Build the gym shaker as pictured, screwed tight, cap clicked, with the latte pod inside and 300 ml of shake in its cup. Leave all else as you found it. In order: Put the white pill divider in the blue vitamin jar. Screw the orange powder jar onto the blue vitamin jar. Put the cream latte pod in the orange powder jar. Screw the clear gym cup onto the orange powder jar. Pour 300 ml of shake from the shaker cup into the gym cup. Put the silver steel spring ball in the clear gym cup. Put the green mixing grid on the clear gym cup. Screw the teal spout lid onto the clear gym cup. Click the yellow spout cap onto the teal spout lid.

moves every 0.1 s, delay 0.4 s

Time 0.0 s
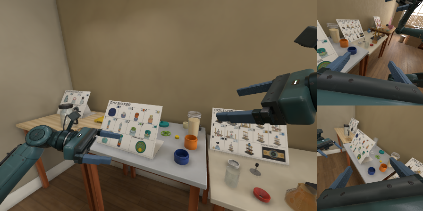C515 R550520324453534582572461557110e620561270 L468561338597524510508508401110e392594278 E515515

hold
R500498500 L500498500
R500494500e500494500 L500494500e500494500
R500488500e500488500 L500488500e500488499
R500482500e500482499 L500482500e500482499
R500478500e500478500 L500478500e500478501
R500473500e499474502 L500473500e499475502
R500474500e499475502 L500474500e499475502
R500477500e500477500 L500477500e500478501
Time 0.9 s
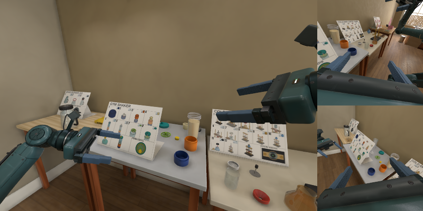C515 R550519324453534582572461557110e620562270 L468561338597524510508508401110e392595278 E515515

R500479500e500479500 L500479500e500479500
R500478500e500479500 L500478500e500479500
R500480500e500480500 L500480500e500479499
R500480500e500480499 L500480500e500480499
R500479500e500479500 L500479500e500479500
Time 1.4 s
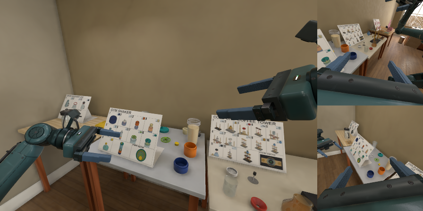C515 R550518324453534582572461557110e620560270 L468560338597524510508508401110e391593278 E515515

R500479500e500479500 L500479500e500479500
R500480500e500479500 L500480500e500479500
R500479500e500479500 L500479500e500479500
R500479500e500479500 L500479500e500479500
R500479500e500479500 L500479500e500479500
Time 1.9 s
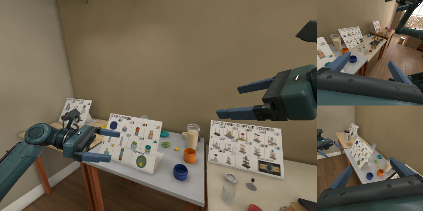C515 R550518324453534582572461557110e620561270 L468560338597524510508508401110e391594278 E515515

R500480500e500480500 L500480500e500480500
R500481500e500481499 L500481500e501481499
R500485500e501484497 L500485500e502483497
R500491500e501490497 L500492500e501489497
hold
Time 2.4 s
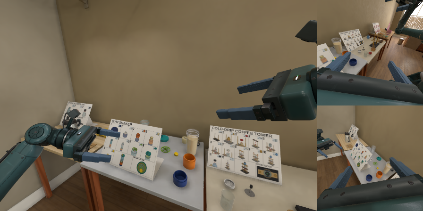C515 R550518324453534582572461557110e620561271 L468560338597524510508508401110e391594278 E515515

hold
L500499500
hold
hold
R500500500 B501500502
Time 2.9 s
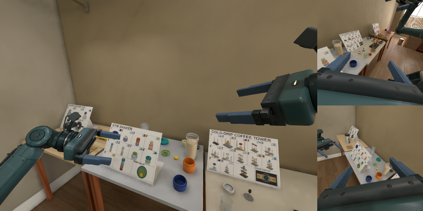C515 R550520324453534582572461557110e620561270 L468562338597524510508508401110e392594277 E515515

B505499508
B511498519
B518498531
B524497543
B530496552
B535496561
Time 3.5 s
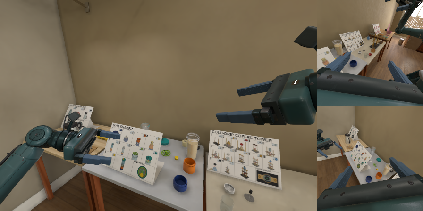C515 R550520324453534582572461557110e620561270 L468562338597524510508508401110e392594278 E515515

B539496567
B542496573
B544496577
B546496580
B546496580
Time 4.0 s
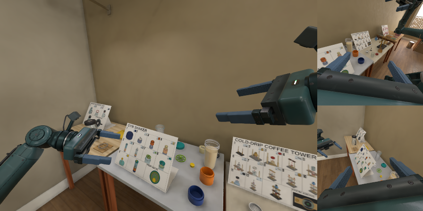C515 R550520324453534582572461557110e620561270 L468561338597524510509508401110e392594278 E515515

B545496579
B543496575
B540496570
B536496564
B532496556
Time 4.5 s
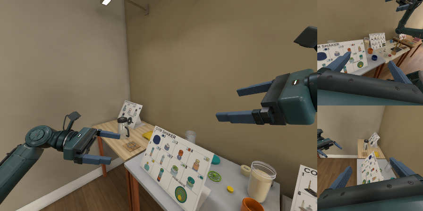C515 R550520324453534582572461557110e620561270 L468562338597524510509508401110e392594277 E515515

B527497547
B520498536
B514498525
B507498514
hold
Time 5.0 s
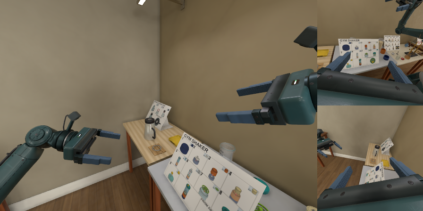C515 R550520324453534582572461557110e620561273 L468562338597524510509508401110e391594277 E515515

hold
hold
hold
hold
E492506
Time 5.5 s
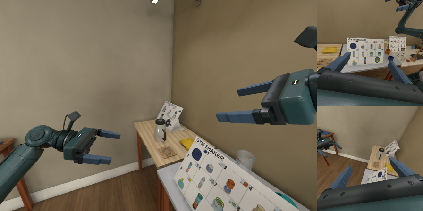C515 R550520324453534582572461557110e620561270 L468562338597524510508508401110e392594277 E515515

E468523
E435546
E403568
E385581
E385582
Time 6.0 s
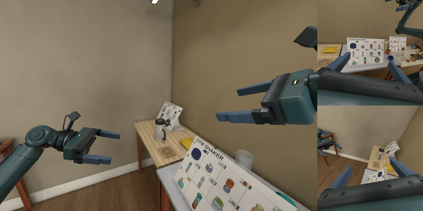C515 R550520325453534581572461558110e620561270 L467561338597524511509508401110e391594277 E514515

E404568
E437544
hold
hold
hold
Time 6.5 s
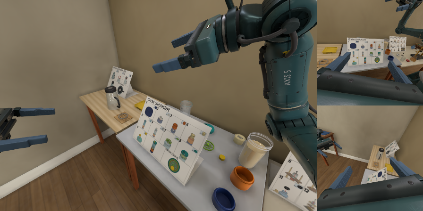C534 R502513335421534552538461584110e589554318 L423555310582524553552508415110e382587222 E488534

hold
hold
hold
R501507509496504499500 L493500509504496504500
R502515520492509498500 L483500520508491509500
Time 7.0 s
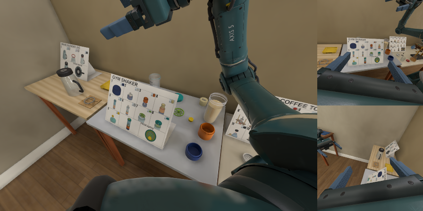C543 R480510334412534533519461590110e568551336 L407552292568524569570508429110e387584197 E475543

R504529534486517497500 L470498532514484517500
R508539544481524496500 L460494540519479524500
R512547547479527495500 L455489539522478528500
R516550545479528494500 L455483534522478530500
R519552540481530494500 L457478528520479532500
R522553536482531494500 L460474523519479533500
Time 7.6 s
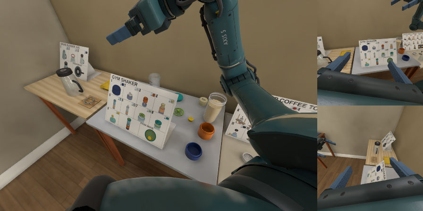C543 R481519344420543543534474590110e569553335 L398551302551523583577531444110e387585199 E475543

R526555531482532494500 L465470518519480534500
R528553525484532494500e504504498 L470467513518481534500
R524542516488526494500e505499499 L476464508517482535500
R517527509493518496500e506497499 L482462505517483535500
R509513504497509498500e502496500 L489461502516483536500
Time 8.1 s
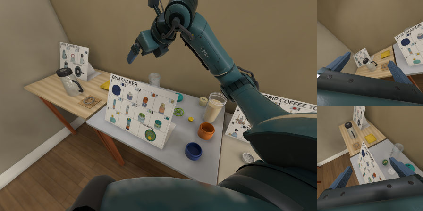C543 R491546366454568557577498564110e572558334 L376541318507504600556583493110e386586206 E475543

L495461500515483536500
R500500500 L503461497514484536500
L509462496514484536500
L516463494514485536500
L522466494514485537500
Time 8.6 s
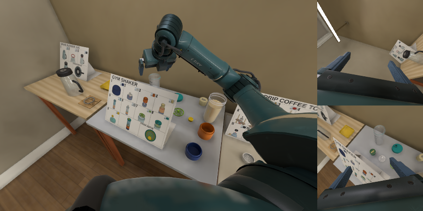C543 R500562372479579558594500534110e574559333 L366521321484469594490595530110e387587213 E475543

L528470494513485537500
L533474494513486537500
L538478494513486537500
L541483495514487537500
L545488496514488537500
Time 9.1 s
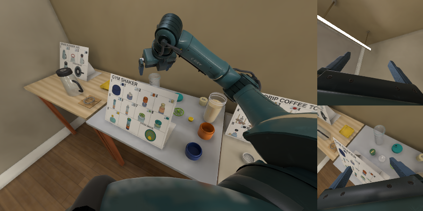C543 R500561372479579558594500535110e574559333 L374502318491437577426556538110e386586219 E475543

L547494497513488538500
L549501499513488538500
L549507501513489538500
L549513503513490538500
L548518503513491539500
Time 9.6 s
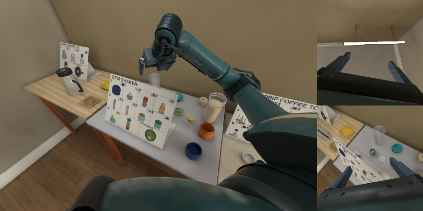C543 R500561372479579558594500535110e574559333 L393492316519424562403494523110e384582223 E475543

L545525505513492539500
L541530507513492539500
L537535510512493540500
L533539510512494540500
L527543511511495540500
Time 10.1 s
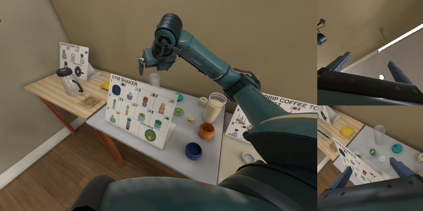C543 R500561372479579558594500535110e574559333 L422498317562441551435424491110e381574226 E475543

L521547513510496541500
L513548514509497541500
L506549515508498541500
L498549514507498541500
L491548514506498542500
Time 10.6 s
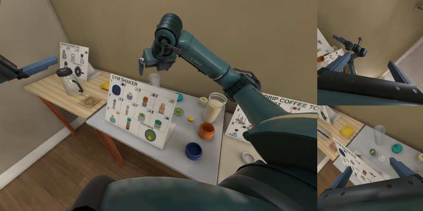C543 R500561372479579558594500535110e574559333 L439519322585485551503406466110e378565230 E475543

L482545513504499542500
L475542512502499542500
L468537510500499542500
L464531508499499541500
L468521504498499532500
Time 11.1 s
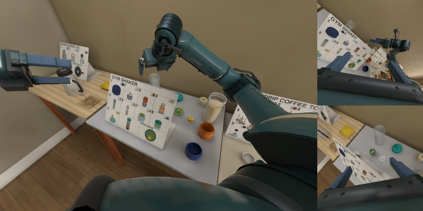C543 R500561372479579558594500535110e574559333 L440542329576534555562435456110e377555234 E475543

L477512502497499521500
L487505501498499511500
L496501500
hold
hold
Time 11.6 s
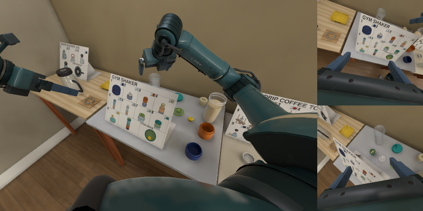C543 R500561372479579558594500535110e574559333 L425560334535575556589492456110e377545238 E475543

R502500505499496500460
R504499510498491500460
R508500519498483499460
R511503528497475498460
R514514536496469497460
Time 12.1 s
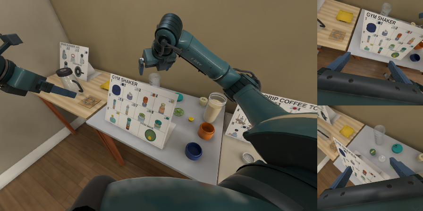C543 R500561372478579557594500535110e574559333 L422561334526579555590500457110e378544239 E475543

R516525538497466497463
R514541531498472498500
R511552522499481499500
R508558515500487498500
R506558512501490499500
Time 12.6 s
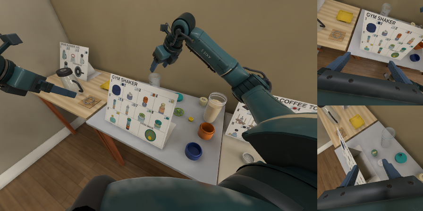C543 R505565386461583539571500570065e581558331 L422561334527579555590500457110e378544239 E475543

R504558509500493499500
R504558508500494499500
R504558507500495499500
R504558507500496499500
R503553506500496499500
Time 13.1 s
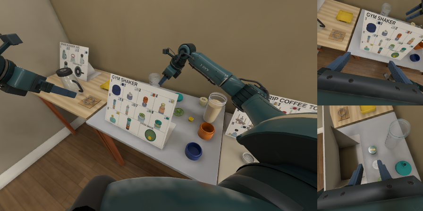C543 R510593396453585524547500589041e583566328 L422561334527579555590500457110e378544239 E475543

R502546505500496499500
R502532503
R502520502500499500500
R501509501 L500500500
hold
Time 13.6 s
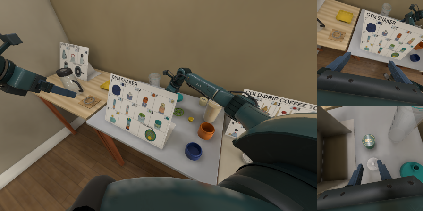C543 R511623400452586519538500592041e578575326 L422561334527579555590500457110e378544239 E475543

hold
hold
hold
R498505501
R496511501
R495518501
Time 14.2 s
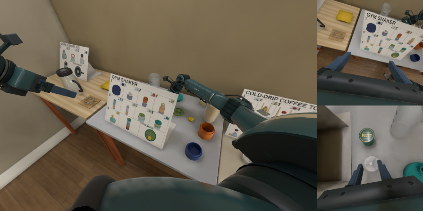C543 R512630401452586518537500593041e575578325 L422561334527579555590500457110e378544239 E475543

R496522501
R497520501
R499515500
R500508500
hold
hold
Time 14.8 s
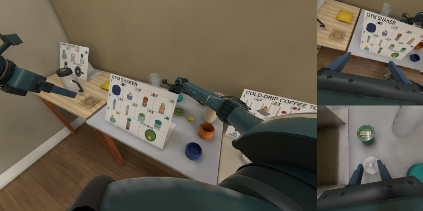C543 R510637401452586518537501593041e572580325 L422561334527579555590500457110e378544239 E475543

R500500500501500500460
R500500500501500500460
R500500500500500500460
R500500501500500500467
hold
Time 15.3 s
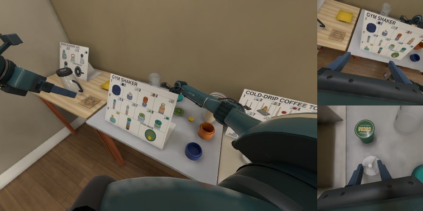C543 R510641401452586518537501593041e570581325 L422561334527579555590500457110e378544239 E475543

hold
hold
hold
hold
hold
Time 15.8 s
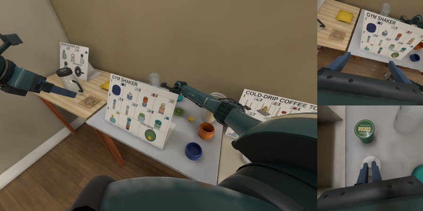C543 R510641401452586519537500593011e570581325 L422561334527579555590500457110e378544239 E475543

R500494500
R500487500
R500476500
R500465500
R500453500
R499445500
R500442500499500500500e506482507
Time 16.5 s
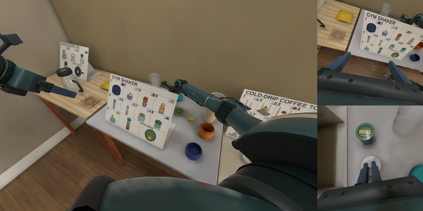C543 R510637401452586519537500593010e571581325 L422561334527579555590500457110e378544239 E475543

R500441501
R500441501
R500442500
R500449500
R499458500
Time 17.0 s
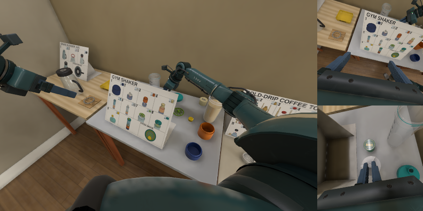C543 R510610401452586519537500593010e576572328 L422561334527579555590500457110e378544239 E475543

R499472500
R499483500
R500492500
hold
hold
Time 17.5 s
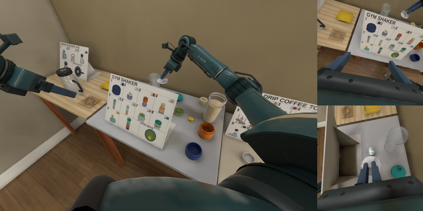C543 R510584401452586519537500593010e576561332 L422561334527579555590500457110e378544239 E475543

hold
B499499498
B495495495
B491489489
B486482483
B482477477
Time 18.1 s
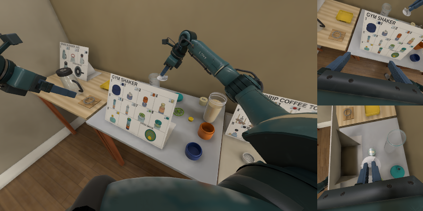C543 R510581401452586519537500593010e576559333 L422561334527579555590500457110e378544239 E475543

B478473473
B475470470
B473467467
R500500500 B472465465
B471464464
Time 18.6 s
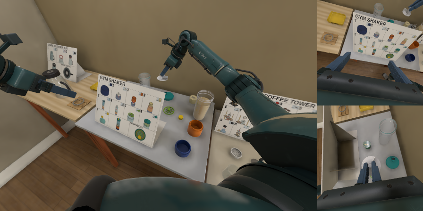C543 R510581401452586519537500593010e573559333 L422561334527579555590500457110e376544238 E475543

B471465465
B473467466
B475470469
B478473472
B481476477
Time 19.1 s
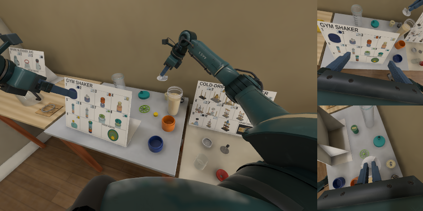C543 R510581401452586519537500593010e572559334 L422561334527579555590500457110e375544238 E475543

B485481482
B490487487
B495493493
hold
hold
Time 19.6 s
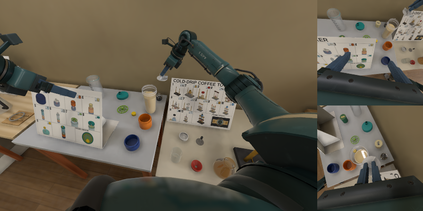C543 R510581401452586519537500593010e573559333 L422561334526579555590500457110e376544239 E475543

hold
hold
hold
R497500494
R492501487500499500500
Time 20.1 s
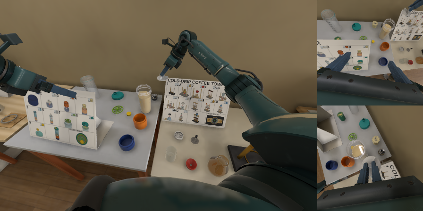C543 R510581401452586519537500593010e576559333 L422561334527579555590500457110e378544239 E475543

R486502475500497500500
R479504463500496500500
R474506452500495500500
R470508445499494500500
R468511443499494500500
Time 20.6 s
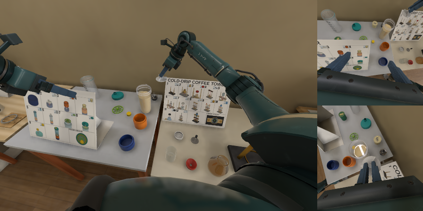C543 R508581398452586519536500593010e576560332 L422561334527579555590500457110e378544239 E475543

R468513443499494501500
R468517444499495501500
R470521445499495500500
R472527450499495500500
R476531457500496500500
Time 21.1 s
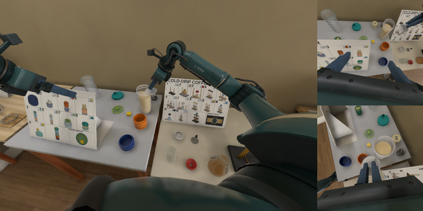C543 R493585371451586514527499596010e580566329 L422561334527579555590500457110e378544239 E475543

R480535463500497500500
R483536468500497500500
R484538472
R485540474500498500500
R487541476500498500500
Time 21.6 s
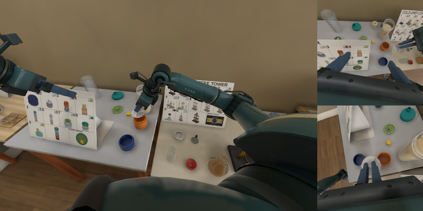C543 R478599345450586510519500598010e576574327 L422561334527579555590500457110e378544239 E475543

R489538479500498500500
R493528485
R495517491
R498508496
hold
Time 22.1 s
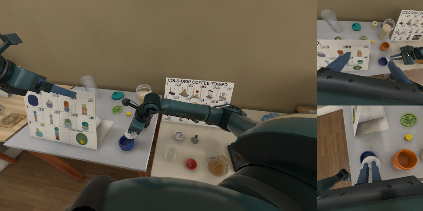C543 R470620331450586508515500599010e572585322 L422561334527579555590500457110e378544239 E475543

hold
hold
R494501503
R489503505
R486505506
R487506506
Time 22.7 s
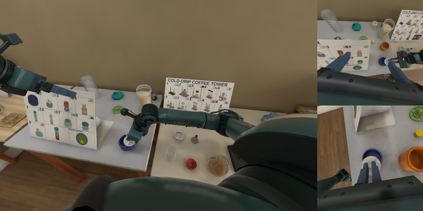C543 R468626327449586508515500599010e570589319 L422561334527579555590500457110e378544239 E475543

R492507504
R497509502
R500512500
R500514500
R501516500
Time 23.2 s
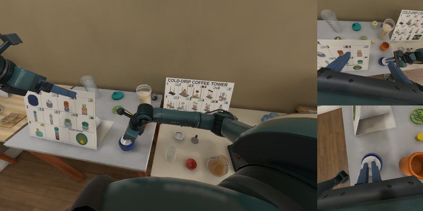C543 R464628329450586508515500599010e565590320 L422561334527579555590500457110e378544239 E475543

R501515500
R500513500
R500511499500500500510
hold
R500502500
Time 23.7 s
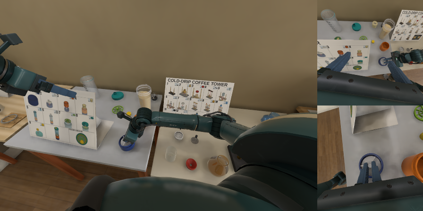C543 R463635330450586508515500599010e565592318 L422561334527579555590500457110e378544239 E475543

hold
hold
hold
R500496500
R500491500
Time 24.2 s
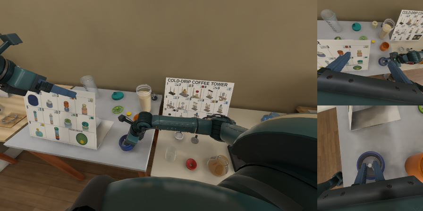C543 R463639330449586508515500599020e565594317 L422561334527579555590500457110e378544239 E475543

R500484501
R500480501 L500500501
R500482500 L500500507
R500487500 L500499515
R501489501 L501498529
R503486503500501501500 L501498542
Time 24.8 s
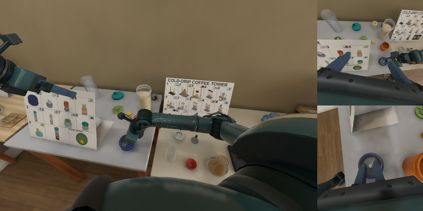C543 R463636330449586508515500599020e565593318 L422561334527579555590500457110e378544239 E475543

R506476505500502501500 L506499554
R508465507500504501500 L512500561500501501500
R510454510500505501500 L523502560
R513448512500506501500 L534506553500500501500
R516444514500507501500 L545514539500500501500
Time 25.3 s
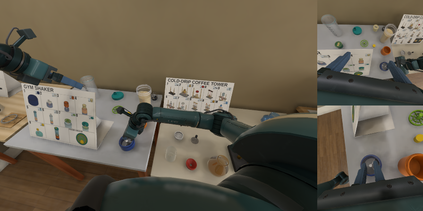C543 R463628331449586508516500599020e565590320 L422561346527579555590500457110e382543249 E475543

R518444516500509501500 L551524525
R521447520500510502500 L549536511500500500500
R525451524501512502500 L543545500
R532457529501514503500 L538549492
R537463532501516503500 L534550488500501500500
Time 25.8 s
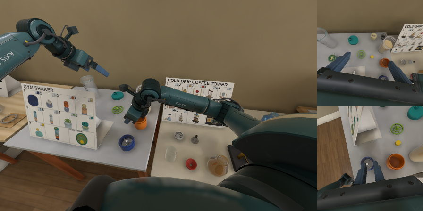C543 R470600337448584514527500596020e569581325 L439565375527580553589500455110e404540274 E475543

R539467534502516503500 L530551485
R537468533502515502500 L528552484
R532471528501512502500 L525552483
R525475523501509501500 L525551482
R517482516501506501500 L523547483
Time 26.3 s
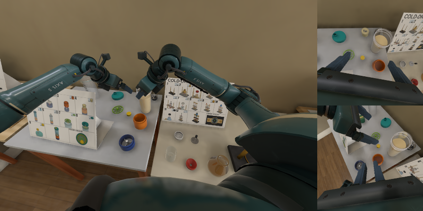C543 R485578350449582527548500588020e578570328 L458586373527580553589500455110e410551277 E475543

R511488509501504500500 L520541485
R505494504 L514530489
R501498501500501500500 L509519493
L504509497500500501500
hold
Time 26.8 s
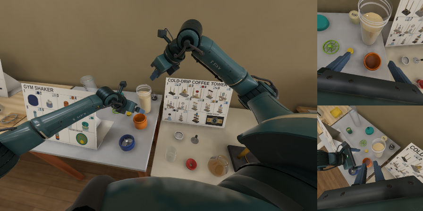C543 R501564363453579539565500576020e586563327 L473615364527580553589500455110e412564275 E475543

hold
hold
hold
hold
L499500500
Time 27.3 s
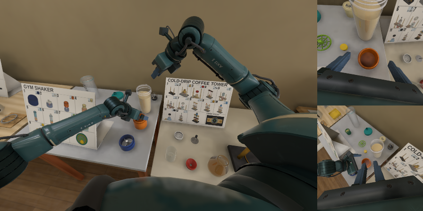C543 R501563364454579540566500575020e587562328 L476622361527580553589500455110e414569275 E475543

hold
L499500500
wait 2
L501504502
L502509504
R500501501 L503515506
L504519506
L503521504
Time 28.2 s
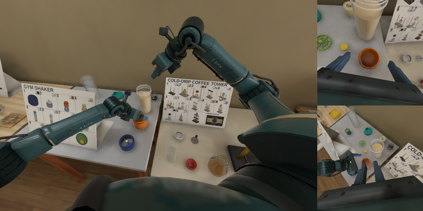C543 R501563364454579540566500575020e587562328 L476622361527581553589500455110e414569274 E475543

L501520502
L500517501
L500512501
L500507500
hold
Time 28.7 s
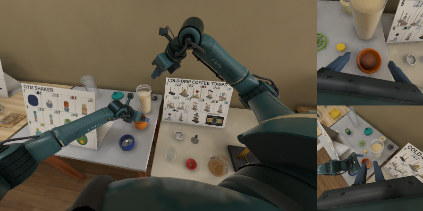C543 R501563364454579540566500575020e587562328 L477630364527581553589500455110e418573275 E475543

hold
L500499500500500500460
L500500501500500500460
L500500501500500500460
L501500500500501500460
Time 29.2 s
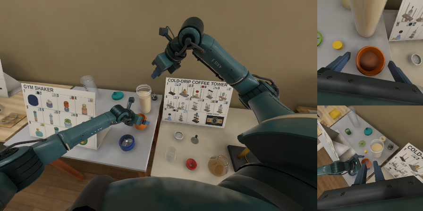C543 R501563364454579540566500575020e587562328 L477636364527581553589500455110e420575275 E475543

L501500500500501500460
L500500500500500500460
L500500500500499500490
L500500500500500500490
L500500500500500500490
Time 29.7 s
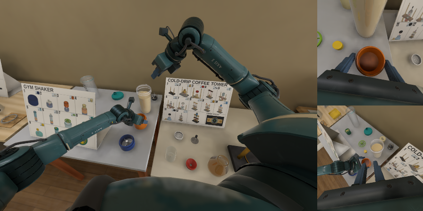C543 R501563364454579540566500575020e587562328 L478636364527581553589500454080e420575275 E475543

hold
hold
hold
hold
hold
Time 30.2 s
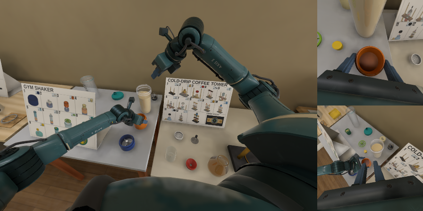C543 R501563364454579540566500575020e587562328 L478636364527581553589500454079e420575275 E475543

R502500497502496502540 L500493500
R503502495504490505540 L502486499
R499504497506481509540 L510477494500498500500
R490505501507473513540 L521473486500496500500
R475504513507471515540 L535473478500493500500
R462505523505472515540 L544477470500490500500
R456516521504474514540 L544480462500487500500e516500507
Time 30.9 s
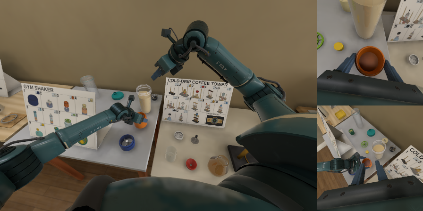C543 R502563363449576539561500580030e590563325 L478633364527580553589500455079e420574275 E475543

R458528511503476513540 L536482455500483500500e516503505
R469541495501481511535 L517487447500479500500e508507500
R480548483501486508500 L496494443500476500500e499513493
R489550475501490506500 L474500451500478500500
R494549472500492504500e502529478 L460503463500482500500
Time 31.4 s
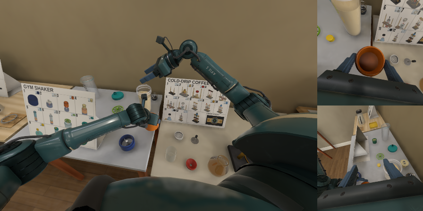C543 R487567370418557512515501599075e585572324 L495620351518581556595500468079e423572278 E475543

R497549470499494503500 L452507475499487500500
R498548470499495503500 L450508482499490500500
R500547469500495503500 L452508488499493501500
R502548468500495502500 L456507491499494501500
R502548468499496502500 L467505494500496500500
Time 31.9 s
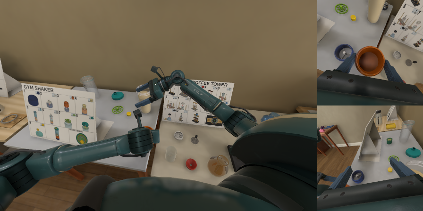C543 R477591361411544490489500599110e579588318 L491617326497580560600500505079e419578273 E475543

R502546469499497502500 L479503496500498500500
R502542472500497502500 L490501498
R502536476500497501500
R502526482 L500500501500499500500
R501516489500498500500
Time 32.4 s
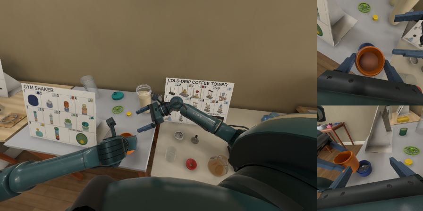C543 R477619343410539481480500598110e582599305 L467620319489580559598500518079e403578261 E475543

R500507495
hold
hold
hold
hold
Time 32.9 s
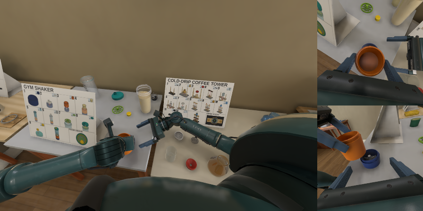C543 R478634334410537477475500597110e583604296 L465621319488580558598500519079e401578260 E475543

hold
L501500499
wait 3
R496502499
R491505498
R485509496
R481512495
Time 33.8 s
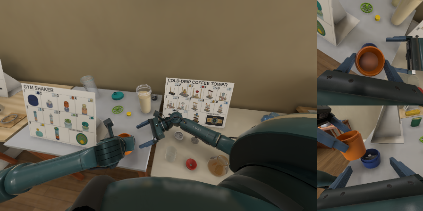C543 R478634333410537477475500597110e583605296 L466621318488580558598500519079e401578260 E475543

R479512494
R480511495
R482511495
R483510495
R485508496
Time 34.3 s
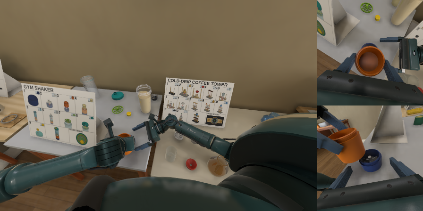C543 R472637332410537477475500597110e578607296 L466621318488580558598500519079e401578260 E475543

R489506498
R494503499
hold
hold
R500500500500500500460
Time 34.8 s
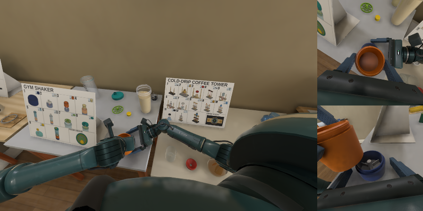C543 R462643329410537477475500597110e570609296 L466621318488580558598500519079e401578260 E475543

R501501500500500500460
R500500500500500500460
R500500500500500500460
R500500500500500500460
R500500500500500500460
R500500500500500500490
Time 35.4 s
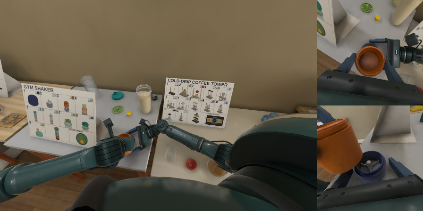C543 R461643329410537477475500597100e568609296 L466621318488580558598500519079e401578260 E475543

R500500500500500500490
R500500500500500500490
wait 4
L499501506
L498502512
L496504520
L495506524
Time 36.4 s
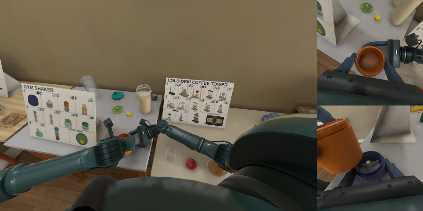C543 R461643329410537477475500597078e568609296 L466621318488580558598500519079e401578260 E475543

L496505521e502495506
L497504515
L499505508
L500507502
L500509500
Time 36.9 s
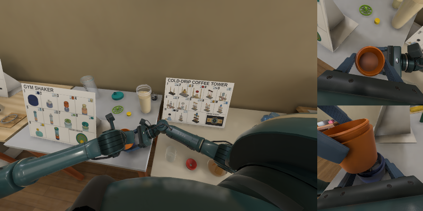C543 R461643329410537477475500597078e568609296 L464623327488580558598500519079e403578261 E475543

L499508500
L500505499
hold
R500500499
hold
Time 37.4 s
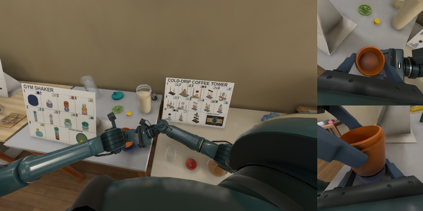C543 R461643329410537477475500597078e568609296 L463626330488580558598500519079e403578262 E475543

L500502500500502500500
L501502500500508500500
R499500500499500500500 L501502500500516500500
L501502501500525500500
L502503500500532500500
L502503500499535500500
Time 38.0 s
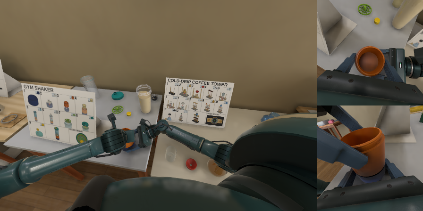C543 R461643329410537477475499597078e569609296 L463627330490580559599500517079e403578262 E475543

L503504500499535500500e483475494
L503504499499535500500
R499500499 L503504498499534500500
L503504499499529500500
L502504499499521500514
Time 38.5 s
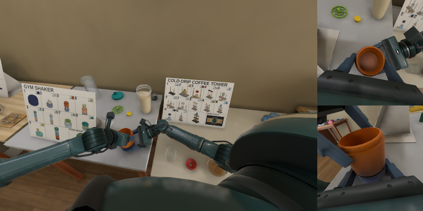C543 R461643330410537477476500597078e569609296 L464627330520580556594500467079e394571256 E475543

L502504499500512500500
hold
hold
L500500500499498501500
L500500500499489501500
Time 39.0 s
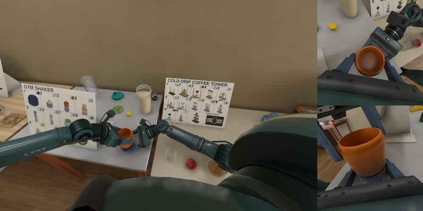C543 R461643329410537477475500597078e568610296 L465628330544580540567500426086e390559257 E475543

L500500500499478501500
L499500500496467503500
L498500501493458504500
L498500502489453504500
L498500500485451503500
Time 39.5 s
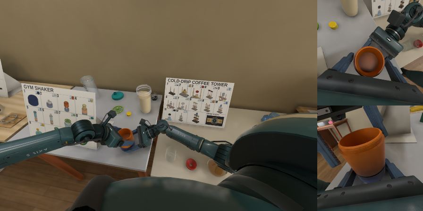C543 R461643329410537477475500597078e568610296 L465628330540581543573500432093e390560257 E475543

L498501498482451500500
L498502497480451497500
L499502497481451493500
L501501498483452491500e523506513
L501501498487452489500
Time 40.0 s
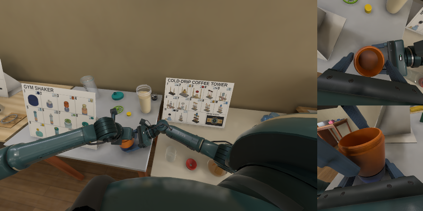C543 R461643329410537477475500597078e568610296 L464628330503590544600499495093e400568265 E475543

L501501498491452489500
L501501498495452492500
L501500500498452495500
L500500501500452497500
L500501500501453499500
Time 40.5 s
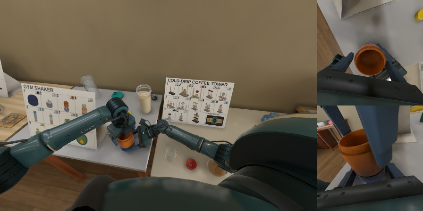C543 R461643329410537477475500597078e568609296 L464628329492599507566499575093e413573273 E475543

L500500500500460500500
L500500500500469500460
L500500500500482500460
L500500500500493501460
L501500499500499500460
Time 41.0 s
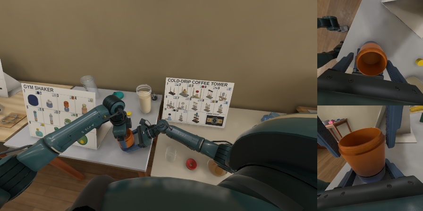C543 R461643329410537477475500597078e569609296 L464628329500600500484500599093e416578271 E475543

L501500499500501500490
L501500499500501500490
L501500499500502500490
L501500499500512500500
L501500499499524500500
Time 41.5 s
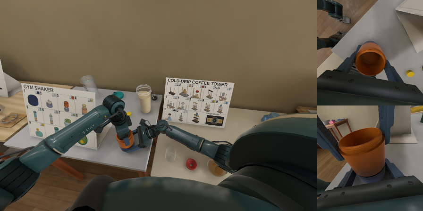C543 R461643329410537477475499597078e568610296 L464628329500600500455500589079e417580270 E475543

L501500499499537500500
L500500499499547500500
L500500499500552500500
L500500499500553500500
L501500500499553500500
L501500500499553500500
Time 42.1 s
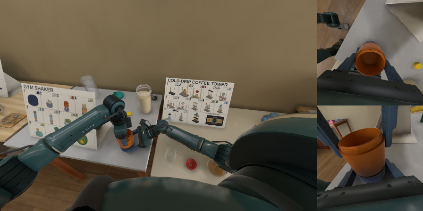C543 R461643329410537477475500597078e569610296 L464628329500600500484500599079e416578271 E475543

L501500500500553500500
L500500499500552500500
L501500500499552500500
L501500500499553500500
L501500500499553500500
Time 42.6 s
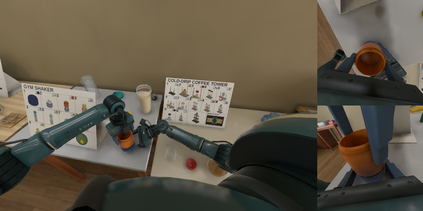C543 R461643329410537477475500597078e569610296 L464629329500600500571500570079e414573273 E475543

L501500499500552500500
L501500499500552499500
L501500500499552500500
L501500500499552500500
L502500500499553500500
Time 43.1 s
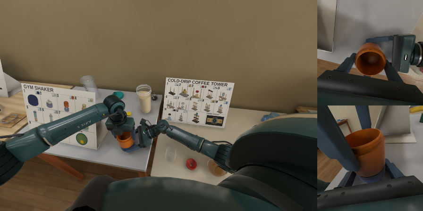C543 R461643329410536477475500597078e569610296 L464629329499600500598500482079e412568274 E475543

L502500499500553500500
L502500499500552500500
L502500499499552500500
L502500499499553500500
L502500499499553500500
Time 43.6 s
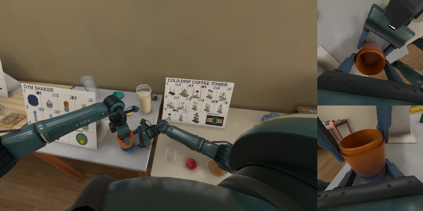C543 R461643329410536477475500597078e569610295 L463629329500600500551500414079e412564275 E475543

L502500499499552500500
L502500499499552500500
L502500499499552500500
L501500499499552500500
L501500499500551500500
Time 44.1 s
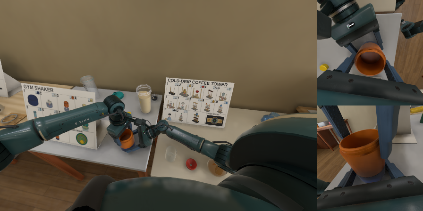C543 R461643329410536477475499597078e569610295 L463629329499600500450500414079e411561276 E475543

L501500499500544500500
L502500499500534500500
L502500499499521500500
hold
hold
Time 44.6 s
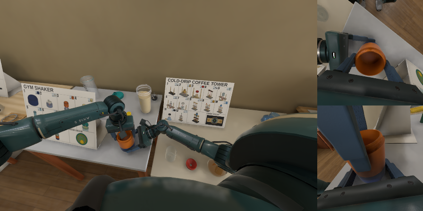C543 R461643329410537477475499597078e569610295 L463629329500600500401500490079e412558277 E475543

hold
L501500499500503500517
hold
hold
hold
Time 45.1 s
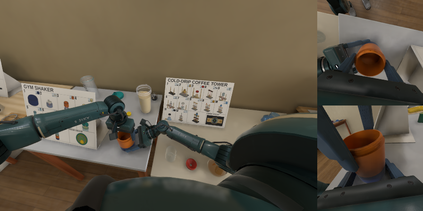C543 R461643329409537479477500597078e569610295 L464629329500600500402500520079e412557277 E475543

L500497500
L500492500
R500500500500500500526 L500485500
L500477500
R503499500 L500474500
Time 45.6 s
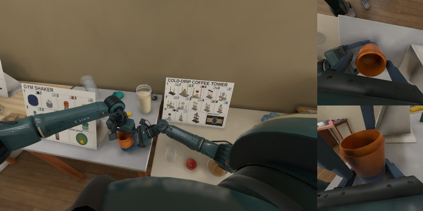C543 R461643329410537477475500597078e568609296 L464629329500600500403500523096e412557277 E475543

R508496502 L500479501
R517492505 L500485500500498500500
R528487508 L498487499501494499500
R533480509500501500500 L496481499503487499500
R531471511500502499500 L494471498505479498500
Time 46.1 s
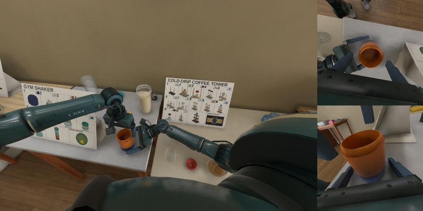C543 R462643329410537477475500597104e569609296 L464619329500600500403500523096e410553277 E475543

R523461512500504498500e526486505 L492460496506469497500
R512449513501506496500 L488450495507459495500
R503441513501508495500 L486447494508451492500
R500437515501509494500 L484451493509447490500
R500437517500511494500 L484459493508446487500
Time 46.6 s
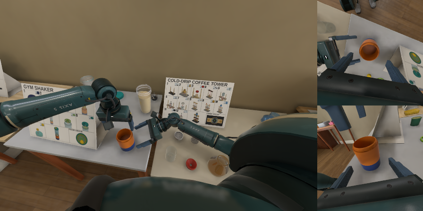C543 R475634333410538479477500597104e581605297 L462610328501600504400501505096e406548275 E475543

R500438520500514492500e499476526 L484466494508446485500
R501442526499518489500 L483474493508447483500
R502447535498523485500 L483480493507447480500
R502452541496527483500 L483483493506448478500
R503453544495529483500 L482484493506449476500
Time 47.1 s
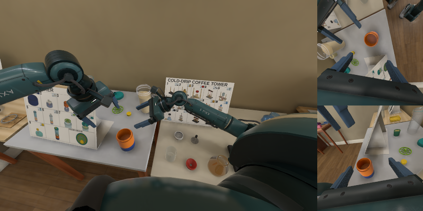C543 R478601342413549496495500600104e590593307 L454583325506597524442523422096e394538265 E475543

R504456540495526485500 L482483492506450474500
R503459532495520489500 L481481491505451472500
R502466523496514492500 L481479491504454471500
R501477514497509495500 L482478491504459472500
R501487507 L485481492503467476500
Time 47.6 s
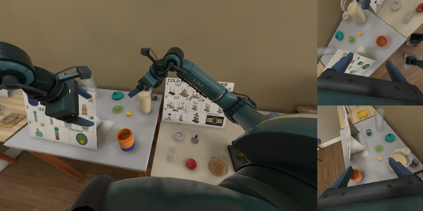C543 R480576359432569525535500594104e578577325 L446573321510590541530537412096e383538251 E475543

R501495503500502499500 L490486495502478483500
L495492498500488491500
R500500501500500500500 L498497499500495496500
hold
R500500500 L500500500
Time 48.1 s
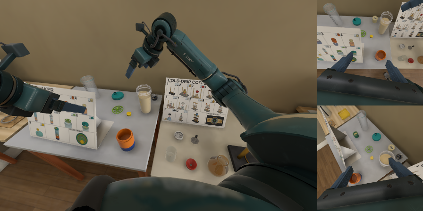C543 R481560371449579534556500583104e565564334 L436562316514580559595505470096e376541236 E475543

hold
B500501500
B501503499
B503505497
B505508495
B506511493
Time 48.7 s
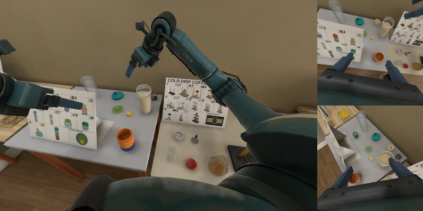C543 R481560371450579535557500582104e565563334 L435560316514579560597500477096e376541233 E475543

B507513491
B508516489
B509519488
B511521486
B512523485
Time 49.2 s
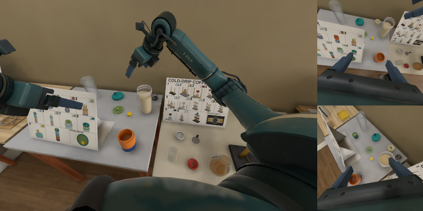C543 R481560371449579535557500582104e564563334 L435560316514579560597500477096e375541234 E475543

B514526483
B515528482
B516530481
B516531479
B517533478
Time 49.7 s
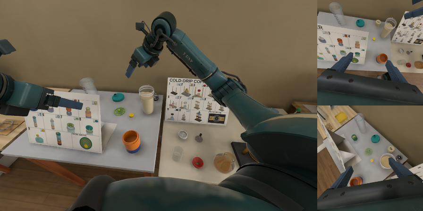C543 R481560371449579535557500582104e565563334 L435560316514579560597500477096e376541233 E475543

B519535477
B520536477
B520537476
B520538475
B521539474
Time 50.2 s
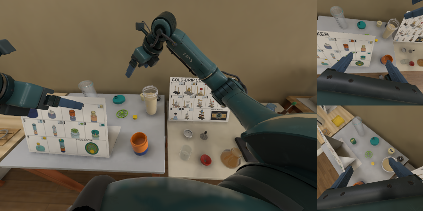C543 R481560371449579535557500582104e565563334 L435560316514579560597500477096e376541233 E475543

B521540474
B522540474
B522540473
B522540473
B521540474
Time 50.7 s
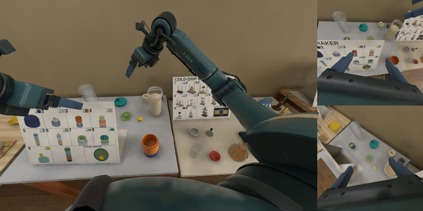C543 R481560371449579535557500582104e565563334 L435560316514579560597500477096e376541234 E475543

B521540474
B521539474
B521538475
B520537476
B519537476
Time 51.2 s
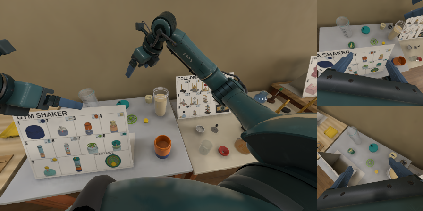C543 R481560371449579535557500582104e564563333 L435560316514579560597500477096e373541235 E475543

B518535477
B518534478
B517532479
B516530480
B515528482
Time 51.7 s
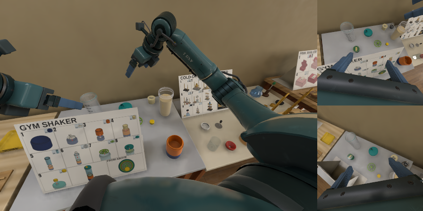C543 R481560371449579535557500582104e565563334 L435560316514579560597500477096e376541233 E475543

B514526483
B512524484
B511521486
B510519488
R500500500 B509516490
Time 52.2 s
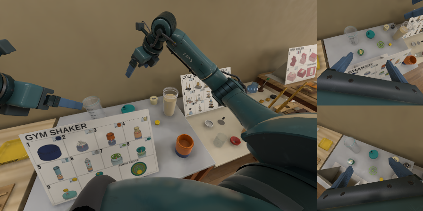C543 R481560371449579535557500582104e565563334 L435560316514579560597500477096e376541233 E475543

B507514491
B505511493
B504508494
B503505496
hold
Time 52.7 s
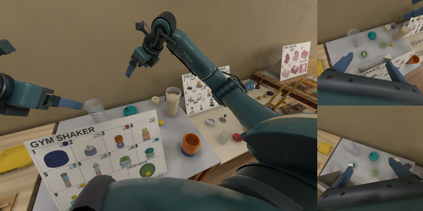C543 R481560371450579535557500582104e565563334 L435560316514579560597500477096e376541233 E475543

hold
hold
R502504503500503500484
R503509508500507500500
R506516515500513500500
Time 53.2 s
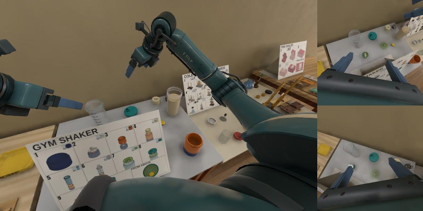C543 R481560371450579535557500582104e565563334 L435560316514579560597500477096e376541233 E475543

R510523523500519500500
R515530533500526500500
R519534540500532499500
R521536543499536499500
R521538542500536500500
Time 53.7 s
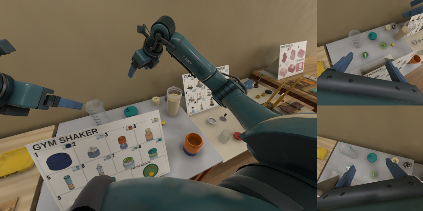C543 R482564374453579540565500576088e566565333 L435560316514579560597500477096e376541233 E475543

R519542537500531500500
R515547530500525500500e490507498
R512551523500519500500e494502500
R510551519501515500500e495501500
R508552516500512500500e493501500
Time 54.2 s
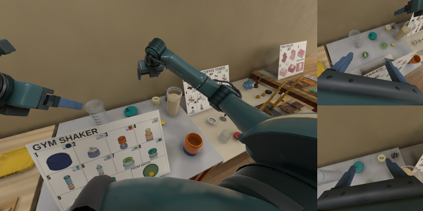C543 R492582394483580558596500529088e562569332 L435560316514579560597500477096e376541233 E475543

R507551513500510500500e491502500
R506546511500508500500e489503499
R505539509500506500500e488503499
R503528506500504500500e491501499
R502517503500502500500e494500500
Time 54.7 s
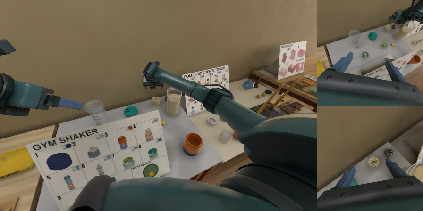C543 R498608407503580560600500494088e558571332 L435560316514579560597500477096e376541233 E475543

R501507501e498499500
hold
hold
hold
hold
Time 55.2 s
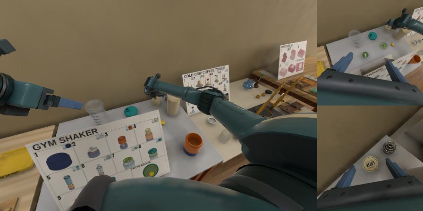C543 R501626411510580559599500484088e553572331 L435560316514579560597500477096e376541233 E475543

hold
R500499501
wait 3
R500505504
R499510507
R499517507
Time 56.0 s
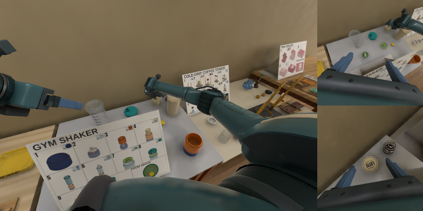C543 R501627411510580560599500484088e552572332 L435560316514579560597500477096e376541233 E475543

R500521505
R500520503
R500515502
R500508501
hold
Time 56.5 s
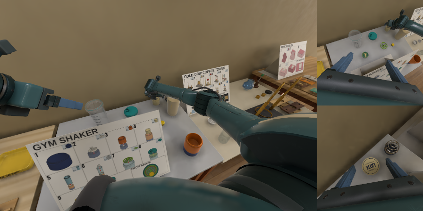C543 R500631414510580559599500484088e549573331 L435560316514579560597500477096e376541233 E475543

R500500500
R500500500500500500460
R500500500500500500460
R500500500500500500460
R500500500500500500460
R500500500500500500460
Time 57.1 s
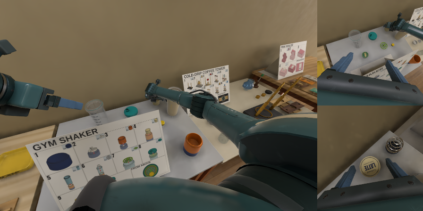C543 R500637415510580559599500484088e546575330 L435560316514579560597500477096e376541233 E475543

R500500500500500500460
R500500500500500500490
R500500500500500500490
R500500500500500500490
hold
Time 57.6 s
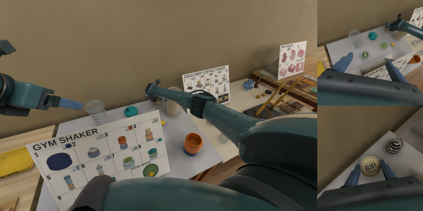C543 R500637415510580559599500484055e546575330 L435560316514579560597500477096e376541233 E475543

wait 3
R500494500 L498502506500500500514
R500487500 L495504514
R498476498500498500500e514489506 L490507526500501500500
R497466494500495500500 L486510538499502500500
R494455488500489500500 L482514549499502500500
R491449482500484500500 L479518555500502500500
R488447475500479500500 L479526554500502501500
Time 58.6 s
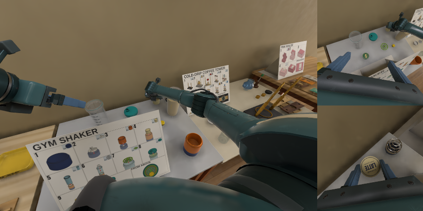C543 R500634415510580559599500484055e547574330 L434561320514579560597500476110e376541235 E475543

R485451468500474500500 L480533550
R482459461500468500500 L483540543500501500500
R479468454500464500500 L486545536
R477474450500462501500 L489547528
R478478449500463501500 L492543521501500501500
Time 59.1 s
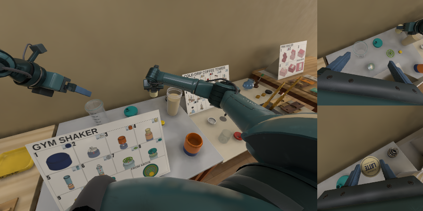C543 R496608405493579561599500512055e562566333 L424571346517580558596500472110e382546248 E475543

R481482455499469500500 L495531514
R484486463499476500500 L497519509
R489490474500484501500 L498509504500500500500
R494493484500490501500
R497497493
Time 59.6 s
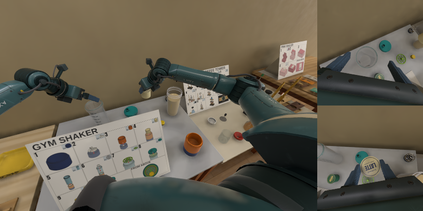C543 R485594381458579545573500569055e578560332 L418594362517580557596500471110e389556258 E475543

R499499498
hold
hold
R500500500 L501505502
L501511504
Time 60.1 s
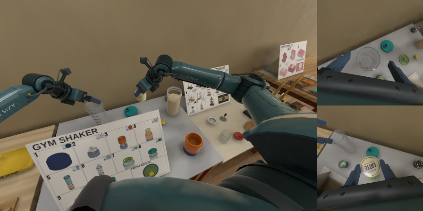C543 R481590371449579535557500583055e580559331 L417597364517580557596500471110e391558259 E475543

L502518505
L502521506
L501523504
L500523502
L500520502
L501515501
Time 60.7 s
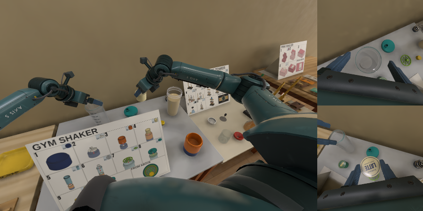C543 R481590371449579535557500582055e580559331 L418602366517580557596500471110e392560260 E475543

L501508500
hold
hold
L500500500500500500460
L500500500500500500460
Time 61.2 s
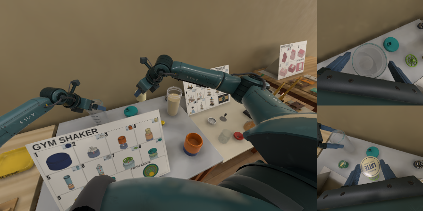C543 R481590371449579535557500582055e580559331 L418612367517580557596500471110e395564261 E475543

L500499500500500500460
L500499500500500500460
L500500500500500500460
L500500500500500500490
L500500500500500500490
L500500500500500500490
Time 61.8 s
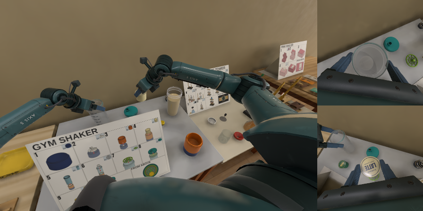C543 R481590371449579535557500582055e580559331 L418613367517580557596500472094e395565261 E475543

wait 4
L500494500
L500487500
L499474500
L499462499e493479499
L499450497
L499443495500499500500
L499439494500498500500
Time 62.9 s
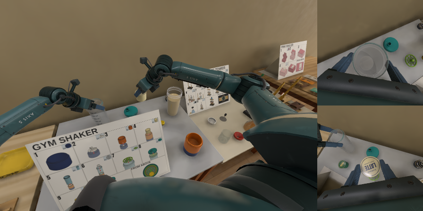C543 R481590371449579535557500582055e580559331 L418610367517580557596500472093e395564261 E475543

L498439494
L498439493500499500500
L497440490500498500500
L496441486500497500500
L495442482500496500500
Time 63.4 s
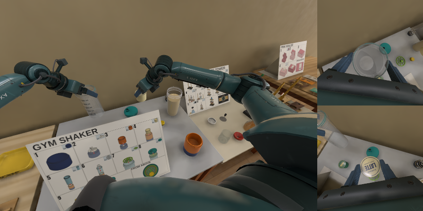C543 R481590371449579535557500582055e580559331 L418585365516580558596500473093e391551261 E475543

L495444480501496500500
L495446480500497500500
L496452483500498500500
L497459488500498500500
L498471493
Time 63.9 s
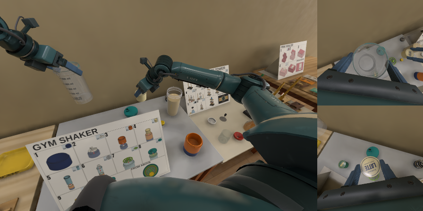C543 R481590371449579535557500582055e580559331 L416553358513580558597500477093e389536259 E475543

L499482496
L499492498
hold
hold
hold
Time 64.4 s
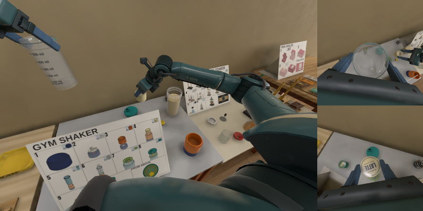C543 R481590371449579535557500582055e580559331 L414530350511580559598500481093e389525257 E475543

hold
B498497502
B496494504
B493490507
B491486509
B489483512
B487480514
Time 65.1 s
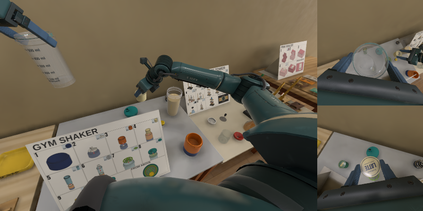C543 R481590371449579535557500582055e580559331 L413528350511580559598500481093e390524256 E475543

B485477516
B484475518
B482472519
B481469521
B479467523
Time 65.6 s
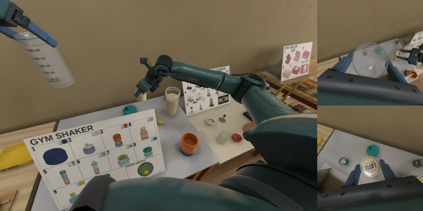C543 R481590371449579535557500582055e580559331 L413528350511580559598500481093e390524256 E475543

B478465524
B477464525
B476462526
B475461527
B475460528
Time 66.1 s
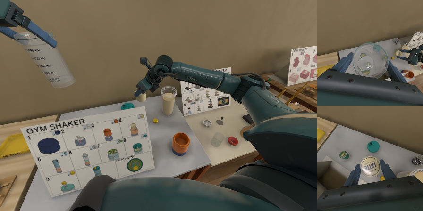C543 R481590371449579535557500582055e581559332 L413528350511580559598500481093e391524255 E475543

B475460528
B474459528
B474459528
B474460528
B475461527
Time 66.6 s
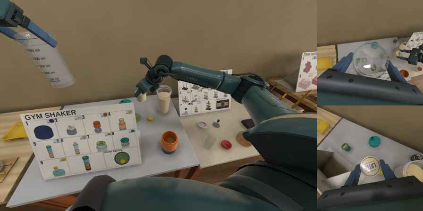C543 R481590371449579535557500582055e580559331 L413528350511580559598500481093e389524257 E475543

B476462527
B477462526
B477464525
B478466523
L500500500 B480468522
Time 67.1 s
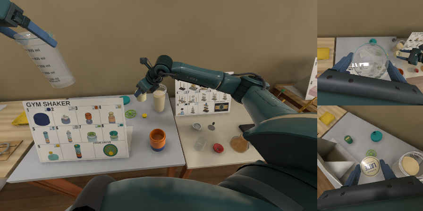C543 R481590371449579535557500582055e581559332 L413528350511580559598500481093e391524255 E475543

B481470521
B483473519
B484476517
B486479515
B488482513
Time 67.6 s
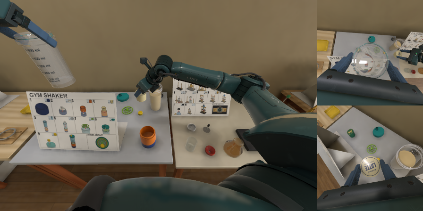C543 R481590371449579535557500582055e580559331 L413528350511580559598500481093e389524257 E475543

B490485510
B492488508
B495492506
B497495503
hold
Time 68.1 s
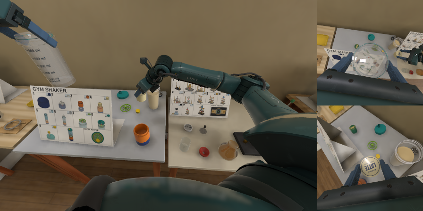C543 R481590371449579535557500582055e580559331 L414528350511580559598500481093e389524257 E475543

hold
hold
R500500495500499500500
R502501489500497500500
R504502478500494500500
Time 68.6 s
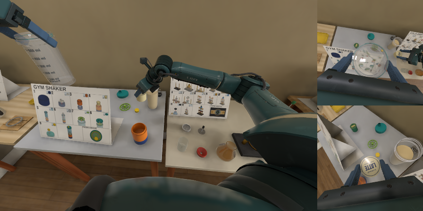C543 R481590371449579535557500582055e580559331 L414528350511580559598500481093e390524257 E475543

R505504468500491500500
R506508458500489499500
R507513452499488499500
R507520454499489500500
R506526461499491500500
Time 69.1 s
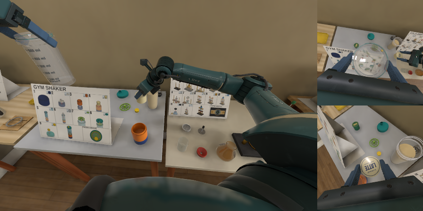C543 R482591366448579532553500585055e582559330 L414528350511580559598500481093e390524257 E475543

R504529470500493500500
R503528478500495500500
R502522486499497500500
R501513491499498500500
R501506496
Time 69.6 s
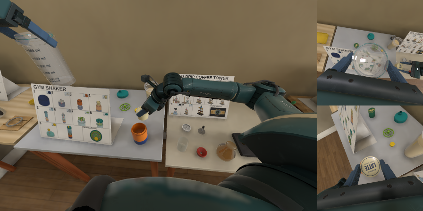C543 R485598345443579523537500593055e591562325 L414528350511580559598500481093e390524257 E475543

hold
hold
hold
R497501502
R492502503
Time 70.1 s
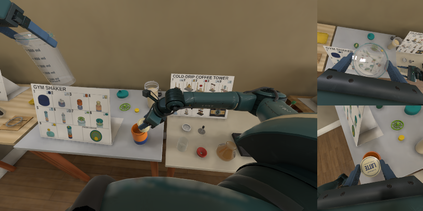C543 R486609336442580518530501595055e593566323 L414528350511580559598500481093e390524257 E475543

R487503504e486502507
R484504506501500500500
R485503506
R490503504
R495506501
R499510500
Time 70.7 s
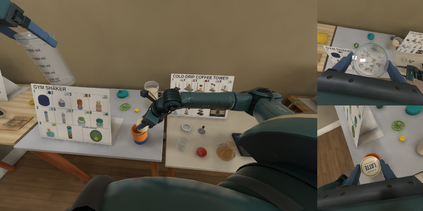C543 R483610337442580518530501595055e590567324 L414528350511580559598500481093e390524257 E475543

R500514500
R501516500
R500515500
R500512500500500500517
R500507499
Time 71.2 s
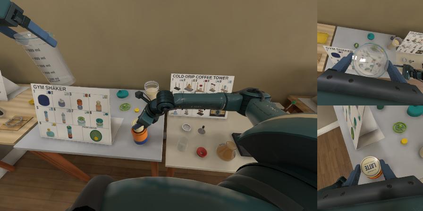C543 R478612339442580518530500595055e585569326 L414528350511580559598500481093e390524257 E475543

hold
R500500500
hold
hold
R500495500 L505501499500499500500
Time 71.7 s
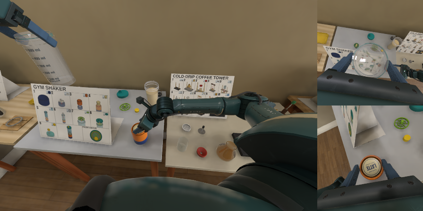C543 R479620339442580518530500595069e585572325 L414528350511580559598500481093e390524257 E475543

R500490500 L513504497500497500500
R500488500 L525507494500495500500
R501489501500500500538 L535510491500493500500
R500491505 L546514489500491500500
R499493510501498502500 L554517487500489500500
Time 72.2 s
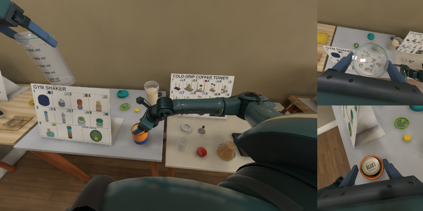C543 R478619339442580518530500595072e585572325 L414528350511580559598500482093e390524257 E475543

R499492519501496505500 L558518486500488500500
R501491526502494507500 L557518486500489499500
R508495522502490512500 L551521488500490499500
R517502514503487516500 L545525489500491500500
R525510502503487517500 L540528490500493500500
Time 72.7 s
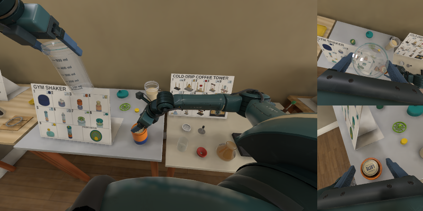C543 R478614341441579518529500596094e585570325 L434534345502580560600501496093e392524259 E475543

R528516489503489516500 L534531491500494500500
R527520481502490514500 L529534493499495500500
R523520480501490513500e520518472 L527537493499496499500
R517516483500491512500 L525540494500496499500
R510511488500492510500 L523543494500496500500
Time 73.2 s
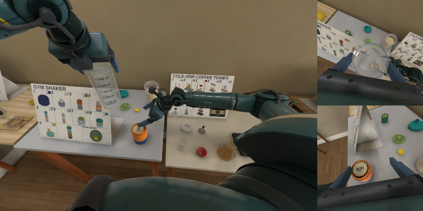C543 R483613350425565509513501599110e596567320 L458545339492580560599500513093e402523269 E475543

R504505494500494507500 L521543494500497500500
R501502498 L519540495500497500500
R500500499500499501500 L515535496
L511525497500499500500
L506514498500499500500
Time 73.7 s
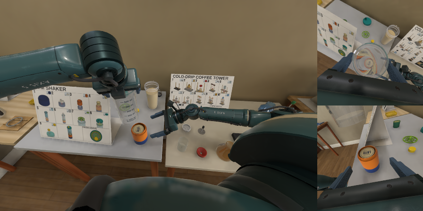C543 R495622341410544494494500600110e606575307 L474568335487580558597500522093e411531278 E475543

L502505499
hold
L500500500
hold
R498501500
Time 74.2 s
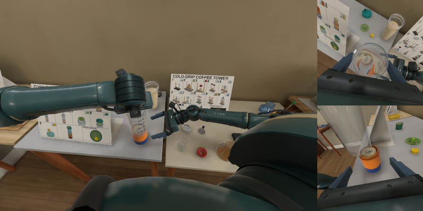C543 R495623340409541492491500600110e606577306 L482583333485580558597500526093e417539282 E475543

R494503499
R489507499
R482510498
R478512498
R478512497
R481511498
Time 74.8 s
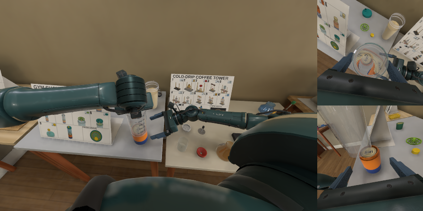C543 R494623340409541492491500600110e605578307 L482584333484580558597500526093e417539282 E475543

R482511498
R483511499
R485509498
R490506499
hold
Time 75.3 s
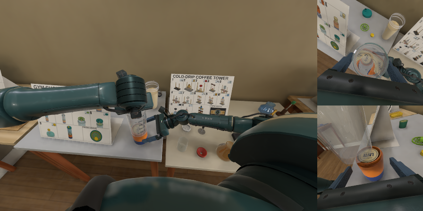C543 R483630339409541492491500600110e597584309 L482584333484580558597500526093e417539282 E475543

hold
R500500500500500500460
R500500500500500500460
R500500500500500500460
R500500500500500500460
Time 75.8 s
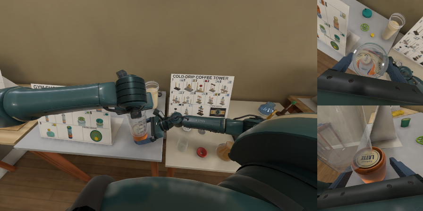C543 R478633338409541492491500600110e591588311 L482584333484580558597500526093e417539282 E475543

R500500499500500500460
R500500499500500500460
R500500500500500500490
R500500500500500500490
R500500500500500500490
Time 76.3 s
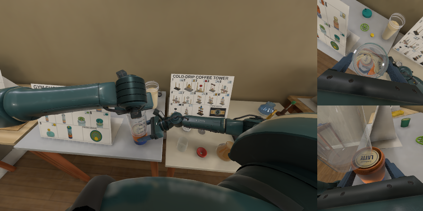C543 R477633338409541492491500600079e591588311 L482584333484580558597500526093e417539282 E475543

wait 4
L498503505
L496506510
L495507513
L495507512
L497507507
L499508502
L500508500
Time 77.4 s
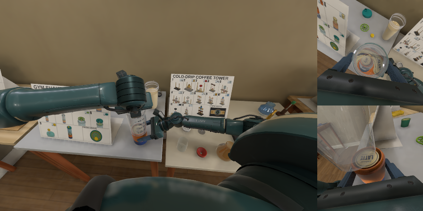C543 R477633338409541492491500600078e591588311 L481585334484580558597500526093e417540282 E475543

L500508500
L500505500
hold
hold
L500502500499508501500
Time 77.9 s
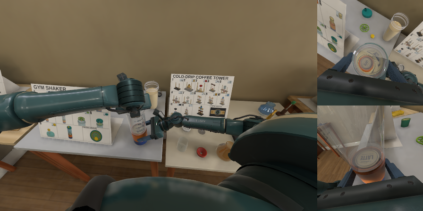C543 R477633338409541492491500600078e591588310 L480589338484580558597500526093e417542282 E475543

L500502500499516501500
L500502500500525500500e476498488
L501502500500531501500
L502503500499535501500
L502503500499535501500
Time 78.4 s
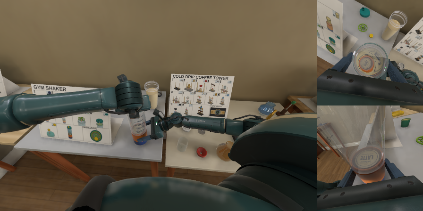C543 R477633338409541492491500600078e591588311 L480590339489580559598500519093e416543281 E475543

L501503500500535501500
L501503500500534501500
L501503500500529501500
L501504500500522500514
L501504500500512500500
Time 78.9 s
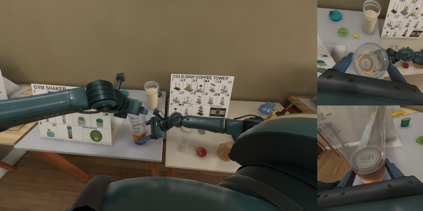C543 R478633338409541492491500600078e591588311 L480590339523580556593500462093e403543273 E475543

hold
hold
L500499500500498501500
L500499500499489501500e503491503
L500500500498477501500
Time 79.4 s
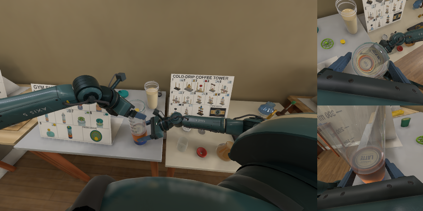C543 R478633338409541492491500600078e591588311 L481591338543580543571499430107e398545269 E475543

L500500501495465503500
L499500501492456504500
L498500500487451503500
L498501499483449501500
L498501498481449498500
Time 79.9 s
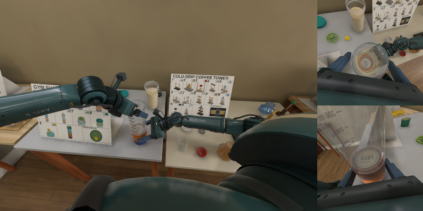C543 R478633338409541492491500600078e591588311 L481591338531582549585499448107e400542270 E475543

L499501497480449494500
L500501497481449490500
L501501498484449488500
L501502498489450488500
L500502499494450489500
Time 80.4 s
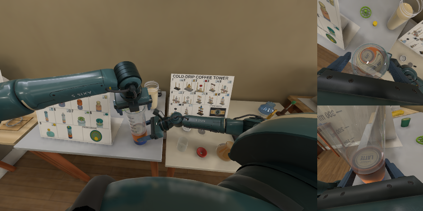C543 R477633338409541492491500600078e591588311 L480591338490595531594499535107e419538282 E475543

L500501499497449492500
L500500500499450496500
L501500500500458499500
L500500500501468500460
L500500500501482500460
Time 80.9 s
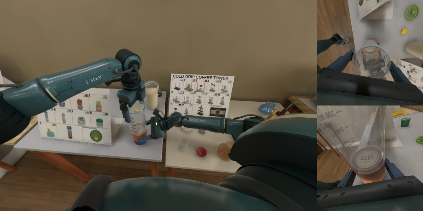C543 R478633338409541492491500600078e591588311 L480592337498600501527500596107e427542286 E475543

L500500501500493500460
L500501500499499500460
L500501499500502500490
L500501499500511500490
L500501499499523500490
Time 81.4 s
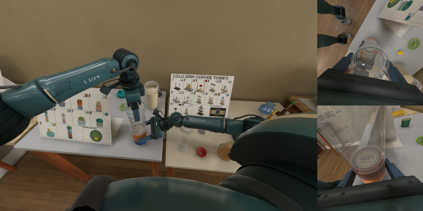C543 R477633338409541492491499600078e591588311 L480592337500600501470499596093e426543285 E475543

L500501500499536500500
L500501499499547500500
L500501499499552500500
L500501499499553500500
L500501499499553500500
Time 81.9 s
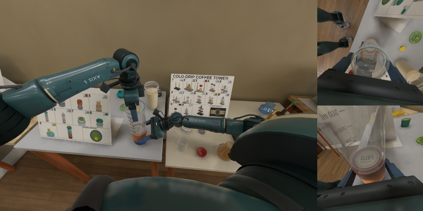C543 R477633338409541492491500600078e591588311 L480592337500600500485500599092e426543285 E475543

L500501500499553499500
L500501500499552499500
L501501500500552500500
L501501499500552500500
L501501500500553499500
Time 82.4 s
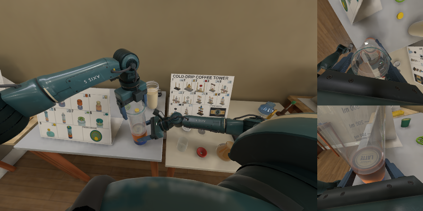C543 R477633338409541492491500600078e591588311 L480592337500600500575500566092e426542285 E475543

L501501500499553499500
L501501500499552499500
L501501499499552499500
L501501499499552498500
L501501499499552498500
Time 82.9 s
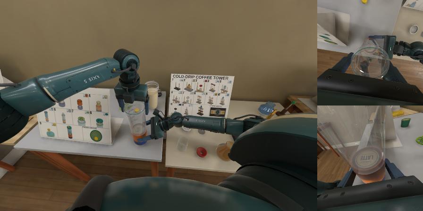C543 R478633338409541492491500600078e591588311 L480592337499600500597501476092e426542285 E475543

L501501499499552499500
L501501499498552499500
L501501499498552500500
L501501499498553500500
L501501498498553500500
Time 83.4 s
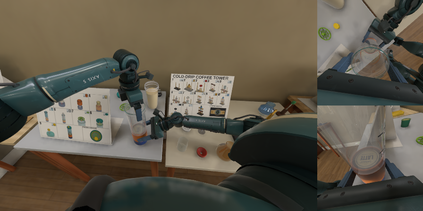C543 R478633338409541492491500600078e591588311 L480592337499600501537501407092e426541285 E475543

L500501498498552500500
L500501499499552500500
L500501499499552500500
L500501499499552500500
L500501499499552500500
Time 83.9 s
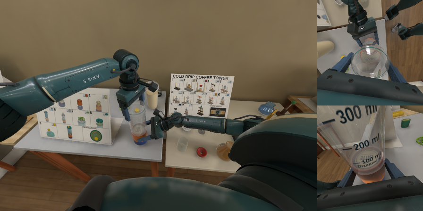C543 R478633338409540492491499600078e591588310 L480592337500600501445501417092e426541285 E475543

L500501499499551500500
L501501499499544500500
L501501499499534500500
L500501499500520500500
hold
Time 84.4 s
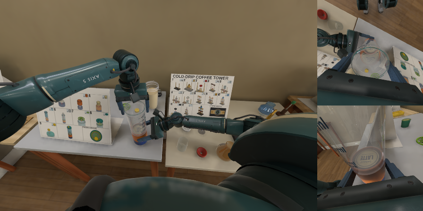C543 R478633338409541492491499600078e591588311 L480592337500600500400500496092e426541285 E475543

hold
L501501499
R500500499498496500526 L501501499499504500517
hold
R499500499499497500500
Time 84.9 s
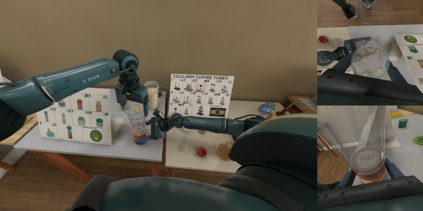C543 R478633338409541495494499600078e592587311 L480592337500600501406500533093e426541285 E475543

hold
hold
hold
L500499500
R505497501 L500494500
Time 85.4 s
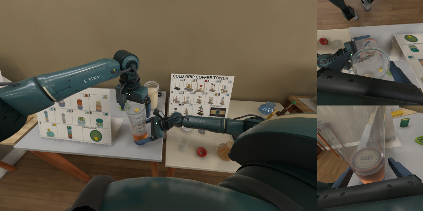C543 R478633338409541492492500600104e591588311 L480593337500600500407500536110e426541285 E475543

R511494501 L500487500
R521489502 L500477500
R530484503 L500470500
R534479507500501500500 L500473500
R532475513500502500506 L500480500
R524469526500504501500 L498487499501495500500
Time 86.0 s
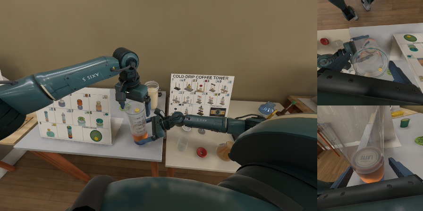C543 R480632338409541492491500600104e593587310 L480590337500600500407500537110e426540285 E475543

R516464538500507501500 L495490498503488499500
R513467548500509500500 L490487496505476498500
R513473555500510500500 L484480494506465496500
R513482560500511500500 L480476491508455494500
R513490562500511500500 L477476489508449492500
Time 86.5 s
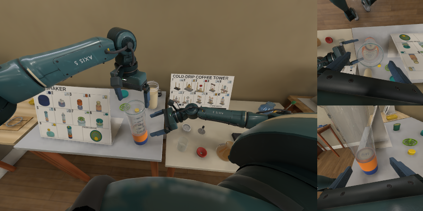C543 R495620345409541495494500600110e605577307 L480578337500600500406500534110e426533285 E475543

R514497562500511500500e482502515 L476479489508446489500
R514501560500511500500 L475483489508445487500
R512505554500509500500 L475487489507445485500
R510507545500507500500 L475490488506446483500
R507507532500505499500 L474492488506447481500
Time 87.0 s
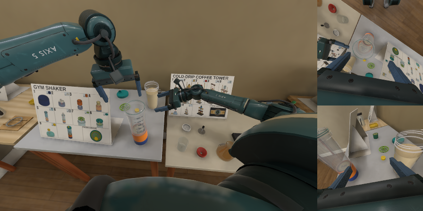C543 R501607370409541510511500599110e602573313 L473569334503599512403506478110e413529278 E475543

R505505520501504499500 L474495488506448479500
R502503509 L474496488505449477500
R501501503 L474497487505450474500
L472498486505451472500
R500500500 L471500486504452471500
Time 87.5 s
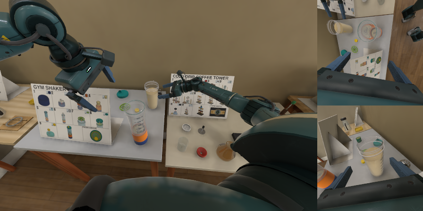C543 R508609398412540523526501597110e590575320 L460561328508595531470532410110e395529265 E475543

L472501487503456472500
L475502488502462474500
L481502490502473480500
L488502493501484487500
L494501497500492494500
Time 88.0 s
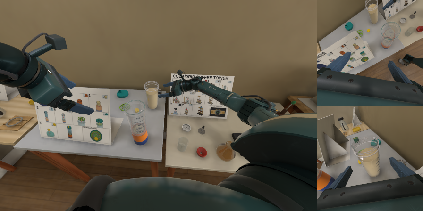C543 R509609402412541526528500596110e589575321 L444559320513585551573527438110e381536246 E475543

hold
L500500501500500500500
hold
R499500500
R496502500
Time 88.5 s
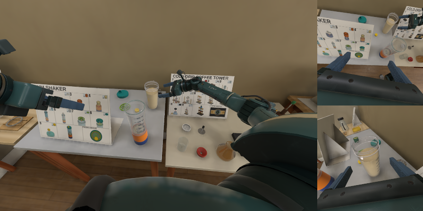C543 R509610402412541526528500596110e589575321 L435560316514579560597500476110e376541233 E475543

R492505501
R485508502
R480511503
R479512504
R481511505
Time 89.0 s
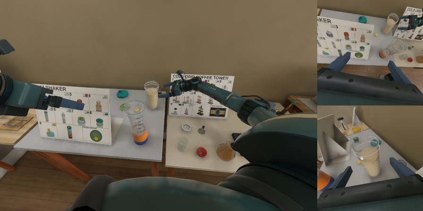C543 R508610402412541526528500596110e588576321 L435560316514579560597500477110e376541233 E475543

R482511505
R483511505
R486509504
R489506503
R494504502
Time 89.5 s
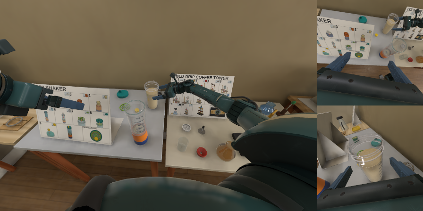C543 R499615404412541526528500596110e579579324 L435560316514579560597500477110e376541233 E475543

hold
hold
R500499500500500500460
R500500500500500500460
R500500500500500500460
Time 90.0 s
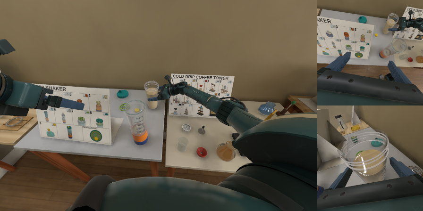C543 R492619406412541526528500596110e571580325 L435560316514579560597500476110e376541233 E475543

R500500500500500500460
R500500500500500500460
R500500500500500500460
R500500499500500500490
R500500499500500500490
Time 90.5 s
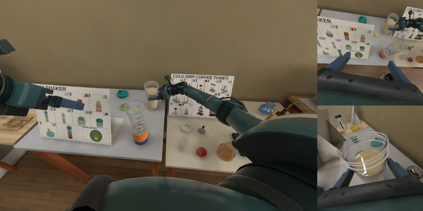C543 R492619406412541526528500596090e571580325 L435560316514579560597500476110e376541233 E475543

R500500499500500500490
hold
hold
hold
hold
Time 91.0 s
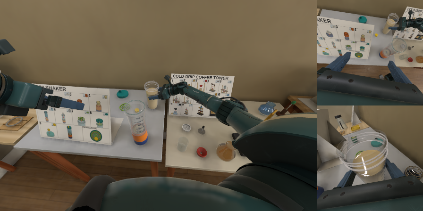C543 R492619406412541526528500596080e571580325 L435560316514579560597500476110e376541233 E475543

R500495500
R500487499
R500472496500499500500
R498459492501498501500
R498454484501496501500
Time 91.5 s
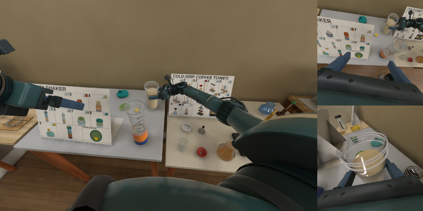C543 R492619406412541526528500596080e572580325 L435560316514579560597500476110e376541233 E475543

R497456476500495501500 L500500499
R496462468500493502500
R495469461500492502500
R494477456500491501500
R494483453500491501500
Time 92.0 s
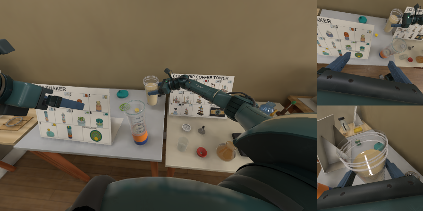C543 R492606402412542523525500597080e579574326 L435560316514579559597500476110e376541233 E475543

R494489454500491501500
R495492460500493501500
R497493471501495501500
R498495481501497501500
R499497491500498501500
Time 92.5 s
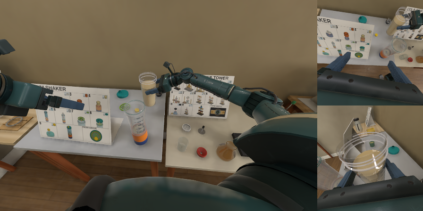C543 R489593383410542512513500599080e592568322 L435560316514579559597500476110e376541233 E475543

hold
hold
hold
R496500500
R491502500e494500504
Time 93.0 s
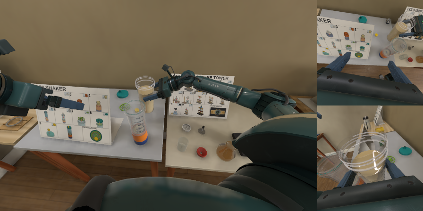C543 R487590367409541503503500600080e597567320 L435560316514579559597500476110e376541233 E475543

R485506499
R481508499
R483508499
R489503499501500501500
R495498501507500500500
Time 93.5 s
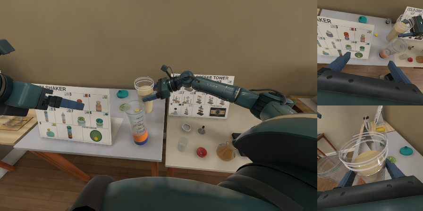C543 R486591367409541502503500600080e595568320 L435560316514579559597500476110e376541233 E475543

R499494501512500500500
R501490502516500500500
R501489501518500500500
R500488500520500500500
R500487499520500500500
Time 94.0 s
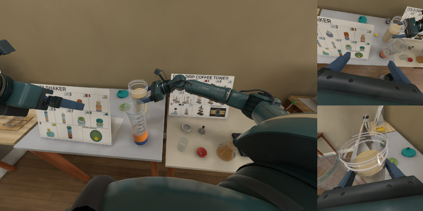C543 R478594367409541504503497600080e590570322 L435560316514579559597500476110e376541233 E475543

R500486498519499500500
R500485498519499500500
R500485497519500500500
R500484495520500501500
R500484493520499500500
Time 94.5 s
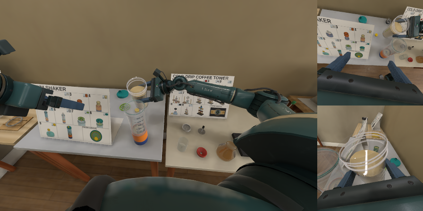C543 R478590368409538518503464593080e594567322 L435560316514579559597500476110e376541233 E475543

R500484493519499500500
R500487495516500500500
R500492498513500500500
R500494499510500501500
R500495500507500501500
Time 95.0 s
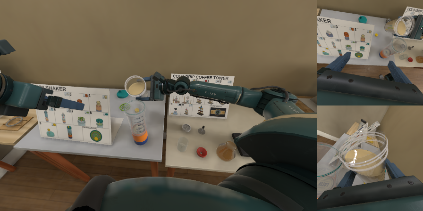C543 R479583367409531529502436577080e597564320 L435560316514579559597500476110e376541233 E475543

R500496499506500500500
R500496500506500500500
R500496499505500500500
R500496500505500501500
R500496500505500501500
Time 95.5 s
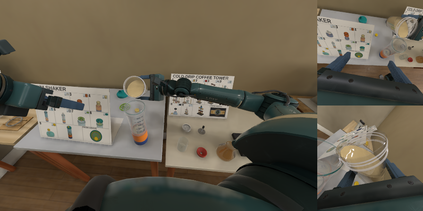C543 R479579365410524536502419559080e598567318 L435560316514579559597500476110e376541233 E475543

R500497499505500500500
R500496499505500500500
R500496499505500500500
R500496499504500501500
R500497499504500501500
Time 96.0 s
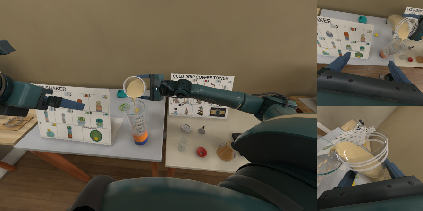C543 R478578365410521538502415552080e598569318 L435560316514579559597500476110e376541233 E475543

R500497500504500500500
R500496500504500500500
R500496499504500500500
R501497499504500501500
R501497500504500501500
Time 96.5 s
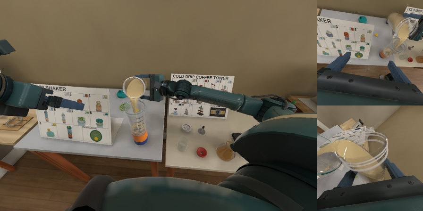C543 R478577365410519539502411546080e598571317 L435560316514579559597500476110e376541233 E475543

R500497500503500500500
R500497499503500500500
R500497499504500500500
R500497499
R500497499503499501500
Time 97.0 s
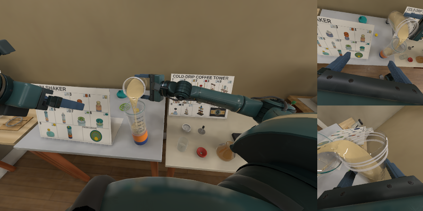C543 R478576365410516540502409541080e598572316 L435560316514579559597500476110e376541233 E475543

R500498499503499501500
R500498500503500500500
R500497499503500500500
R500497499503500500500
R500497499503500501500
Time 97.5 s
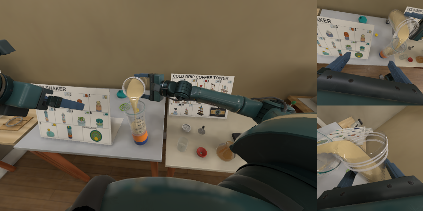C543 R478575365410515540501407537080e598572316 L435560316514579559597500476110e376541233 E475543

R500497499503500501500
R500497499503500500500
R500498499503500500500
R500498499503500500500
R500498499
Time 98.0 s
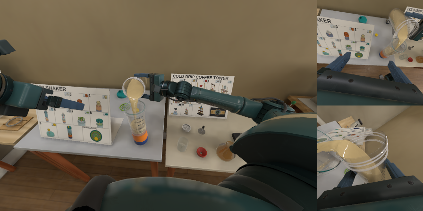C543 R478575365410514541501406533080e598573316 L435560316514579559597500476110e376541233 E475543

R500497500502500501500
hold
hold
hold
hold
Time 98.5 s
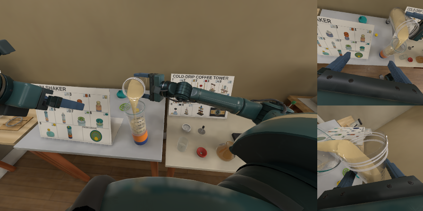C543 R478574364410512542500404530080e598574315 L435560316514579559597500476110e376541233 E475543

hold
hold
R500498499501500500500
R500499500500500500500
R500500500499500500500
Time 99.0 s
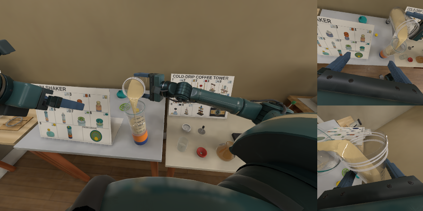C543 R478574365410512542501404529080e598574315 L435560316514579559597500476110e376541233 E475543

hold
hold
hold
hold
hold
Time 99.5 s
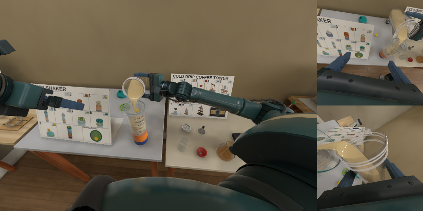C543 R478574365410512542501405530080e598574316 L435560316514579560597500476110e376541233 E475543

hold
R500498500502500501500
hold
hold
hold
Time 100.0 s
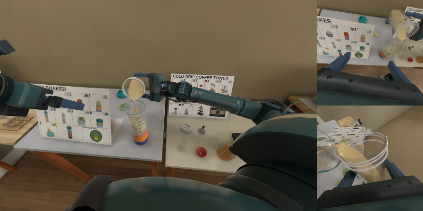C543 R478574365410513542501405530080e598574316 L435560316514579560597500476110e376541233 E475543

hold
hold
hold
R500498499501500500500
R500498499502500500500
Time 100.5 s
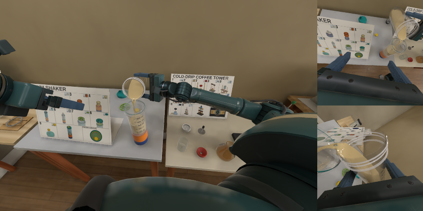C543 R478574365410512542501404529080e598574315 L435560316514579559597500476110e376541233 E475543

hold
hold
hold
hold
R501499500500500500500
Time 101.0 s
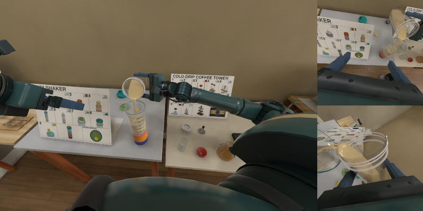C543 R478574364410512542501404528080e598574315 L435560316514579560597500476110e376541233 E475543

R501501501497500500500
R500503501493500501500
R500506502488500501500
R500507502484500501500
R501507502483500501500
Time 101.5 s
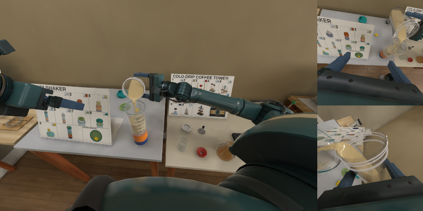C543 R478574364410512542501404528080e598574315 L435560316514579560597500476110e376541233 E475543

R501508501483500500500
R501509501483500500500
R500509502482500501500
R500511504482501501500
R501512505483501501500
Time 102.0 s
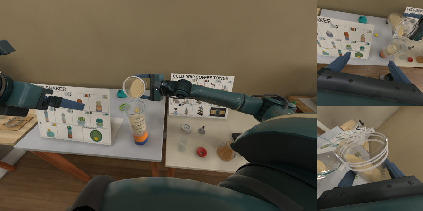C543 R478577365410520538502414551080e598569318 L435560316514579560597500476110e376541233 E475543

R501513504483500501500
R501512504482500501500
R500512504482500500500
R500511503482501500500
R500510501482501501500
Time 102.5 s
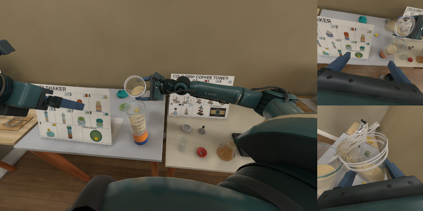C543 R478583366410531530502434575080e597565321 L435560316514579560597500476110e376541233 E475543

R500510499482500501500
R501509499482500501500
R500507499483500501500
R500506498487500501500
R500503499491500501500
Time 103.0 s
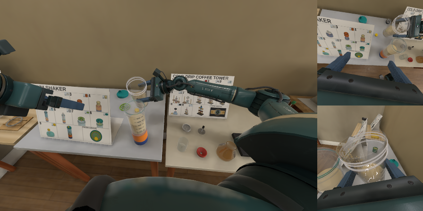C543 R478590368409539517503466594080e594567322 L435560316514579560597500476110e376541233 E475543

R500502499493501501500
R500502498493500500500
R500501499495500500500
R500499500
hold
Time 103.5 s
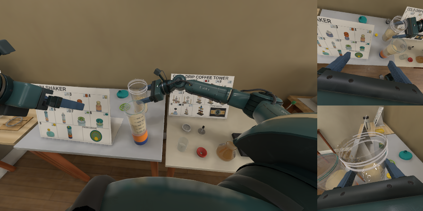C543 R479594367409541506503491600080e591569323 L435560316514579560597500476110e376541233 E475543

hold
hold
hold
hold
hold
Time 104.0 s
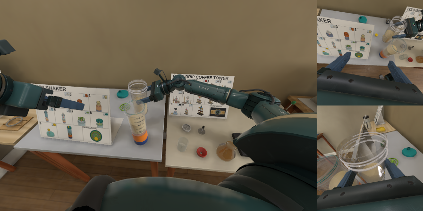C543 R478595367409541503503500600080e590570323 L435560316514579560597500476110e376541233 E475543

hold
hold
hold
hold
hold
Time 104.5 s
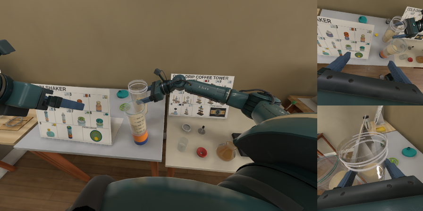C543 R478595367409541503503500600080e590570323 L435560316514579560597500476110e376541233 E475543

hold
hold
hold
hold
R501499505
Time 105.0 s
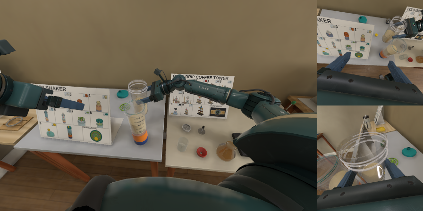C543 R478595367409541503503500600080e590570323 L435560316514579560597500476110e376541233 E475543

R502499513
R505500526500502500500
R510502535500505500500
R519506541500509500500
R525510543500511501500
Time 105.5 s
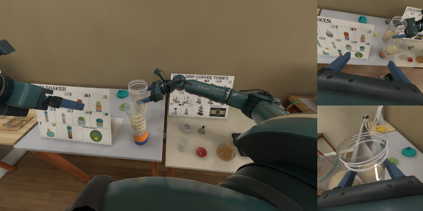C543 R479595368409541503503500600080e590570323 L435560316514579560597500476110e376541233 E475543

R526515541500511501500
R524520537500510500500
R520526530500509500500
R515532523500506500500
R510531515500504500500
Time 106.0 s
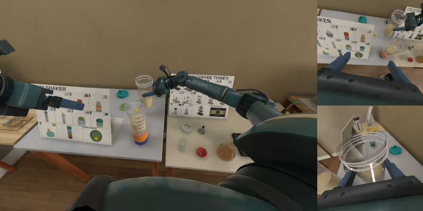C543 R486597386410541513514500599080e587571324 L435560316514579560597500476110e376541233 E475543

R506525509
R503519505
R502515502501501500500
R501512500
R500510500500500499526
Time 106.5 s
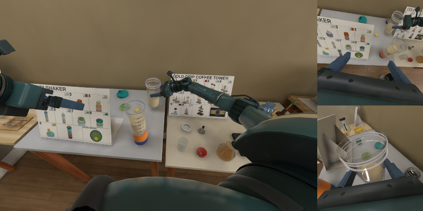C543 R495612401412540524527501596080e581577323 L435560316514579559597500476110e376541233 E475543

R499506500
hold
hold
hold
hold
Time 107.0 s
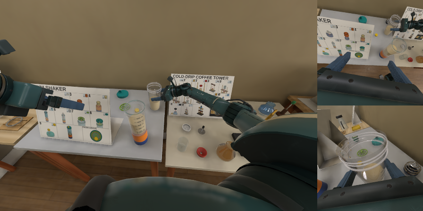C543 R496619403412540526528500596080e577581323 L435560316514579560597500476110e376541233 E475543

hold
hold
hold
hold
R505497499
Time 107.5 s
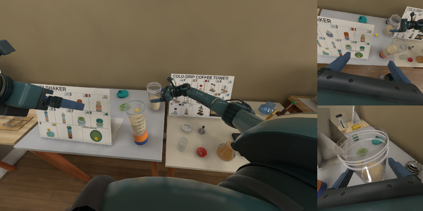C543 R496621402412541525528500596101e577581323 L435560316514579559597500476110e376541233 E475543

R511494497
R519489495e523490496
R526484492e530488493
R531479491
R531477491
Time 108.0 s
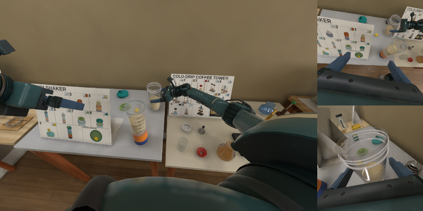C543 R497620402413541525528500596106e578581323 L435560316514579560597500476110e376541233 E475543

R525469493499500497500
R517462495497500492500
R509458497495499484500
R505460498493499477500
R504464499493500475500
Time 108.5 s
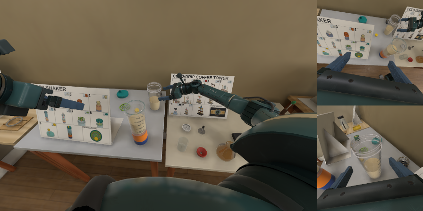C543 R509613399413541526528500596106e593575319 L435560316514579560597500476110e376541233 E475543

R504471499493500478500
R503479500495500485500
R502486501497500491500
R501493500
hold
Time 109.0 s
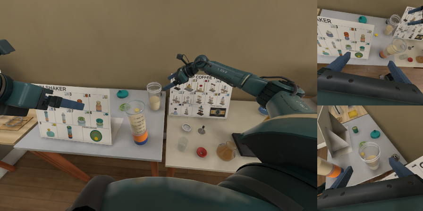C543 R516593396427565521528500596106e597557323 L435560316514579560597500476110e376541233 E475543

hold
hold
hold
hold
R499501500
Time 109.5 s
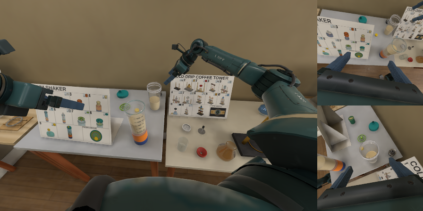C543 R517585396441579517528500596106e593551327 L435560316514579560597500476110e376541233 E475543

hold
hold
hold
B501501500
B505505502
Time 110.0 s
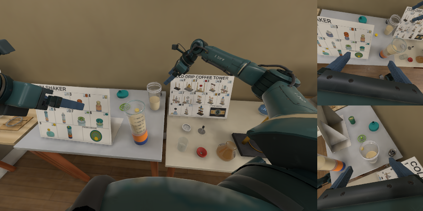C543 R517585396441579517528500596106e593552327 L435560316514579560597500476110e376541233 E475543

B511511504
B518517507
B524522509
B528526510
B531530511
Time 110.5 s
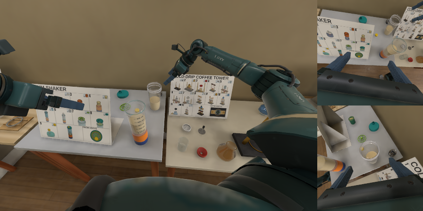C543 R517585396441579517528500596106e592552327 L435560316514579560597500477110e375541233 E475543

B535533513
B538536514
B539537514
B539537514
B538537514
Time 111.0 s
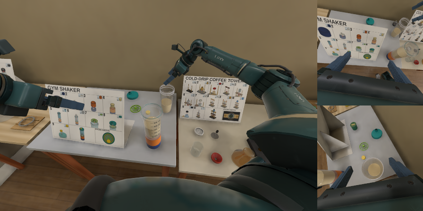C543 R517585396441579517528500596106e592552327 L435560316514579560597500477110e375541233 E475543

B537536514
B535534513
B532530512
B528527511
B523522509
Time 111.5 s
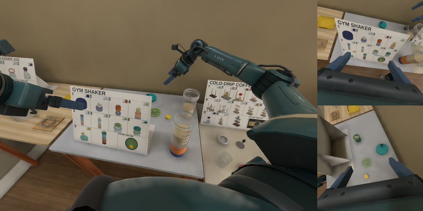C543 R517585396441579517528500596106e589552328 L435560316514579560597500476110e373541233 E475543

B518517506
B513511504
B507506502
hold
hold
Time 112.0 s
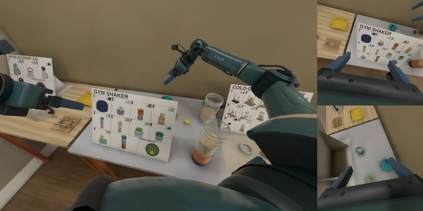C543 R517585396441579517528500596106e593552327 L435560316515579559597500476110e376541233 E475543

hold
hold
hold
hold
R501501500500501500476
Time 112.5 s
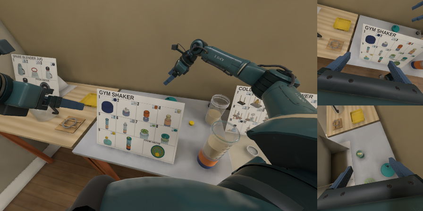C543 R517585396441579517528500596106e592552327 L435560316514579560597500476110e376541233 E475543

R504504502500504499500
R509509504499508499500
R518517508499516498500
R527525512498525496500
R533529514497533495500
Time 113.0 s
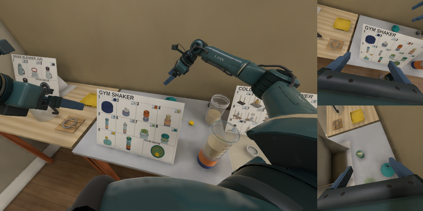C543 R517585396441579517528500596103e593552327 L435560316514579560597500476110e376541233 E475543

R537529516496538495500
R536524516495541495500
R534518515494542496500
R531511514493542497500
R531508513493542498500
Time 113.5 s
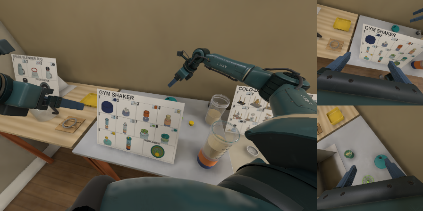C543 R526594400452582531555501584082e598552323 L435560316514579560597500476110e376541233 E475543

R534507510493541499500
R539510506493540500500
R548515502494538501500
R554521497494535501500
R557524494495529501500
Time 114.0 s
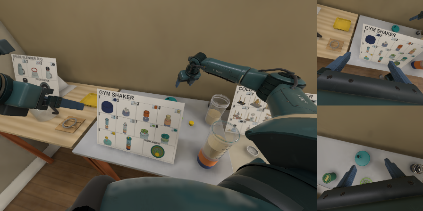C543 R546604409492589544599501516082e595553325 L435560316514579560597500477110e376541233 E475543

R556524492497523502500
R555525490498519502500
R553525489498516501500
R549523490498513501500
R543520491498511501500
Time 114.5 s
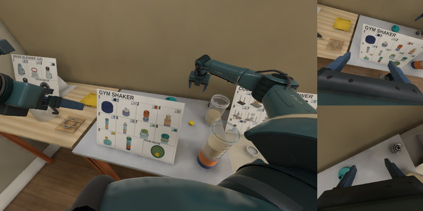C543 R571613409516594530588500452082e594555325 L435560316514579560597500476110e376541233 E475543

R530515493499507501500
R518509495500505500500
R508503498500502500500
hold
hold
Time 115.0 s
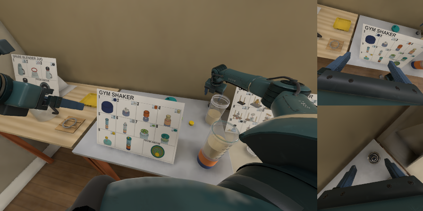C543 R598625404521595521571500429082e600557321 L435560316514579560597500476110e376541233 E475543

R500500500500500500500
R500500500
hold
hold
hold
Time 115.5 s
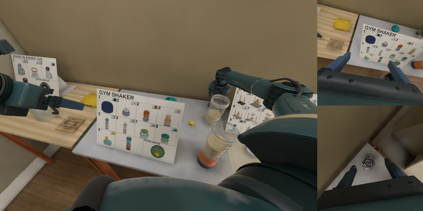C543 R603628403521596520568500426082e601558320 L435560316514579560597500476110e376541233 E475543

hold
R499505502
R497510503
R496517503
R496521503
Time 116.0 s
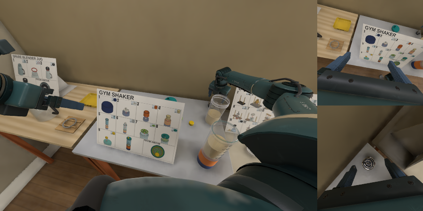C543 R603628403521596520568500426082e601558320 L435560316514579560597500476110e376541233 E475543

R498523502
R499522501
R500518500
R500513501
R500508500
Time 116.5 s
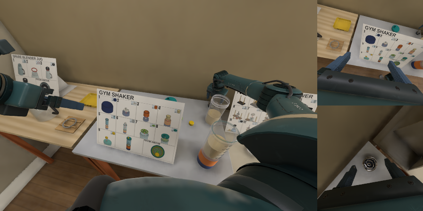C543 R601634404521596520568500426082e597561322 L435560316514579560597500476110e376541233 E475543

R500503500
hold
R501499500500500500460
R500499500500500500460
R500500500500500500460
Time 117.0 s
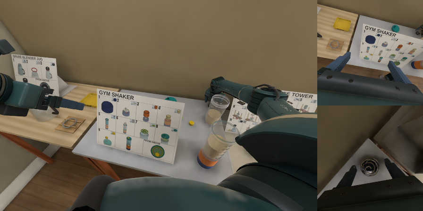C543 R601643405521596520568500426082e593565323 L435560316514579560597500476110e376541233 E475543

R500500500500500500460
R500500500500500500460
R500500500500500500460
R500500500500500500490
R500500500500500500490
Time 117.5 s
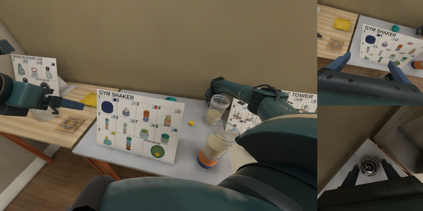C543 R601643405521596520568500426061e593565323 L435560316514579560597500476110e376541233 E475543

R500500500500500500490
hold
hold
hold
hold
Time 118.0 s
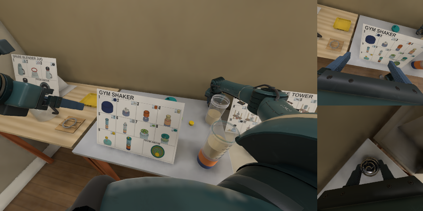C543 R601643405521596520568500426048e593565323 L435560316514579560597500476110e376541233 E475543

R500493500
R500484500
R500470500
R500458500e515479497
R500447501e515474496
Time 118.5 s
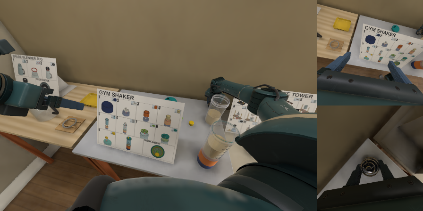C543 R601643405521596520568500426048e593565323 L435560316514579560597500476110e376541233 E475543

R498442500
R492441500500499500500
R482445501500497500500
R463457502499493500500
R446469503499490500500
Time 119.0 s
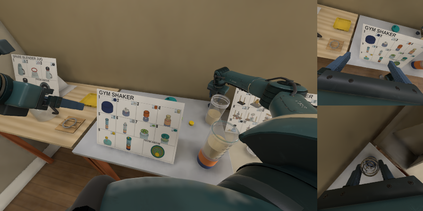C543 R601625405521596520568500426048e600557321 L435560316514579560597500476110e376541233 E475543

R437479504500489500500
R435483504500488500500
R434484503500487500500
R434483501500485500500
R435482499500481500500
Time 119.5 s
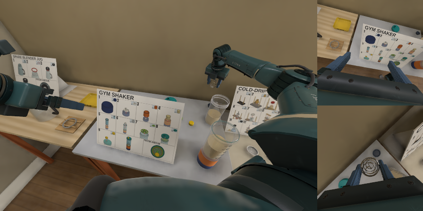C543 R587600405519596522574500433048e600549322 L435560316514579560597500476110e376541233 E475543

R438480495500475500500
R449479489500468501500
R463479482500462501500
R478477477500459501500
R484475472500458500500
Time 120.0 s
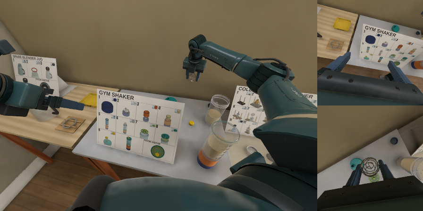C543 R552590406513596526589500455048e587547330 L435560316514579560597500477110e376541233 E475543

R479471469499461500500
R469467469499466500500e499487500 Le501500500
R464467473500474500500
R466471478500481500500
R476480486499488500500
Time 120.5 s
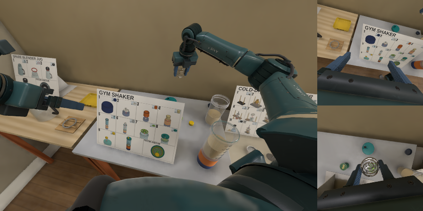C543 R534578396493595529598500522048e589545329 L435560316514579560597500476110e376541233 E475543

R485488492499493500500
R493495496
hold
hold
hold
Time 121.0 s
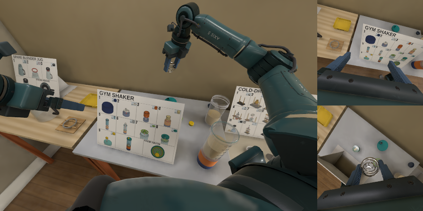C543 R518564383482596523579500562048e585540331 L435561316514579560597500476110e376542233 E475543

B499499501
B495496502
B490491505
B485486508
B481481510
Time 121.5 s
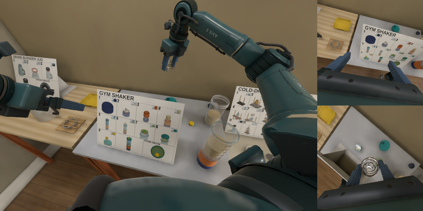C543 R516562382481596522577500564048e583539332 L435561316514579560597500476110e376542233 E475543

B477477512
B473474514
B469470517
B466467518
B464465520
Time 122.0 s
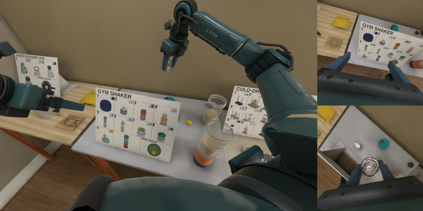C543 R516562382482596522577500564048e584539332 L435561316514579560597500476110e376542233 E475543

B462463520
B461462521
B460461522
B460461522
B460461521
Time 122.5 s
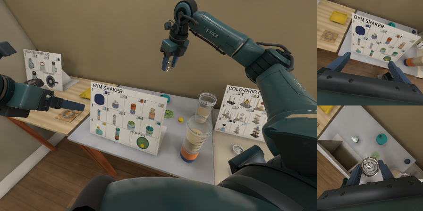C543 R516562382482596522577500564048e583539332 L435561316514579560597500476110e376542233 E475543

B462463520
B464465520
B466467519
B468470517
B472473515
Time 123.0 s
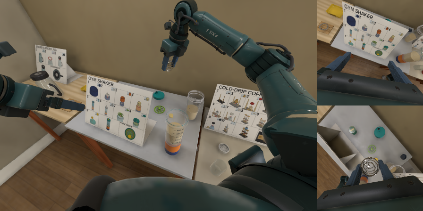C543 R516562382482596522577500564048e585539331 L435561316514579560597500476110e378542231 E475543

B476477512
B481481510
B485486508
B490490506
B495495503
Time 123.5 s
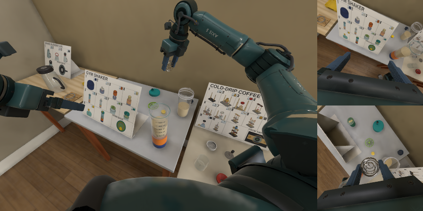C543 R516562382481596522577500564048e585539332 L435561316514579560597500476110e377542232 E475543

hold
hold
hold
hold
R500500499
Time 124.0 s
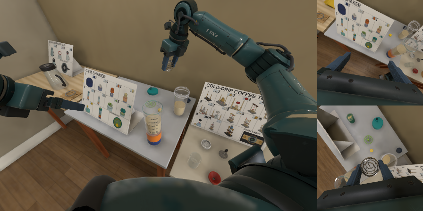C543 R516562382481596522577500564048e583539332 L435561316514579560597500477110e375542233 E475543

R498499494499499499500
R496498486498498498500
R491496471496496496500
R487497458495494494500
R483500446493492492500e491493503
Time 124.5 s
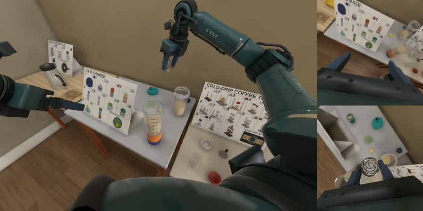C543 R516562382481596522577500564048e583539332 L435561316514579560597500476110e376542233 E475543

R482505439492491491500e491484502
R483513440492491492500e493484501
R485521446492493493500e490495503
R487527456493495495500e490505504
R489530465494496497500
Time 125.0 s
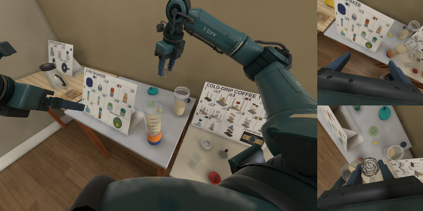C543 R511562365488598514571498570048e581537332 L435561316514579560597500476110e376542233 E475543

R492524476496497498500
R495515485498498499500
R498507493
R500503498
hold
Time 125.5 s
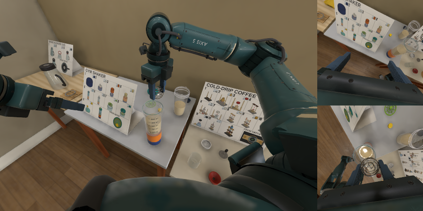C543 R503572339499600502562499578048e577535334 L435561316514579559597500476110e376542233 E475543

hold
hold
hold
R499500500
hold
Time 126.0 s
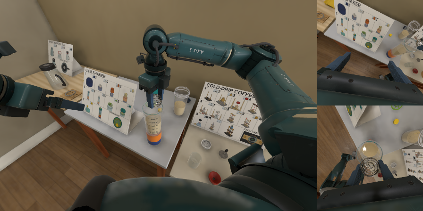C543 R502577335499600500561500579048e576537334 L435561316514579560597500476110e376542233 E475543

hold
R500500501
hold
hold
R497502502
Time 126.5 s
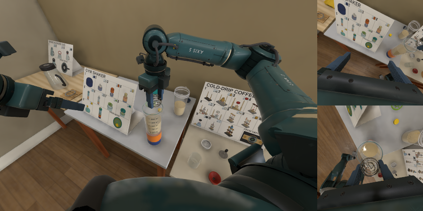C543 R502577335499600500561500579048e575537334 L435561316514579560597500476110e376542233 E475543

R495504505
R494505506
R494505506
R496506504
R499508502
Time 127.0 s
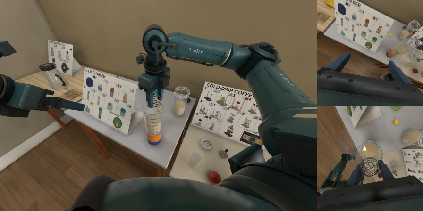C543 R501577336499600500561500579048e575537335 L435561316514579560597500476110e376542233 E475543

R500511500
R500514499
R500515500
R500515500
R500513500
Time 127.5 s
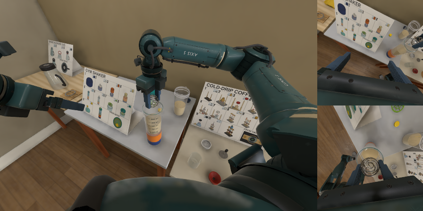C543 R499580338500600500561500579048e573539335 L435561316514579560597500476110e376542233 E475543

R500510500500500500510
R500505500500500500506
hold
hold
hold
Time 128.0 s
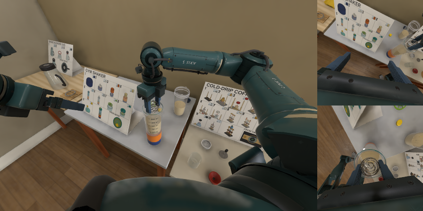C543 R499588338500600500561500579048e574542335 L435561316514579560597500476110e376542233 E475543

hold
R500497500
R500491500
R500482500
R500477500
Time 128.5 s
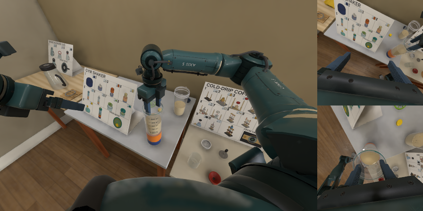C543 R499589338500600500561500579054e574543335 L435561316514579560597500476110e376542233 E475543

R500480500
R500486500501500500487
R499491503504503502500
R498495509507506504500
R497497523510508506500
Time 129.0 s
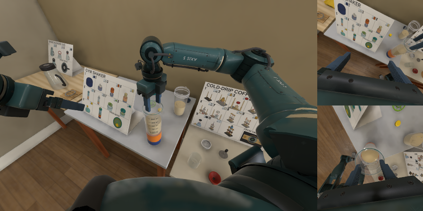C543 R499582338500600500561500579054e573540335 L435561316514579560597500476110e376542233 E475543

R495498536512508508500
R494501550512509508500
R494503559510508508500e500502500
R493504563509507507500e497502501
R494504563509506507500
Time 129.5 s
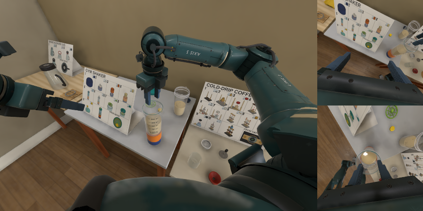C543 R498578343495599510567496575041e575538335 L435561316514579560597500476110e376542233 E475543

R494509562509506507500
R494513561508506507500
R493522558508505507500
R494531553508505507500
R496540543507505506500
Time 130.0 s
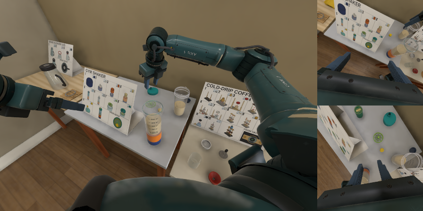C543 R495579373484594529577494563041e574540335 L435561316514579560597500476110e376542233 E475543

R496545534507504506500
R497550524506504505500
R497553517505503505500
R498555511504503504500
R499555506503502504500
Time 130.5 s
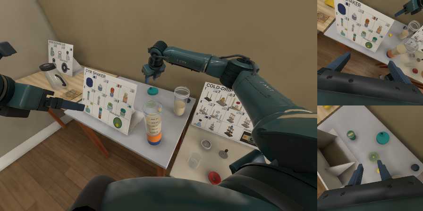C543 R492592401477588542584496555041e567548336 L435561316514579560597500477110e376542233 E475543

R499550502503502503500
R499543501503501503500
R499531500502501502500
R500519500e495506498
R499508500
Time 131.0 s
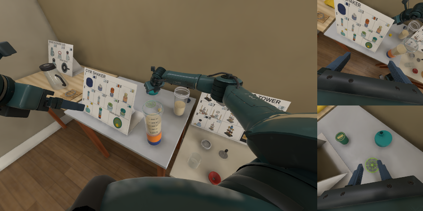C543 R491619410473582550587499549041e562562335 L435561316514579560597500477110e376542233 E475543

hold
R500500500500500501500
R500500500
hold
R499501500
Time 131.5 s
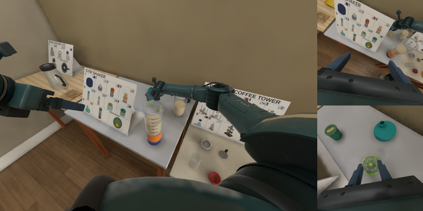C543 R491634411471580553588500548041e559568333 L435561316514579560597500476110e376542233 E475543

R498505502
R496511504
R496518505
R497522504
R498520503
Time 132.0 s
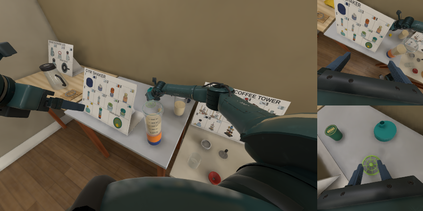C543 R491634411471579553588501548041e559568333 L435561316514579560597500476110e376542233 E475543

R499515502
R500509501
hold
hold
R500500500500500500460
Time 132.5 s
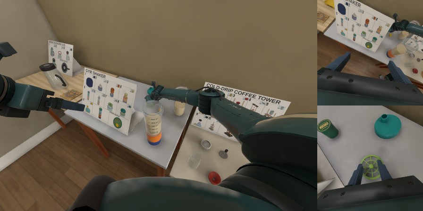C543 R489643413471580553588501548041e552573331 L435561316514579560597500477110e376542233 E475543

R500500500500500500460
R500500500500500500462
hold
hold
hold
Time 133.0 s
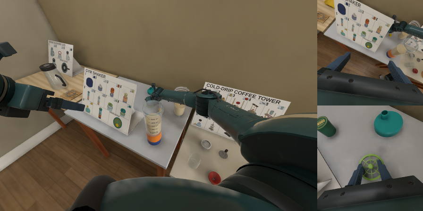C543 R489645413471580553588501548041e550574331 L435561316514579560597500476110e376542233 E475543

hold
hold
R500493500
R500484499500499500500
R500471495500496500500
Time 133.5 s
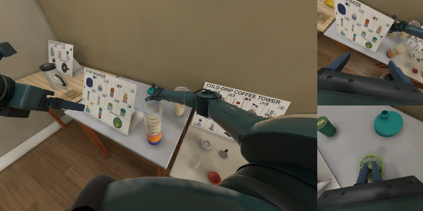C543 R489645413471580553588501548012e550574331 L435561316514579560597500476110e376542233 E475543

R500459489500491500500
R500448481500485500500
R501442473500480500500
R502441468500476500500
R504442464499473500500
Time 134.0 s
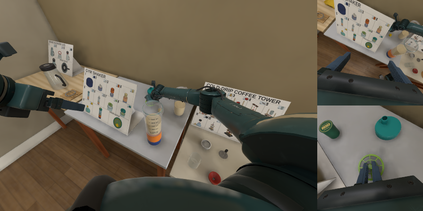C543 R489639412469579552587500550012e555571332 L435561316514579560597500476110e376542233 E475543

R506445460499471500500
R508447457499469500500
R510450453499468500500
R512452449500467500500
R514459447500468500500e525485489
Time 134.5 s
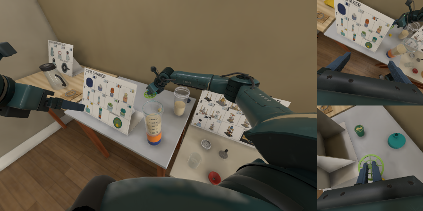C543 R490610398453579539563500578012e576558333 L435561316514579560597500476110e376542233 E475543

R514467446499470500500
R514477446499473500500
R513485447499477500500
R513493449499481501500
R511498454499484500500
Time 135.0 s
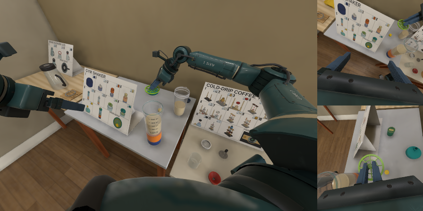C543 R496584373440580508512499599012e591549328 L435561316514579560597500476110e376542233 E475543

R509500465499488500500
R505501478499492500500
R502501490
R501500497
hold
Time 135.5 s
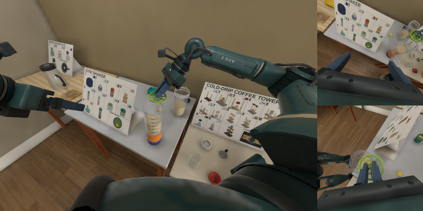C543 R503577346442580484473499596012e601547322 L435561316514579560597500476110e376542233 E475543

R500500500
R499500500
R497501499
R494502498
R489503496
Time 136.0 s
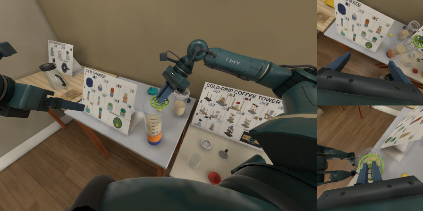C543 R505577340443580480466500594012e603548320 L435561316514579560597500476110e376542233 E475543

R485504495
R487504496
R491504497
R496505499
R499508500
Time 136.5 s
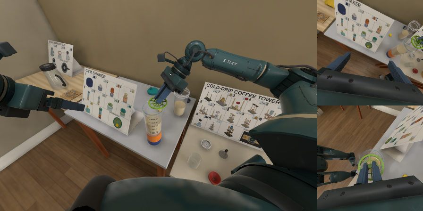C543 R502578339443580480466500594012e601548321 L435561316514579560597500476110e376542233 E475543

R500511500
R500512500
R500511500
R501509500500500500513
R501505500
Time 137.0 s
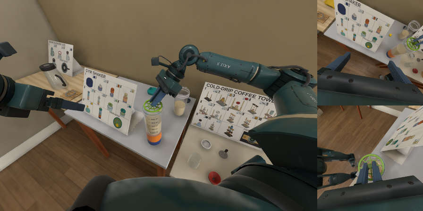C543 R498581338443580479466500594012e599549323 L435561316514579560597500476110e376542233 E475543

R500502500
hold
hold
hold
R500496500e499496501
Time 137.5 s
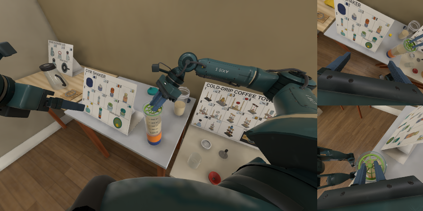C543 R498586338443579479466500594025e599551323 L435561316514579560597500476110e376542233 E475543

R500491500e500494501
R500485500e500493501
R500481500
R500483500
R500488501
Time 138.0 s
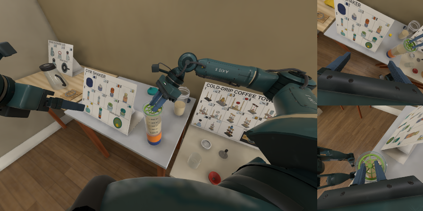C543 R498586338443579479466500594025e599550323 L435561316514579560597500476110e376542233 E475543

R498491503500502500500
R496489506500505500500
R493482512500511500500
R489476519500517500500
R484473528500525500500
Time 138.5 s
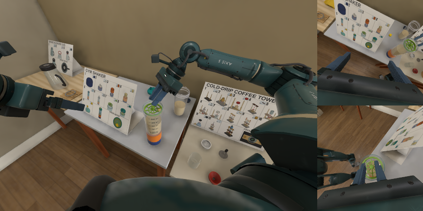C543 R498578338443580480466500594025e599547323 L435561316514579560597500476110e376542233 E475543

R480474536500532501500
R477480542500536501500
R477488544500536500500
R480494539500532500500
R484497533501526500500
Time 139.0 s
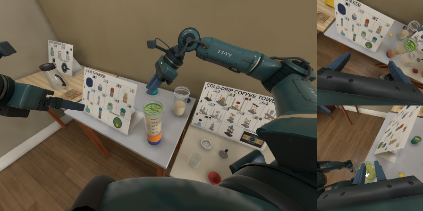C543 R493567346440580495491500600025e595544326 L435561316514579560597500476110e376542233 E475543

R489499523501517500500
R493501514500510500500e488495504
R497501507500505500500e497497501
Re500499500
hold
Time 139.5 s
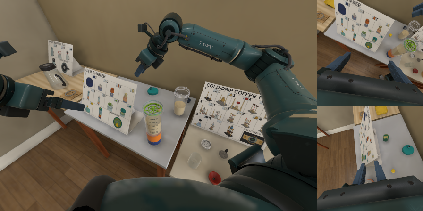C543 R483561367447579529548500588025e582538332 L435561316514579560597500477110e376542233 E475543

hold
B501501500
B505504500
B512509500
R499501501500500500500 B520516500
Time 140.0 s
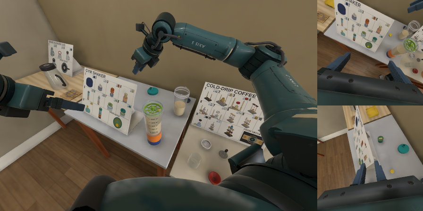C543 R481561371449579534556500583025e578537333 L435561316514579560597500476110e376542233 E475543

R498501501 B528523501
B535529501
B540532501
B542534500
B543535500
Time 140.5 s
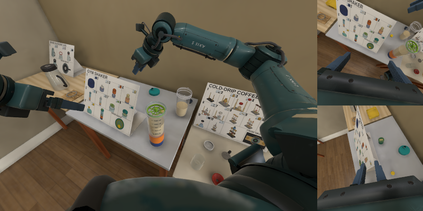C543 R481561371449579535556500583025e578537334 L435561316514579560597500477110e375542233 E475543

B542534500
B539532501
B535528501
B529523501
B522517500
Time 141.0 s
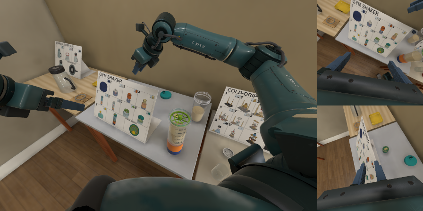C543 R481561371449579535556500583025e578537333 L435561316514579560597500476110e376542233 E475543

B513511500
hold
hold
hold
hold
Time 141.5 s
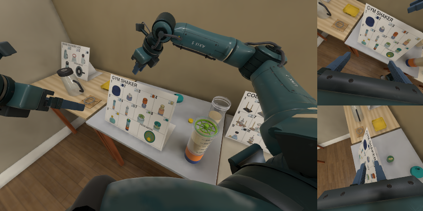C543 R481561371449579535556500583025e578537334 L435561316515579559597500476110e375542233 E475543

hold
hold
hold
R505502504500502500540
R510505509500504500540
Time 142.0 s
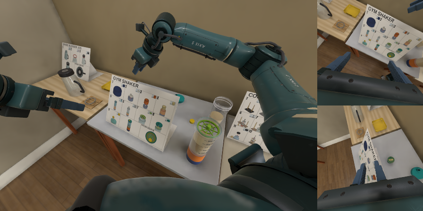C543 R481561371449579535556500583025e578537334 L435561316514579560597500476110e375542233 E475543

R519510517500508500540
R528513524500511500540
R537517532500515500540
R544520537500517500540
R548522540500518500540
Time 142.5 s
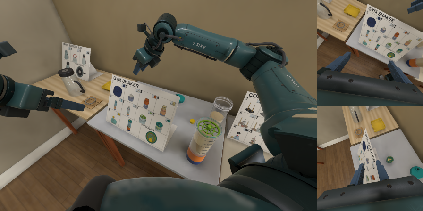C543 R483562372450579536559500581039e580538333 L435561316514579560597500476110e376542233 E475543

R548521540500518500535
R547522539500518499500
R546525538500517499500e509505495
R543532536500516500500e505506497
R539538532500514500500
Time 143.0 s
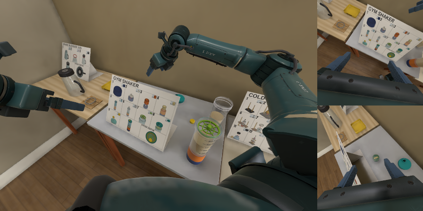C543 R503571389462579548578500562084e589542329 L435561316514579560597500476110e376542233 E475543

R534543527500512500500
R530546524501510500500
R525548521501509500500
R523549518500508499500
R520550516500506500500
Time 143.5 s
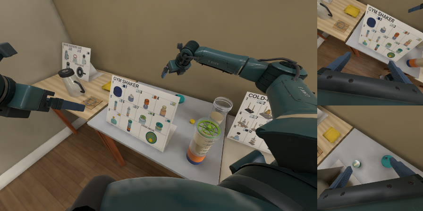C543 R526587409478580556593500536110e593547327 L435562316514579560597500476110e376542233 E475543

R518551515500505500500
R516548513500505500500
R513541511501504500500
R509529507501503500500
R505517504e492504504
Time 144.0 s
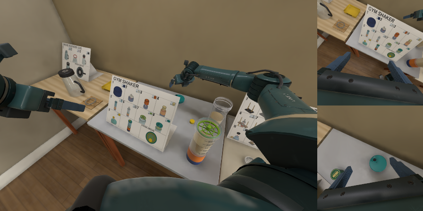C543 R540613420487580559598500521110e590556328 L435562316514579560597500476110e376542233 E475543

R502507502e496500503
hold
R499500500
hold
R499501500
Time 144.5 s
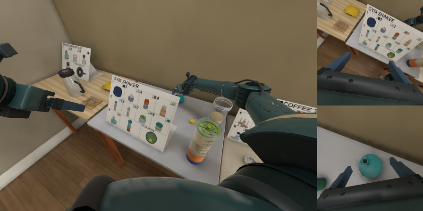C543 R546631425491579560599500515110e583563329 L435562316514579560597500477110e376542233 E475543

R498504501
R496509502
R494515503
R495520503
R497522502
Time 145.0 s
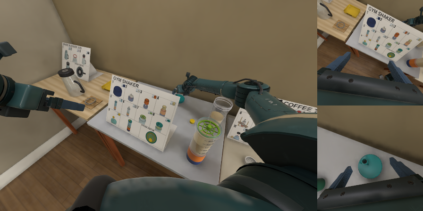C543 R546632425491579560599500515110e583563329 L435561316514579560597500476110e376542233 E475543

R499521502
R500518501
R500513501
R500507500
hold
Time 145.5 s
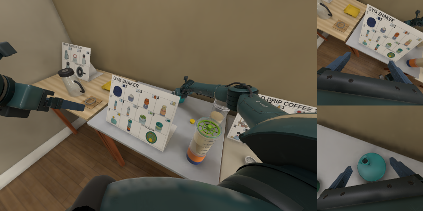C543 R544640427491579560599500515110e576567330 L435561316514579560597500476110e376542233 E475543

R500500500
R501500501500500500460
R500500501500500500460
R500500500500500500460
R500500500500500500460
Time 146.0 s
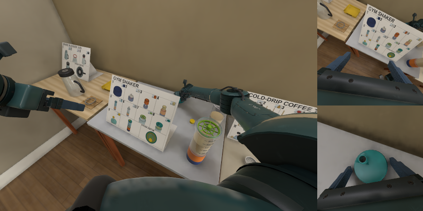C543 R544646427491579560599500515110e572571330 L435561316514579560597500476110e376542233 E475543

R500500500500500500490
R500500500500500500490
R500500500500500500490
hold
hold
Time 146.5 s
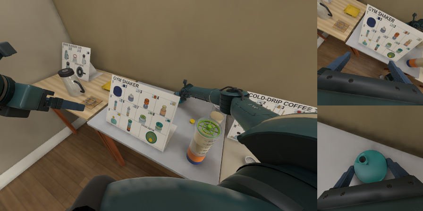C543 R544646427491579560599500515093e572571330 L435561316514579560597500476110e376542233 E475543

hold
hold
R499493500
R499484499
R496470497500499500500
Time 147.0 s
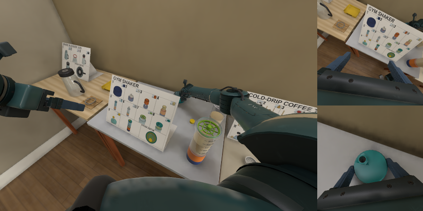C543 R544646427491579560599500515092e572571330 L435561316514579560597500476110e376542233 E475543

R493458493500497500500
R487446489500494500500
R483441486499493500500
R480438484499492500500
R479438482500491500500
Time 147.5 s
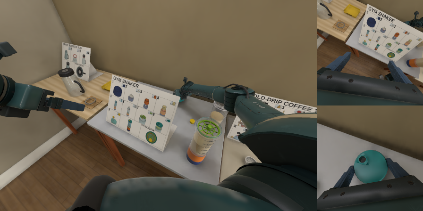C543 R544641427491579560599500515092e576567330 L435561316514579560597500476110e376542233 E475543

R476440479500490500500
R472443477499489500500e509476498
R467447473499487500500e504480500
R463452468499485500500e502485500
R458460463500484500500e498488502
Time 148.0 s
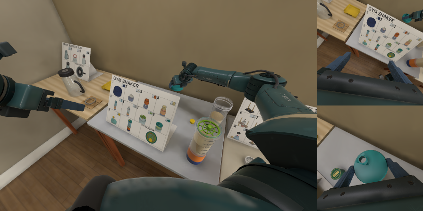C543 R536612420484579559597500526092e589554328 L435561316514579560597500476110e376542233 E475543

R454467460500482500500e494489504
R451472458499481500500e491492505
R451474457499482501500e487492506
R453476458500483501500e485490507
R455476460500484500500e482490508
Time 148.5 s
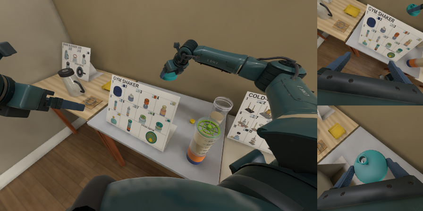C543 R517582403470579553587500550092e592545328 L435561316514579560597500476110e376542233 E475543

R460477463500486500500
R466480468499489500500
R476485478500492500500
R485491487500495500500
R493496494
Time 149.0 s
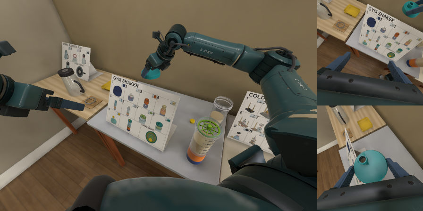C543 R492568381455579541567500575092e585539331 L435561316514579560597500476110e376542233 E475543

hold
hold
R500500500
hold
hold
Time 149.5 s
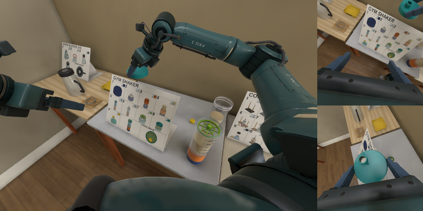C543 R481561371450580534556500583092e578537333 L435561316514579560597500476110e376542233 E475543

hold
R501500500
hold
hold
hold
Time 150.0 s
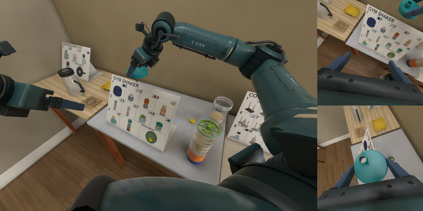C543 R481561371450579534556500583092e578537333 L435561316514579560597500476110e376542233 E475543

B498498500
B494494499
B488489497
B481483496
R501499499 B475477495
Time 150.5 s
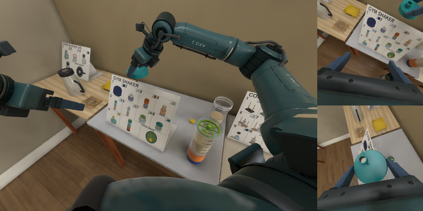C543 R481561371450579534556500583092e579537333 L435561316514579560597500476110e376542233 E475543

B470473494
B466469493
B463466492
B461465492
B460464492
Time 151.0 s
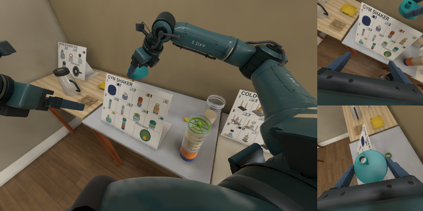C543 R481561371450580534557500582092e579537333 L435561316515579559597500476110e376542233 E475543

B461464492
B462465492
B465468492
B468471493
B472475494
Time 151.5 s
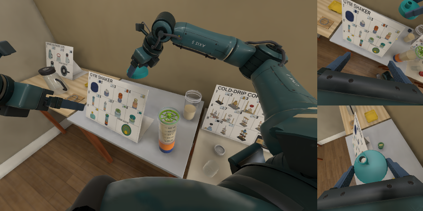C543 R481561371450579534556500583092e578537333 L435561316514579560597500476110e376542233 E475543

B477479495
B484485496
B490491498
hold
hold
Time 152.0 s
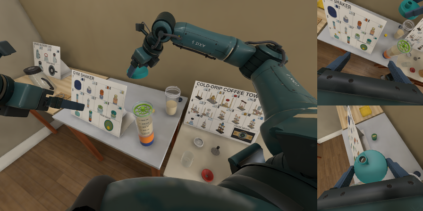C543 R481561371450579534556500583092e578537333 L435561316514579560597500477110e375542233 E475543

hold
hold
hold
hold
hold
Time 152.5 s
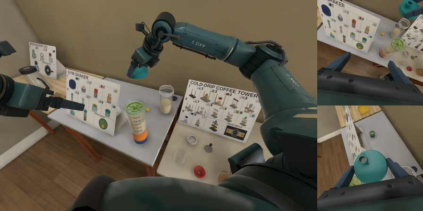C543 R481561371450579534556500583092e578537334 L435561316514579560597500477110e376542233 E475543

R502501495500495500500 L503505502501502500500
R504501488500488500500 L508510504503505499500
R508503478500477500500 L515519507507510498500
R512506468500468500500 L522528511510514496500
R515511460500462501500 L533536515513521494500
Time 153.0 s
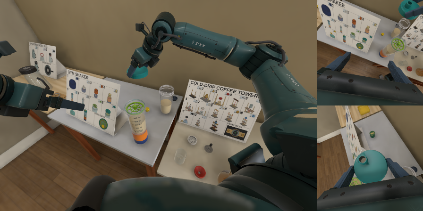C543 R481561371450579534556500583092e578537333 L435561316514579560597500476110e376542233 E475543

R517517457499460500500 L541539518516525492500
R516525462499466500500 L541543517516525490500
R513530469500474500500 L537548515513522490500
R509526479500483500500 L529551511510517492500e511530507
R505517488500491500500 L522553508507513494500
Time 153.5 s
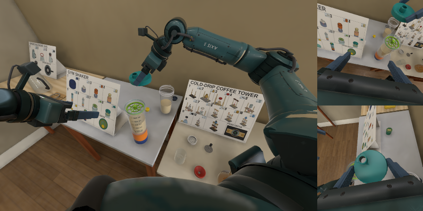C543 R486564357440579509515499599092e587541330 L445573321532569565590499456110e376551232 E475543

R502509495499496500500 L516555506505509495500
L514555505504507496500
L512550504503506497500
L509544503502505498500
L506531502501503499500
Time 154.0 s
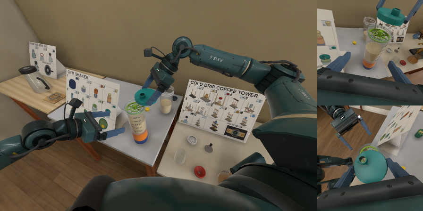C543 R492576343441579484473500596092e593548327 L462597327564548560568500427110e381569235 E475543

L504519501501502499500
L501509501
hold
hold
hold
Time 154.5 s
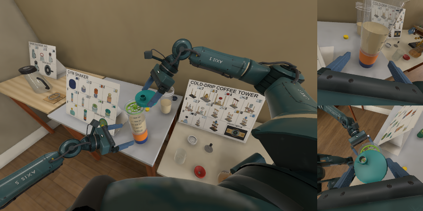C543 R492577343441579482472500596092e593548327 L468621330572542555561500421110e390584236 E475543

hold
hold
hold
hold
L503502503
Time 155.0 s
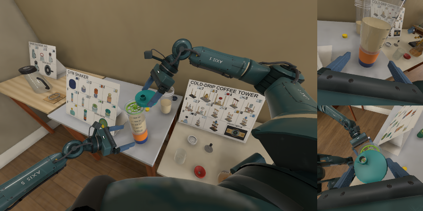C543 R492577343441579482472500596092e593548327 L468624330573541555560500420110e391586236 E475543

L507505506
L513508511
L516511513
L516512514
L515512512
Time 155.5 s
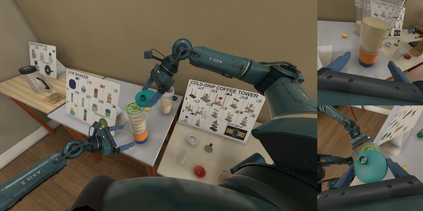C543 R492577343441579482472500596092e593548327 L469624330573541555560500420110e391586236 E475543

L515511511
L514510510
L511509509
L508507507
hold
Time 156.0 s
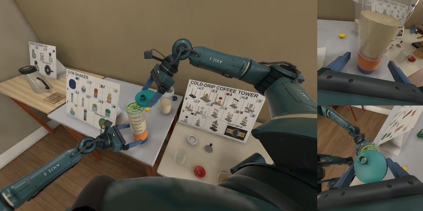C543 R492577343441579482472500596092e593548327 L476629337573541555560500420110e399591243 E475543

L501500501
L500500500
L500500500500500500460
L500500500500500500460
L500500500500500500460
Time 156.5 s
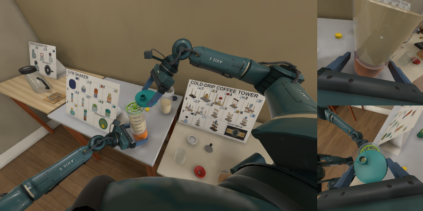C543 R492577343441579482472500596092e593548327 L482633341573541555560500420110e404593247 E475543

L500500500500500500460
L500500500500500500460
L500500500500500500460
L500500500500500500490
L500500500500500500490
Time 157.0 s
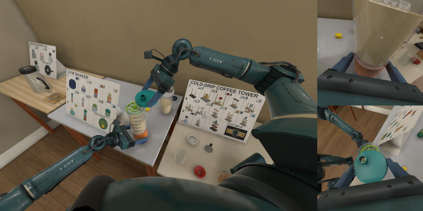C543 R492577343441579482472500596092e593548327 L482633341573541555560500420088e404593247 E475543

L500500500500500500490
hold
hold
hold
hold
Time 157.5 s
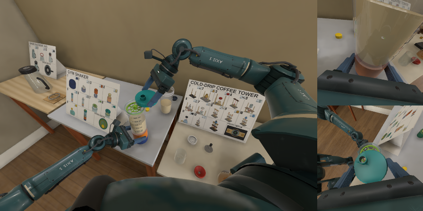C543 R492577343441579482472500596092e593548327 L482633341573541555560500420079e404593247 E475543

R494501499
R487502496
R478504494
R474506493e479500510
R477506493e483499508
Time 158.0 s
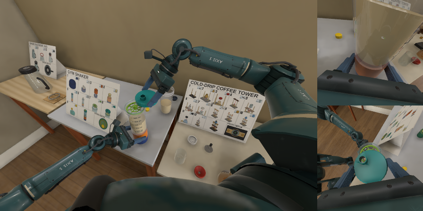C543 R492577343441579482472500596092e593548327 L482633341573541555560500420079e404593247 E475543

R483504495
R492506497
R498509499
R500510499
R500510500
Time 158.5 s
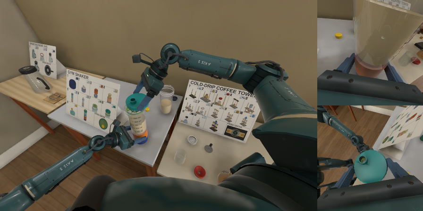C543 R481579340442579482472500596092e585549331 L482634341573541555560500420079e404593247 E475543

hold
hold
R500502500500507499500
R500502501500516499500
R501503501500525499500
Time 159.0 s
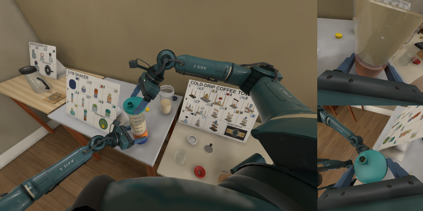C543 R479583339441579483472500596092e583550331 L482634341573541555560500420079e404593247 E475543

R501503502500531499500
R501503502500533499500
R502503502499534499500
R502503502499534499500
R502503502499535499500
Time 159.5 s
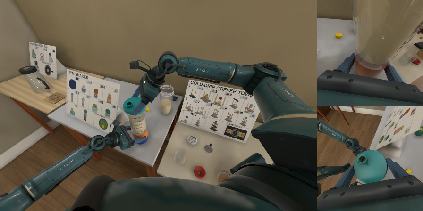C543 R479583340439579495492500600092e586549330 L481634341573541555560500420079e404594248 E475543

R502504502499535499500
R502504502499534499500e469499510
R502504502499528499500e472496509
R502504501499522499514e478499507 L500500500
R503504501499513499500
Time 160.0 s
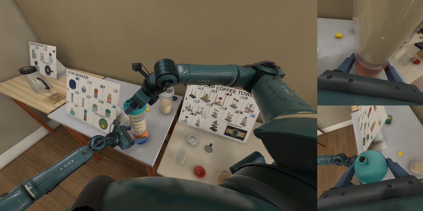C543 R479583340447579531550500586092e582548332 L482634341573541555560500420079e404594248 E475543

hold
hold
R500500500500498500500
R498500500500489500500
R498499499499477499500
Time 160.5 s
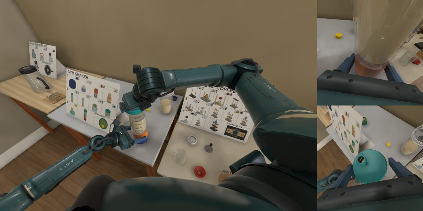C543 R480584341465579550582500557106e570548336 L482633341573540555560500420079e404593247 E475543

R499499498497466496500
R500500498495458493500e522489493
R500500498495455489500
R500500499496454486500
R500501498498452482500
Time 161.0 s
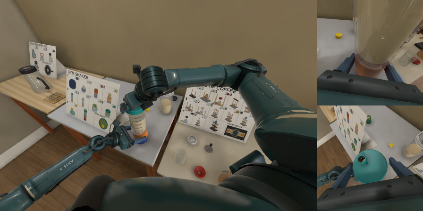C543 R480584341459580543572500569106e575548335 L482633341573540555560500420079e404594247 E475543

R501501498501451479500
R502502498505450479500
R502502499508449481500e459486506
R502501500511449485500e466484503
R501500500511449489500
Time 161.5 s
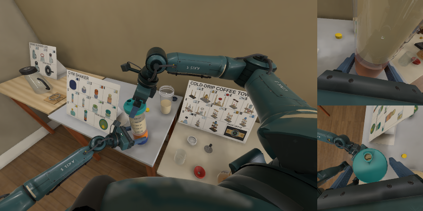C543 R480586340461592501500499600106e575544335 L482635341573541555560500420079e405594247 E475543

R501500500509449494500
R501501501505450497500
R501500500503450499500e497499500
R500500500501449500500
R500500500500449501500
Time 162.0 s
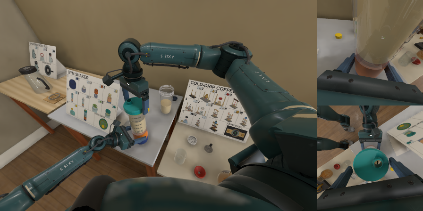C543 R481585339496600496419500559106e557537337 L482634341573540555560500420079e405594247 E475543

R500500501500449500500
R500500500501449500500
R500500500500450500500
R500500500500455500500e501500500
R500500500500464500460
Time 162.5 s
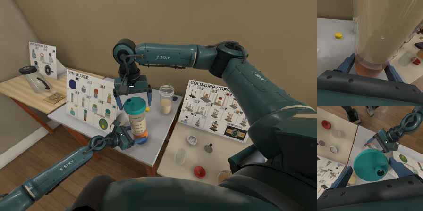C543 R481585339500600500404500470106e555537337 L482634341573540555560500420079e405594247 E475543

R500500499500477500460
R500500500500491500460
R500500500500498500460
R500500500500500500490
R500500500500507500490
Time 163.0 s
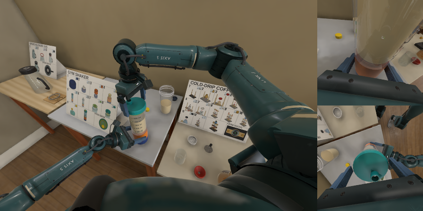C543 R481586340500600500458500409105e555538337 L482634341573540555560500420079e405594247 E475543

R500500500500519500490
R500500500500533500500
R500500500500544500500
R500500500500550500500e500497500
R500500501500552500500
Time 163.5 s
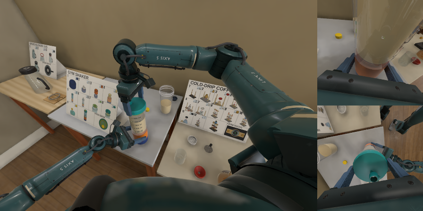C543 R481586339500600500463500407092e555538337 L482634341573540555560500420079e405594247 E475543

R501501501500553500500
R501501501500553499500
R501501501500553499500e500494499
R501501501500552499500
R502501501500552499500
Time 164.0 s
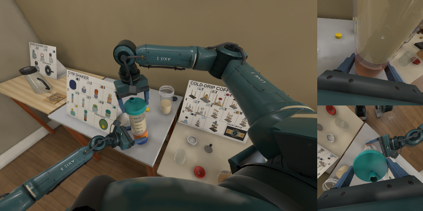C543 R480586339500600500408499460092e555538337 L482635341573541554560500420079e405594247 E475543

R502501501500553499500
R502501501500553499500
R502501500500552498500
R502501500499552498500
R502501500499553498500
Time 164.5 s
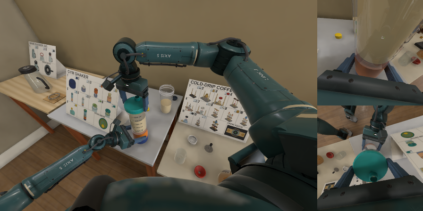C543 R480585339499600500410499544092e556535337 L482633341573541554560500420079e404592248 E475543

R502501500499553498500
R502501499499552498500
R502501499499552499500
R502501499499553499500e498495500
R502501499498553499500
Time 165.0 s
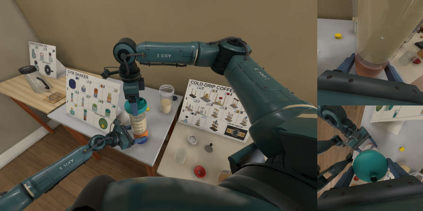C543 R480585340499600500494499600092e556534337 L482633341573541555560501420079e404593248 E475543

R501501499499552499500
R501501498499552499500
R501501498499552499500e499495499
R501501499499552499500
R501501499499552500500
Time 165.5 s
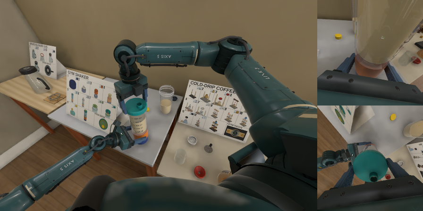C543 R480586340499600501578500562092e556534337 L482634341573541555560501420079e405594247 E475543

R501501499499552500500
R500501498499552500500
R500501499499548500500
R500501500499541500500
R500500501500529500500
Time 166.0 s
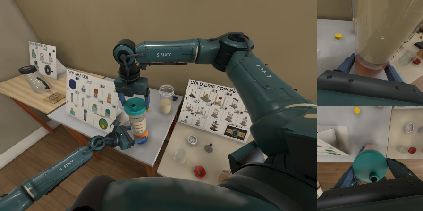C543 R481586340500600501596501472092e556531337 L482633341573540555560501420079e404594247 E475543

R499500501500517500500
hold
hold
R501500501501506500518
hold
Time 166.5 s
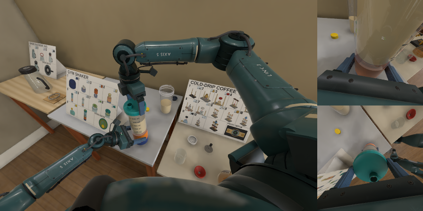C543 R481586339500600500558499419092e555530337 L482633340577541549555499416079e405594248 E475543

hold
R499500499
hold
R500497499
R500491500
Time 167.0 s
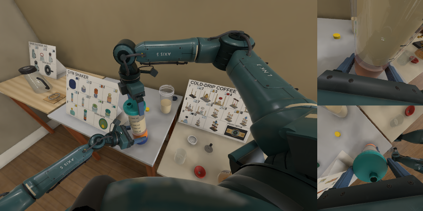C543 R481586340500600500553500415101e555530337 L482633341574541554559499420079e405593248 E475543

R500482500e501488498
R500473500
R500472499
R500479499500500500460
R500488503501498500460
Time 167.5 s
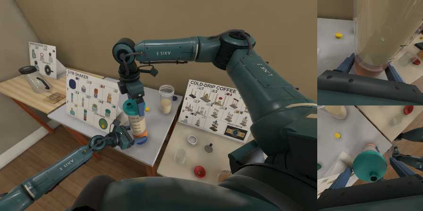C543 R481584340500600500551500414110e555529336 L482633341573541555560500420079e404593248 E475543

R500495509502494501460
R501498519505487501461
R503498530509480500500
R504499541513473499500
R504502549515467498500
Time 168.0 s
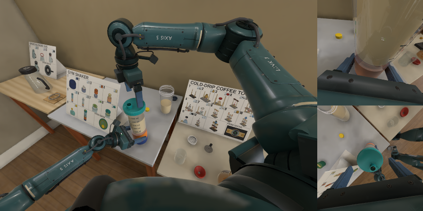C543 R481573340500600501552501414099e555524335 L482634341573541555560500420079e404594247 E475543

R504509553517465496500
R504516555518465494500
R504528550516469493500
R504540542513475493500
R503549533510481494500
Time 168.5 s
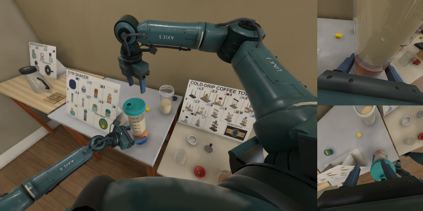C543 R482573357497598517581512443060e557524335 L482634341573541555560500420079e404594247 E475543

R502553526508485495500e499521502
R501554520507489496500
R501555516506491497500
R501556514505492498500
R501557513504493498500
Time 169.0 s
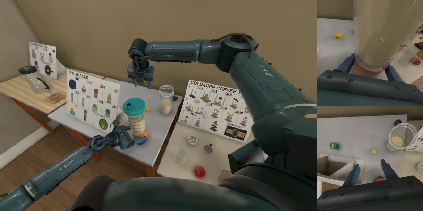C543 R484586380494592538599511490060e558533337 L482634341573540555560500420079e404594247 E475543

R501553512503495498500
R501547510503495498500
R500537507503496499500
R500525504502498499500e491511498
R500512502
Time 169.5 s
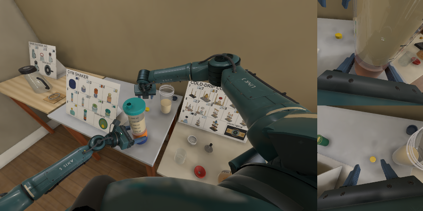C543 R485617391492588547599503511060e555546337 L482633341573541555560500420079e404593248 E475543

R500504501
hold
hold
R499501500
R498506502
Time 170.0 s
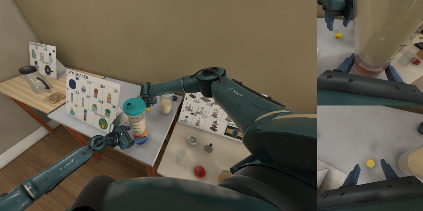C543 R485634394492586550599500517060e550555336 L482633341573541555560500420079e404593247 E475543

R498512504
R498518505
R498520505
R499520502
R500515501
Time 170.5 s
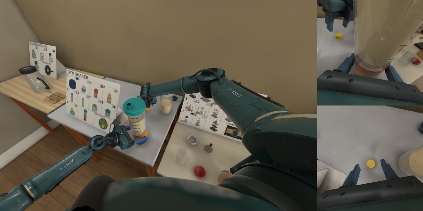C543 R485635395492586550599500517060e549555336 L482633341573541555560500420079e404593248 E475543

R500508501
hold
hold
R500500499500499500460
R500500500500499500460
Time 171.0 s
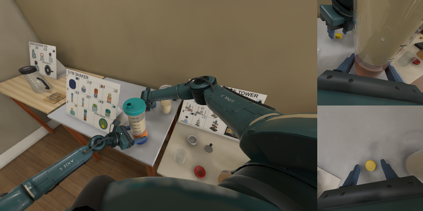C543 R484645396492587549599500517060e545562334 L482633341573541555560499420079e404593247 E475543

R500500500500500500460
R500500500500500500460
R500500500500500500461
hold
hold
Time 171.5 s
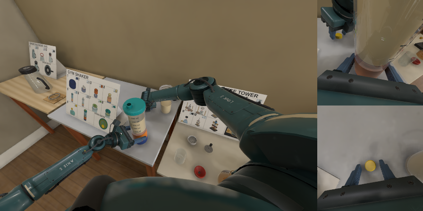C543 R484646397491586550598500517048e545562334 L482633341573541555560499420079e404593248 E475543

hold
R500494500
R500485499
R500470497500498500500
R499457494500496500500
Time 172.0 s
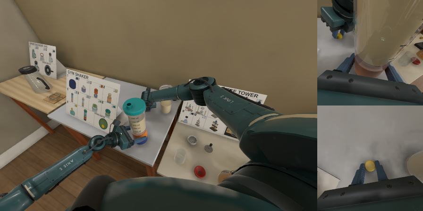C543 R484645397492586550599500517029e545562334 L482633341573541555560499420079e404593247 E475543

R499446490500493500500e524465506
R499440487499490500500e527463504
R500436485499488500500e527463502
R499436483499488500500e524465499
R499435481500487500500
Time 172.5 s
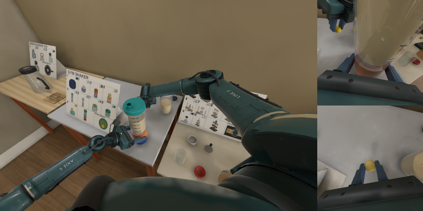C543 R484636396490586550598500519029e550555336 L482633341573541555560499420079e404593247 E475543

R499438478500484499500
R498440472499480499500
R498445463499475500500
R498457451500468500500
R498470442500463500500
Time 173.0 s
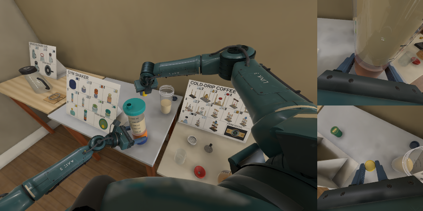C543 R483604388481586547593500537029e563537337 L482634341573541555560499420079e404594247 E475543

R498481438499461500500e524496491
R498490439499463500500
R499497444499468500500
R500501451499473500500
R500502465499481500500
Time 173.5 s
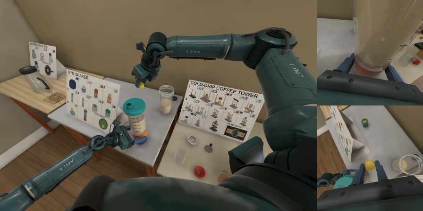C543 R483577368463586534567499575029e578528332 L482634341573541555560500420079e404594247 E475543

R500502478499488500500
R500502490
hold
hold
hold
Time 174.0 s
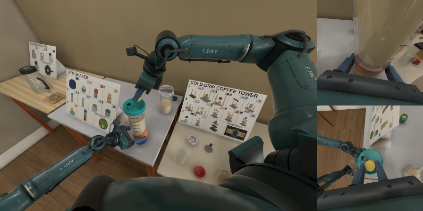C543 R483573338450586507513499599029e585529330 L482633341573541555560500420079e404593248 E475543

R496501500
R492501500
R486502499
R482503499
R484503499
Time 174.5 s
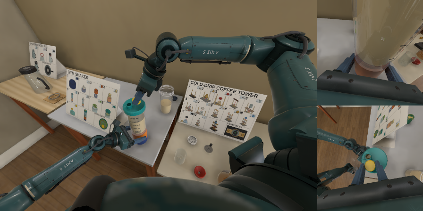C543 R483573336450587504508500600029e585529330 L482633341573541555560499420079e404593247 E475543

R490502500e489497503
R495504500e496497501
R499507500
R500511500
R500513500
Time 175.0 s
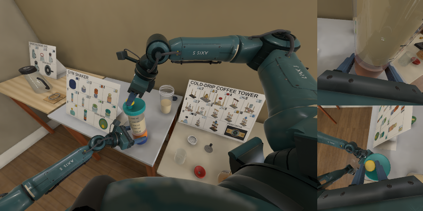C543 R476575335450587504508500600029e578529333 L482633341573541555560499420079e404593247 E475543

R500512500
R500511500
R501511500
hold
hold
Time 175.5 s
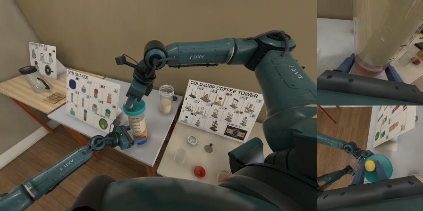C543 R475579335450586504508500600029e577530333 L482633341573541555560499420079e404594247 E475543

R501507500499500498500
R501504500
R501501500
R500498500
R500498500
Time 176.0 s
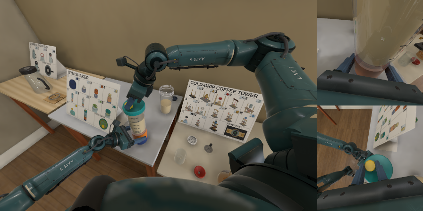C543 R474579335449586505508499600029e577530333 L481634341573540555560499420079e404594248 E475543

hold
hold
R500498500500500500518 L500500500500500501525
hold
hold
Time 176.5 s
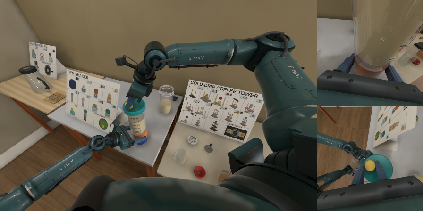C543 R475579335450587504508500600029e577530333 L482633341573541555560499420079e404593247 E475543

hold
hold
hold
R500497500 L498499499
R500492500 L495497496
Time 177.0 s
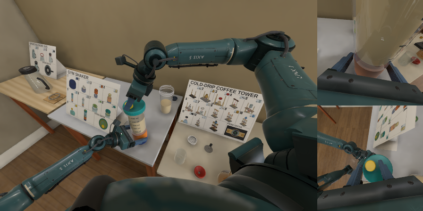C543 R475578335450587504508500600047e577530333 L482634341573541555560500420098e404593248 E475543

R500487500 L488493491
R500485500 L481488486
R500486501 L475483483
R502487502 L473480481
R506484506 L470476483
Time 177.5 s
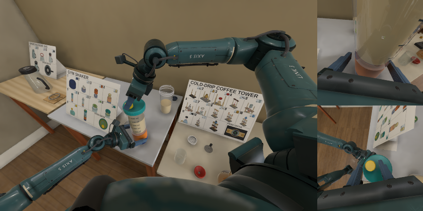C543 R475577335450587504508500600047e577529333 L481633340573541555560500420104e403593247 E475543

R512478512 L467470486500500499500
R515479515 L461471489
R513486513 L454479489
R508493509 L453489490
L458496491
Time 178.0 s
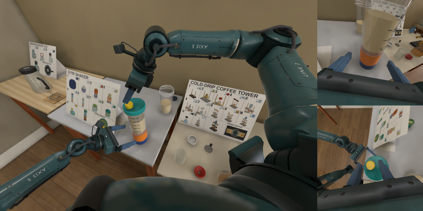C543 R476569336450587504508500600047e578527332 L468624331573541555560500420104e392586237 E475543

L468500493
L479501496
L489501498
hold
hold
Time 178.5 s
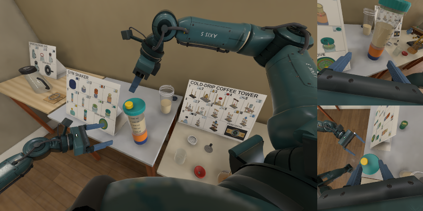C543 R481562342450587504508500600047e582526330 L445614326573541555560500420104e384580224 E475543

hold
hold
hold
hold
hold
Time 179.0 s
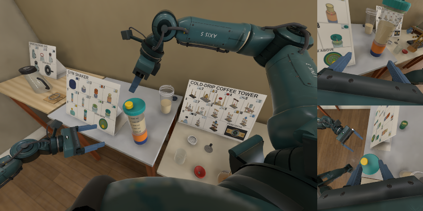C543 R481562342450587504508500600047e582526331 L439615325573541555560500420104e383580222 E475543

hold
hold
hold
hold
hold
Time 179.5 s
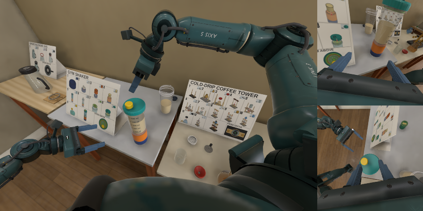C543 R481562342450587504508500600047e582526331 L439615325573541555560500420104e383580222 E475543

hold
hold
hold
hold
hold
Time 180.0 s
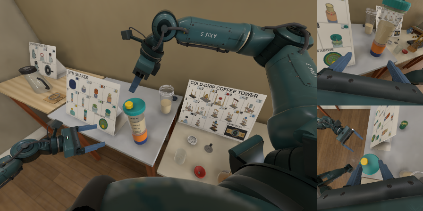C543 R481562342450587504508500600047e582526331 L439615325573541555560500420104e383580222 E475543

hold
hold
hold
hold
hold
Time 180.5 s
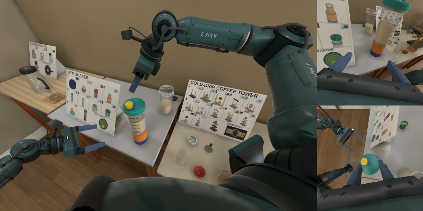C543 R481562342450587504508500600047e582526331 L439615325573541555560500420104e383580222 E475543

done
